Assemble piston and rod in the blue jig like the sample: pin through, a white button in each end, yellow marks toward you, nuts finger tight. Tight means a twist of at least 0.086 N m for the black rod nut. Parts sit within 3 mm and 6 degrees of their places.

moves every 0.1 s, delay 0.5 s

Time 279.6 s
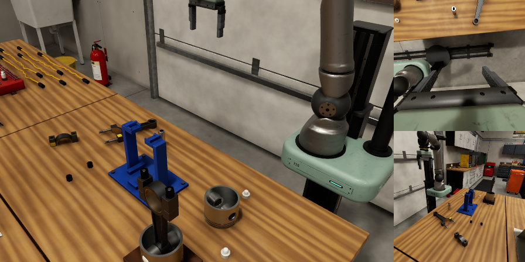C533 R504579518501600500428501570110e587527485

hold
R500502500
R500509500e500509500
R500517500e500518500
R500523500e500522500
R500526500e500521500
R500524500e500520500
R500520500e500520500
R500519500e500520500
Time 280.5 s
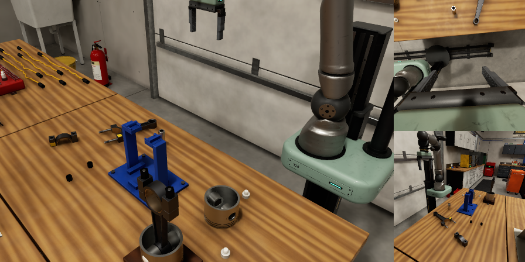C533 R504582518501600500428501570110e587529485

R500517500e500520500
R500512500e500519500
hold
hold
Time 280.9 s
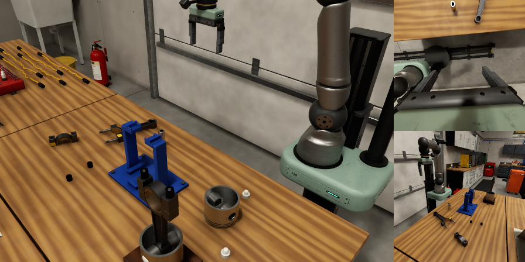C533 R504593518501600500428501570110e587538485

hold
hold
hold
R500505487
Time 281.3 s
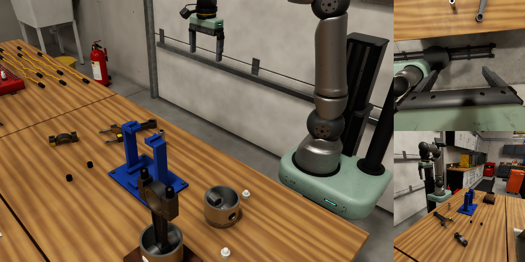C533 R504599518501600500428501570110e587547485

R500511472499499500500
R501516458497493498500
R501519450493487496500
R500521446490481495500
R501521445488477495500
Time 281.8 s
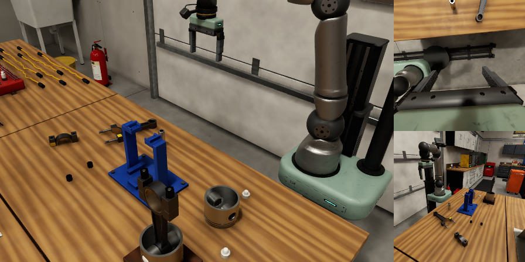C533 R504599518501600500428501570110e587547485

R501521445486476496500
R500521445485476497500
R500521446484477498500
R500521445483477499500
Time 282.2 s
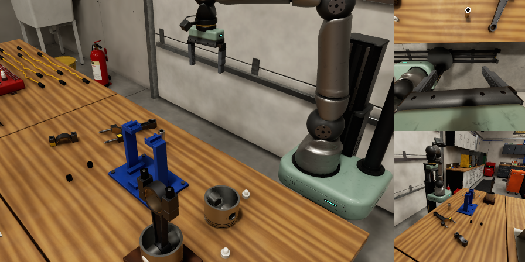C533 R504605501504600495422506562110e590547482

R501521445483478501500
R501521446482478502500
R501521446482478502500
R500521446481480503500
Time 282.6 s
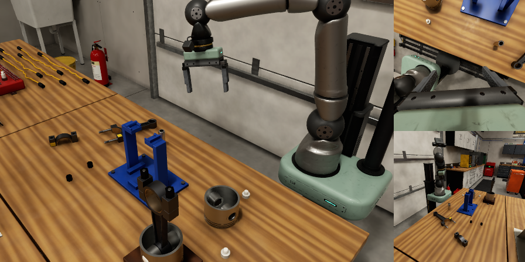C533 R505615477516597479406521528110e586547481

R500521445480481504500e473509505
R500521446481481505500
R499521447483484505500
R500520447486489504500
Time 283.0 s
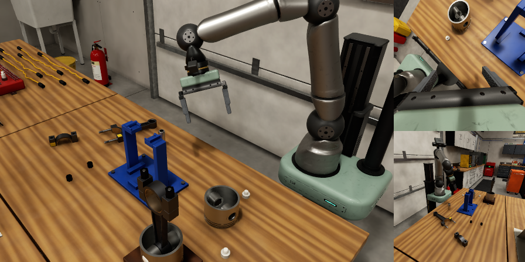C533 R506624452526589462404523488110e578549481

R500516456492494503500
R500512468
R500506483
R500502495
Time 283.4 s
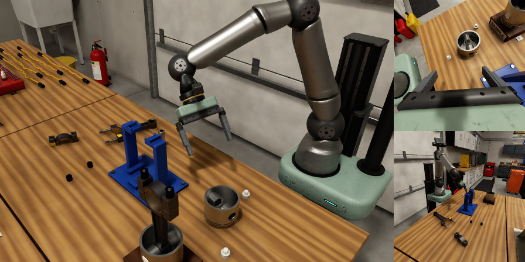C533 R507634428537577448412510453110e565553482

hold
hold
hold
hold
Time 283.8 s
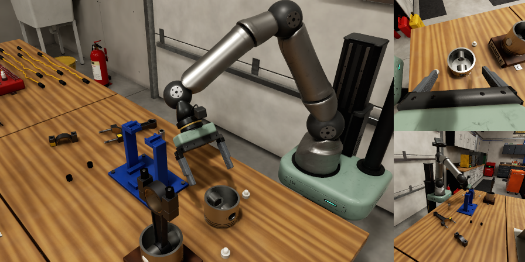C533 R508641409540571442418500443110e556558480

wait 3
R501504497
R504509493
R507514489
R508518486499500500500
R508518485
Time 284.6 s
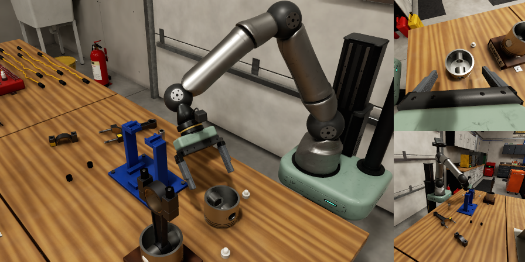C533 R508641408540571442418500443110e555558479

R508516486
R508513489
R506511491
R504508494
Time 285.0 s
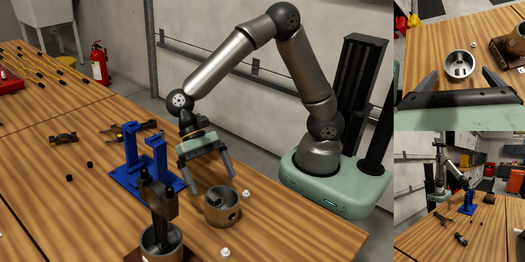C533 R509645405540571442418500443110e554559479

R502505496
R501502498
hold
R501500500500500500465
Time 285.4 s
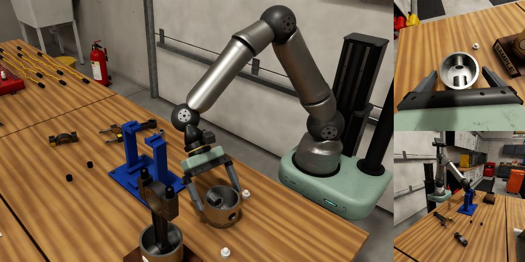C533 R513652399540570442418500443110e551561477

hold
hold
hold
hold
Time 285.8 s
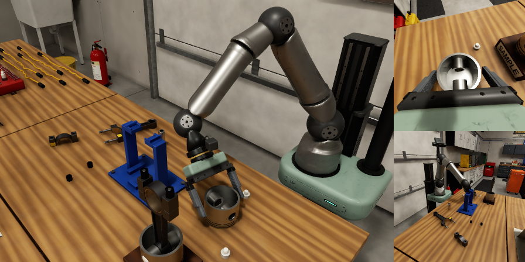C533 R514655397540570441418500443110e550561476

hold
R499491501
R497483504501502500500
R491479515505511501500
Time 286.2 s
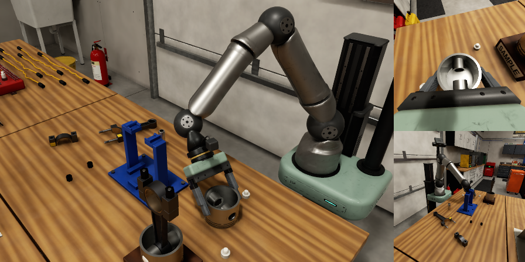C533 R514655397540570441418500443090e550561476

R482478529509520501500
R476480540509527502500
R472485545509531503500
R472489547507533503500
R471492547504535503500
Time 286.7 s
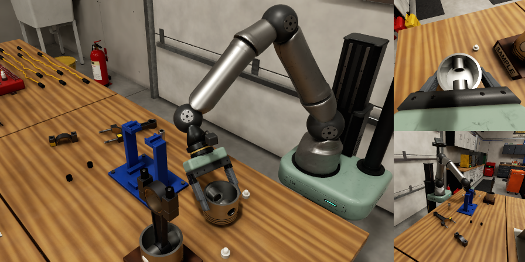C533 R513650399538572442416500446090e552560476

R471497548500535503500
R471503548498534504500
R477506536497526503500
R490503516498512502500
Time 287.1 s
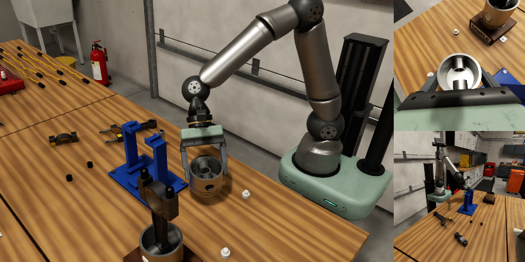C533 R502643416509581442401502486090e568552478

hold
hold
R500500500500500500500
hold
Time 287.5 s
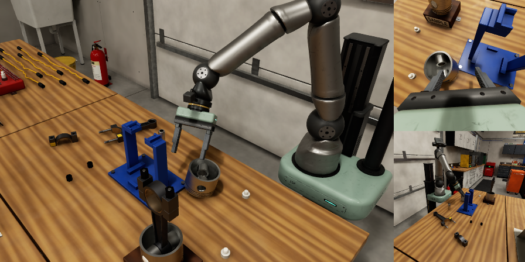C533 R489642436476580445407497537075e580549480

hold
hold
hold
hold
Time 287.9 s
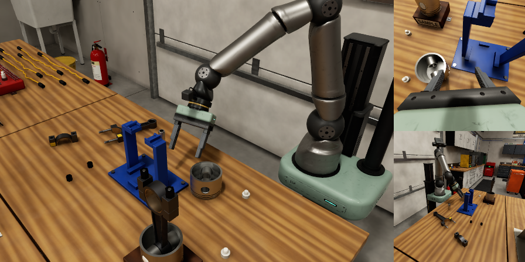C533 R488643438472579446410497543075e581548480

hold
R508493499498496500535
R518486497497492500500
R529487495495488500500
R536495494493484500500
R533504495493486501500
R524511496494490501500
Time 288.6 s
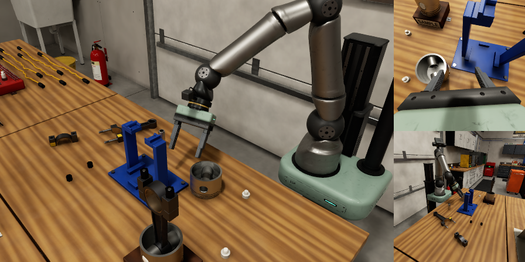C533 R488642438472579445409497542076e581548480

R513509497497494500500
hold
R501500500
hold
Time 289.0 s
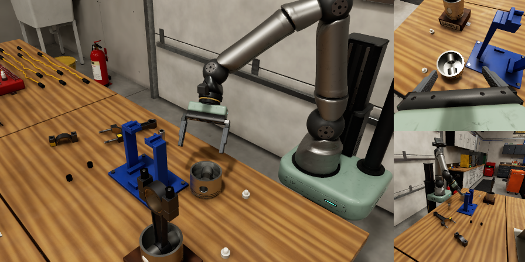C533 R501638436483573434403500524110e587547479

hold
hold
hold
hold
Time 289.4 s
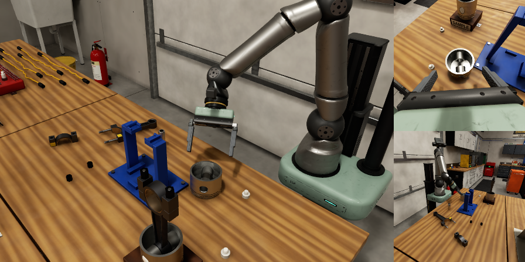C533 R506641436488571430401500517110e587547480

R499504496
R498509492
R497514487500499500500
R495518483
R495519482
R496517483
R498514486
R498511489
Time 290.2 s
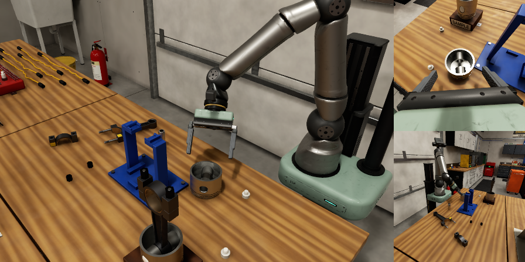C533 R506643434488571430401500517110e585547480

R499507492
R498505495
R499502498
hold
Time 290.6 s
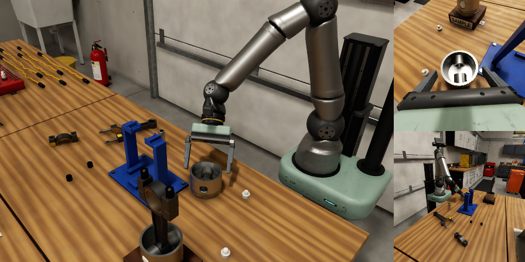C533 R504651426489571430401500516110e577549480

R500500500500500500465
R500500500
hold
hold
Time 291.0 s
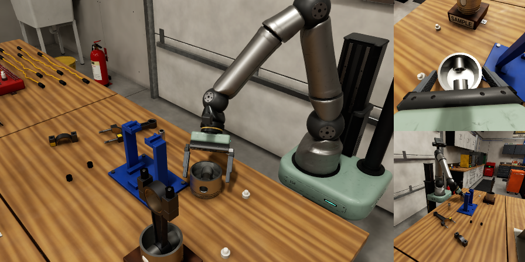C533 R503655422489571430401500516110e573550480

hold
hold
R500491501
R498482503500502500500
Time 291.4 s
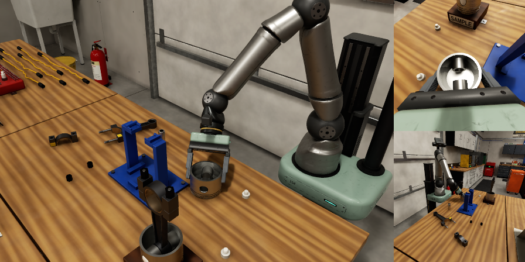C533 R503655422489571430401500516089e573550480

R490476513501508500500
R480474525502514499500
R473477535502519499500
R470485539501523500500
R468496540500524501500
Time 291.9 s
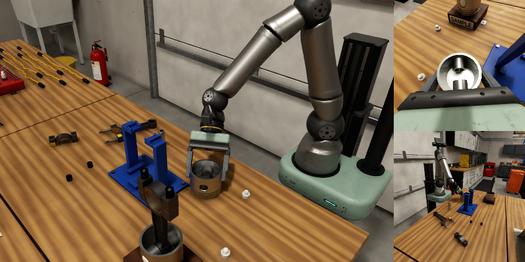C533 R503652423488571430401500516090e574550480

R468505538499523501500
R470511528498519501500
R474513516498514502500
R479513502499508501500
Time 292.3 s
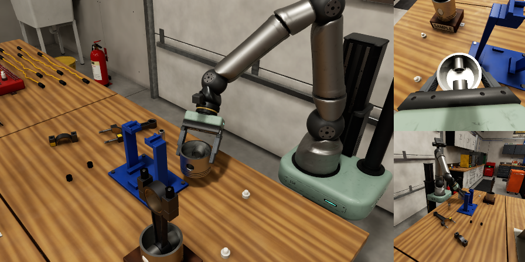C533 R494643434473573437408500539090e582548479

R484511493
R489507491
R494503494500500501500
R498501497
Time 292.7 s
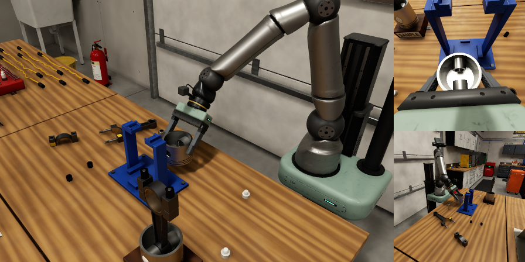C533 R480646448454571447425500566090e580549481

hold
hold
hold
R500499500
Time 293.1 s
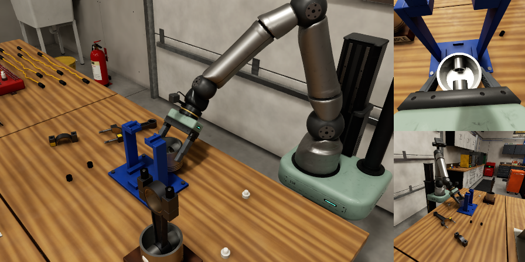C533 R473650446451571449428500569090e572551482

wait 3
R496500496
R491501492
R486502487500501499500
R482502484
R481501482
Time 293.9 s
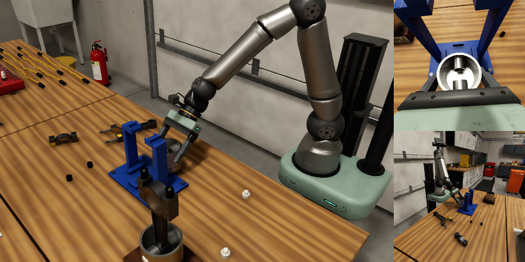C533 R473650445451571449428500569090e571551482

R482500483
R485499485
R487500487
R492500492
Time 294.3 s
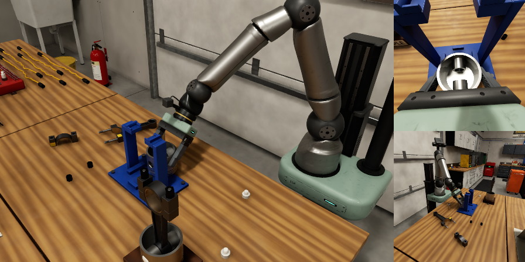C533 R468651441451571450429500570090e568552482

R496501495
hold
hold
hold
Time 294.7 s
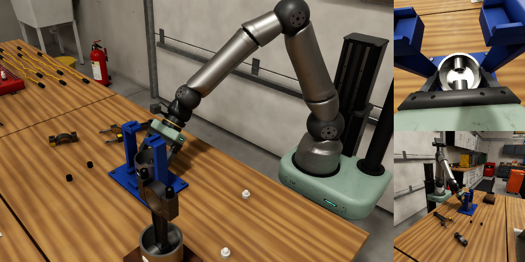C533 R461652433451571450429500570090e560555480

R500500500500500500510
R500500500500500500503
hold
hold
hold
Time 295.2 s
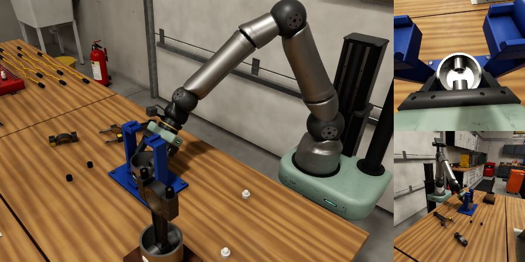C533 R459653431451571450429500570090e558557479

hold
hold
R503500503
R507499507
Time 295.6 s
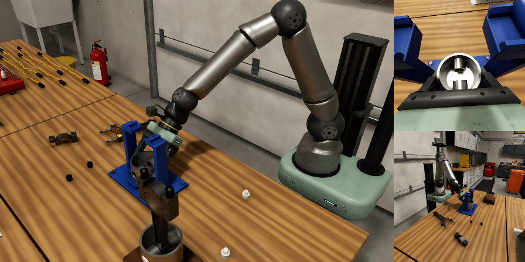C533 R459652431451571450429500570092e558557479

R513497513
R519496518
R523495523
R525494524
R526489526
R526485526
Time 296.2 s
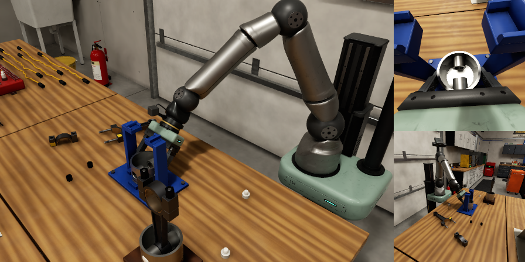C533 R460652433451571450429500570093e559556479

R522486521
R516489514
R508494507
R502498502
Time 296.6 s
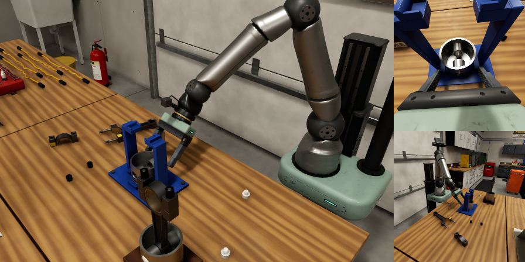C533 R470650442451571450429500570093e569552482

hold
hold
B500499500
B500490500
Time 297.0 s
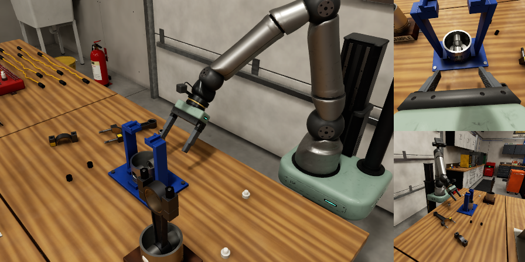C533 R479644452451571450429500570093e581548481

B500476500
B500465500
B500466500
B500477500
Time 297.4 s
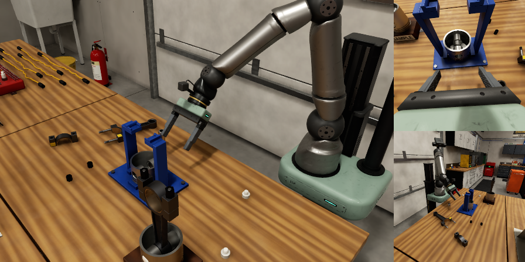C533 R479644452451571450429500570093e582548481

hold
hold
hold
hold
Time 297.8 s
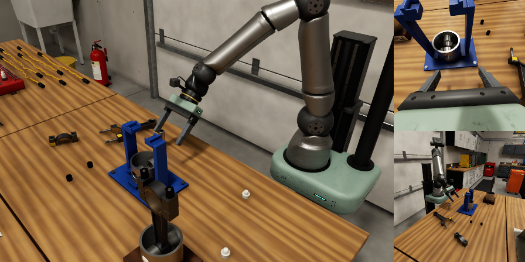C533 R472644460451571450429500570093e575548488

hold
hold
hold
R496501505502501497461
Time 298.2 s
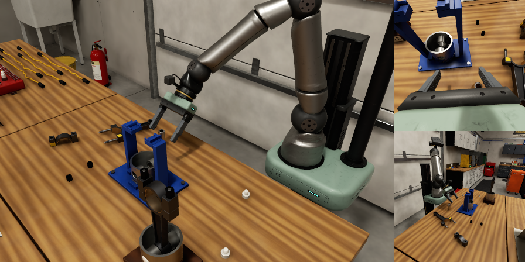C533 R469643463451571450429500570093e571548492

R491502510504501493500
R484503516506502488500
R478504522509504484500
R474506526512505482500
R474507528513505481500
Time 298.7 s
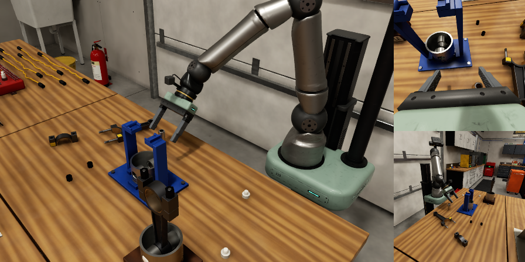C533 R469644463451572450429500570093e571548492

R473507530514506481500
R472507531515507481500
R473506530515506481500
R473506529514506482500
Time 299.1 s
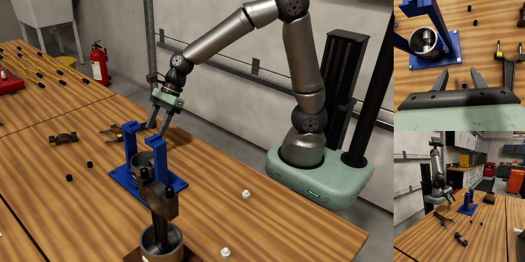C533 R461645471465585461432506573054e563550492

R474506527514506483500
R476506525514505485500
R482504519511504489500
R489502513507503493500
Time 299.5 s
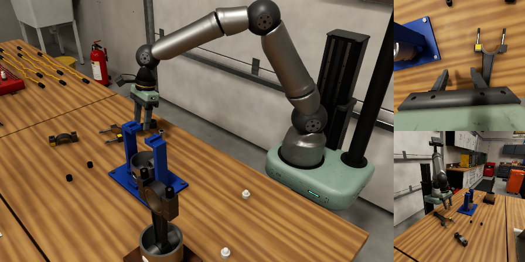C533 R449648484490598484441507581054e543559490

R495501507
R498501502501500499500
hold
hold
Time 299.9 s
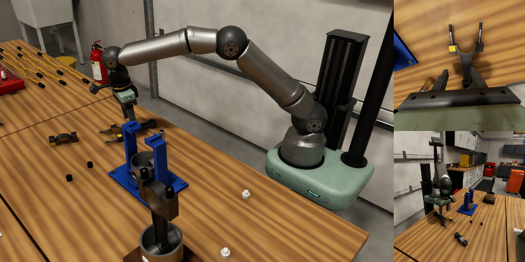C533 R438650495513599506449502586054e521577487

hold
hold
hold
R500505501
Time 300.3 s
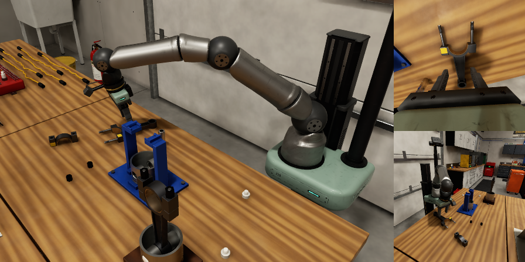C533 R436651498518598510451500587054e515585486

R500511502
R501517502
R502520502
R503519502
R502515502
R502510501
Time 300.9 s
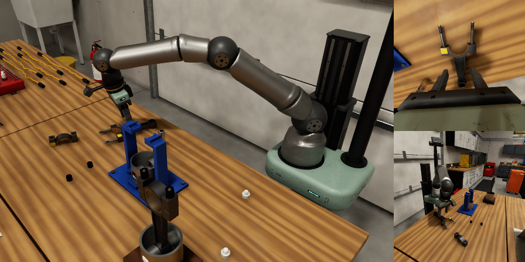C533 R435651498518598510451500587054e515585486

R501506501
R500502500
hold
R500500500500500500460
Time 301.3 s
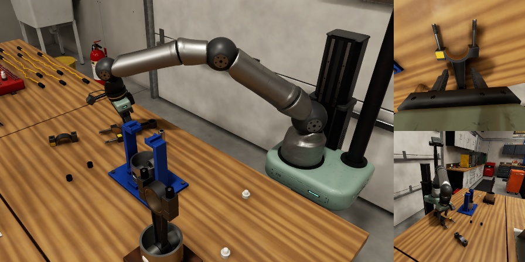C533 R436660499518598510451500587054e514585486

R500500500500500500460
R500500500500500500475
hold
hold
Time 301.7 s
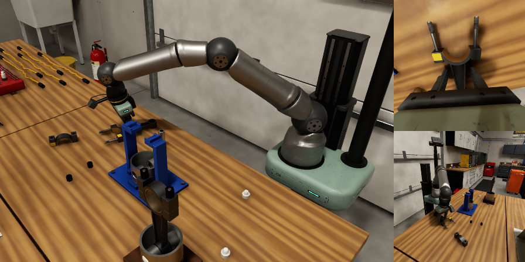C533 R437663499518598510451500587054e514585486

hold
R500494500
R501487500
R503477498499499502500
R506469495496499505500
R513467489491498509500
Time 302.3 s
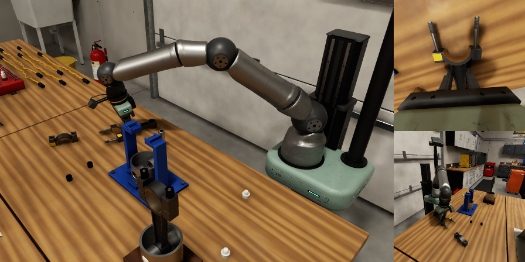C533 R437663499518598510451500587031e514585486

R520469483487497513500
R525470479485497517500
R528470477484496519500
R530469476483496520500
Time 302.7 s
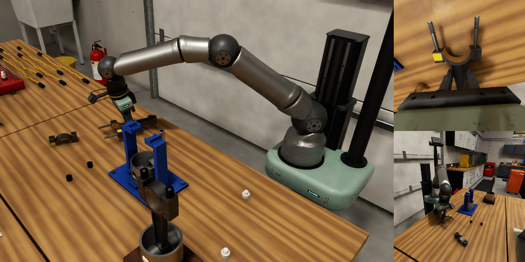C533 R438656498516598509450501587031e516583486

R530469475482496521500
R530470475482496522500
R530470475483496522500
R529471476484496521500
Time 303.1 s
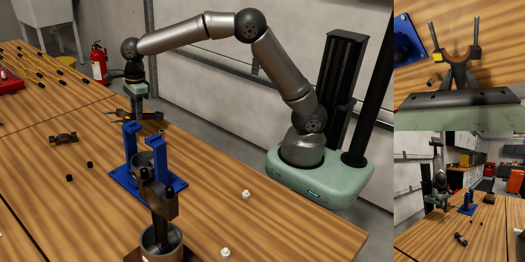C533 R447643491494599488446507584031e534565490

R527473475484497521500
R522478472485497521500
R517482469486497520500
R510487466486498519500
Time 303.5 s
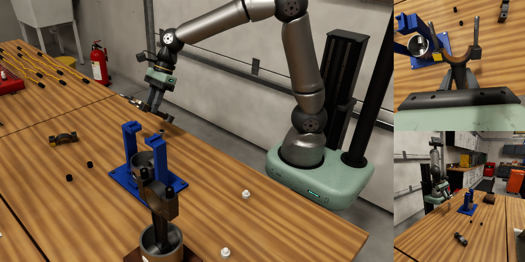C533 R460631480466585461438510577031e562551493

R506491463487498518500
R501495462489499517500
R496496464491499515500
R490498469493500510500
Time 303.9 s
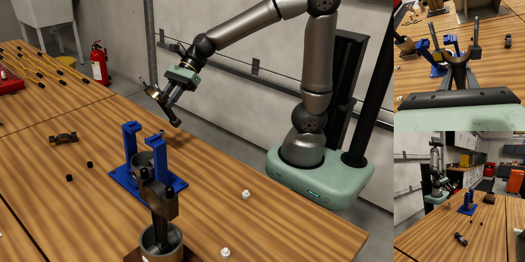C533 R471620468445559441431507572031e583546490

R486500473495500506500
R484501477
R481501479499500502500
R481503481
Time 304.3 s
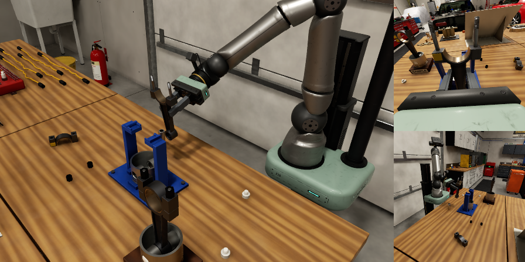C533 R474617452434531432428502570031e587546488

R482505482
R486505486
R491505491
R496502495
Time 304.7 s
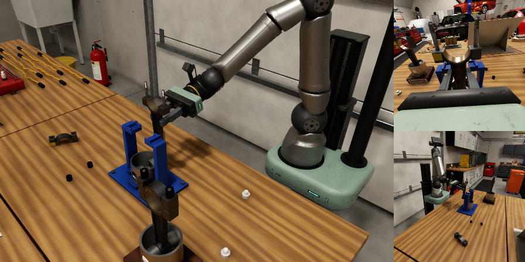C533 R467618440432522430428500570031e578547488

hold
hold
R500499501
hold
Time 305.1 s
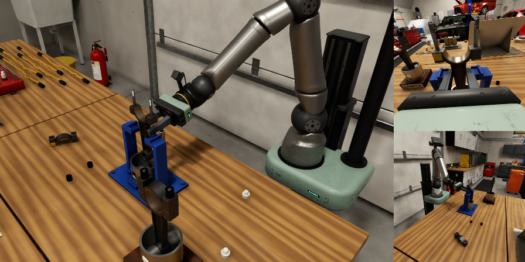C533 R460620433432521430428500570031e569549488

hold
hold
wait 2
R500500501
R499501501499499500500
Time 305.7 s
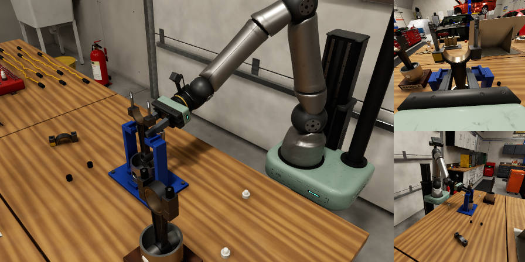C533 R460621432432521430428500570031e567549487

R499502501
R500503501
R501504501500500500500
R500505500
R500505500
R500506500
R500499500500500500500
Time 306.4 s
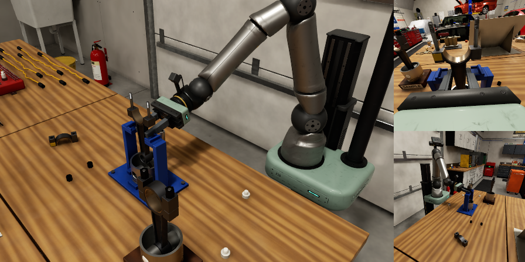C533 R459622432432521429428500569031e566549488

hold
hold
hold
hold
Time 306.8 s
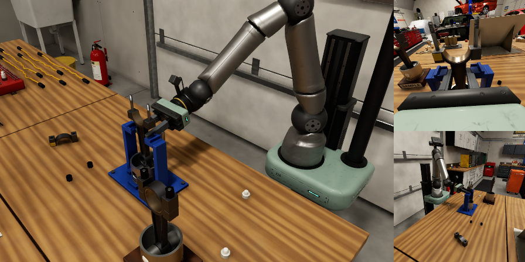C533 R459623432432520429428500569031e564550488

hold
R501496500500500500500
R501492500
hold
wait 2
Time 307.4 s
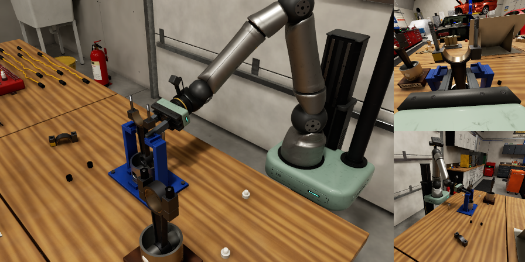C533 R459623432432521429428500569031e565550488

hold
hold
hold
R500498501500500499500
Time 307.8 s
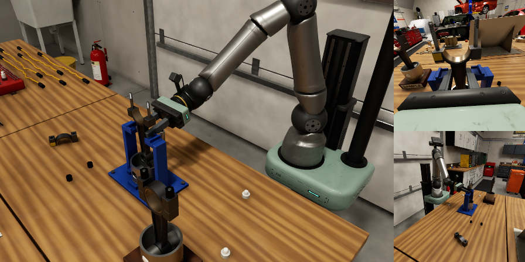C533 R460621432432521429428500569031e566549487

R500498501501500498500
R501498501502501497500
R501499501502501498500
R501499501501500499500
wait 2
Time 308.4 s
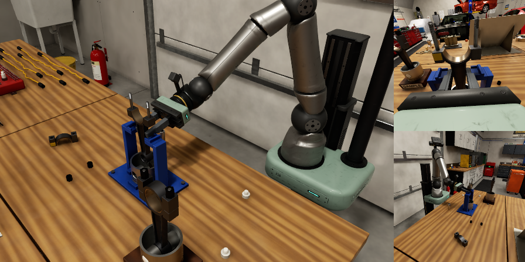C533 R459621432433522429428501569031e566549488

hold
hold
hold
hold
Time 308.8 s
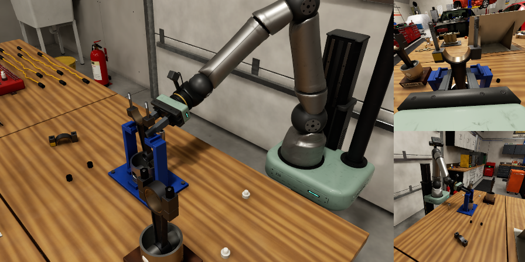C533 R460621433433526431428501570031e568549487

R500499499499500502500
R500499498497499504500
R500501498497499504500
R499503500
R500504500
R500505500
R501505500
R501506500
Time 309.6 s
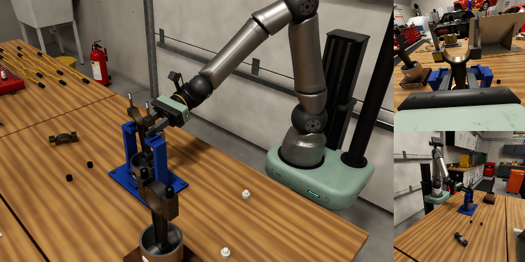C533 R460621432433523430428501569031e567549487

R500499500
hold
hold
hold
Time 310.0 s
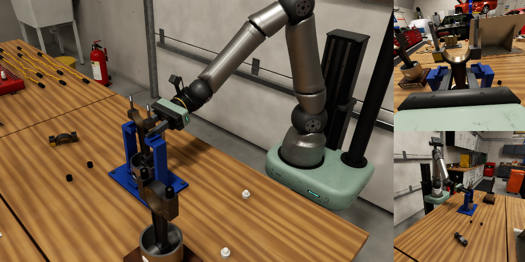C533 R459623432433521429428500569031e565550487

hold
hold
R501495500
R501492500
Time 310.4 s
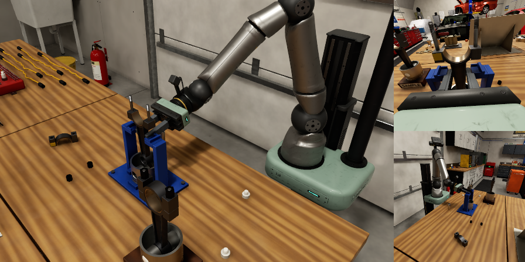C533 R459623432433521429428500569031e565550487

hold
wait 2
R500498500
hold
hold
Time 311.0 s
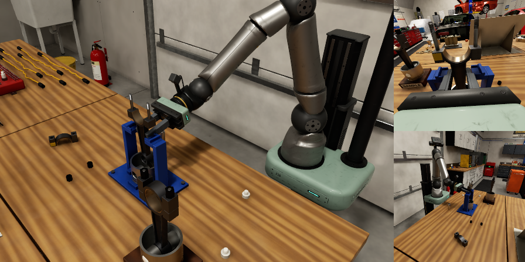C533 R460622432433521429428500569031e566549487

hold
R500499501
R500499502501501499500
R500501502
R501502500
R500505500500500500500
R501505500
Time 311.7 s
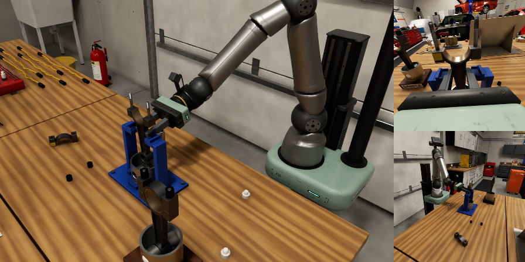C533 R460621432433521429428500569031e566549487

R501505500
R500505500
R500499500500500500500
hold
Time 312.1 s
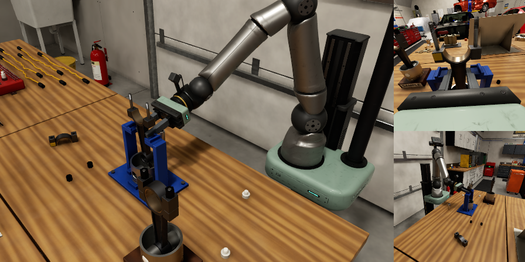C533 R460622432432523430428500570031e567549487

hold
hold
hold
hold
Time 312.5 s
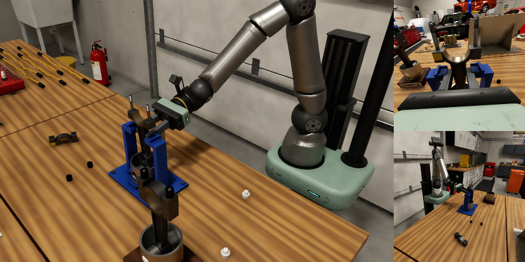C533 R460623433432522430428500570031e565549487

R500497500499499500500
R500494499498499501500
R499494499497500503500
R500496498496500503500
hold
R500498500499500501500
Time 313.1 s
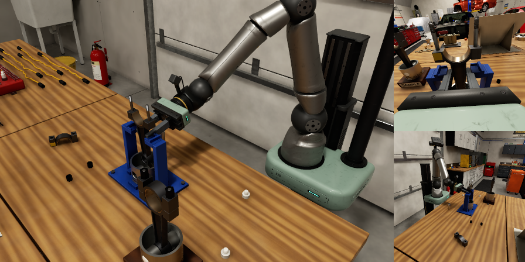C533 R460623433432523430428500570031e566549487

hold
hold
hold
hold
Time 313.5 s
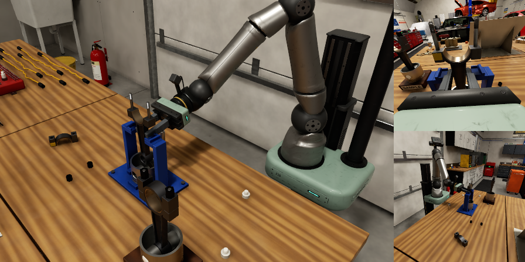C533 R459622432432518429428501569031e565550487

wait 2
R501499501500500501500
R501500501
R500502500
R500504500499500501500
R500505500
R500505500
R500505500
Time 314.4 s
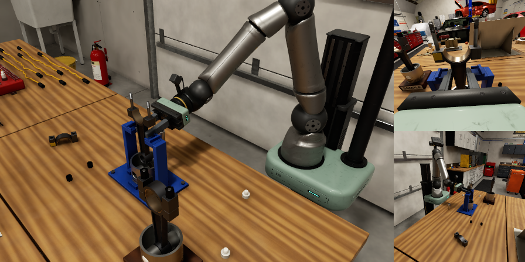C533 R459621432432518429428501569031e565550487

R500504500
R500504500
R500505500
R500505501500500500500
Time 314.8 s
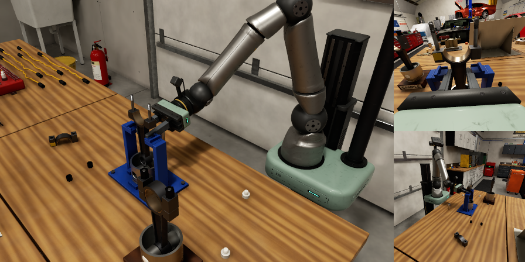C533 R459623432432517429428500569031e563550487

R500505501
R501504500
R501504500
R500505500
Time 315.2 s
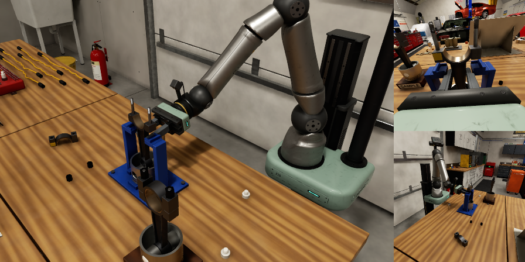C533 R459626432432517429428500569031e561551487

R500505500
R500505500
R500504501
R500502501
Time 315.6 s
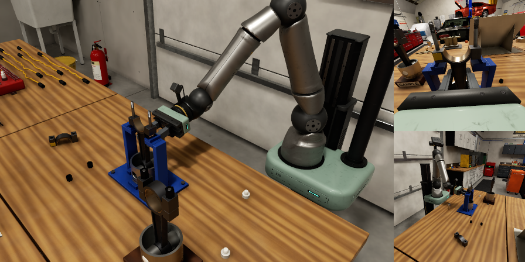C533 R459628432432517429428500569031e559551487

hold
hold
R500501500500500500515
hold
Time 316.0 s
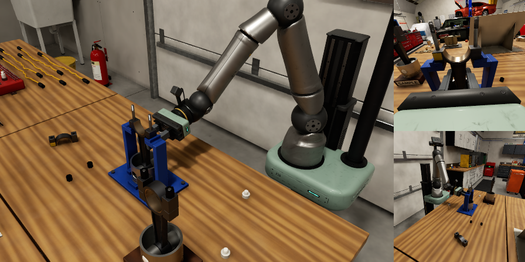C533 R459631432432517429428500569031e557552487

hold
hold
hold
hold
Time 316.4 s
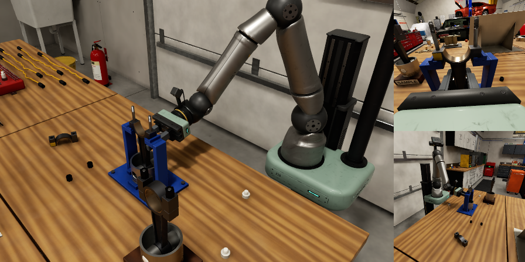C533 R459631432432517429428500569031e557552487

R504499504
R509498508
R516497515
R521498519499499498500
R524496516498499493500
R524496511497499487500
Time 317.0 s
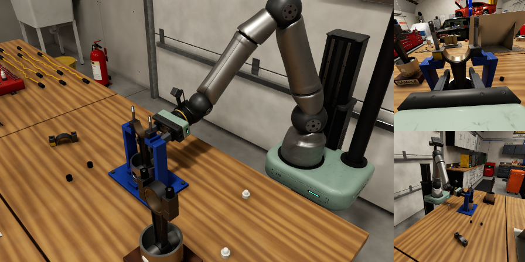C533 R459632432432517429428500569046e556553487

R523495504496498482500
R521496499495498478500
R521497494495499474500
R521498492495499472500
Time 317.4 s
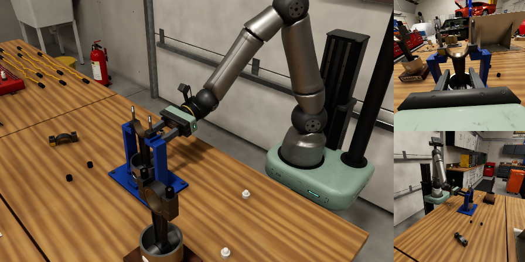C533 R466631438432517428427501569046e562550488

R521501491495500471500
R521504491496501470500
R522506490496501469500
R523508490497502467500
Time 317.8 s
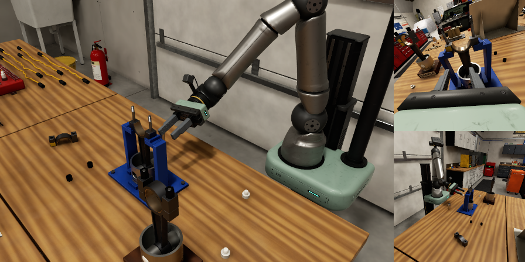C533 R476629441440530426429524566046e575547489

R524510490498503466500
R526511490499504464500
R527512489500504461500
R528513488501505459500
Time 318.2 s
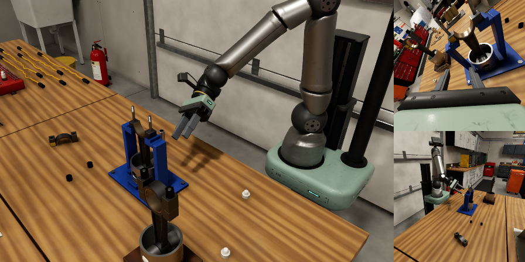C533 R486629438458549423447555564046e583546488

R530513487503506458500
R532514487506506457500
R532518487508506456500
R532522487510506456500e460511498
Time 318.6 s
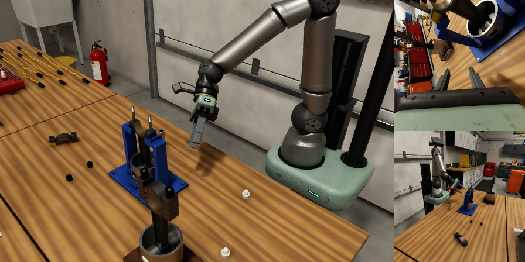C533 R497633434484563424485575565046e581546487

R531525488511505458500
R528526489512504462500
R521521491510503472500
R513514495506501483500
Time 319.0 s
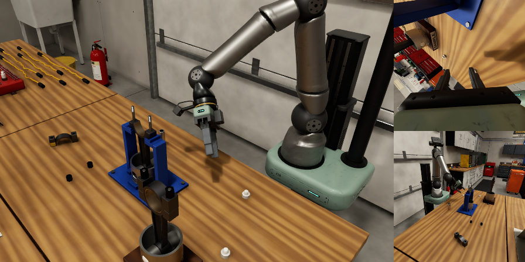C533 R510639429520567428536563569046e571548486

R506507498503500492500
hold
hold
hold
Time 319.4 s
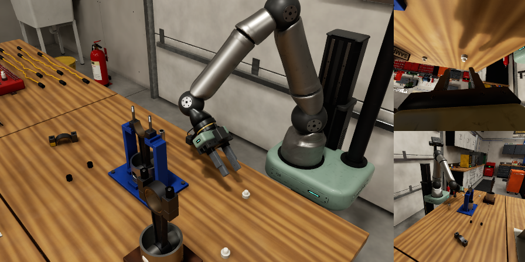C533 R524650423554556437568516572046e553554484

hold
hold
hold
R504504495500501500500
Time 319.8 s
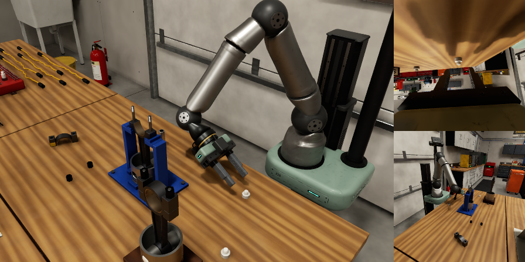C533 R527654422562550440569500572046e547557482

R509507490
R511509488
R511509489
R508507492
R505505494
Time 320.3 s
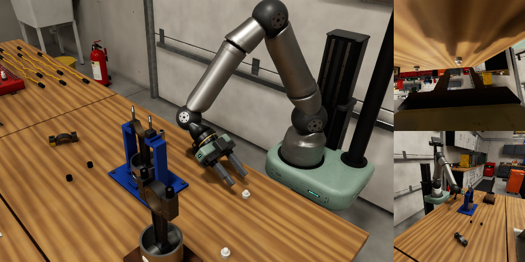C533 R527654422562550440570500572046e547557482

hold
R501500499
R501500500500500500462
R500500500
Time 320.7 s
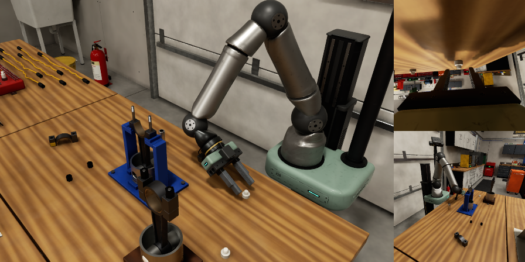C533 R532658417562550439570500571046e546558480

hold
hold
hold
hold
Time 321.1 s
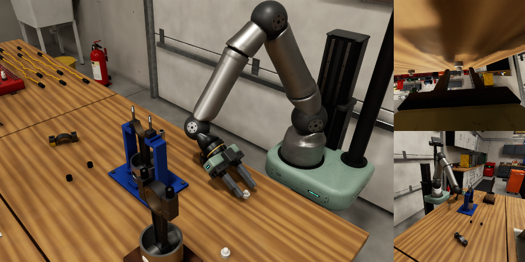C533 R533658416562550439570500571046e546558480

R498491502499499503496
R492484506498498508500
R478486517495492524500
R463493527493486540500
R456496532494481548500
R454497533496478550500
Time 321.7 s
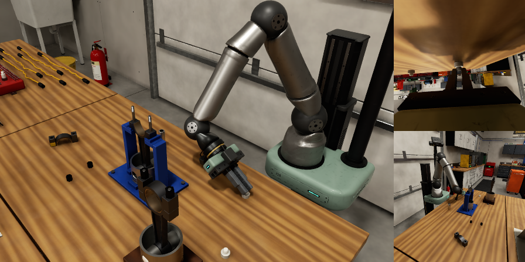C533 R533658416562550439570500571011e546558480

R453498534500475549500
R453498534504474548500
R453498533508472547500
R454498533511472546500
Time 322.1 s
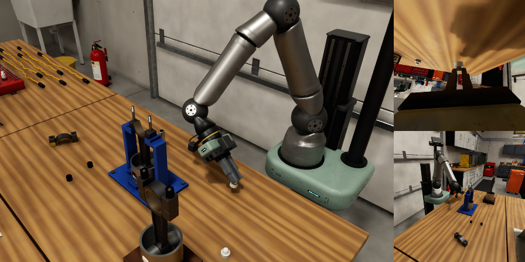C533 R523653423548565441556529578011e556553483

R455499531514473542500
R458500526516476537500
R465504510512485525500
R474508496506493512500
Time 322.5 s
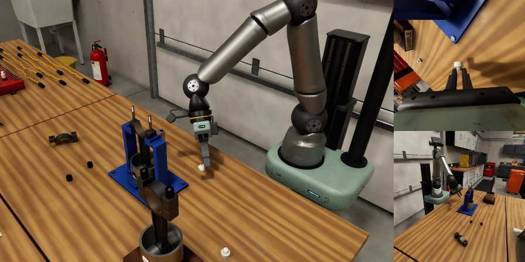C533 R502652437511586450492551585011e567549486

R483509491502497505500
R491506492
hold
R499501499
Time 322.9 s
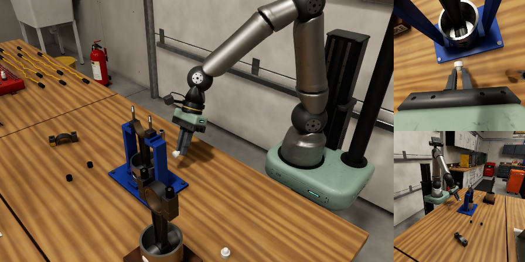C533 R482651450472588462435512575011e572548487

R500500500
hold
hold
hold
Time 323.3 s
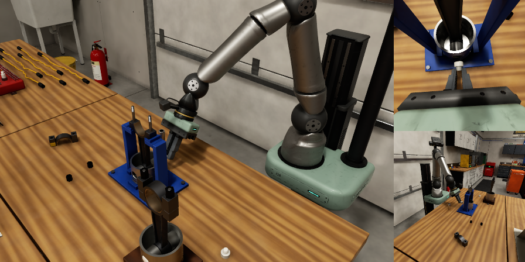C533 R474654447464586464429500571011e565549487

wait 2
R500500499
R498500497
R497499496501499500500
R496499496
R496500495500500500500
R496501496
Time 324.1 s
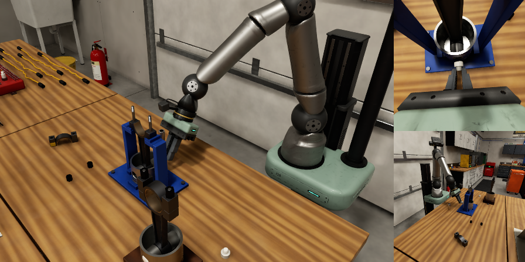C533 R474655447464586464429500571011e565550486

R496500496
R496500496
R496500496
R496499496
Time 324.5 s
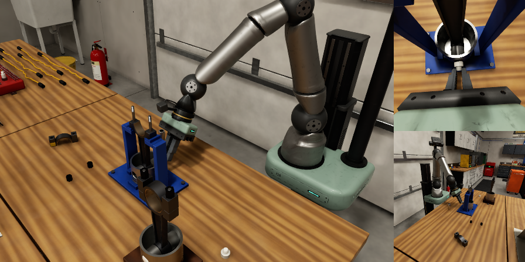C533 R473654446465587465429500570011e564550486

R496500497
R498500498
hold
hold
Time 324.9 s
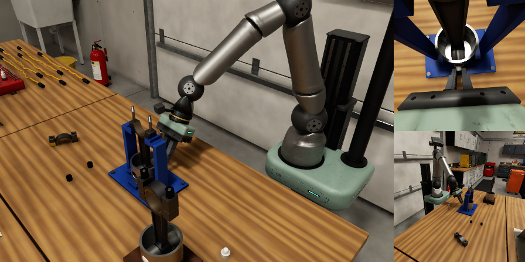C533 R471655444465587465429500570011e562550485

hold
R500500500500500500521
hold
hold
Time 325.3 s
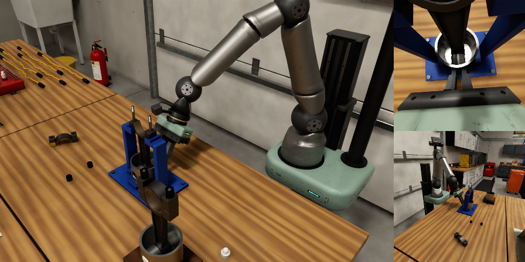C533 R470654442465587464429500570011e561551485

hold
hold
hold
R506497507
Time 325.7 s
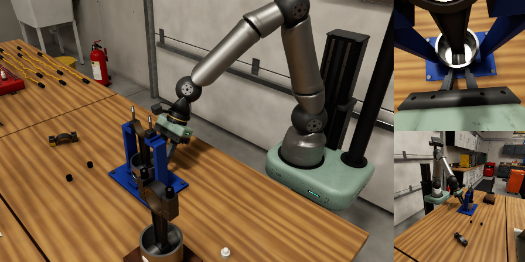C533 R470654442465587464429500570032e561551485

R512493514498502498500
R512487520492510491500
R506484525485518483522
R500481528479526475500
R496481528477532468500
R494481528477533464500
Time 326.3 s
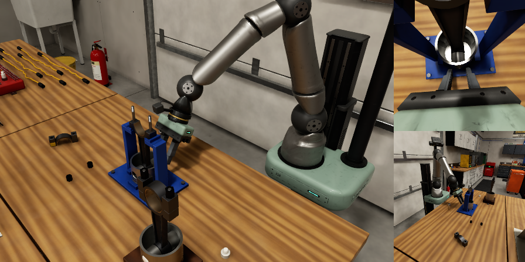C533 R471653444465587464429500571032e562550485

R493480529479532462500e474510517
R493480529482531460500
R494482528483530458500
R494490527485529456500
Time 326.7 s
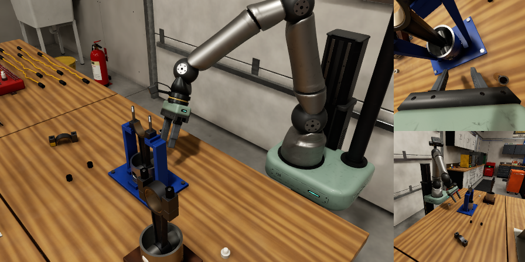C533 R473646455478585452461537584054e565550489

R494500528488527455500
R494514527490524454500
R495524526492521456500
R495524519495515466500
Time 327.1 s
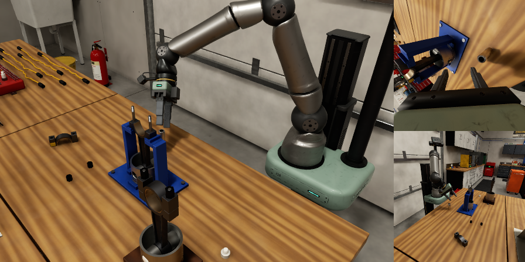C533 R470637468499576435533562571054e554554495

R497517512497509478500
R499509505499504489500
R500503502
hold
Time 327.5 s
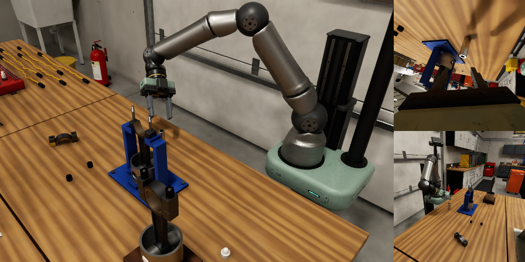C533 R467639480517559421589526538054e538564502

hold
hold
hold
hold
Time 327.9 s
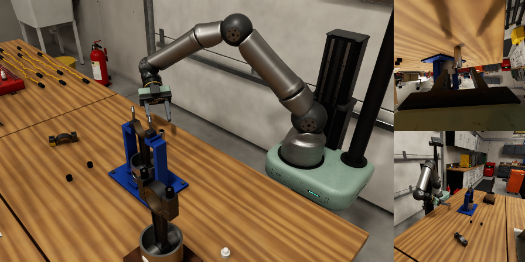C533 R466645485524550417596499527054e527573507

R501503495
R502506490
R502509485499500501500
R503510483
R503509483
R503508486
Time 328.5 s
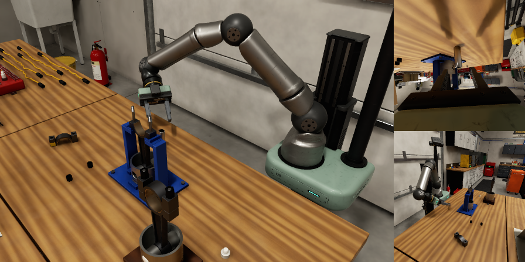C533 R466645485523551417596499527054e527573507

R502506491
R501503495
R501501497
hold
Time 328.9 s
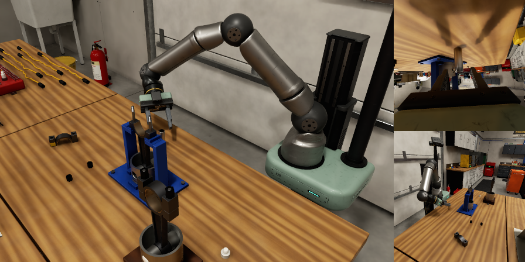C533 R467649478523550416596500527054e527572505

R500500500
R500500500500500500460
R500500500500500500460
R500500500500500500460
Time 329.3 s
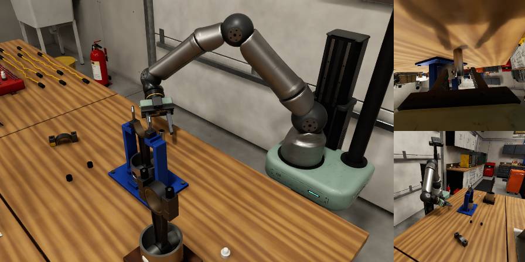C533 R468651475523550416596501527054e527572503

R500500500500500500488
hold
hold
hold
hold
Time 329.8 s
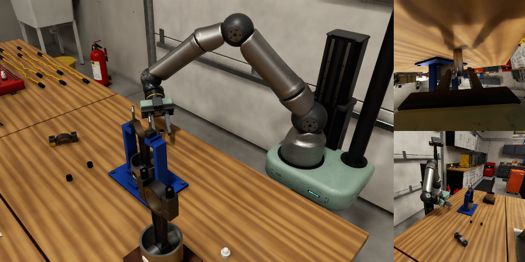C533 R468651474523550416596501527024e527572503

R500491500500499502500
R502485498501497507500
R506489494503491523500
R510497490505484538500
R512501488508479544500
R512503487511475546500
R512504487513473545500
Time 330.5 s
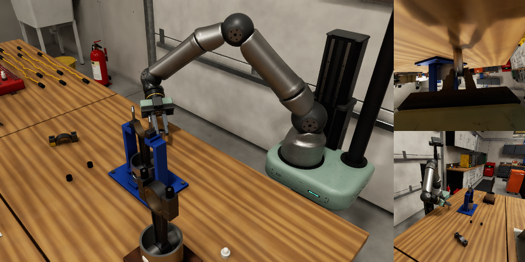C533 R468650474523550417596502527021e528571503

R513504488514472543500
R513504488517470541500
R512504487519468540500
R512504487521467537500
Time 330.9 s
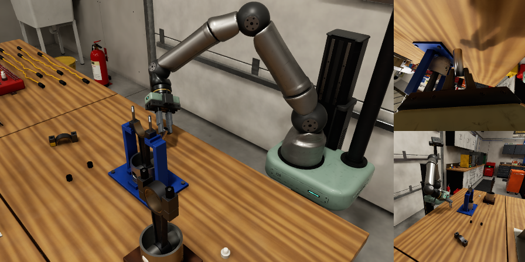C533 R472648471512564424576543548021e540562499

R512504488522467535500
R509504487522469531500
R505505486521474525500
R497507485515482516500
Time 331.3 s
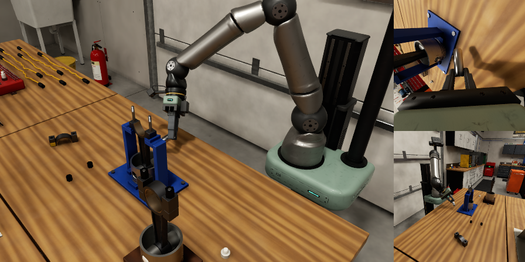C533 R478650465492579440510561579021e557552494

R491508485508490508500
R490507488503496503500
R493505491
R496502496
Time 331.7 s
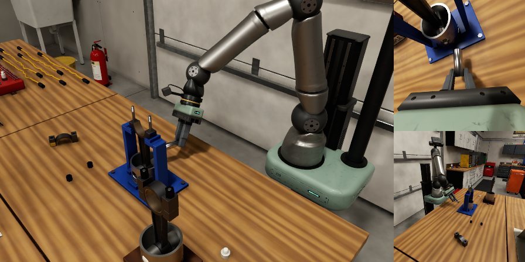C533 R483652459472586457444522580021e572548489

hold
hold
hold
hold
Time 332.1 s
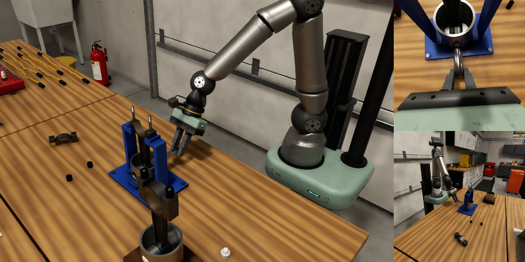C533 R480655453466587464428500570021e571548487

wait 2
R499500499
R497499498500500501500
R496499496
R496500496
R496500496
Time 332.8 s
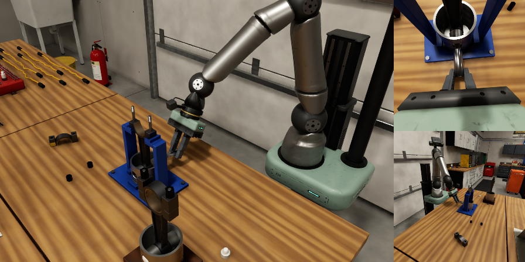C533 R479656452466587464428500570021e569548487

R496499496
R496499496
R495500496
R496500496
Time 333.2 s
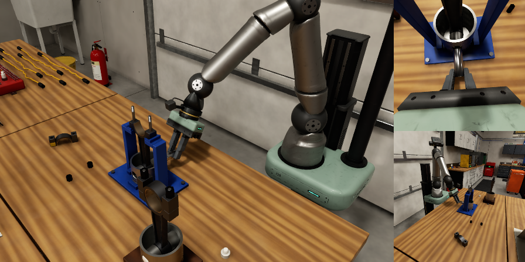C533 R478656451465587464429500570021e568549487

R496500496
R496499496
R496499496
R496500496
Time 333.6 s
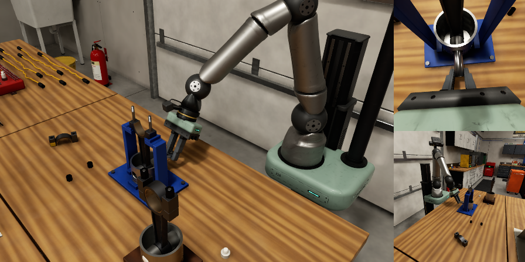C533 R476656449465587464428500570021e567549487

R496500496
R496500497
R496500497
R496499496
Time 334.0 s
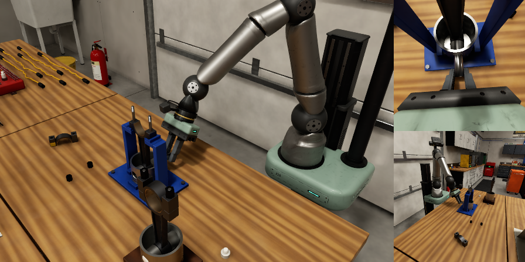C533 R475656447465587464428500570021e565550486

R496499496
R496500496
R496500496
R496499496
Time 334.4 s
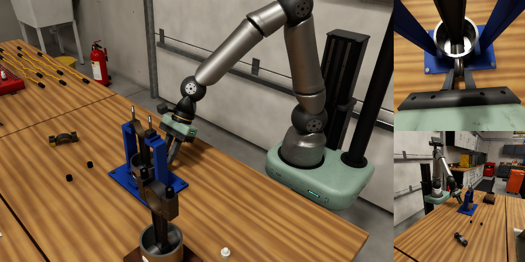C533 R473656446465587464428500570021e563550486

R496500496
R498500498
hold
hold
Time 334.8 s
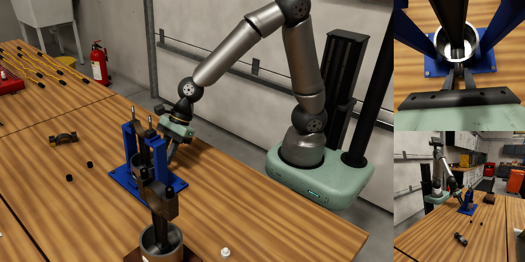C533 R471656444465587464428500570021e562551485

R500500500500500500515
hold
hold
hold
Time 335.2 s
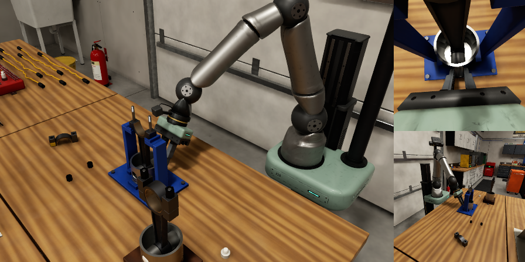C533 R470656443465587464428500570021e560551484

hold
hold
R505498504
R510496508
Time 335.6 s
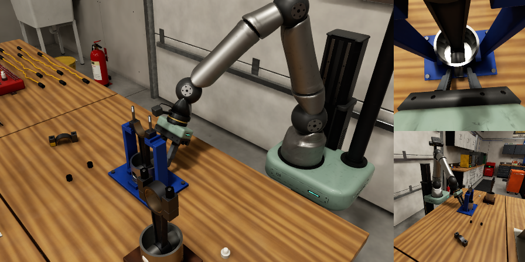C533 R470656443465587464429500570036e560551484

R517493510500498500500
R524493507500495499514
R530495493500489498500
R533499477500484498500
R534501465499479497500
R534501459498477497500
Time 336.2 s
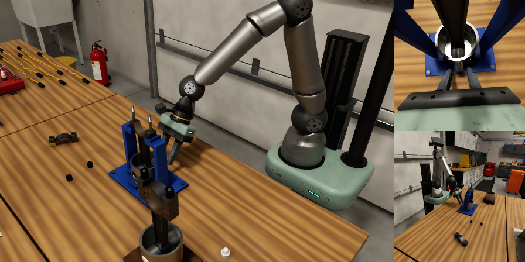C533 R473654445465587464428500570036e563550485

R531502455497477498500
R528502453495477499500
R524502452494478500500
R521502450494479500500e478506497
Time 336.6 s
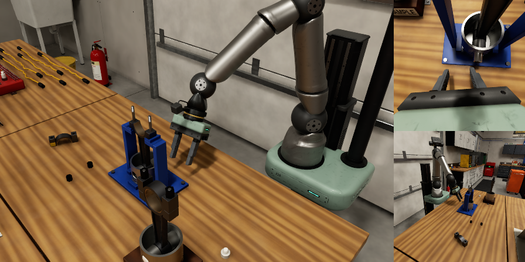C533 R487653440474587458416502555050e571548486

R517502448493480500500
R512501447492481501500
R511501445492482502500
R510502446492483502500
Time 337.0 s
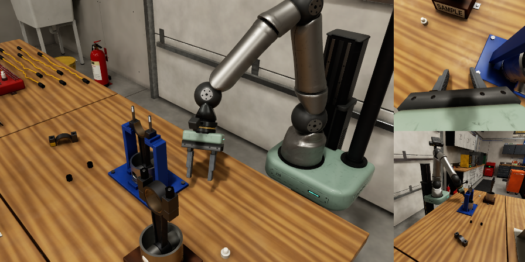C533 R500654420494585448403506522050e569549484

R507501453492485502500
R505501461492488502500
R504500473494492501500
R503500484496495501500
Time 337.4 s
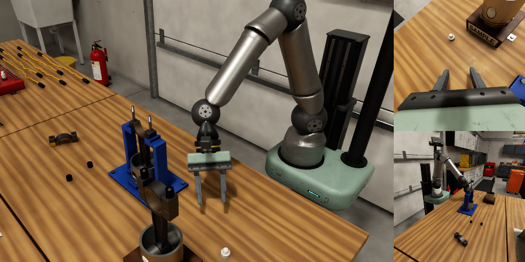C533 R508654397510579440401505491050e558552481

R501500493
hold
R500500500
hold
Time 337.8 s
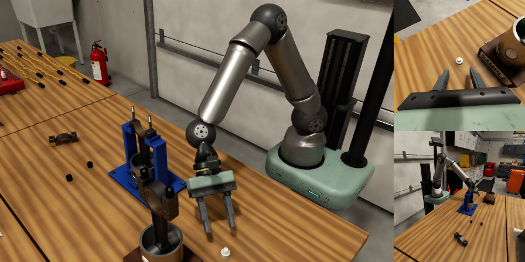C533 R512655378522572434405501470050e545559475

hold
hold
hold
hold
R501506495500499499500
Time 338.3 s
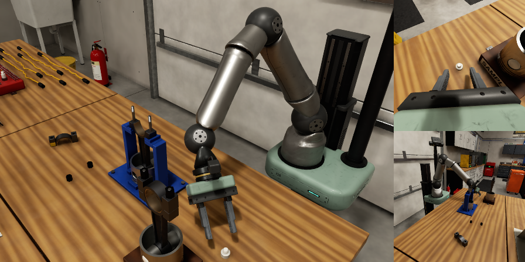C533 R512655375523571433406499467050e542561474

R502512490
R503515488
R504513488
R504510490
R502507494
R501503497
R500501499
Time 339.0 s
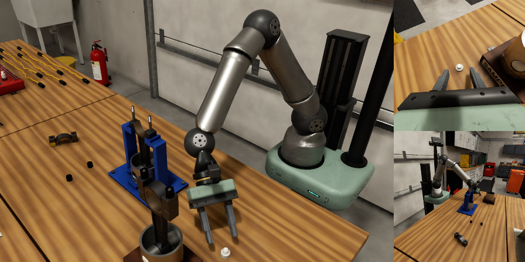C533 R513658373524571433406500466050e539563473

hold
R500500500501500500464
hold
R500500500500500500500
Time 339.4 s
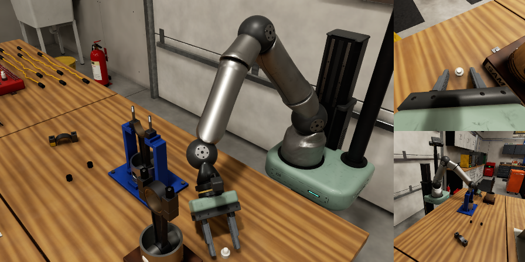C533 R514662369524571433406500466050e536566470

hold
hold
hold
R500492502501500501490
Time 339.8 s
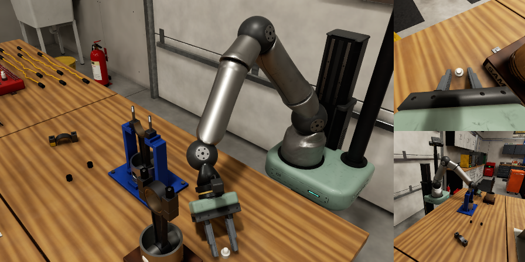C533 R514662368524571434406500466023e536566469

R500484506503500502500
R500484517510499506500
R499488530518497511500
R500490538523497514500
R499491542525497515500
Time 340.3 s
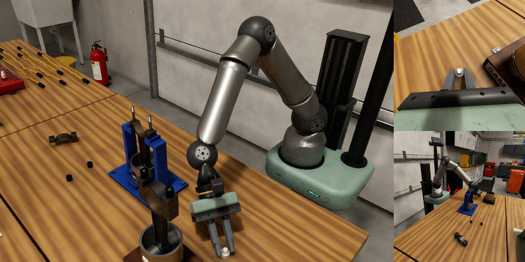C533 R514662368524571434406500466020e536566469

R498494543526497515500
R497496543526497514500
R497498543527496514500
R498501543527496513500
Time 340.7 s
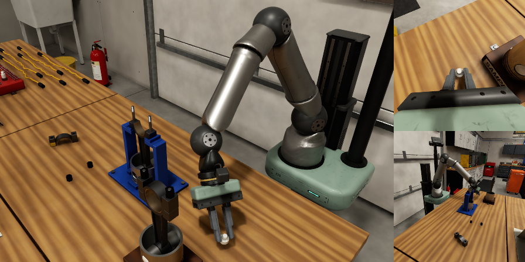C533 R514656376518582445407496464020e548558469

R498504543527497513500
R497506544528497513500
R498508544528496512500
R498511543527496512500
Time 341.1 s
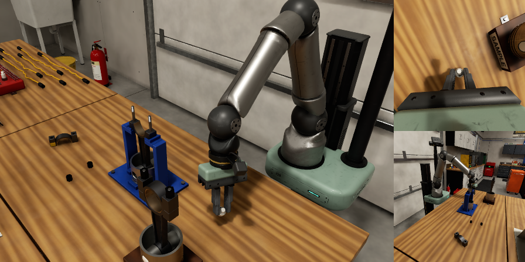C533 R513653394499598479410490457020e564552468

R498512542526497511500
R498512537524498509500
R498511526518499506500
R499510515511499504500
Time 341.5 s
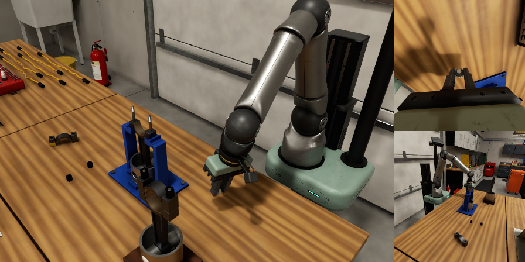C533 R511654413478596518415491448020e569551465

R500508507
R501506502
hold
R500502500
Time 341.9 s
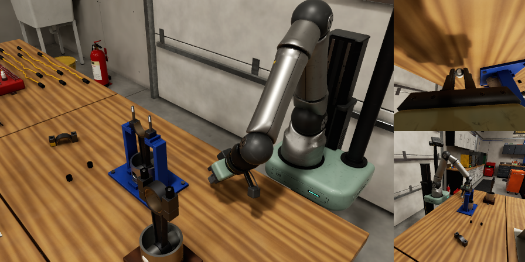C533 R509659431462578550419497442020e568554459

hold
hold
R500500500500500500500
hold
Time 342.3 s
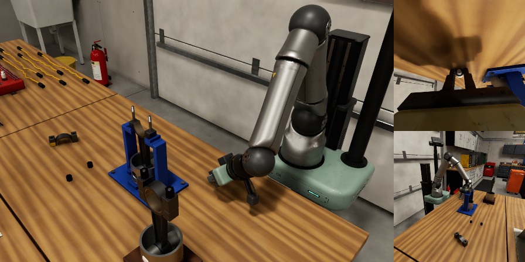C533 R509662435458571557419500441020e566555455

hold
hold
R500500500500500500510
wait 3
R500500500499500499500
R500501500496500497500
R500501501491500494500
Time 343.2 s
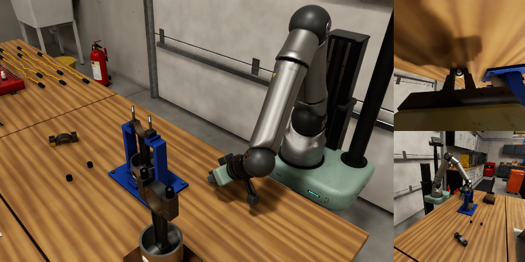C533 R509662435458570557419500441029e566555455

R499501502485500489500
R499500502481500486500
R499499502479500485500
R499499501477500485500
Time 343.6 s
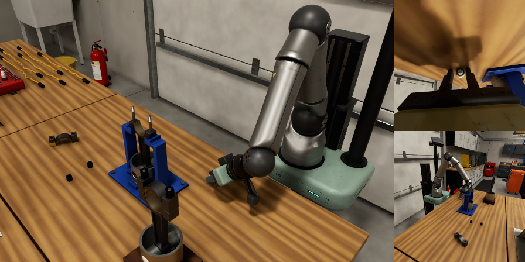C533 R509662435458571557419500441030e566555455

R498499502477500484500
R498500502477500484500
R498500501477500484500
R498501502477500484500
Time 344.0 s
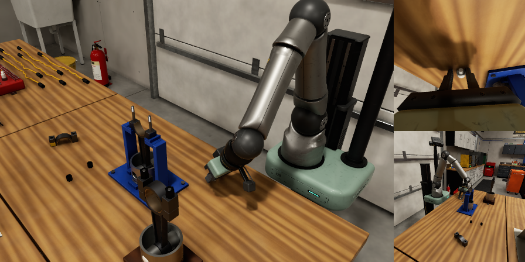C533 R509663436471586541419501441030e568552465

R499502502477500484500
R499502501478500485500
R499501500480500487500
R499501501484500490500
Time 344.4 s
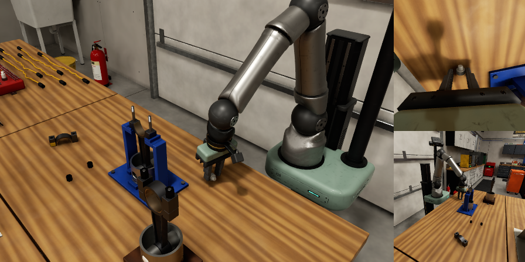C533 R508663437495599509419501441030e569549475

R499501501490500493500
R500501500494500496500
hold
hold
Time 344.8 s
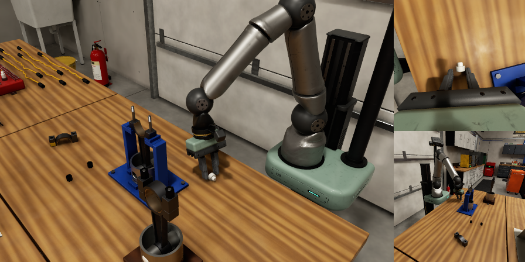C533 R508663437519595475419501441030e562551480

hold
hold
hold
R500501499501500500500
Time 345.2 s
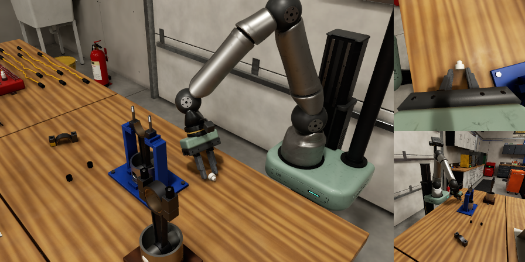C533 R507663438529586459419500442030e555553483

R500500498
R500500498501501500500
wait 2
R500500500500500500489
hold
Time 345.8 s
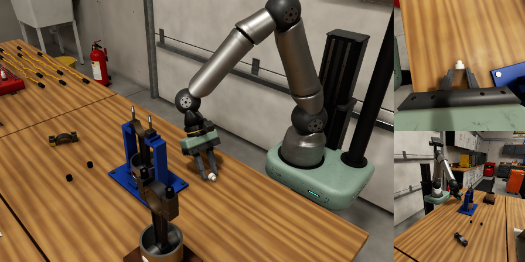C533 R507663437530586459419500442030e555553483

R500500500500500500497
hold
hold
R499491501501502501500
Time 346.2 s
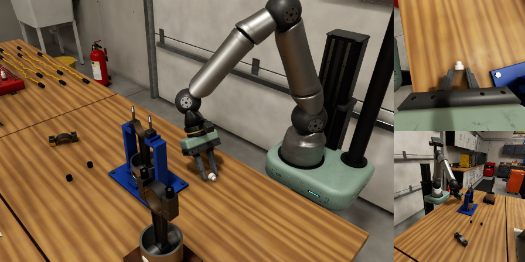C533 R507663437529587460418501442024e555553482

R496483503502507501500
R488483510505520501500
R479488517508534502500
R476490521507542502500
R475491523504546503500
R474491523501547503500
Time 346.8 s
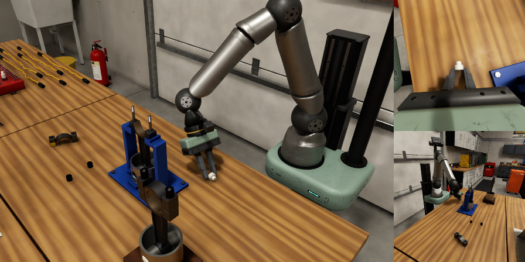C533 R507662437528587460418501443020e557553483

R474491522497545504500
R474493519494541504500
R476496514493535503500
R478502503495523502500
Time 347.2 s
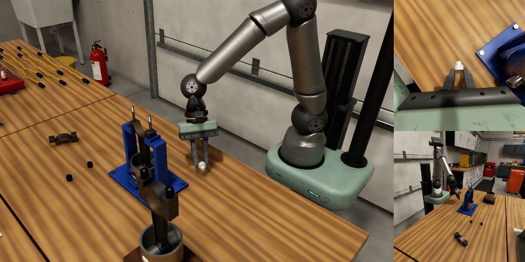C533 R499656443507591460401502486020e566549484

R481506494497512502500
R486506491
R492504493
R496502496500500500500
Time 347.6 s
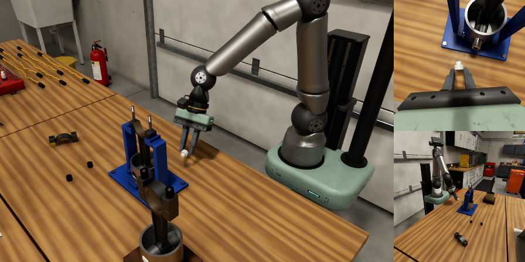C533 R487652453476589462414498551020e575547486

hold
hold
hold
hold
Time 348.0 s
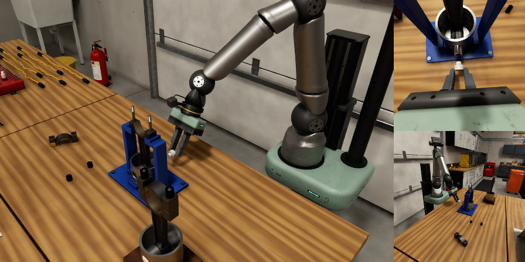C533 R479654452465587465429500570020e571548485

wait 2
R500500499
R498500498
R496500497500501499500
R496500496
R496501496
R496500496
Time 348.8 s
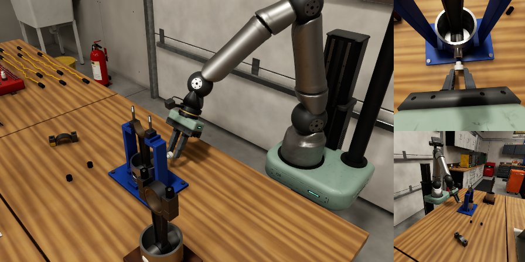C533 R478654450465587465429500570020e570548484

R496500496
R496500496
R496500496
R496500496
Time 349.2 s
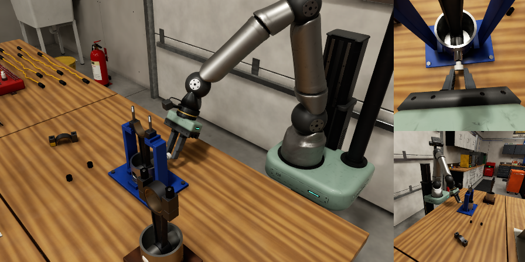C533 R477654449465587465429500571020e568549484

R496500497
R496500496
R496499496
R496500496
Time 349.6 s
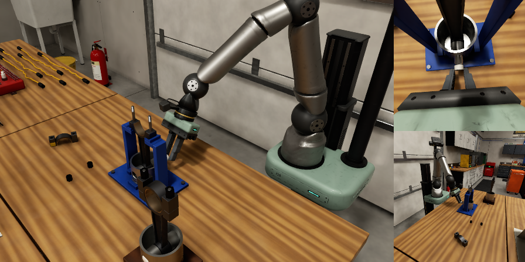C533 R475654447465587465429500571020e567549483

R496500496
R496500496
R496500496
R495500496
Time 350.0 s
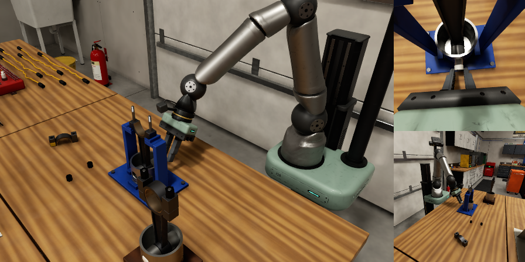C533 R473654446465587465429500571020e565550482

R495500496
R496500497
R497500497
hold
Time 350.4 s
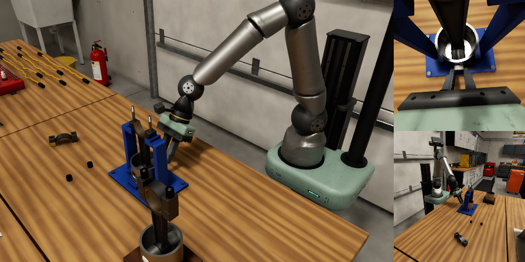C533 R471654444465587465429500571020e564550482

hold
R500500500500500500510
hold
hold
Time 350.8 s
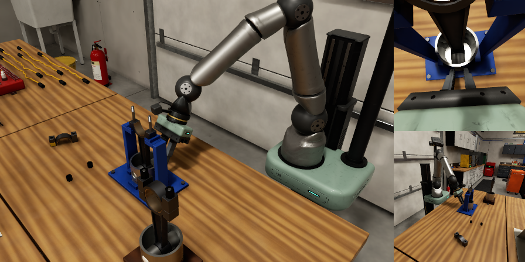C533 R470654442465587465429500571021e562551481

hold
R502500502
R504500504
R505500505
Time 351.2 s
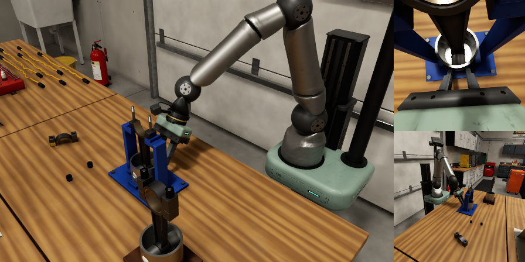C533 R469654442465587465429500571030e562551481

R505500504
R503500503
hold
hold
R500500500500500500482
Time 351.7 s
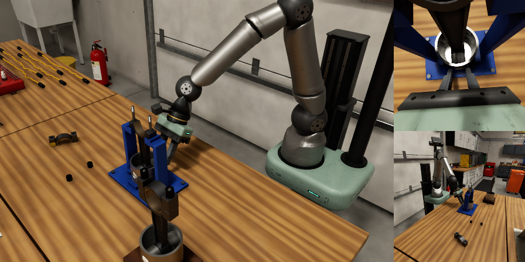C533 R470654443465587465429500571030e562551481

hold
hold
hold
hold
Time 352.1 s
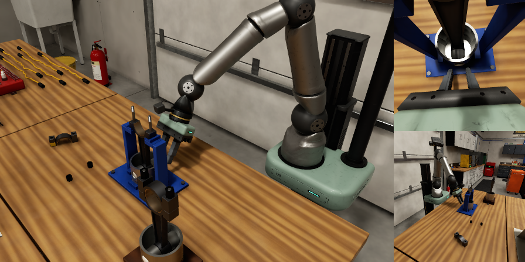C533 R472654444465587465429500571030e564550482

R499500499
R498500498
R497500497
R497500497
R497500497
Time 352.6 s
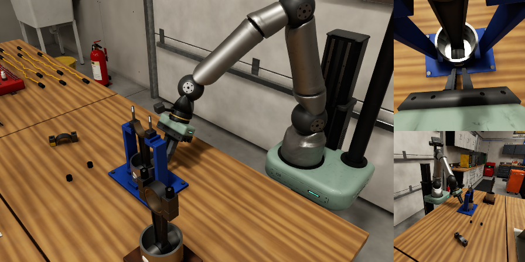C533 R472654444465587465429500571012e564550482

R498500498
hold
R499500499
hold
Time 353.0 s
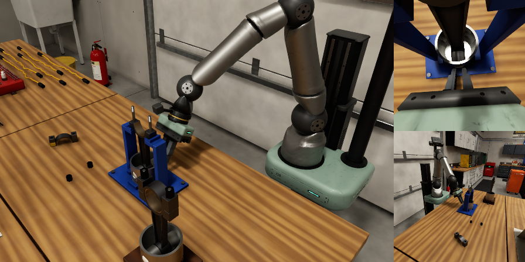C533 R471654443465587465429500571012e563550481

hold
hold
R505497505
R510494510
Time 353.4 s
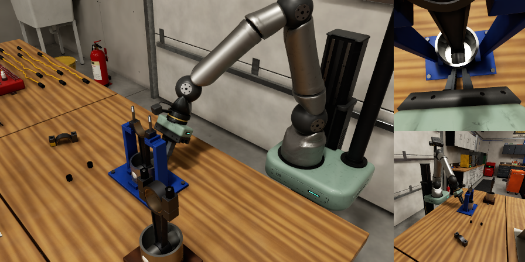C533 R470654443465587465429500571012e562551481

R512493512
R510494510
R506496506
hold
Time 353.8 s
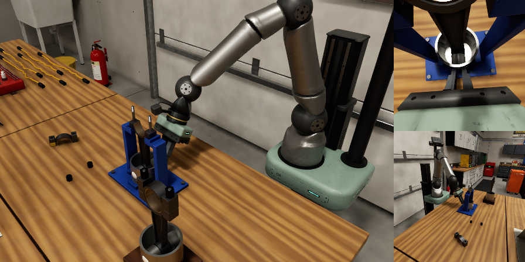C533 R470654443465587465429500571012e562551481

hold
hold
hold
B500494500
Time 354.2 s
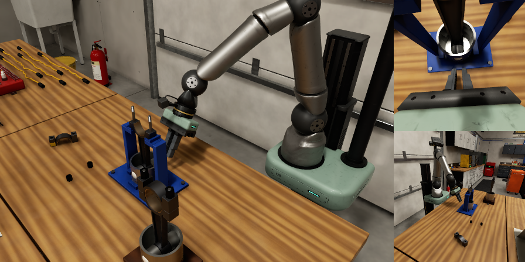C533 R475651447465587465429500571012e568549483

B500483500
B500471500
R500500501 B500461500
B500452500
B500444500
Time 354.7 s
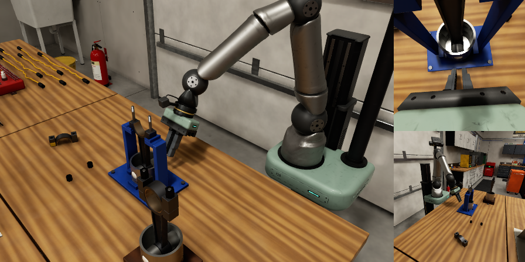C533 R475651447465587465429500571012e568549483

B500439500
B501436499
B501436499
B500438500
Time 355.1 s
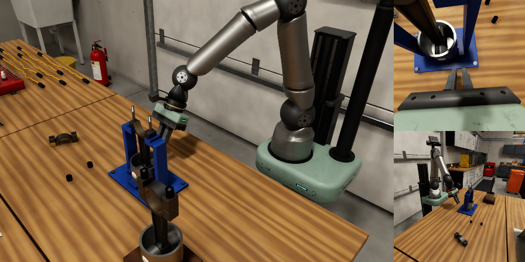C533 R465651457465587465429500571012e560549491

B500442500
B500448500
B500456500
B500465500
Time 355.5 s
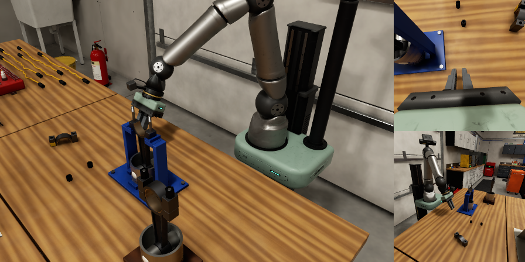C533 R445651476465587465429500571012e541549510

B500475500
B500487500
hold
hold
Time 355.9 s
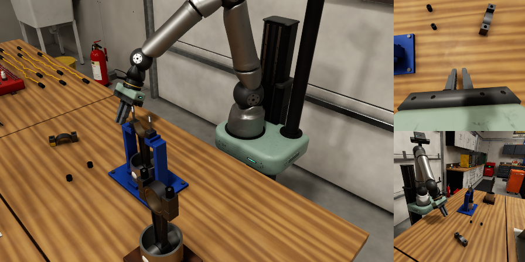C533 R427651494465587465429500571012e523549528

hold
hold
hold
R485501493505493500540
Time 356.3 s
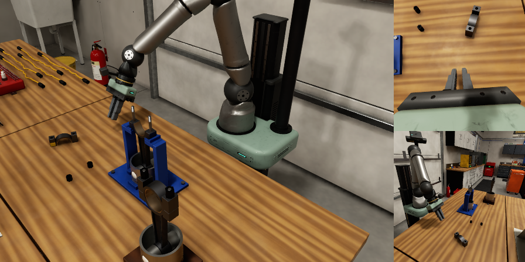C533 R421651501465587465429500571012e514549536

R469501486511484500540
R463502483517475499540
R465501484520468498540
R467502485519467497540
R469502486516468497518
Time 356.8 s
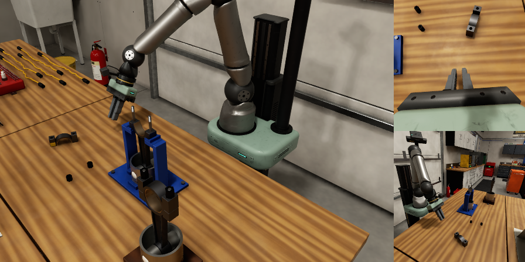C533 R421651500465587465429500571012e515549536

R472500487514470496500
R473501487513471495500
R473501487511472494500
R473501488509475494500
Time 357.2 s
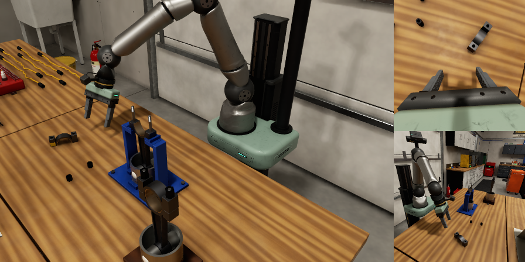C533 R407652493477594476409488539092e498555529

R475501489506483495500
R478500491503491498500
R487500494501496500500
hold
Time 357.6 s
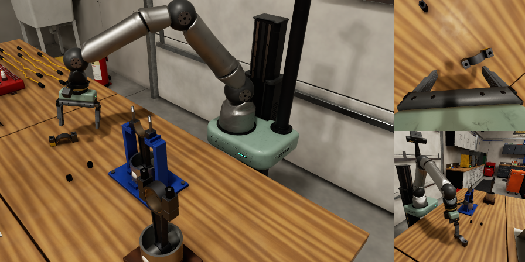C533 R394652487492599491401491490110e481567521

hold
hold
hold
hold
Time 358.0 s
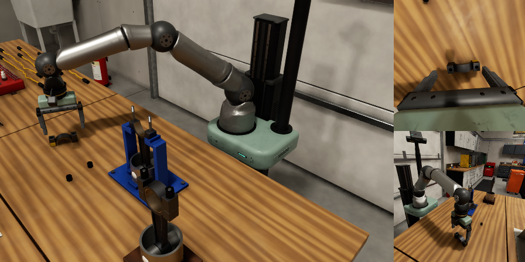C533 R383653482500600500407500463110e467583515

hold
R499507501
R498514501
R498519501
R498519501499501500500
R499514500
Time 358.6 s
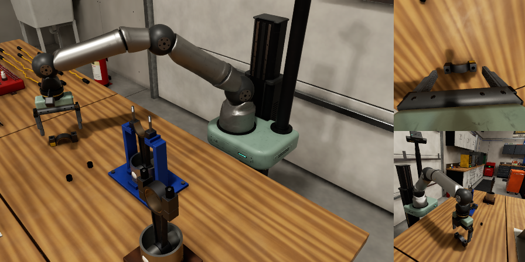C533 R382653482500600500407500462110e466584515

R500508500500500500500
R501504500
hold
hold
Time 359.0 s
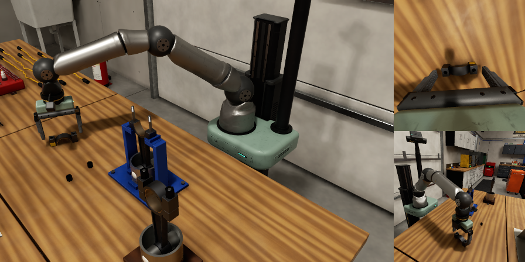C533 R382658482500600500407500462110e465585515

R500500500500500500465
hold
hold
hold
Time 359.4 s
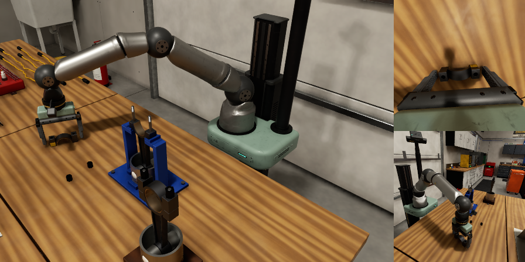C533 R382662482500600500407500463110e464586515

hold
hold
R502489499500499500500
R506478496500495500500
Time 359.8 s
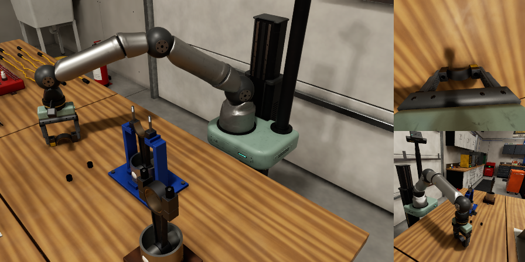C533 R382662482500600500407500463089e464586515

R518468487500486500500
R530464479500478500500
R538461475500473500500
R539461475500471500500
R538462474500471500500
R539462474500471500500
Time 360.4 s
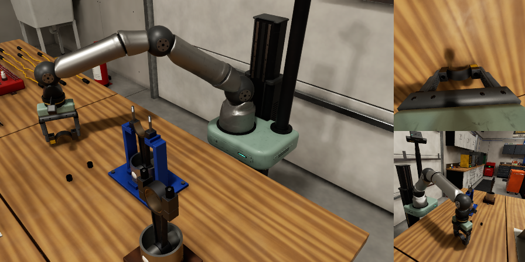C533 R383658481500600500408500460089e466584515

R540462474500471500500
R539462475500471500500
R539462474500471500500
R539462473500472500500
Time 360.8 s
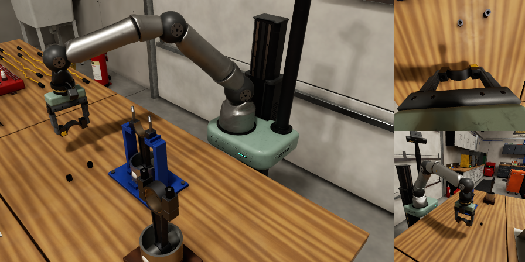C533 R398642472500600500431500428089e477572515

R539462474500472500500
R539463474500471499500
R540466473500470500500
R542469472500469500500
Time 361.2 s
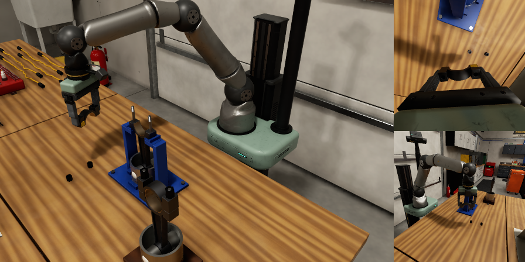C533 R416625461500600500469500405089e488564516

R544473471500468500500
R543478472500468500500
R536489477500474500500
R525500484500481500500
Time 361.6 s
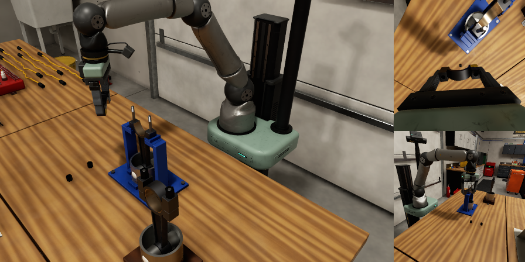C533 R433608449500600500513500401089e495560515

R512509491500490499500
R504511497
R500508500
hold
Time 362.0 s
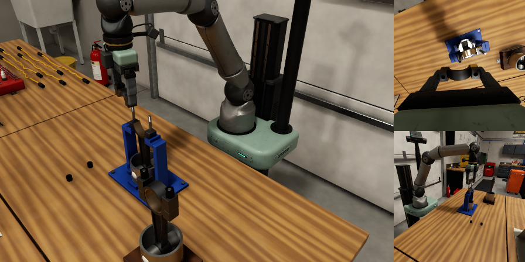C533 R453596437500600500558500419089e501558511

R500500500
hold
hold
hold
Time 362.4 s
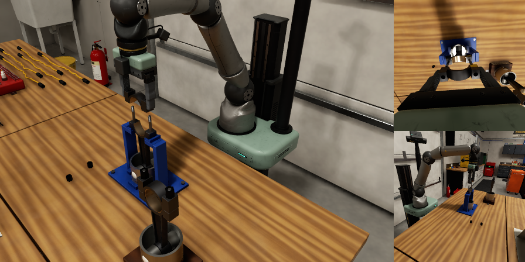C533 R460599433501600500572500430089e502558510

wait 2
R501501501
R501503501500500501500
R502503502
R501504502
R501504501
R500505500
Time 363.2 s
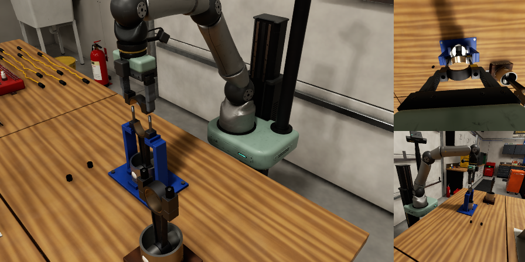C533 R460599433501600500572500430089e502558511

R500505500
R500505500
R500505500
R500505500
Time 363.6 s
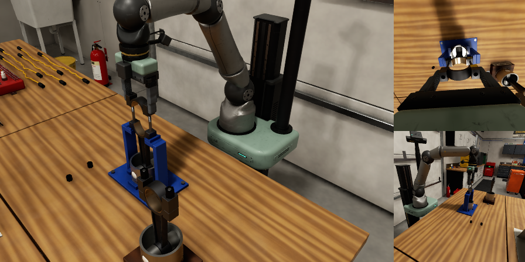C533 R460601434500600500572500430089e503557512

R500505500
R500505500
R500505500
R500505500
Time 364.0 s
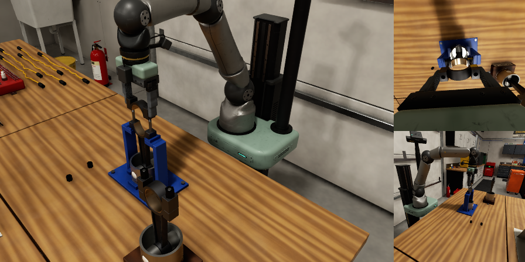C533 R460604434500600500572500430089e503557512

R500505500
R500505500
R500505500
R500504500
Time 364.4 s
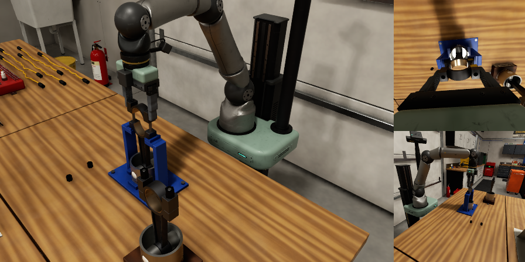C533 R460606433500600500572500430089e503557513

R500505500
R500505500
R500505500
R500505500
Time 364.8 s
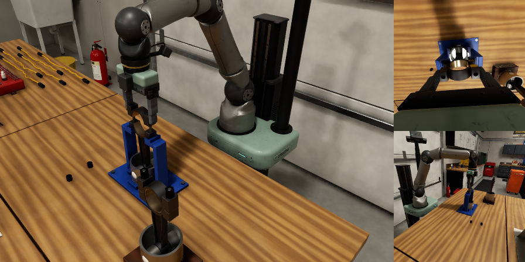C533 R460609433500600500572500430089e503557513

R500505501
R500505501
R500504500
hold
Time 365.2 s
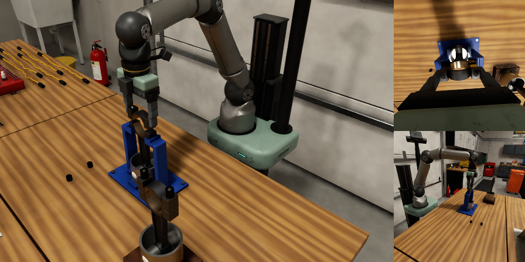C533 R460611433500600500572500430089e503557513

hold
R500500500500499501515
R500501500
R500501500500500500500
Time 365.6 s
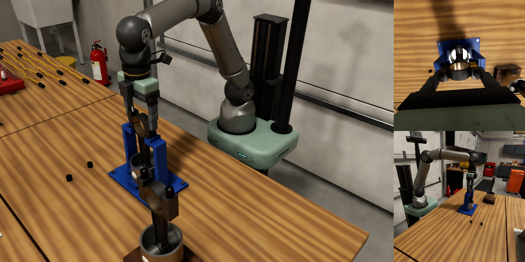C533 R460614434500600500572500430089e503557513

hold
hold
hold
hold
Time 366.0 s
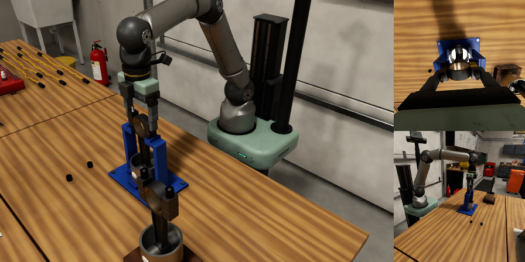C533 R460614434499600500572500431089e503557513

hold
R500495500
R500488500
R500478500
R498471501500501500500
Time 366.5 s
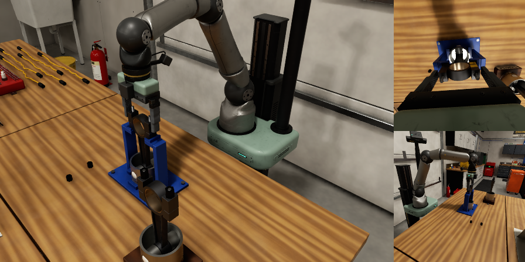C533 R460614434499600500572500431104e503557513

R487471505500505500500
R474478509500510500460
R465498512500513500460
R463519513500514500460
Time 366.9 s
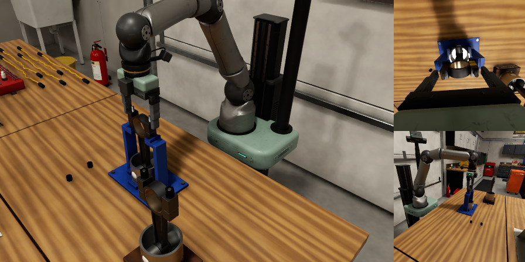C533 R460610434499600500572500431104e504557513

R462533513500514500478
R463539513500514500500
R465542512500513500500
R466543512500513500500
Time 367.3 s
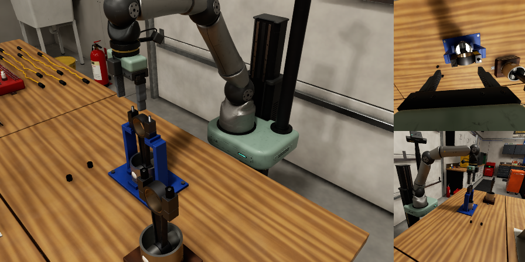C533 R452600436499600500564500423074e501558512

R468544511500512500500
R471546511500511500500
R475548509500509500500
R478548508500508500500
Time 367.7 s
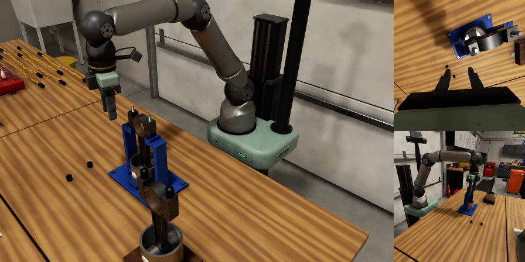C533 R436615441500600500547500411042e494562512

R482543506500507501500
R486536505500506501500
R491526503
R494516502500502500500
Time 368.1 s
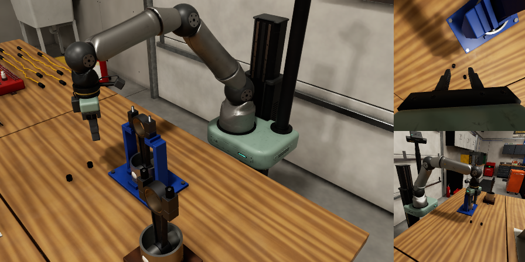C533 R422635446500600500530500405042e486567511

R498506501
hold
hold
R500500500
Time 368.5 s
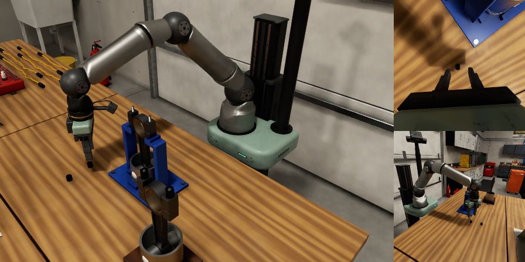C533 R415653448500600501521501402042e479573510

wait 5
R499506501
R498512501499501500500
R498515501
R499515501500501500500
R499512501
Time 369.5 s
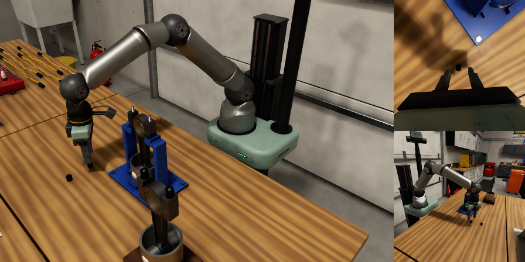C533 R414656449500600500520500402042e477574509

R500508500
hold
hold
R500500500500500500467
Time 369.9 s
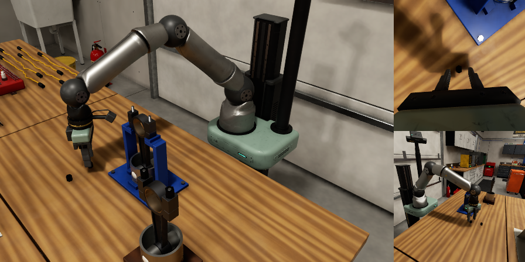C533 R413660449500600500519500402042e476575509

hold
hold
hold
hold
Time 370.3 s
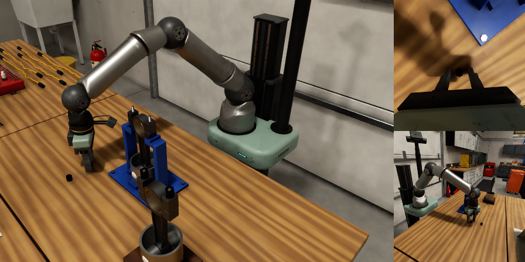C533 R413664449500600500518500402042e475576509

hold
R502488500500500500490
R505475499
R514462497500498500500
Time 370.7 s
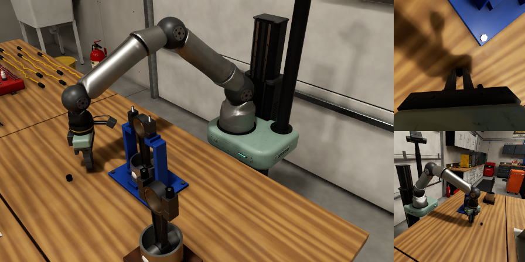C533 R413664449500600500518500402014e475576509

R522454494500496499500
R528448493500496500500
R529448493500496500500
R529448493500496499500
R529448492500496499500
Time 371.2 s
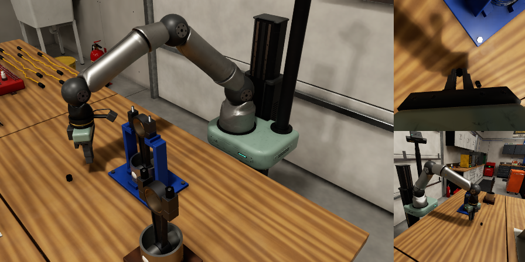C533 R415656449500600500518500402014e477574510

R529448492500496500500
R529448493500495500500
R531450492500495499500
R533455492501495499500
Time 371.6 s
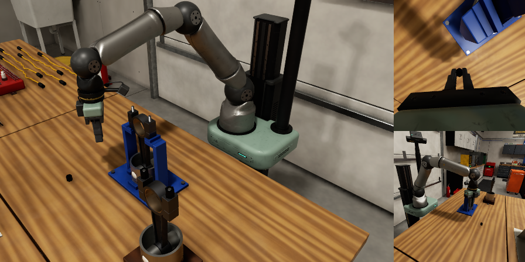C533 R427634446500600500525500403014e487566512

R533468492501495500500
R528483493500496500500
R516499496
R505509498
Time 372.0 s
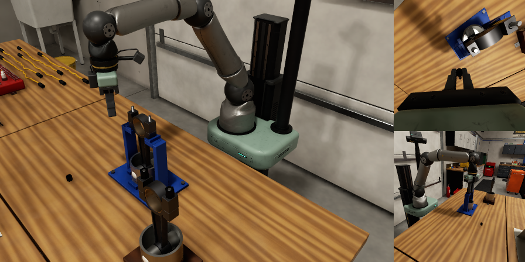C533 R440610443500600499531499405014e496560514

R501509499
R500503500
hold
hold
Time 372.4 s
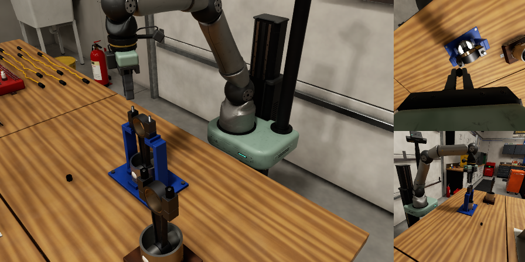C533 R453598440500600500537500407014e503557514

hold
hold
hold
R501501500
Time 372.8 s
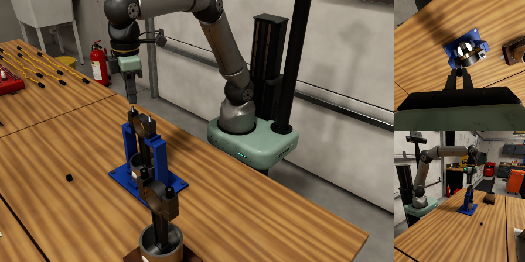C533 R454601440500600500537500407014e503556515

R501503500
R501504500
R500505500
R500505500
R500506500
R500506500
R500505500
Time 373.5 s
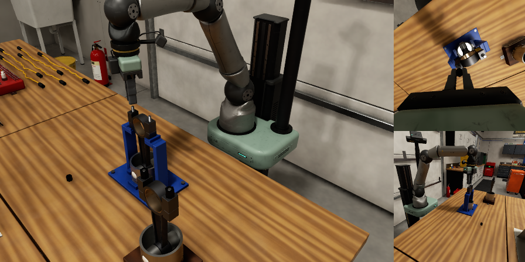C533 R454602440500600500537500407014e504556515

R500505500
R500505500
R500504500
hold
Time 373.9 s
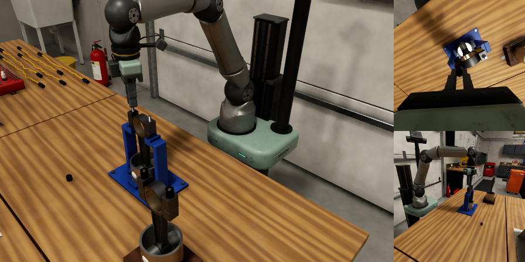C533 R454604440500600500537500407014e504556515

R500501500500500500500
hold
R500501500500502500500
R500501500500520500500
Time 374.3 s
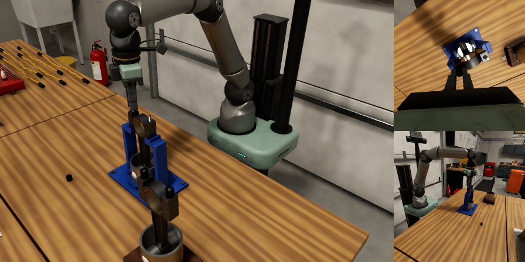C533 R454607440500600500537500407014e504556515

R500501500500541500500
R500501500500551500500
R500501500500552500500
R500501500500552499500
R500501500500553499500
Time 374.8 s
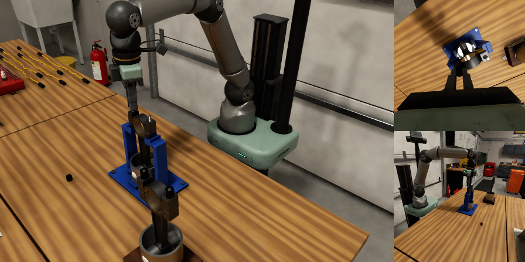C533 R454607440500600500536500407014e504556515

R500501500500553500500
R500501500500552500500
R500501500500553500500
R500501500500553500500
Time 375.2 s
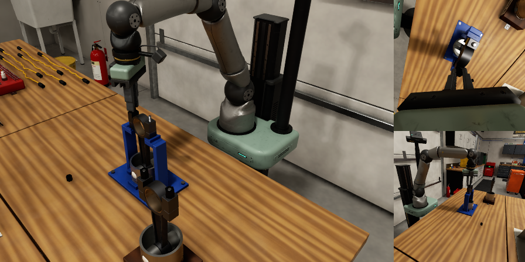C533 R454607440500600500467500405014e506555514

R500501500499553500500
R500502500499553500500
R500502500500552499500
R500502500500552499500
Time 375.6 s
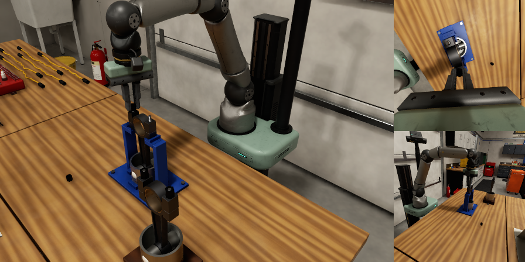C533 R454607440500600500409500458014e508555512

R500502500500553500500
R500501500499553500500
R500502500499553499500
R500502500500553499500
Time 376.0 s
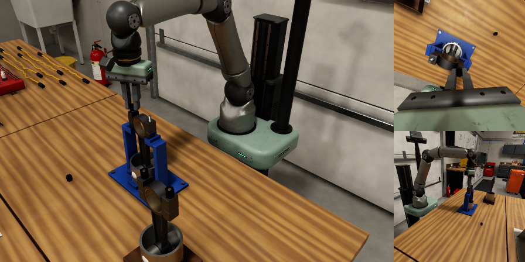C533 R454607440499600500407499537014e510555511

R500502500500553499500
R500502500499552500500
R500502500500552500500
R500502500500553499500
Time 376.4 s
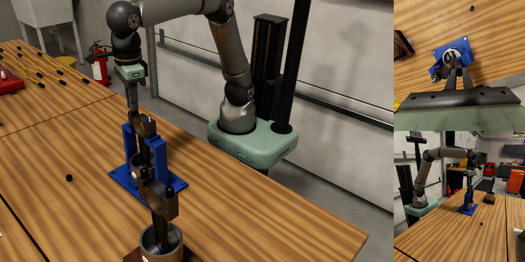C533 R454607440500600500462500592014e512555509

R500502500499553499500
R500502500499553500500
R500502500500553500500
R500502500500550500510
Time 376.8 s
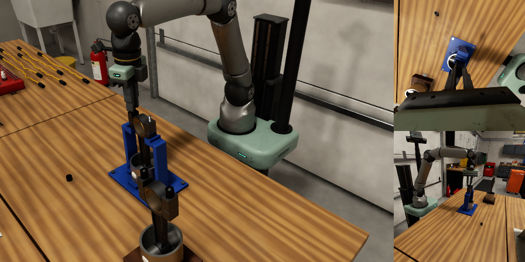C533 R454607440499600500540500592014e514555508

R500502500500532500509
R500501500500512500500
hold
R500500500500497500500
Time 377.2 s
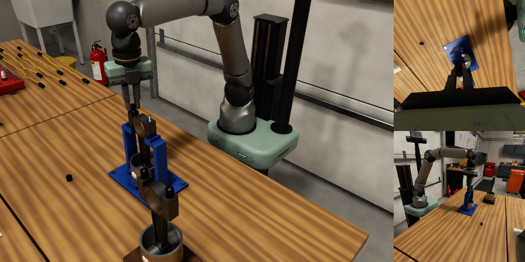C533 R454607440500600500594500534014e515555506

R500500500500479500500
R500500500500459500500
R500500500500450500500
R500500500500448500500
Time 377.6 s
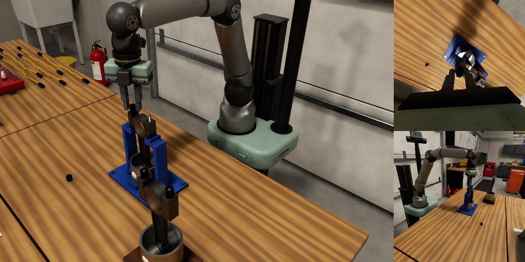C533 R454607440500600500599500486023e516555505

R500499500500447500500
R500499500500447501500
R500500500500447501500
R500500501500447500500
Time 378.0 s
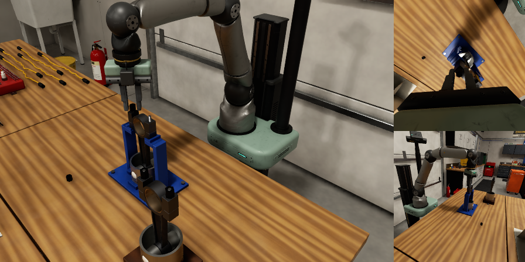C533 R454607440500600500598500518023e516555506

R500500500501448500500
R500500500500448500500
R500501500500447500500
R500500501500447500500
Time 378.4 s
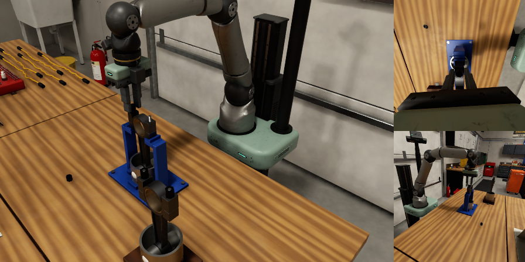C533 R454607440500600500556500583023e514555508

R500500500500448501500
R500500500500447501500
R500500500501447500500
R500500499501447500500
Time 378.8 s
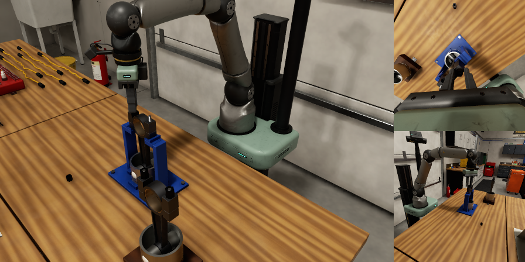C533 R454607440500600500479500598023e512555509

R500500499500447500500
R500500500500448500500
R500500501500448501500
R500500500500447501500
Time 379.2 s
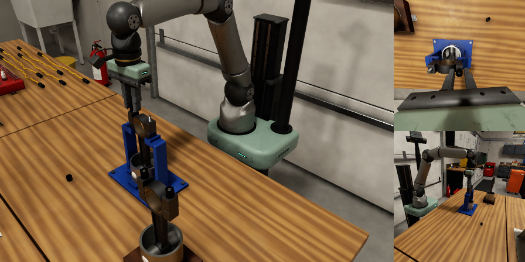C533 R454607440500600500415500552023e511555511

R500500500500447500500
R499501500500448500500
R500500500500448500500
R501500500500447501500
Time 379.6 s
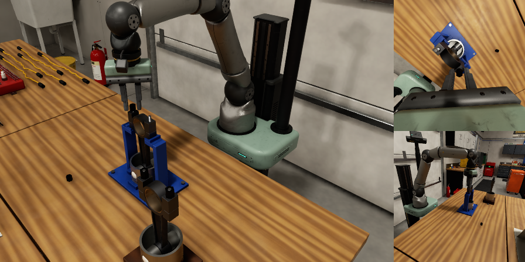C533 R454607440500600500403500475023e508555512

R500500500500447501500
R500499500500450500500
R499500500500468500500
R500501500500488500500
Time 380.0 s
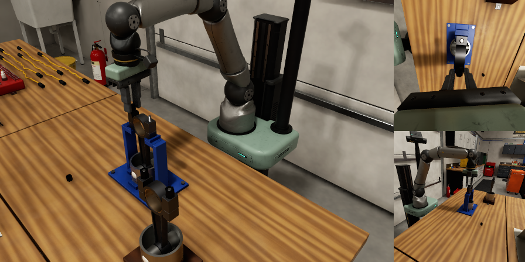C533 R454607440500600500451500413023e507555513

hold
R500500500500500500489
hold
hold
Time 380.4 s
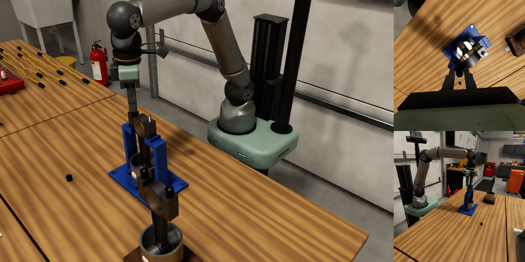C533 R454607440500600500527500404023e504556515

hold
hold
R500500500500500500497
R500500500500500500497
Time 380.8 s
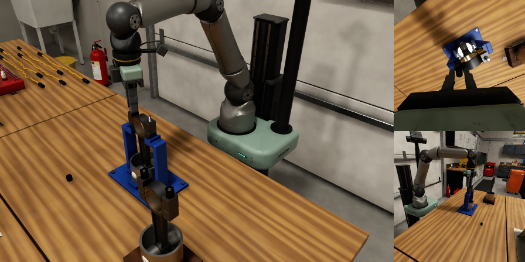C533 R454607440500600500538500407023e504556515

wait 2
R500500500500523500500
R500500500500545500500
R500500500500552500500
R500500500500552499500
R500500500500553499500
R500500501500553500500
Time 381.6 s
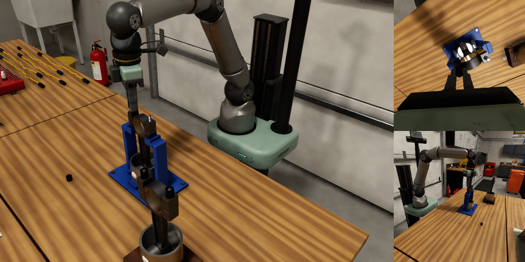C533 R454607440500600500533500406014e504556515

R500500501500553500500
R500500501500553500500
R500500501500552500500
R500500501500552499500
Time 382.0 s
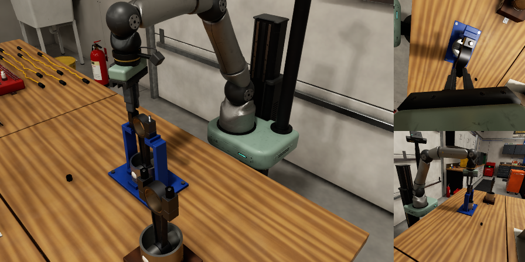C533 R454607440500600500457500410014e506555514

R500500501500553499500
R500500501500553499500
R500500501500553500500
R500500501500553500500
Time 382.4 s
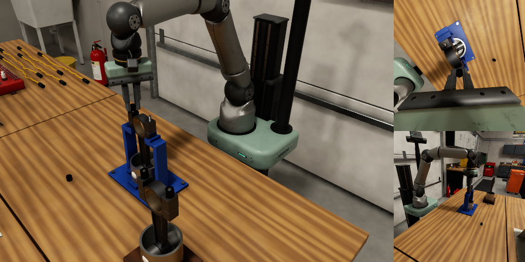C533 R454607440499600500405499469014e508555512

R500500500500553499500
R500500500500552499500
R500500500500552499500
R500500500500553500500
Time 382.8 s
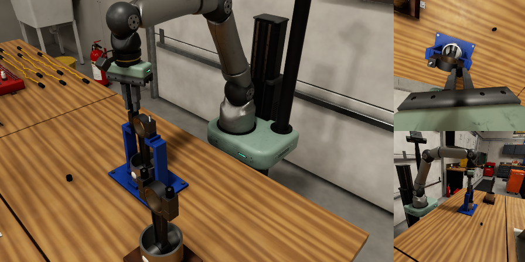C533 R454607440500600500412500547014e510555511

R500500500500553500500
R501500500500553500500
R501500500500553499500
R500500500499552500500
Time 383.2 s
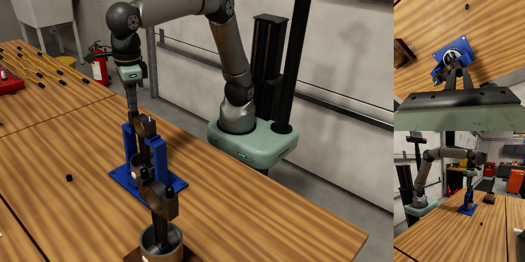C533 R454607440500600500473500596014e512555509

R500500500499552500500
R500500500500553500500
R500500500500553499500
R500500500499549500509
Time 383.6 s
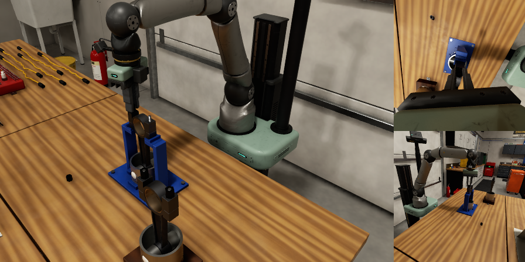C533 R454607440500600501551500586014e514555508

R500500500500530500500
R500500500500511500500
hold
R500500500500496500500
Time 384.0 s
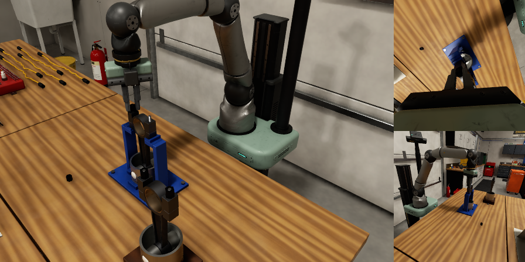C533 R454607440500600501597500523014e516555506

R500500500500477500500
R500500500500457500500
R500500500500449500500
R500500500500448501500
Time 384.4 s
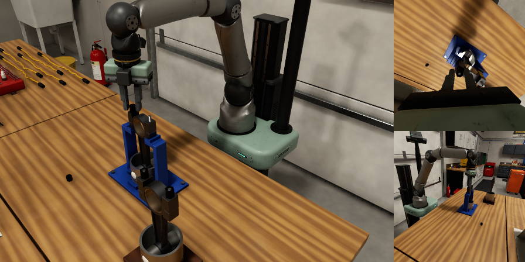C533 R454607440500600500599500485023e517555505

R500500500500447501500
R500500500500447500500
R500500500501447500500
R501500500501447500500
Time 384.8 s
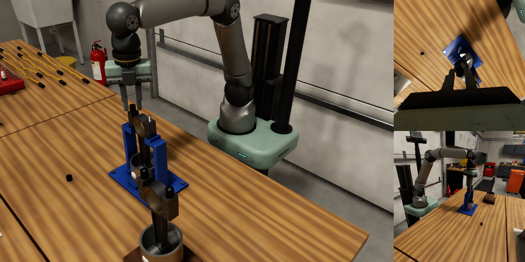C533 R454607440500600500596500529023e516555506

R501500500500448500500
R499500500500447500500
R500500500500447500500
R500500500500448500500
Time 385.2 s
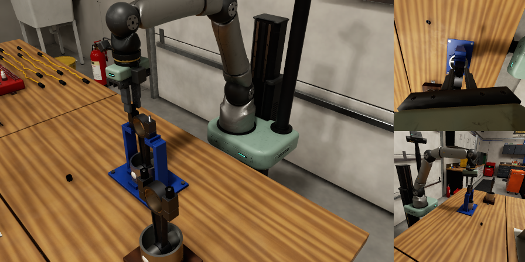C533 R454607440500600500545500589023e514555508

R500500500500448501500
R500500500500447501500
R500500500500447500500
R500500500500447500500
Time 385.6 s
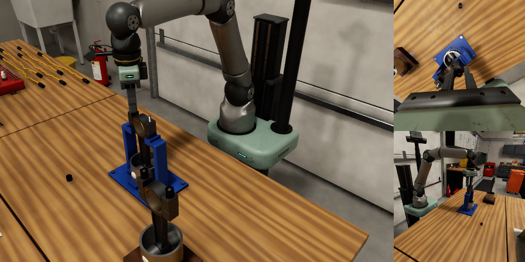C533 R454607440500600500467500594023e512555509

R500500500500447500500
R500500500500448501500
R500500500500448501500
R500500500501447500500
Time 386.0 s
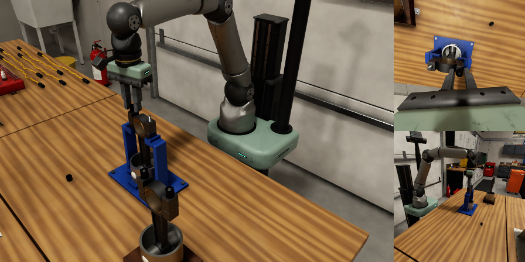C533 R454607440500600500409500542023e511555511

R500500500501447500500
R500500500500448501500
R500500500500447501500
R500500500500447500500
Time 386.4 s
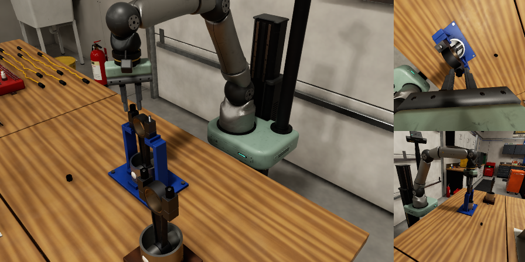C533 R454607440500600500407500464023e509555512

R500500500500448500500
R500500500500451500500
R500501500500469500500
hold
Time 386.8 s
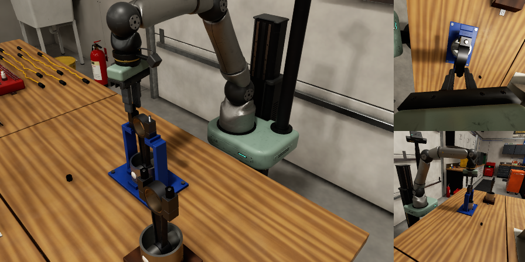C533 R454607440499600500462500408023e507555513

hold
R500500500500500500489
hold
hold
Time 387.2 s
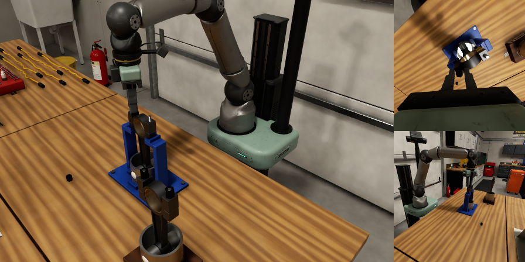C533 R454607440500600500534500406023e505556515

R500500500500501500496
hold
R500500500500500500500
hold
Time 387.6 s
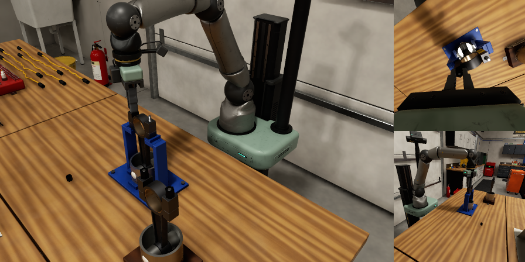C533 R454608440500600500538500407015e504556515

hold
R500500500500522500500
R500500500500545500500
R500500500500552500500
R500500500500552500500
R500500500500553499500
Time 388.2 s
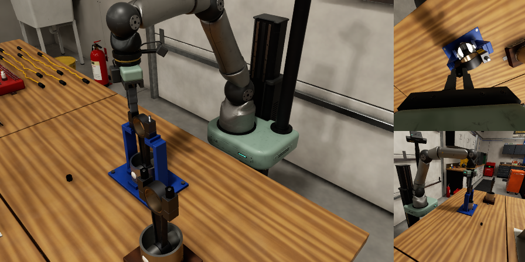C533 R454608440500600500537500407014e504556515

R500500501499553499500
R500500501500553500500
R500500501500553500500
R499500500500552499500
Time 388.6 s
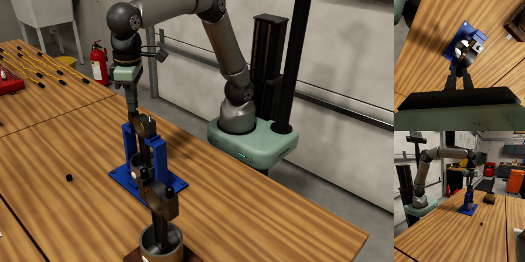C533 R454608440500600500485500401014e506555514

R500500501500552499500
R500500501500553500500
R500500501500553500500
R500500501500553499500
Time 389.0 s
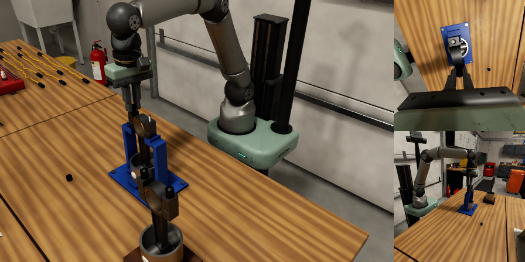C533 R454608440500600500418500442014e508555513

R500500500500553499500
R500500500500552499500
R500500500500553499500
R501500501500553500500
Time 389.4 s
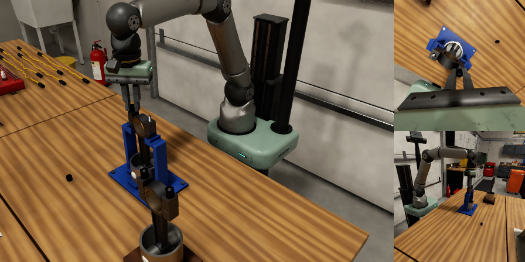C533 R454608440500600500402500519014e510555511

R501500501500552500500
R501500500500553499500
R500500500500553499500
R500500500500553500500
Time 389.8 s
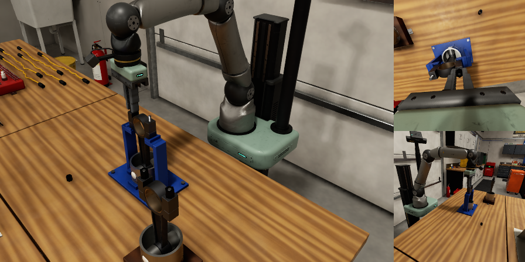C533 R454608440500600500445500584014e512555510

R500500500499552500500
R500500500499552500500
R500500500500553500500
R500500500500553500500
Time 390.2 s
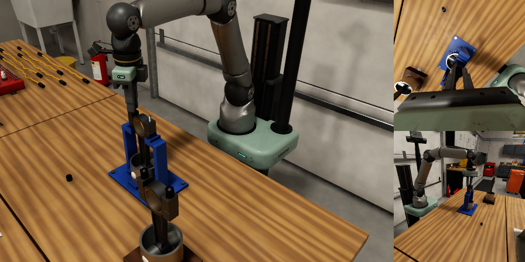C533 R454608440500600500523500597014e513555508

R500500500500549500510
R500500500500530500509
R500500499500510500500
R500500500500502500500
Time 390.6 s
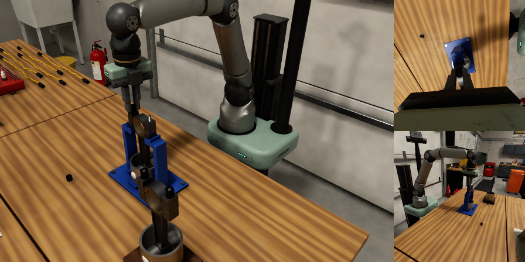C533 R454608440500600500586500551014e515555506

R500500500500497500500
R500500500500477500500
R500500500500457500500
R500500500500449500500
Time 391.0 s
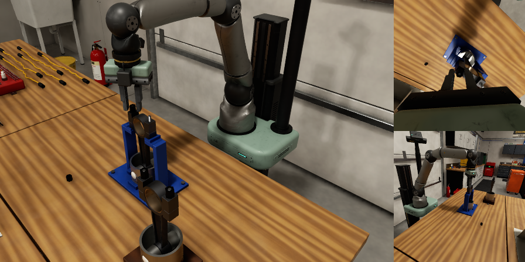C533 R454608440500600500599500488023e517555505

R500500500500448500500
R500500500500447500500
R500500500500447501500
R500500500500447501500
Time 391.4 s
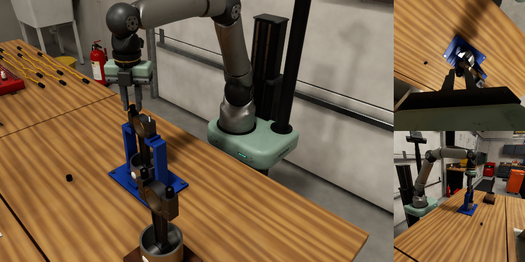C533 R454608440500600500600500500023e516555505

R500500500500447500500
R500500500500448500500
R500500500500448500500
R500500500500447500500
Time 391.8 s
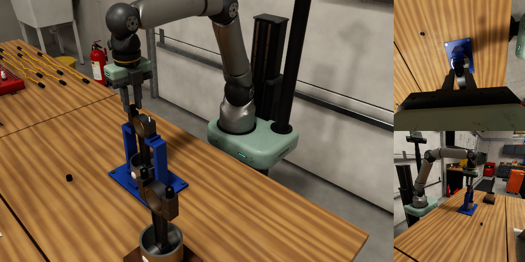C533 R454608440500600500570500571023e514555507

R500500500500447500500
R500500500501447501500
R500500500500447501500
R500500500500448500500
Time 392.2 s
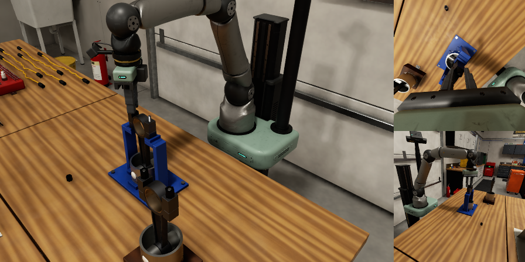C533 R454608440500600500497500600023e513555509

R500499501500448500500
R500500500500447500500
R500500500500447501500
R500500500500448501500
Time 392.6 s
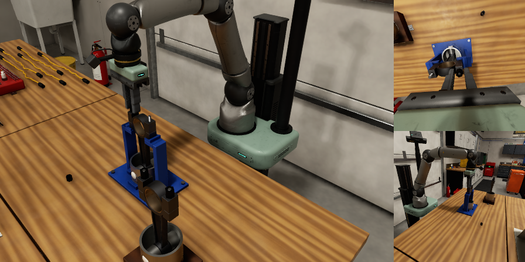C533 R454608440500600500426500567023e511555510

R500500500501447501500
R500500500501447500500
R500500500500448500500
R500500500500448500500
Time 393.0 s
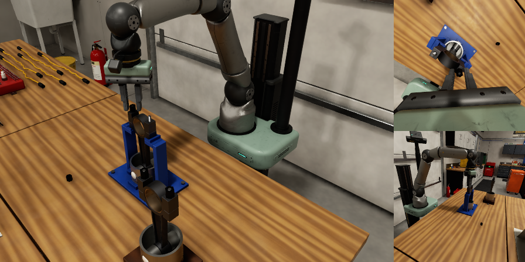C533 R454608440500600500400500493023e509555512

R500500500500447500500
R500501500500447500500
R500500500500451501500
R500500500500470501500
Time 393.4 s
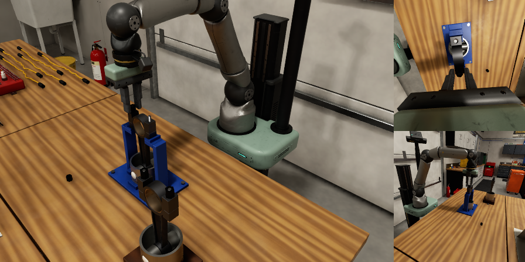C533 R454608440500600501436500423023e507555513

R500500500500490500500
hold
R500500500500500500489
R500500500
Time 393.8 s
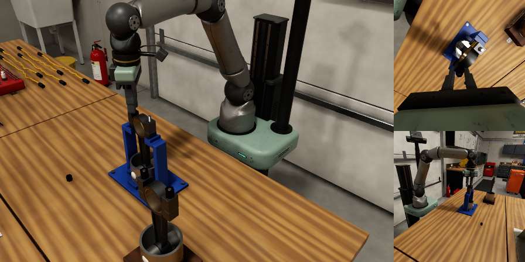C533 R454608440500600500511500401023e505556514

hold
R500500500500500500496
hold
hold
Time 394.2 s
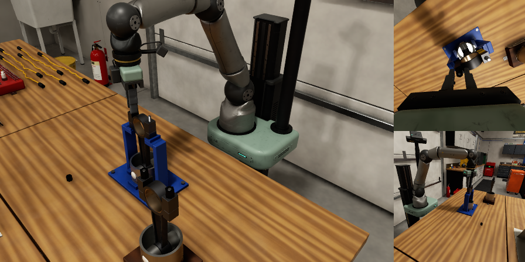C533 R454608440500600500537500407023e504556515

R500500500500523500500
R500500500500545499500
R500500500499552499500
R500500500499552500500
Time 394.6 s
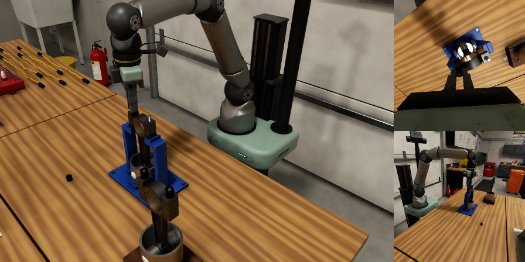C533 R454608440500600500538500407014e504556515

R500500500500553500500
R500500500500553500500
R500500500500553500500
R500500500500553500500
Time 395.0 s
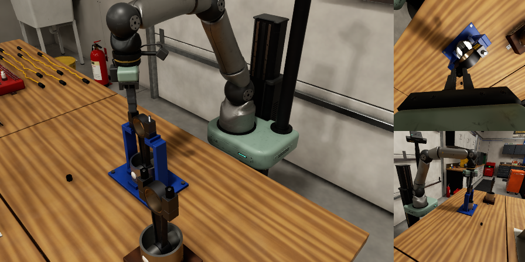C533 R454608440500600500505500400014e505556514

R500500500500552499500
R500500500499552499500
R500500501500553500500
R500500501500553500500
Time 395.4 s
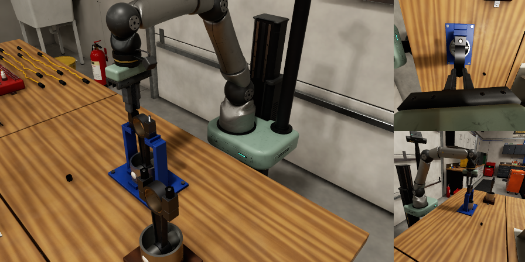C533 R454608440500600500432500427014e508555513

R500500500500553500500
R500500500500553499500
R500500500500553499500
R500500500500553500500
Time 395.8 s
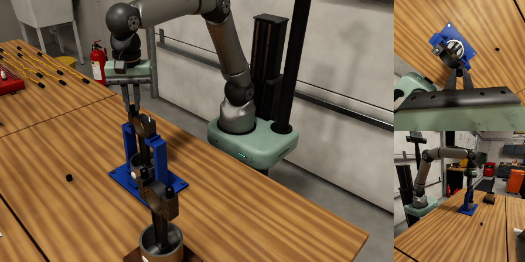C533 R454608440500600500400500499014e509555511

R501500500500552500500
R500500500500552500500
R500500500499553500500
R500500500499553500500
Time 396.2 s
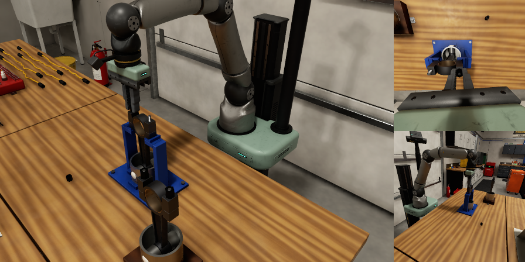C533 R454608440500600500430500571014e511555510

R500500500500553500500
R500500500500553499500
R500500500499552500500
R500500500499552500500
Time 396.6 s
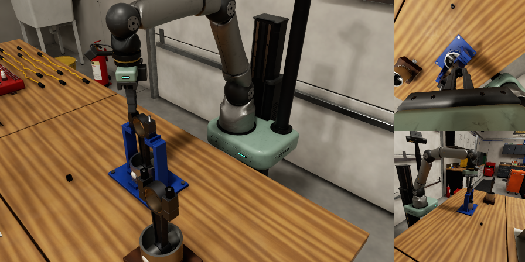C533 R454608440500600501503499600014e513555508

R500500500500553500500
R500500500500549500510
R500500500500530500509
R500500500500510500500
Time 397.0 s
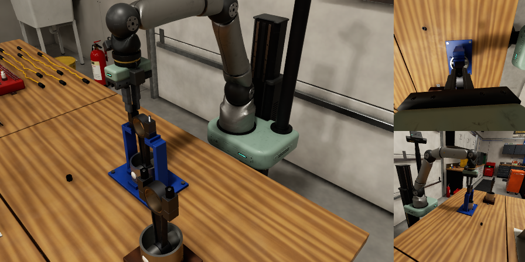C533 R454608440500600501574500567014e515555507

R500501500500502500500
R500500500500497500500
R500500500500477500500
R500500500500457500500
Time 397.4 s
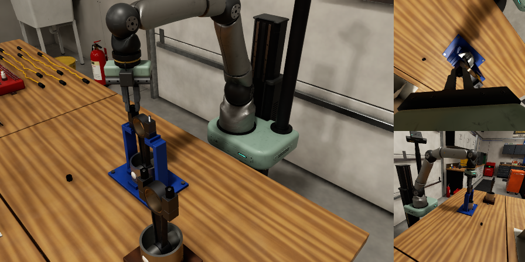C533 R454608440500600500600500495023e517555505

R500500500500449500500
R500500500500448501500
R500500500500447501500
R500499500500447500500
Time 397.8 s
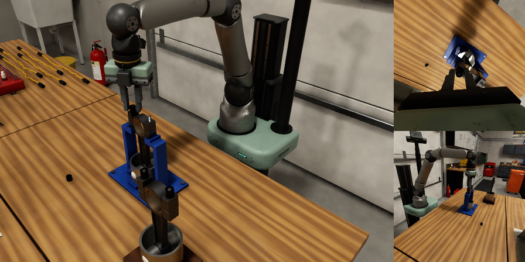C533 R454608440500600500599500488023e517555505

R500500500500447500500
R500500500500447500500
R500500500500448500500
R500500500501448501500
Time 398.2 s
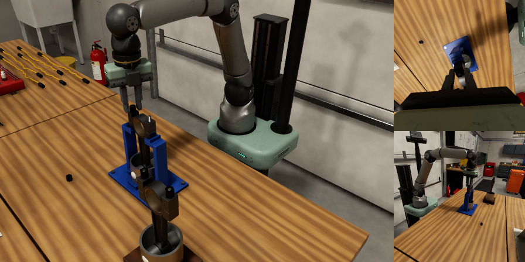C533 R454608440500600500583500556023e515555507

R500500500500447501500
R500500500500447500500
R499500500500447500500
R500500500500447500500
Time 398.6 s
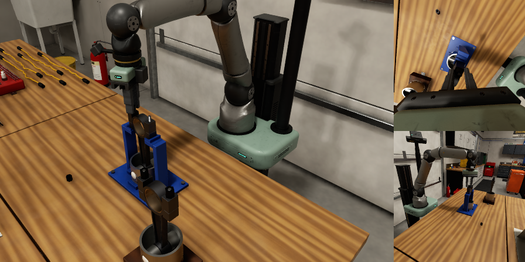C533 R454608440500600500516500599023e513555508

R500500500500448501500
R500500500501448501500
R500500500501447500500
R500500500500447500500
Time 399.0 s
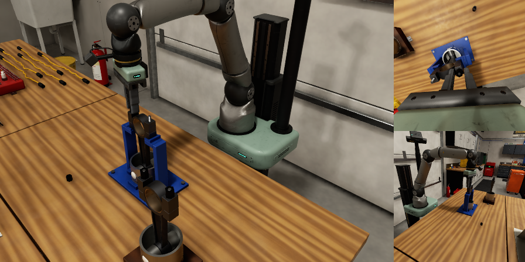C533 R454608440500600500441500580023e512555510

R500500501500448500500
R501500500500448501500
R500500500500447501500
R500500500500447500500
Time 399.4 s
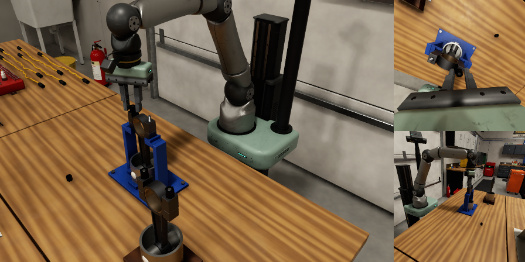C533 R454608440500600500401500513023e510555511

R500500500500447500500
R500500500500447500500
R500500500500447501500
R500501499500451500500
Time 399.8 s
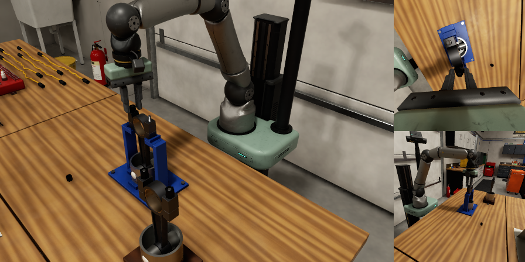C533 R454608440500600500422500438023e508555513

R500500500500470500500
R499500500500490500500
hold
R501500500500500500486
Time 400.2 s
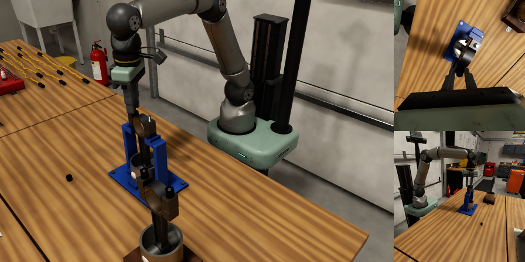C533 R454608440500600500491500400023e506555514

hold
hold
hold
hold
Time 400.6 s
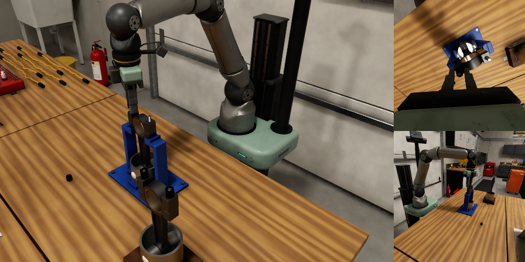C533 R454608440500600500538500407023e504556515

R500499500500500500490
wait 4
R501499500
hold
hold
R501499500500522500500
R501499500500545500500
R500499500500552499500
R500499500500552499500
R500499500500552499500
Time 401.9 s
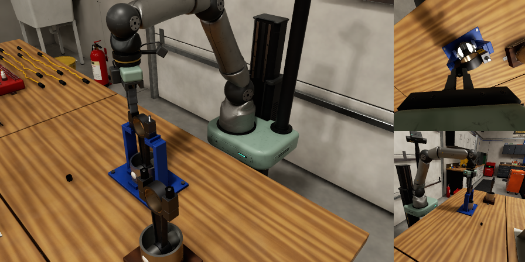C533 R454608440500600500538500407014e505556515

R501499500500552500500
R501499500500552500500
R500499500499552499500
R500499500500552499500
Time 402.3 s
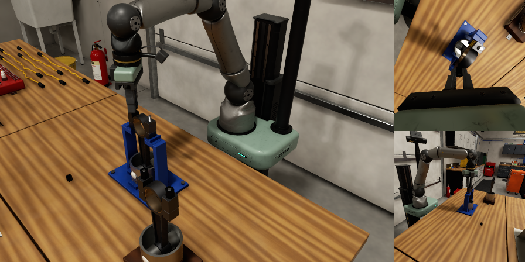C533 R454608440500600500486500401014e506555514

R500499500500552500500
R500499500500552500500
R501499500500552500500
R500499500499552500500
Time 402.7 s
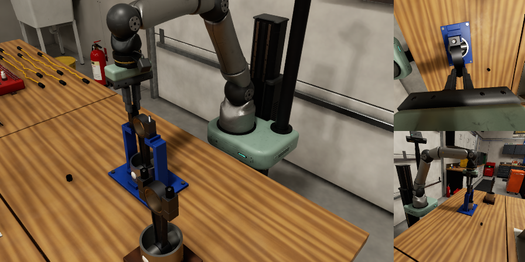C533 R454608440499600500419500441014e508555512

R501499500499552500500
R500499500500552499500
R500499500500552499500
R500499500499551500500
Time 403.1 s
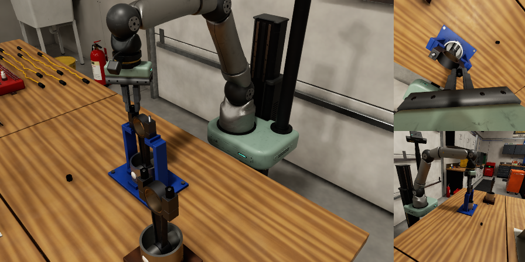C533 R454608440500600500401500516014e510555511

R500499500499552500500
R500499500499552499500
R500499500499552499500
R500499500499552500500
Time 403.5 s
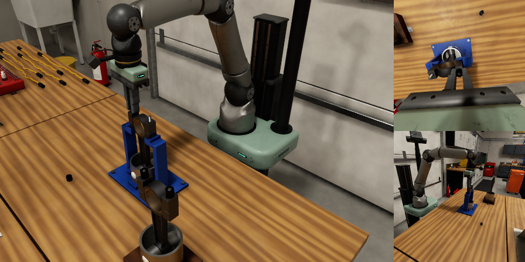C533 R454608440500600501442499582014e512555509

R500499500500552500500
R500499500500552500500
R500499500499548500500
R500499500499531500500
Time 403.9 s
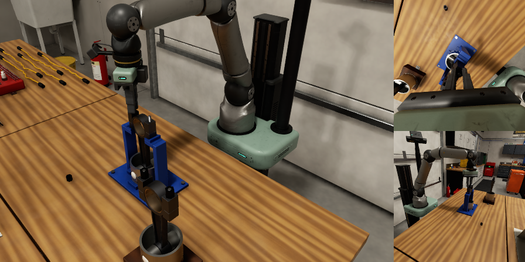C533 R454608440500600500518500598014e513555508

R500500500501483500500
hold
hold
hold
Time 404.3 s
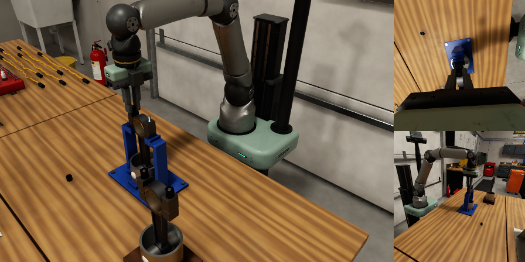C533 R454608440500600501582500557014e515555506

hold
R501500501500499500512
hold
hold
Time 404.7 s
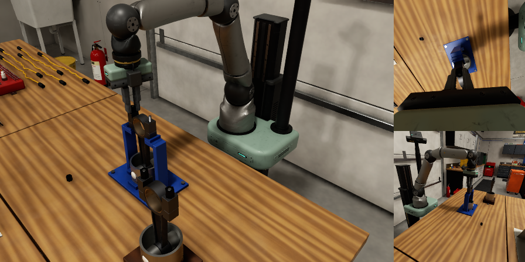C533 R454608440500600501584500555014e515555506

hold
hold
hold
hold
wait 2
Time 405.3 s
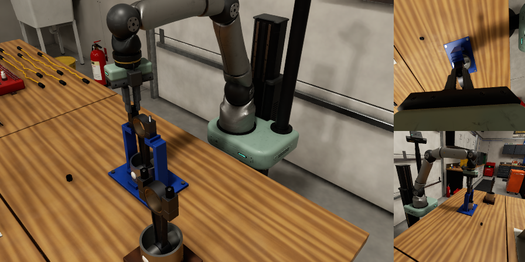C533 R454608440499600500583500555014e515555506

hold
hold
hold
R499501500
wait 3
R500500500500500500483
hold
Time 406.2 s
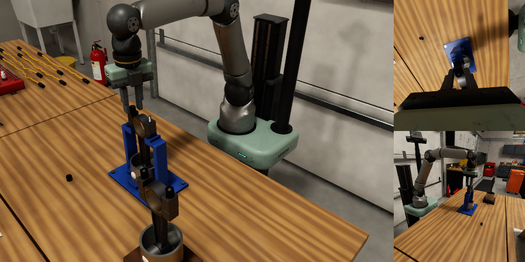C533 R454608440500600501583500556026e515555506

hold
hold
R500500500500506500500
R500500500500517500500
R500500500500525500500
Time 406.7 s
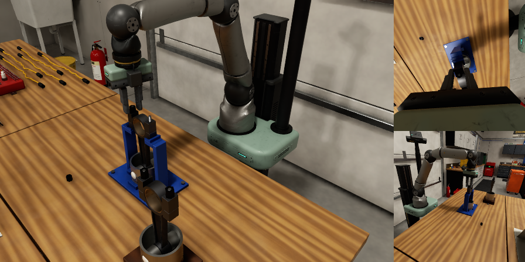C533 R454608440500600501583500556024e515555506

R500500500500529500500
R500500500499523500500
hold
R499500500500503500500
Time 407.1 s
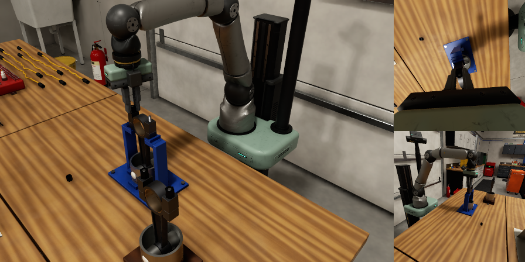C533 R454608440500600501585500553014e515555506

hold
hold
R500500500500510501500
R500500500500518500500
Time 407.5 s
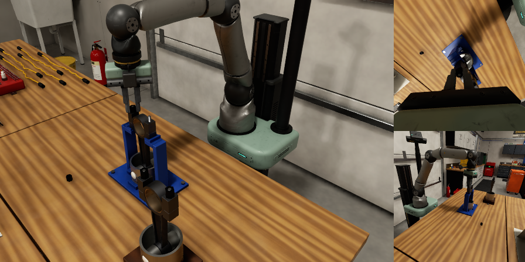C533 R454608440500600501598500519016e516555505

R499500500500513500500
R499500500500505500500
hold
hold
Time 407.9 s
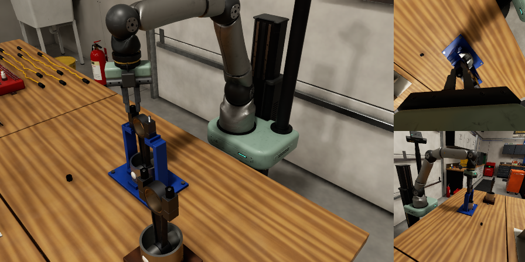C533 R454608440500600501599500517016e516556505

R500500500500500501510
hold
R500500500500500500500
hold
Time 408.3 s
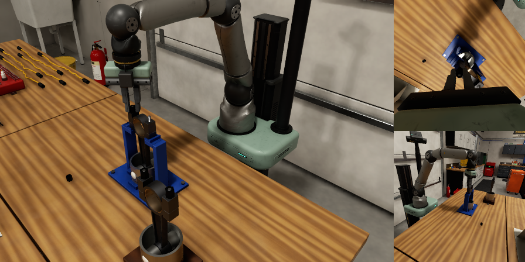C533 R454608440500600501600500500016e516556505

hold
hold
R499491499500499500500
R495481498500495501500
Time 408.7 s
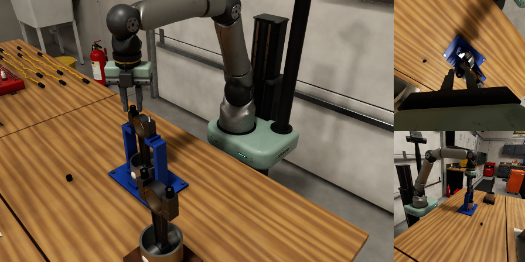C533 R454608440500600501600500499026e517555505

R484479497500482501500
R473485497500467500516
R464500496500458500500
R462516496500454500500
R461530496501452500500
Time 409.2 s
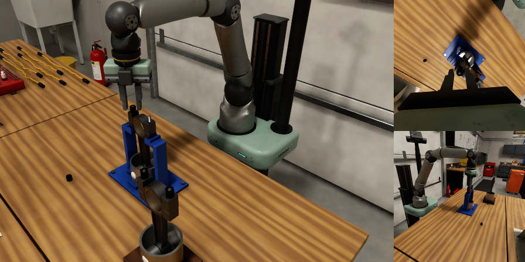C533 R453606440500600501600500501026e516556505

R460538496500451500500
R460541495500451500500
R461542496500452500500
R464544496500455501500
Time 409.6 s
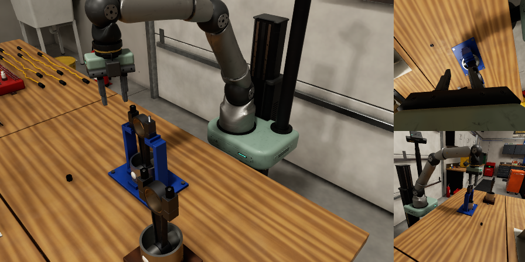C533 R441602438499600500586501550042e507561500

R467546497500459501500
R471548496500463500500
R473549497500468500500
R478545498499474501500
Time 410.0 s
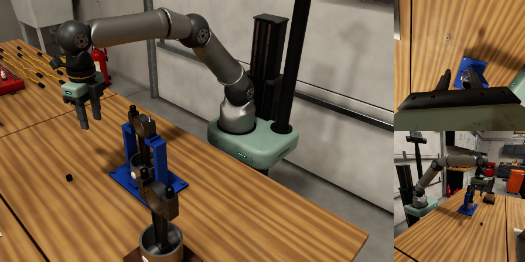C533 R424619436500600501530499596042e493571495

R484538498499480501500
R490527499500486500500
R494516499500492500500
R497507500500496501500
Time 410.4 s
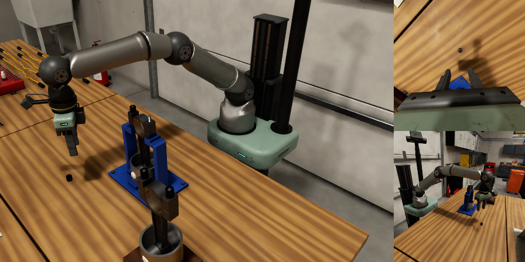C533 R410640434500600501470500595042e480583492

hold
hold
hold
hold
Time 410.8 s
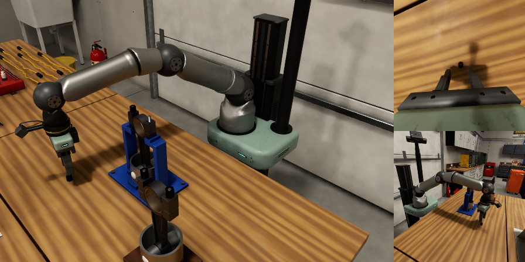C533 R403655433500600500445500584042e474592490

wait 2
R499510501500499499500
R498519502500498499500
R498519501
R500513500500499500500
R500508500
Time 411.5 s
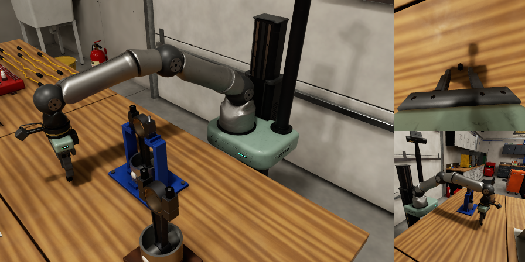C533 R403656433499600500443500582042e473592490

hold
hold
R500500500500500500467
hold
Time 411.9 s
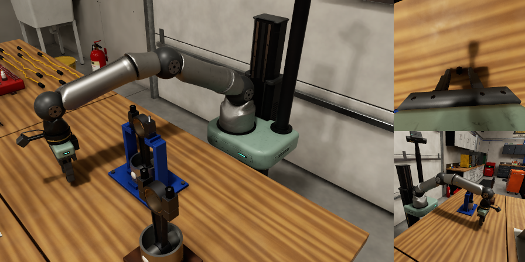C533 R402662433500600500442500581042e472594490

hold
hold
hold
hold
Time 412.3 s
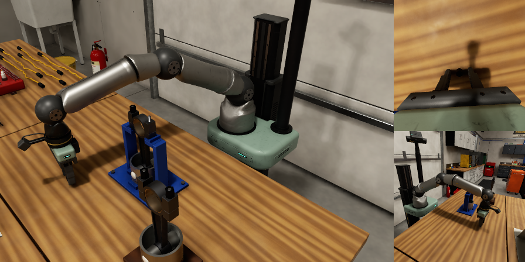C533 R402664433500600500442500581042e472595490

R502489500500497500500
R506476499500492500500
R518463498500476500500
R530456496500460500500
R536452496500453501500
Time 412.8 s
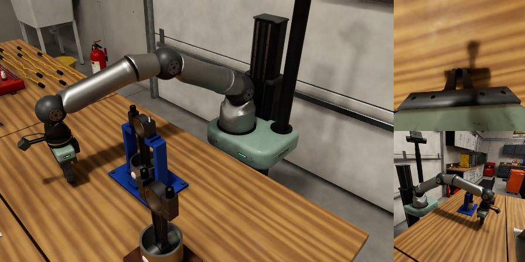C533 R402664433500600500441500581014e472595490

R537452496500450500500
R537452496500449500500
R537452496501450500500
R538452495501450500500
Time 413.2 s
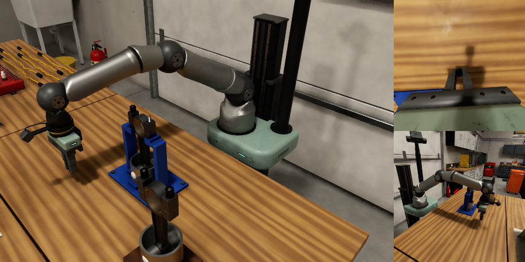C533 R408652433500600500422500563014e475589492

R537452495500449500500
R537453496500449500500
R537455496500449500500
R538460495500449500500
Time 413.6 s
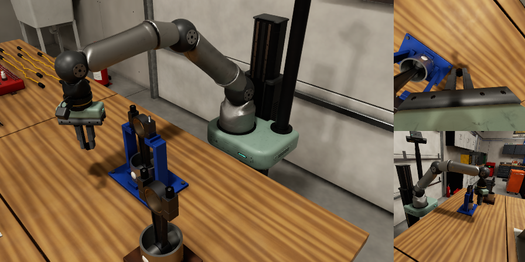C533 R424630431500600500400500492014e484575498

R538468496500449500500
R537479496500449500500
R537488496500450500500
R532498496500456500500
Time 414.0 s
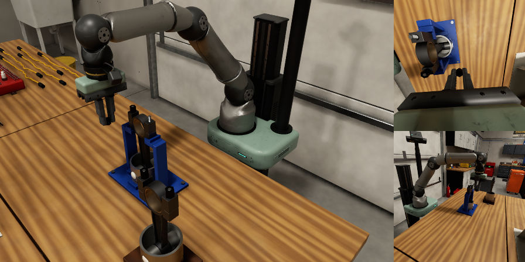C533 R441609430500600500435500424014e492567502

R526506497500465500500
R514512498500479500500
R505514499
R500509500500499500500
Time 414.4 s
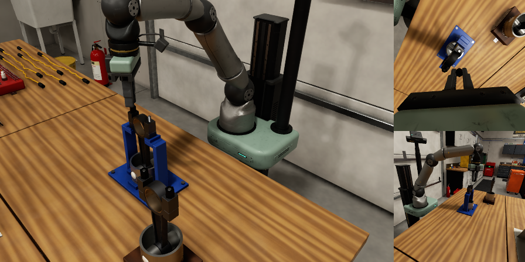C533 R457597428500600500507500400014e498562505

hold
R500500500
hold
hold
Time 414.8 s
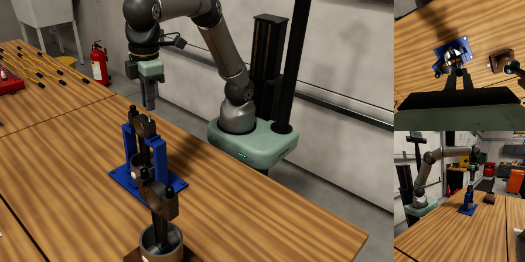C533 R467600427500600500549500413014e502559509

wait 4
R500501499500500499500
R499503499
R499505499
R500506500
R500506500
R500505500
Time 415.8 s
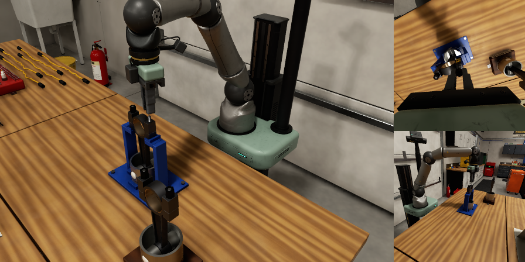C533 R467601427500600500549500413014e502558509

R500505500
R501506500
R501505500
R500503500
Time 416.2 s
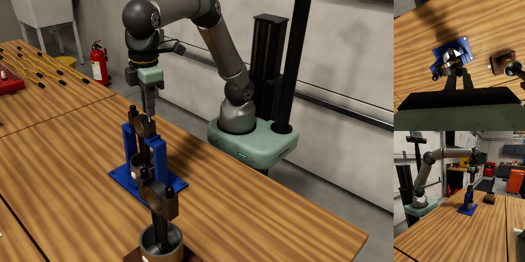C533 R466603427501600500549500413014e502559509

hold
hold
R500501500500522500500
R500501500500545500500
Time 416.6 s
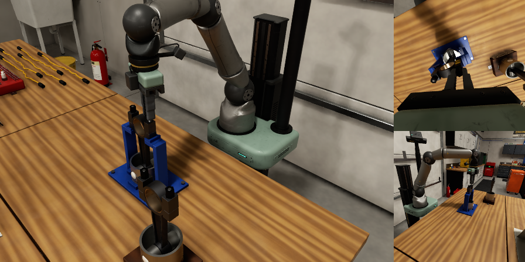C533 R467606427501600500549500413014e502559510

R500501500500552500500
R500501500500552500500
R500501500500553499500
R500501500500553499500
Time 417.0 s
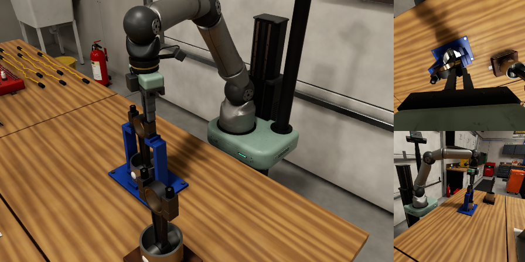C533 R467607427500600500549500413014e502559510

R500501500500553500500
R500501500500552500500
R500501500500552499500
R500501501500553499500
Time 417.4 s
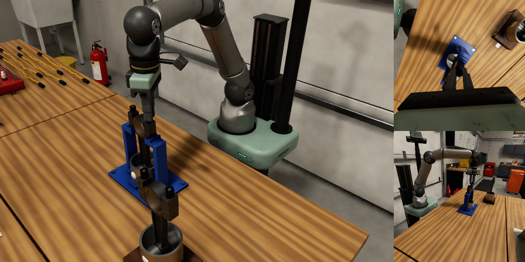C533 R467607427500600500478500402014e505558509

R500501501500553500500
R500501500501553499500
R500501500501553499500
R500501500500552500500
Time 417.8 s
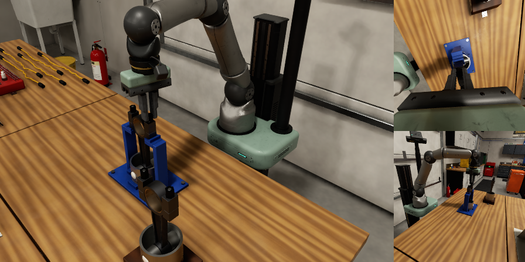C533 R467607427500600500414500448014e508557507

R500501500500552500500
R500501500500553499500
R500501500500553499500
R500501500500553499500
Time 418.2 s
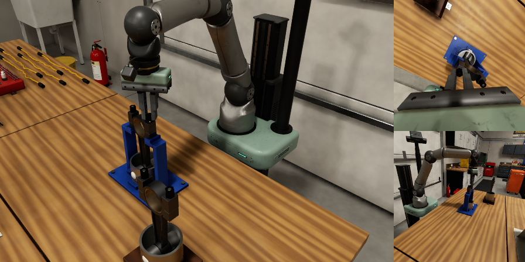C533 R467607427500600500404500526014e510557506

R500501500500553499500
R500501500500553499500
R500501500500553499500
R500501500500552500500
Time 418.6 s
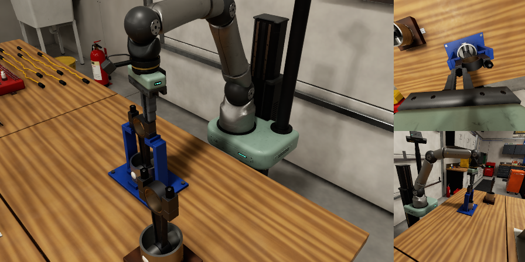C533 R467607427500600500452500588014e513557505

R500501500500552500500
R500501500500553499500
R499501500500553499500
R499501500500549500510
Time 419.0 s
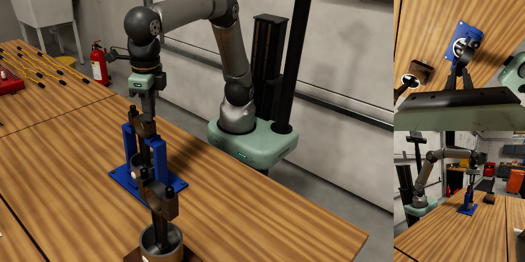C533 R467607427500600500530500595014e515557503

R499501500500530500509
R500501500500510500500
hold
R501499499500496500500
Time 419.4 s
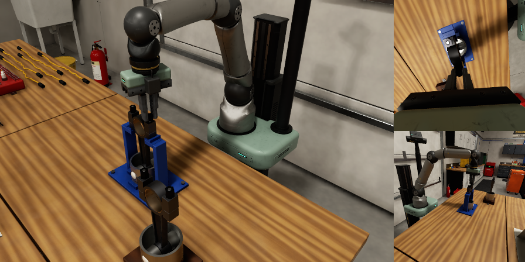C533 R467607427500600500590500544014e517557502

R500499500500478500500
R500500500500458500500
R500500500500449500500
R500500500500447500500
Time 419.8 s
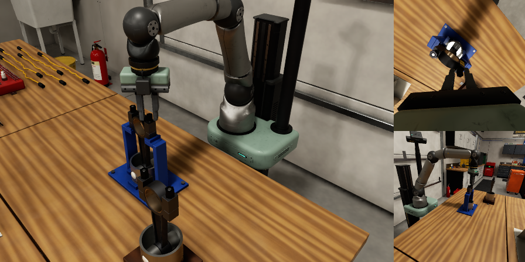C533 R466607427500600500600500499023e518557501

R500500500499447500500
R500500500499447500500
R500500501500448501500
R500500500500448501500e493500506
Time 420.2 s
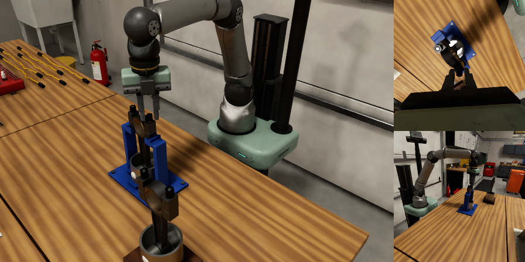C533 R467607427500600500595500531023e517557501

R500500500500447500500
R499500500500447500500
R500500500500447500500
R501500500500447500500
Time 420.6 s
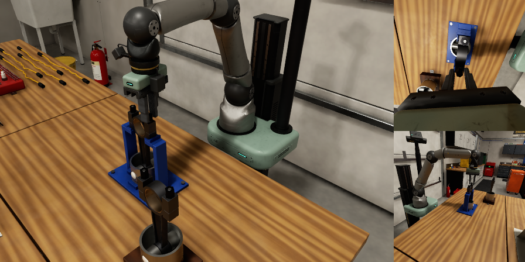C533 R467607427501600500543500590023e515557503

R500500500500448501500
R500500500500448501500
R500500500500447500500
R499500500500447500500
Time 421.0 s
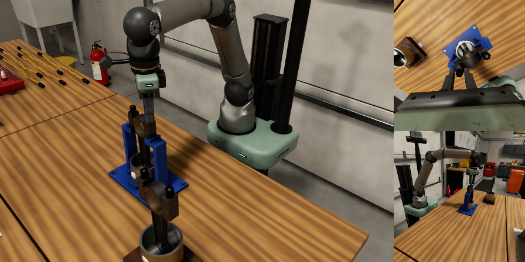C533 R467607427500600500465500594023e512557505

R500500500500447500500
R500500500500448500500
R500500500500448500500
R500500500500447500500
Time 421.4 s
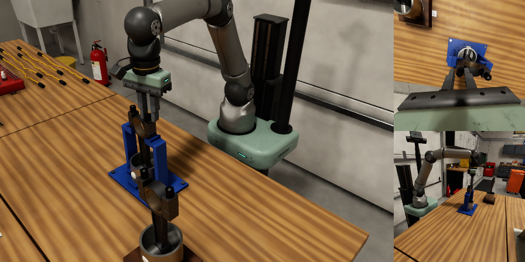C533 R467607427500600500408500539023e510557506

R500500500499447501500
R500500500499447501500
R500500500500447500500
R500500500500448500500
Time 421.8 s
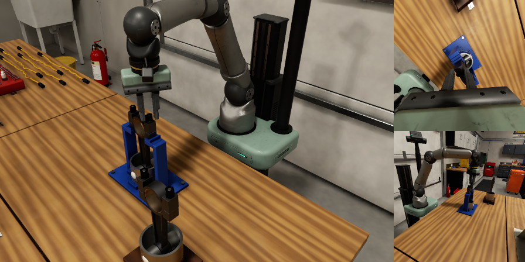C533 R467607427500600500408501461023e508557507

R500500500500448500500
R501500500500451501500
R500501499500469500500
hold
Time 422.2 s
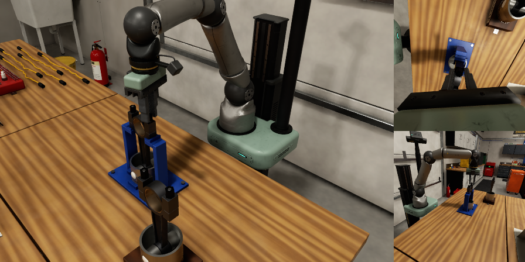C533 R467607427500600500465500406023e505558509

hold
R500500500500500500489
hold
hold
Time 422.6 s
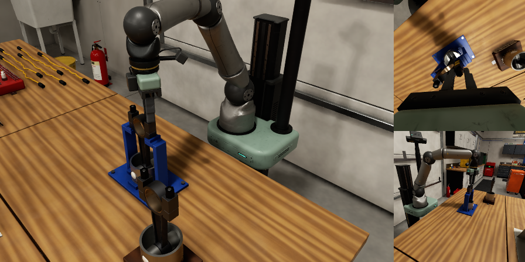C533 R467607427500600500541500409023e502558510

hold
R500500500500501500497
R500500500500500500497
R500500500500500500497
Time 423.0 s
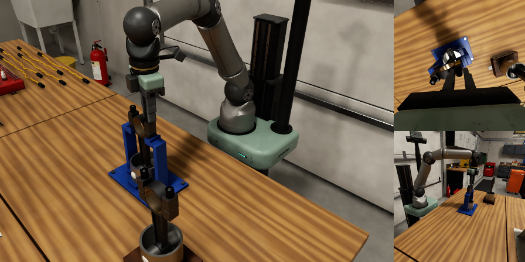C533 R467607427501600500549500413015e502559510

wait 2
R500500500500522500500
R500500500500545500500
R500500500500552500500
R500500500500552500500
R500500500500553500500
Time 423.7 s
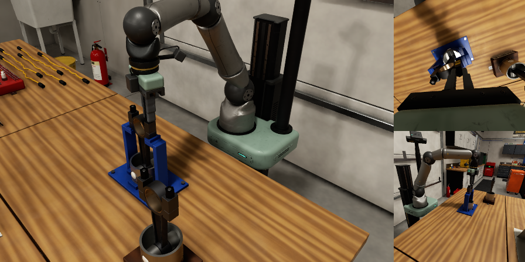C533 R467607427501600500549500413014e502559510

R500500500500553500500
R500500500500553499500
R500500500500553499500
R500500500500552500500
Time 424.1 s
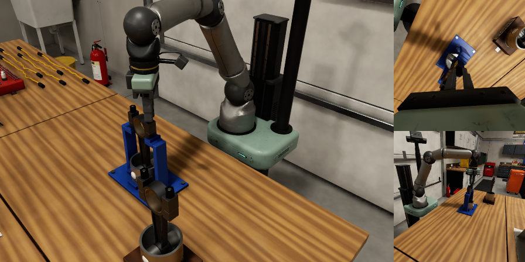C533 R467607427500600500488500401014e504558509

R500500500501552500500
R500500500500553499500
R500500500500553499500
R500500500500553500500
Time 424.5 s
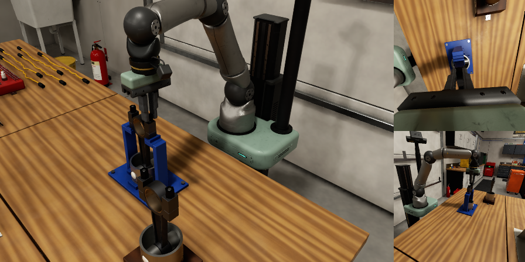C533 R467607427501600500420500440014e507557508

R500500500501553500500
R500500500500553499500
R500500500500553499500
R500500500500552500500
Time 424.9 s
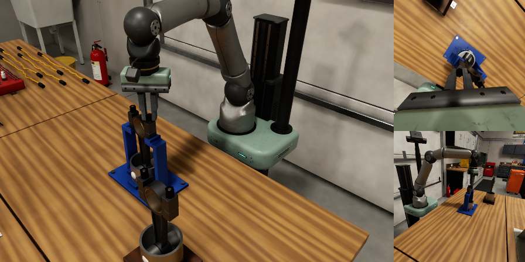C533 R467607427500600500401500516014e510557506

R500500500500552500500
R500500500500553499500
R500500500500553499500
R500500500500553500500
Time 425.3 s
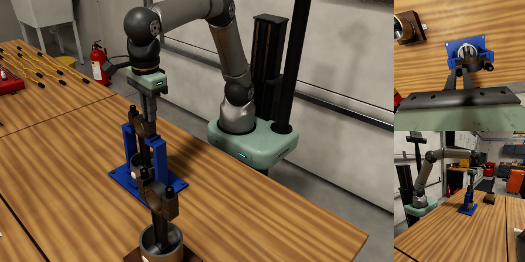C533 R467607427500600500444500583014e512557505

R500500500500553500500
R500500500500552499500
R500500500500552499500
R499500500500553500500
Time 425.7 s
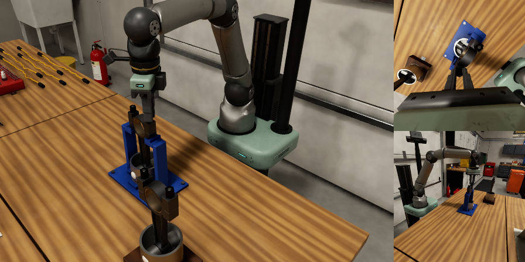C533 R467607427501600500520500598014e514557504

R499500500501549500509
R500500500501530500500
R500500500500511500500
hold
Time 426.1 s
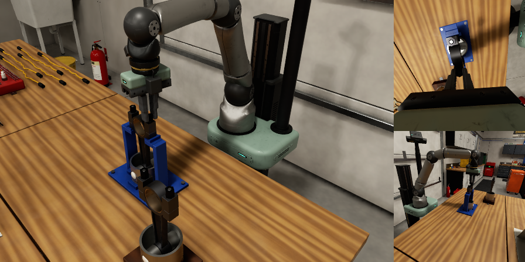C533 R467607427501600500585500553014e517557502

R500501500500496500500
R500501500500477500500
R500500500500457500500
R500499500500449500500
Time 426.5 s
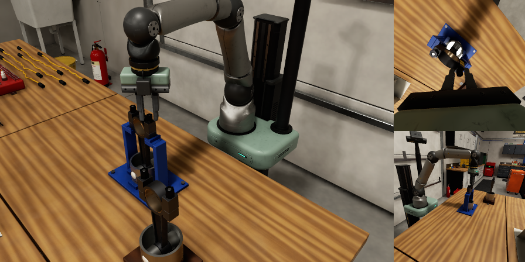C533 R467607427500600500600500499023e518557501

R500500500500448500500
R500500500500447500500
R500500500500447500500
R500500501499448500500
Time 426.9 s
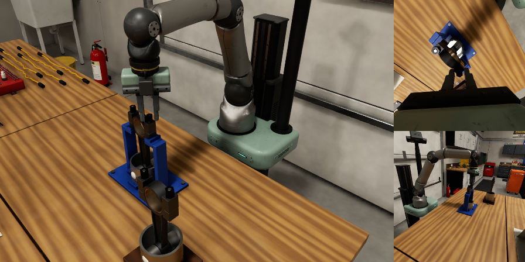C533 R467607427500600500598500522023e518557501

R500500501499448500500
R500500500500447501500
R500500499500447501500
R500500500500447500500
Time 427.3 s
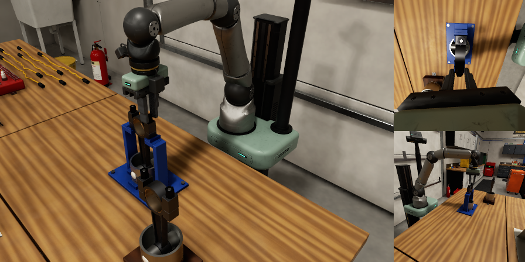C533 R467607427500600500552499586023e516557502

R500500501500447500500e492500505
R500500500500448500500
R500500500500448501500
R500500500500447501500
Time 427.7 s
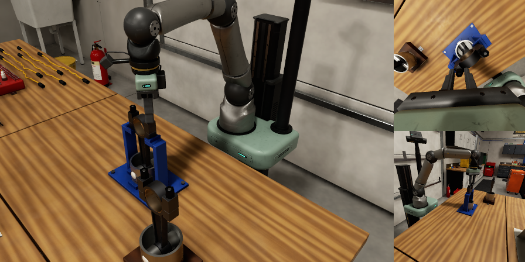C533 R467607427500600500474500597023e514557504

R500500501500447500500
R500500500500447500500
R500500499500447500500
R500500500500448500500
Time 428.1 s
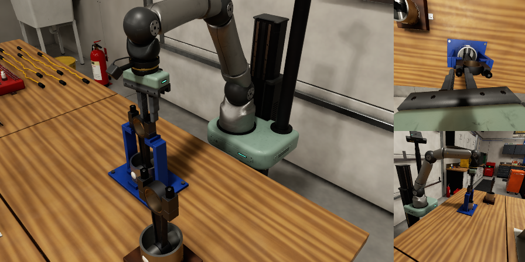C533 R467607427500600500413500549023e511557506

R499500500500448500500
R500500500499447501500
R500500500499447500500
R500500500500447500500
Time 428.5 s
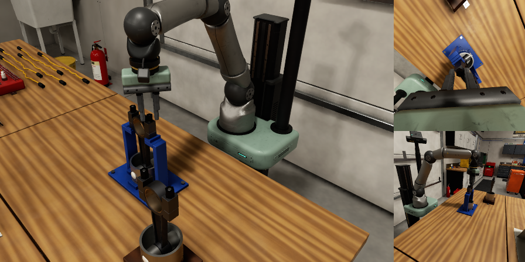C533 R467607427500600500405500470023e509557507

R500500499500448501500
R501500500500448501500
R500500500500451500500
R499501500500469500500
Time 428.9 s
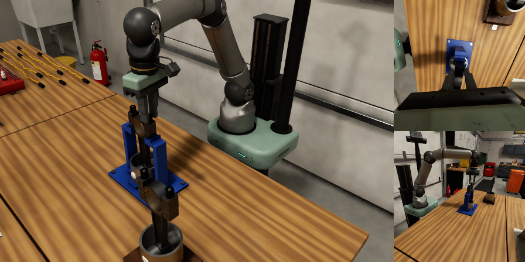C533 R467607427500600500455500410023e506557508

R500500500
hold
R500500500500500500489
R500500500
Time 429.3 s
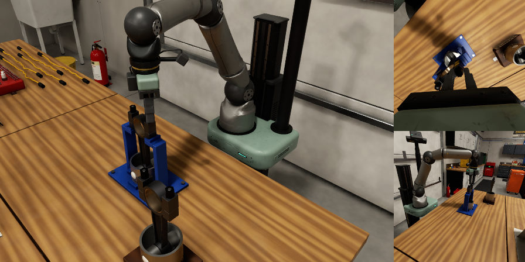C533 R467607427500600500533500405023e503558509

hold
R500500500500501500496
hold
hold
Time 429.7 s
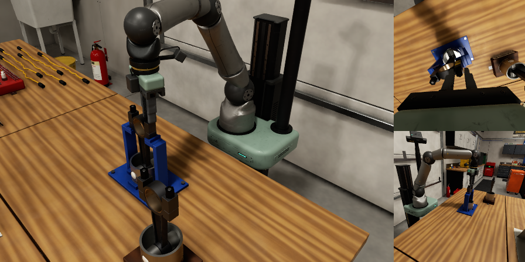C533 R467607427500600500549500413023e502558510

R500500500500522500500
R500500500500544499500
R500500500500552499500
R500500500500553500500
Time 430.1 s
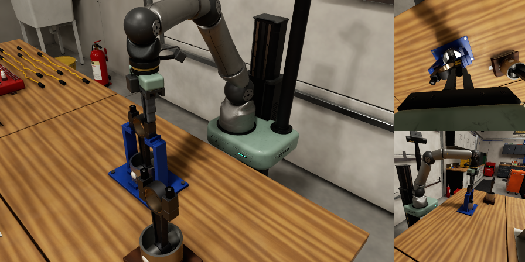C533 R467607427500600500549500413014e502558510

R500500500500553500500
R500500500500553500500
R500500500500552500500
R500500500500552499500
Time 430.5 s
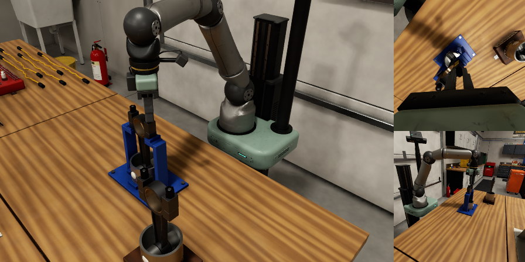C533 R467607427501600500508500400014e503558509

R500500500500553499500
R500500500500553500500
R500500500500553500500
R500500500500553499500
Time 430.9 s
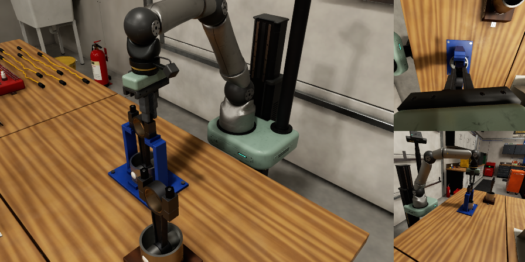C533 R467607427500600500433500425014e507557508

R500500500500553499500
R500500500500553499500
R500500500500552499500
R500500500500552499500
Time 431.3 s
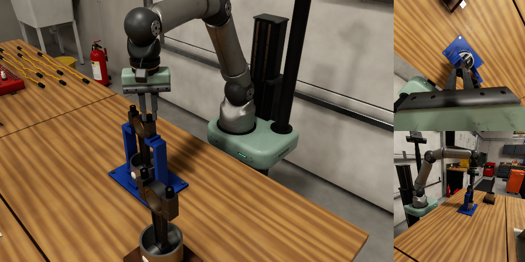C533 R467607427500600500400500496014e509557507

R500500500500553499500
R500500500500553499500
R500500500500553500500
R500500500500553500500
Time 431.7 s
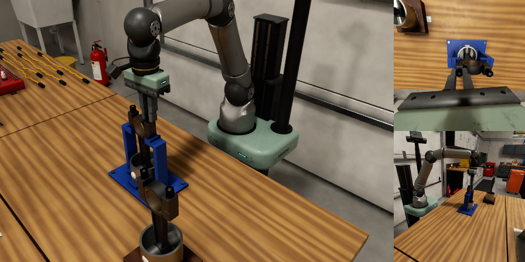C533 R467607427500600500428500570014e512557505

R500500500500552499500
R500500500500552499500
R500500500500553500500
R500500500500553500500
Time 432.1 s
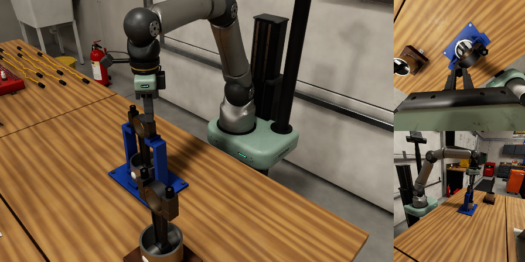C533 R467607427500600500500500600014e514557504

R500500500500553500500
R500500500500549500510
R500500500500530499509
R500500500500510499500
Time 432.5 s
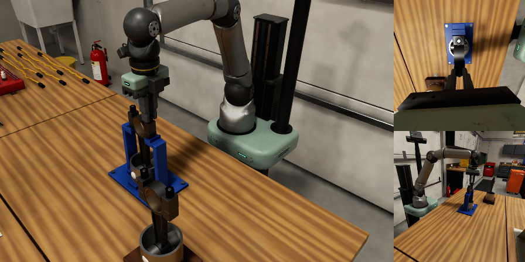C533 R467607427501600500572500569014e516557503

hold
R500500500500496501500
R500500500500478501500
R500500499500458500500
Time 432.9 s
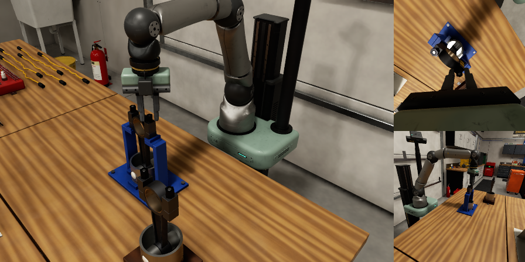C533 R467607427500600500600500502024e518557501

R500500500500449500500
R500500500500447500500
R500500500500447501500
R500500500500447501500
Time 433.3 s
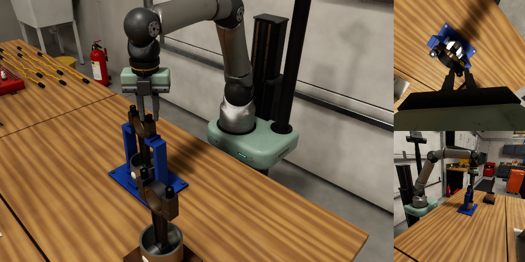C533 R467607427500600500600500506023e518557501

R500500501500447500500
R500500500500448500500
R500500500500448500500
R500500500500447500500
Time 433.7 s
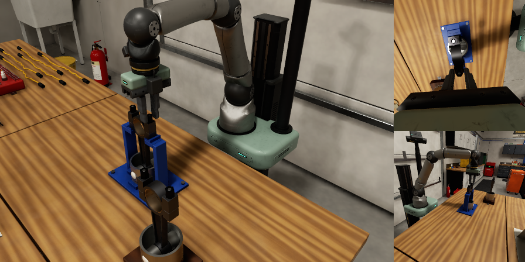C533 R467607427500600500568500573023e516557502

R500500500500447500500e492500505
R500500500500448501500
R500500501500447501500
R500500500500447500500
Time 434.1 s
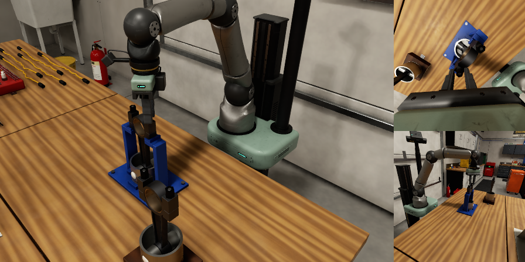C533 R467608427500600500494500600023e514557504

R500500500500447500500
R500500500500448500500
R500500500500448500500
R499500500500447500500
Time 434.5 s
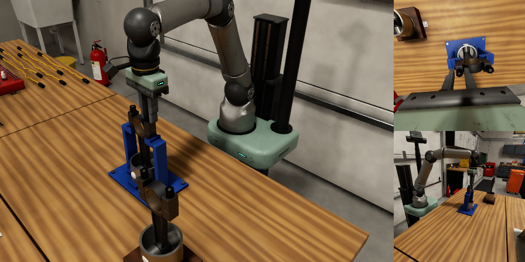C533 R467607427500600500424500565023e511556505

R500500500500447500500
R500500500499448501500
R500500500499448501500
R500500500500447500500
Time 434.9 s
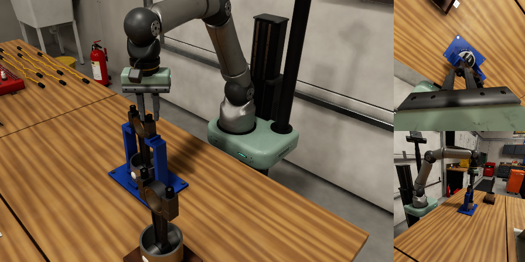C533 R467607427500600500400501490023e509557507

R500500499500447500500
R500500500500447500500
R500500500500447501500
R500501500500451501500
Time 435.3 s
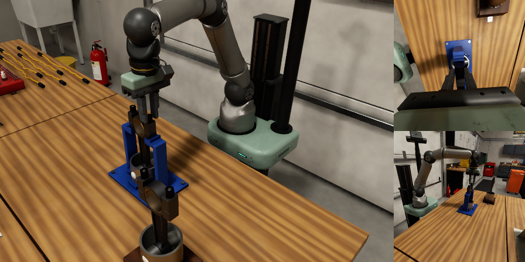C533 R466607427500600500438500422023e507557508

R501500500500470500500
R500500500500490500500
hold
R500499500500500500489
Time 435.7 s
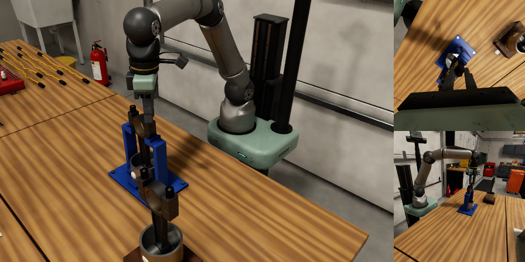C533 R467607427500600500514500401023e504558509

hold
R500500500500500500496
hold
hold
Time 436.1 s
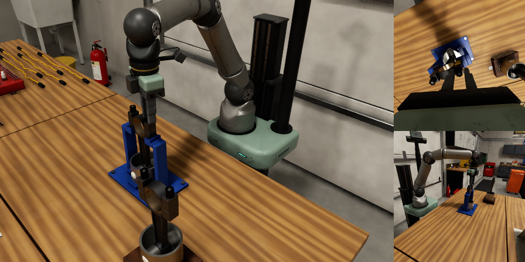C533 R467608427500600500549500413023e502558510

R500500500500523500500
R500500500500545500500
R500500500500552499500
R500500500500553499500
R500500500500553500500
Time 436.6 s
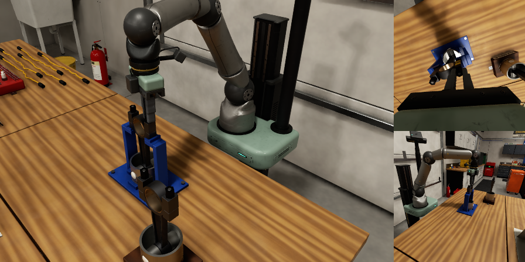C533 R466607427500600500549500413014e502558510

R500500500500552500500
R500500500500552500500
R500500500500553500500
R500500500500553499500
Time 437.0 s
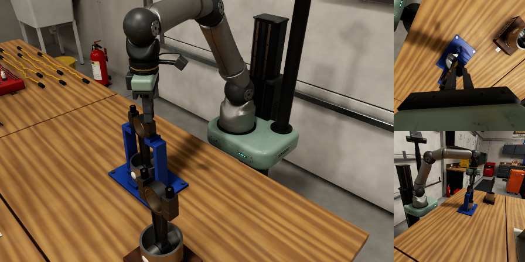C533 R466608427501600500488500401014e504558509

R500500500500553499500
R500500500501553499500
R500500500501552499500
R500500500500553500500
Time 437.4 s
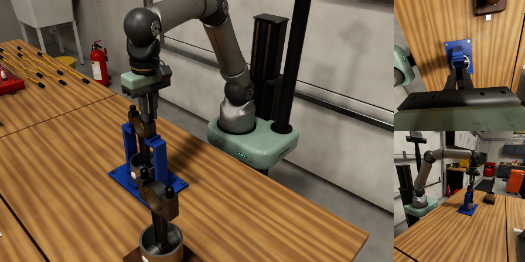C533 R467608427500600500420500440014e507557508

R501500500500553500500
R500500500500553499500
R500500500500552499500
R500500500500552500500
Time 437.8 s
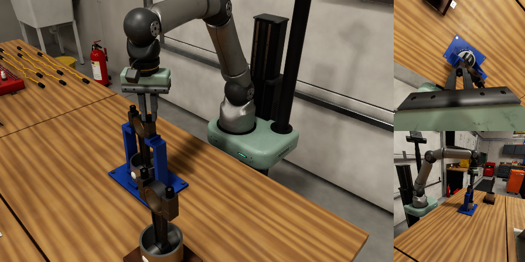C533 R467608427501600500401501516014e510557506

R500500500500553499500
R500500500500553499500
R500500500500553500500
R500500500500553500500
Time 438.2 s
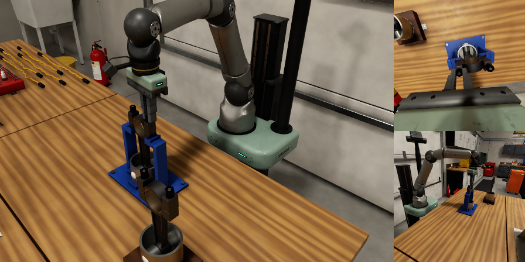C533 R467608427500600500443500582014e512556505

R500500500500553500500
R500500500500552499500
R500500500500552499500
R500500500500553500500
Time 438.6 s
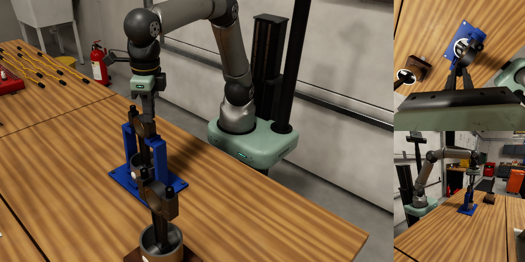C533 R467608427500600500520500598014e514556504

R500500500500549500510
R500500500500531500509
hold
hold
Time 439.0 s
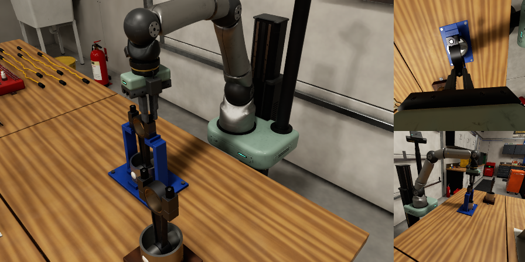C533 R467608427501600500585500553014e517556502

R499500500500496500500
R500500500500478500500
R500500500500458500500
R500500501500448500500
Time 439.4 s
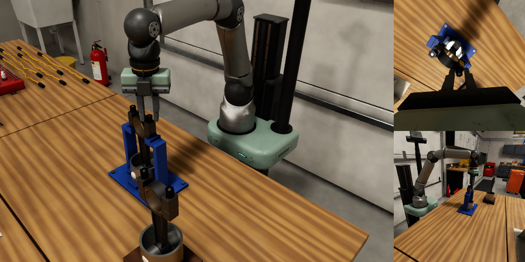C533 R467608427500600500600500499023e519557501

R500500501500447500500
R501500500500448501500
R500500500500447501500
R500500500500447500500
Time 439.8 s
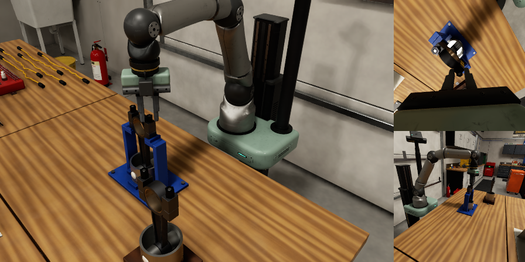C533 R467608427500600500598500522023e518557501

R500500500500447500500
R500500500500447500500e492501505
R500500500500448500500
R499500500500448500500
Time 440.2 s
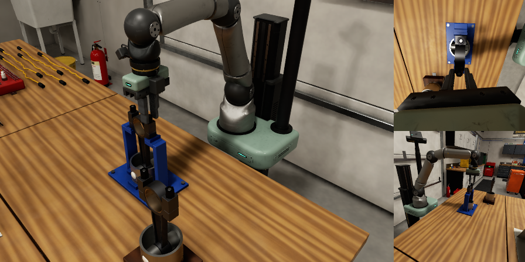C533 R467608427500600500552500585023e516556503

R501500500500447501500
R500500501500447501500
R500500500500448500500
R499500500500448500500
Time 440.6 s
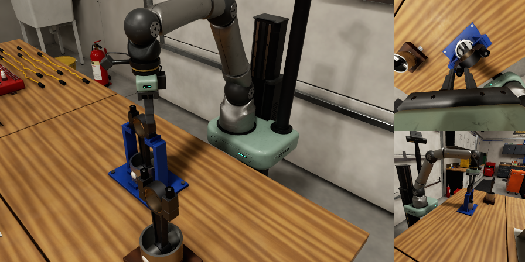C533 R467608427501600500474500597023e513556504

R499500500500447500500
R500500500500447500500
R500500500500448500500
R500500500500447500500
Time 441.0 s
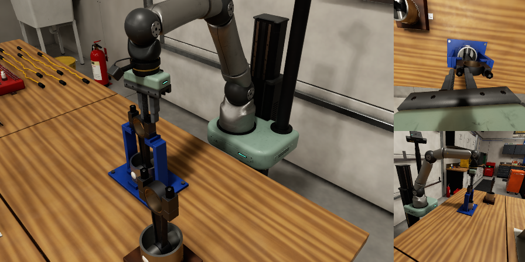C533 R467608427500600500412500548023e511557506

R500500500499447500500
R500500500499447501500
R500500500500447501500
R500500499500448501500
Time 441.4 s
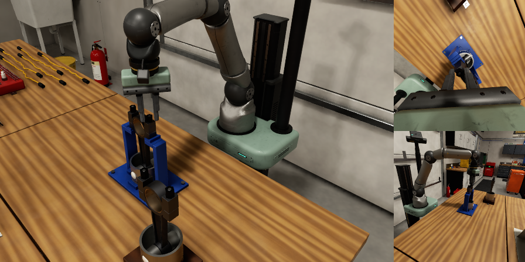C533 R466608427500600500404501471023e508557507

R500500500500448500500
R500500501500447500500
R500501500500451500500
R500500500500470500500
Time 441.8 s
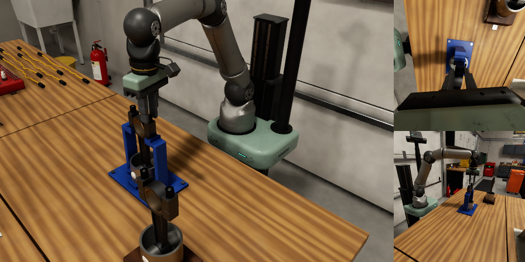C533 R467608427500600500456500410023e506557508

R500499500500489500500
hold
R501500499500501500486
hold
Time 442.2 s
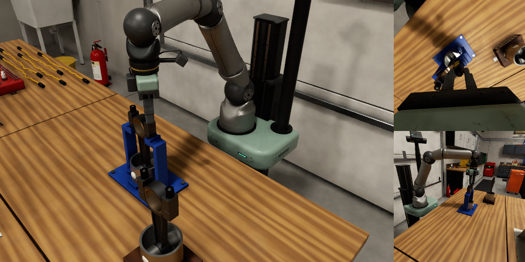C533 R466608427500600500533500406023e503558509

R500500500
hold
hold
hold
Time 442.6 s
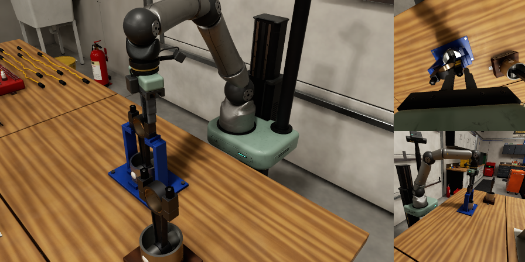C533 R467608427500600500549500413023e502558510

R500500500500522500490
R500501500500544500500
R500501500500551500500
R500501500500551500500
R500501500500552500500
R500501501500552499500
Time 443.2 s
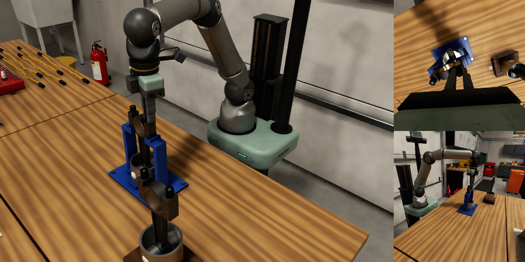C533 R467608427500600500545500410014e502558510

R500501501500552499500
R500501501500552500500
R500501500500552500500
R500501500500552499500
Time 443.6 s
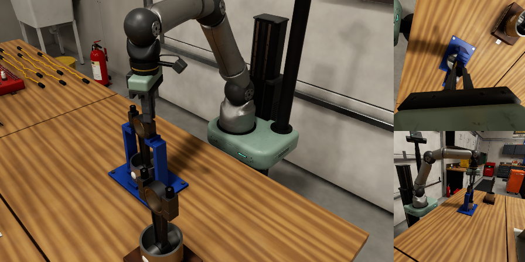C533 R467608427500600500470500405014e505558509

R500501500500552499500
R500501500500552499500
R500501500501552499500
R500501500501552499500
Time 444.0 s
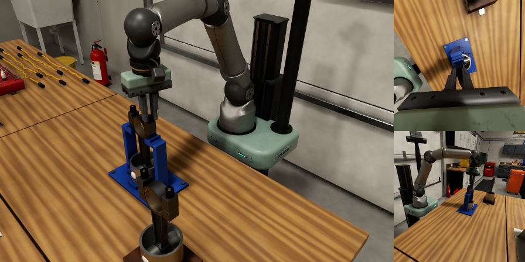C533 R467608427500600500411500455014e508557508

R500501500500552499500
R500501500500552499500
R500501500500552499500
R500501500500552499500
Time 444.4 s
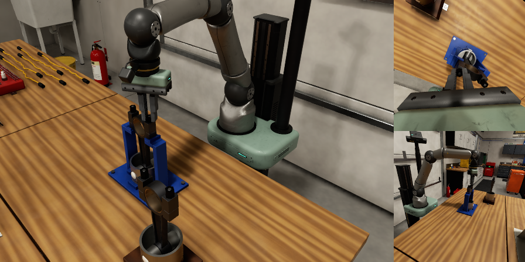C533 R467608427500600500405500532014e510557506

R500501500500552499500
R500501500500551499500
R500501500500552499500
R500501500500552499500
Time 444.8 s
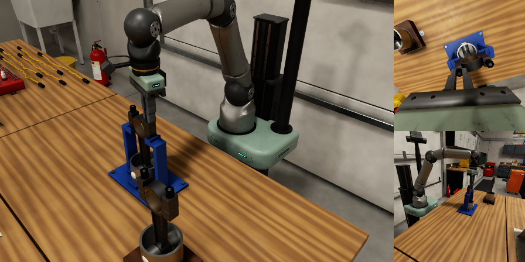C533 R467608427500600500457500590014e513557505

R500501500500552500500
R500501500500548500500
R500501500500531500500
R500500500500495500500
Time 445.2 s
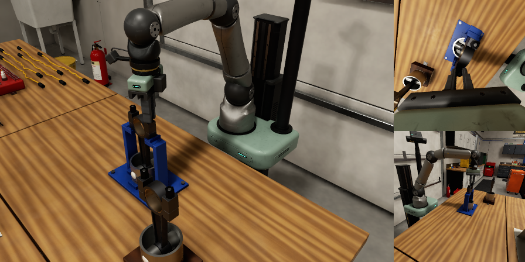C533 R467608427500600500534500594014e515557503

hold
hold
hold
hold
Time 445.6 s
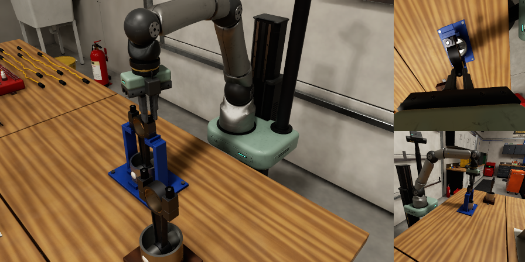C533 R467608427500600500587500549014e517557502

R500500500500514500500
R500500500500526500500
R500500500500520500500
R500500500500508500500
hold
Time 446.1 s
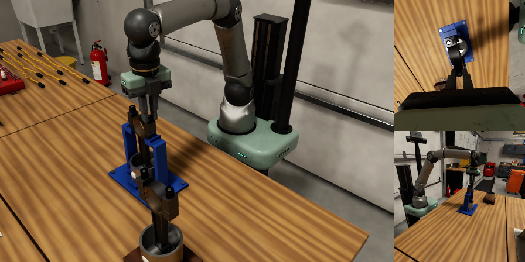C533 R467608427500600500582500557014e517557502

hold
R500500500500501500511
hold
hold
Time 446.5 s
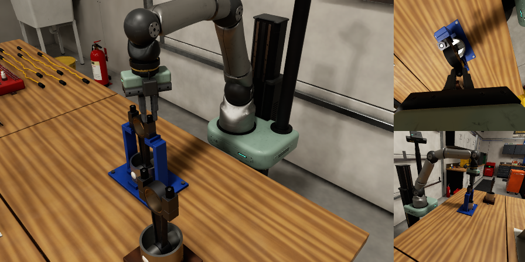C533 R467608427500600500593500536015e517557502

hold
hold
hold
R502489502
R506478506500500500534
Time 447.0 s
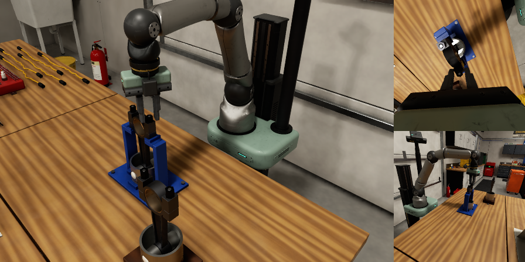C533 R467608427500600500594500535026e517557502

R516476516
R526479526
R530481530
R528484527
R520490519
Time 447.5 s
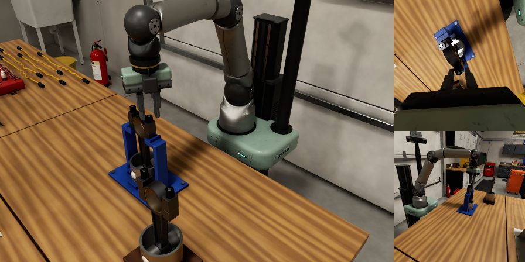C533 R467605428500600500594500535032e518557502

R512494511
R505498504
hold
R500500500
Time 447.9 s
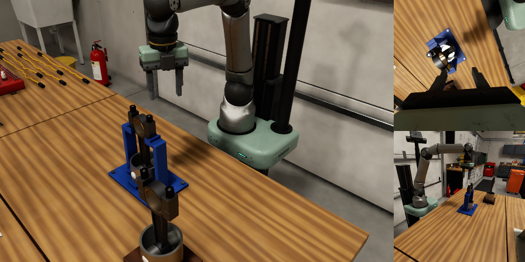C533 R478596439500600500594500535060e524551513

hold
R500500499500500500460
R501499492500496498460
R502497482499490496468
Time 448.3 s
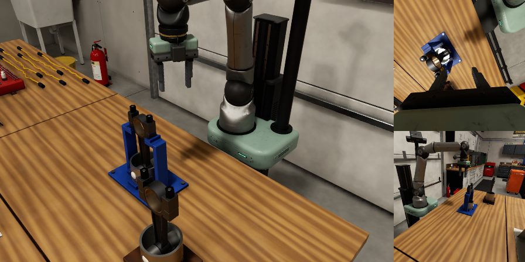C533 R482593443500600500594500535060e528549520

R503496468497482494500
R504497457496475491500
R500504454494469488500
R493512459491464487500
R485522468487460487500
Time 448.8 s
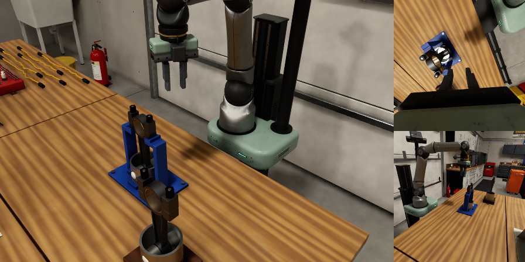C533 R483593442501600500593499537020e527549519

R478532475484459486500
R474538481480458486500
R472541484477458486500
R471541489476461488500
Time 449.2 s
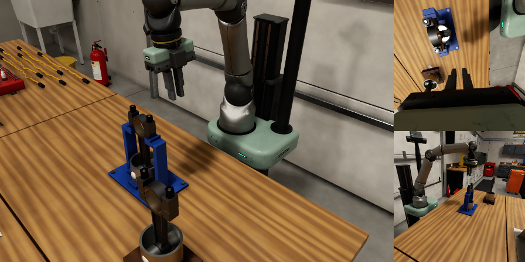C533 R484592425515599497573491568013e519556503

R470543494475466489500
R471542501475470490500
R470543506477474492500
R470543512479478493500
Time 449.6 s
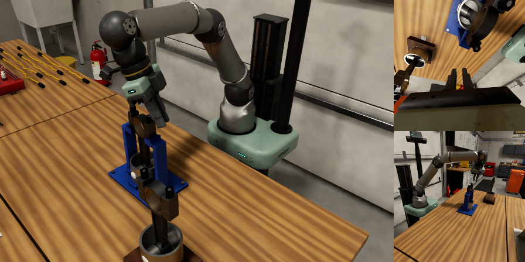C533 R476605413540591492518500598013e502568491

R470543517481481494500
R472540520483485495500
R478537519486488496500
R490530514490492498500
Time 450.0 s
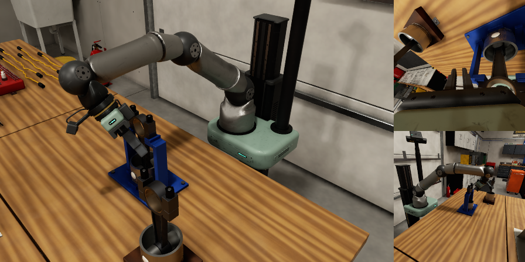C533 R463624410561578488469537588013e484584487

R502522507495496499500
R507513504
R506508501
R503503500500500501500
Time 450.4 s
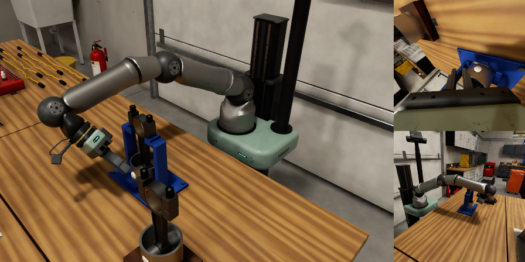C533 R450643416573567487453564561013e470598489

hold
R500500500500500500500
hold
hold
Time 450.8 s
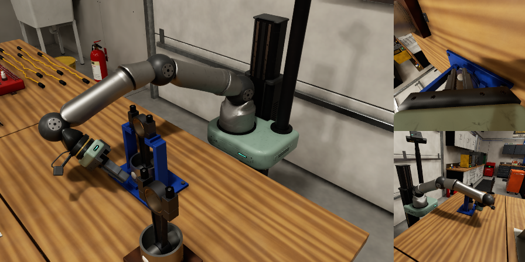C533 R448653421576563486450571550013e467600492

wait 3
R501500502500500500494
R502500503
R503500504
R503500504
R503500504
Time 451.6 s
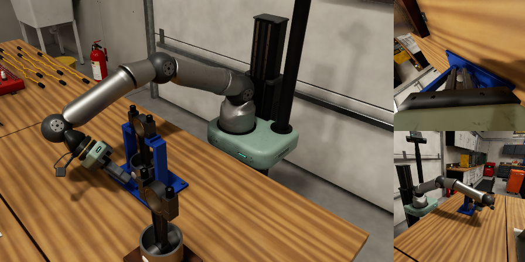C533 R449654421576564486450571550013e467599492

R503500503
R502500502
hold
R500500501
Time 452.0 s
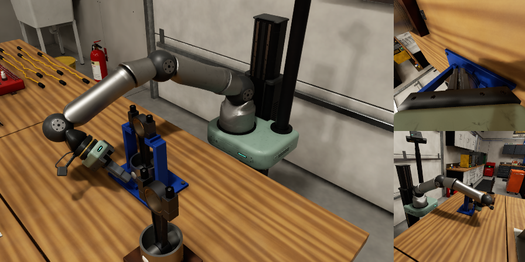C533 R450654422576564486450571550004e468597493

hold
hold
hold
hold
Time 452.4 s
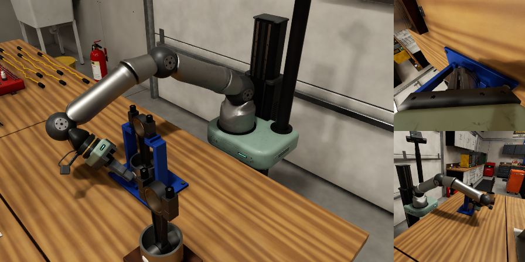C533 R451654423576564486450571550004e468595495

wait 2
R495496501
R489490503
R481483509501500503500
R476477516502501507540
R473470527504502512540
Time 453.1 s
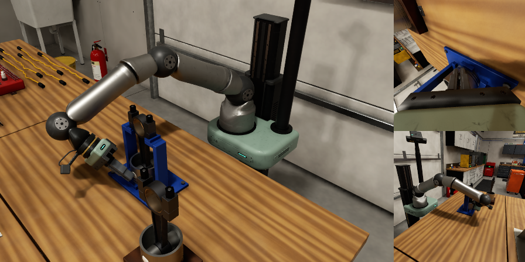C533 R451654423576564486450571550004e468595495

R473466536506503517540
R478466541507503519540
R483467543507503520540
R492467544507504521534
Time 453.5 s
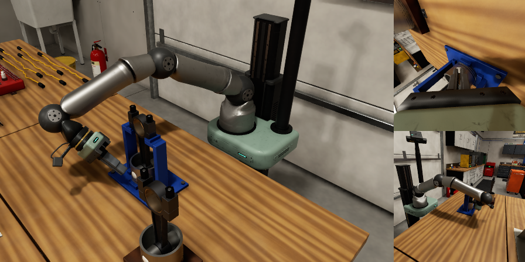C533 R445648426573566486448568551004e467596495

R501467545507504521500
R510468545507504521500
R516470544506504521500
R521473541505503519500
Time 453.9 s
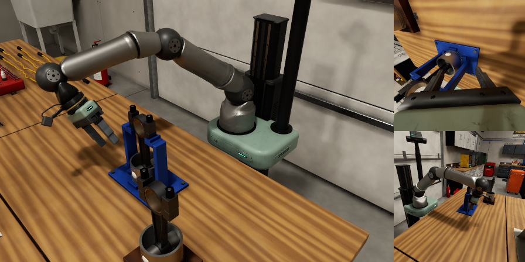C533 R434634442554584490435549559086e472583502

R521478536504503516500
R515485525503502511500
R510490515502501507500
R504496506502501503500
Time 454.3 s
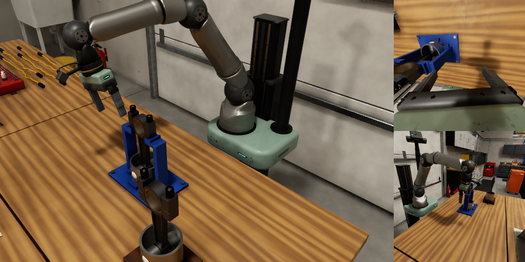C533 R435620462523597495428521566110e492562515

hold
hold
hold
hold
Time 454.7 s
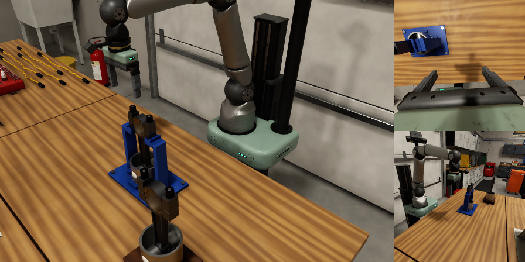C533 R442611476502600499428502569110e515550527

hold
hold
hold
hold
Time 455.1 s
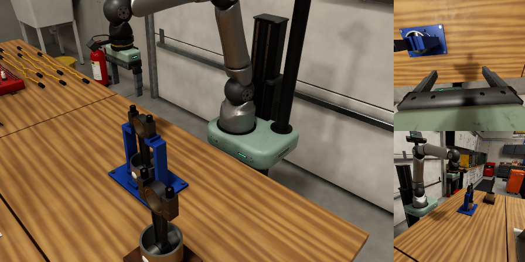C533 R443610477500600500429500570110e517549528

hold
hold
hold
hold
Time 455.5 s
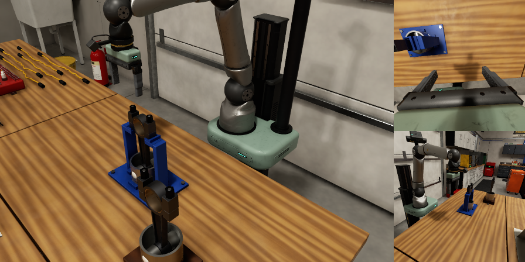C533 R443610476500600500429500570110e517549528

hold
hold
hold
hold
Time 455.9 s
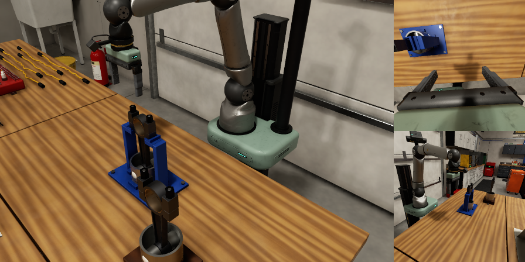C533 R443610476500600500429500570110e517549528

done
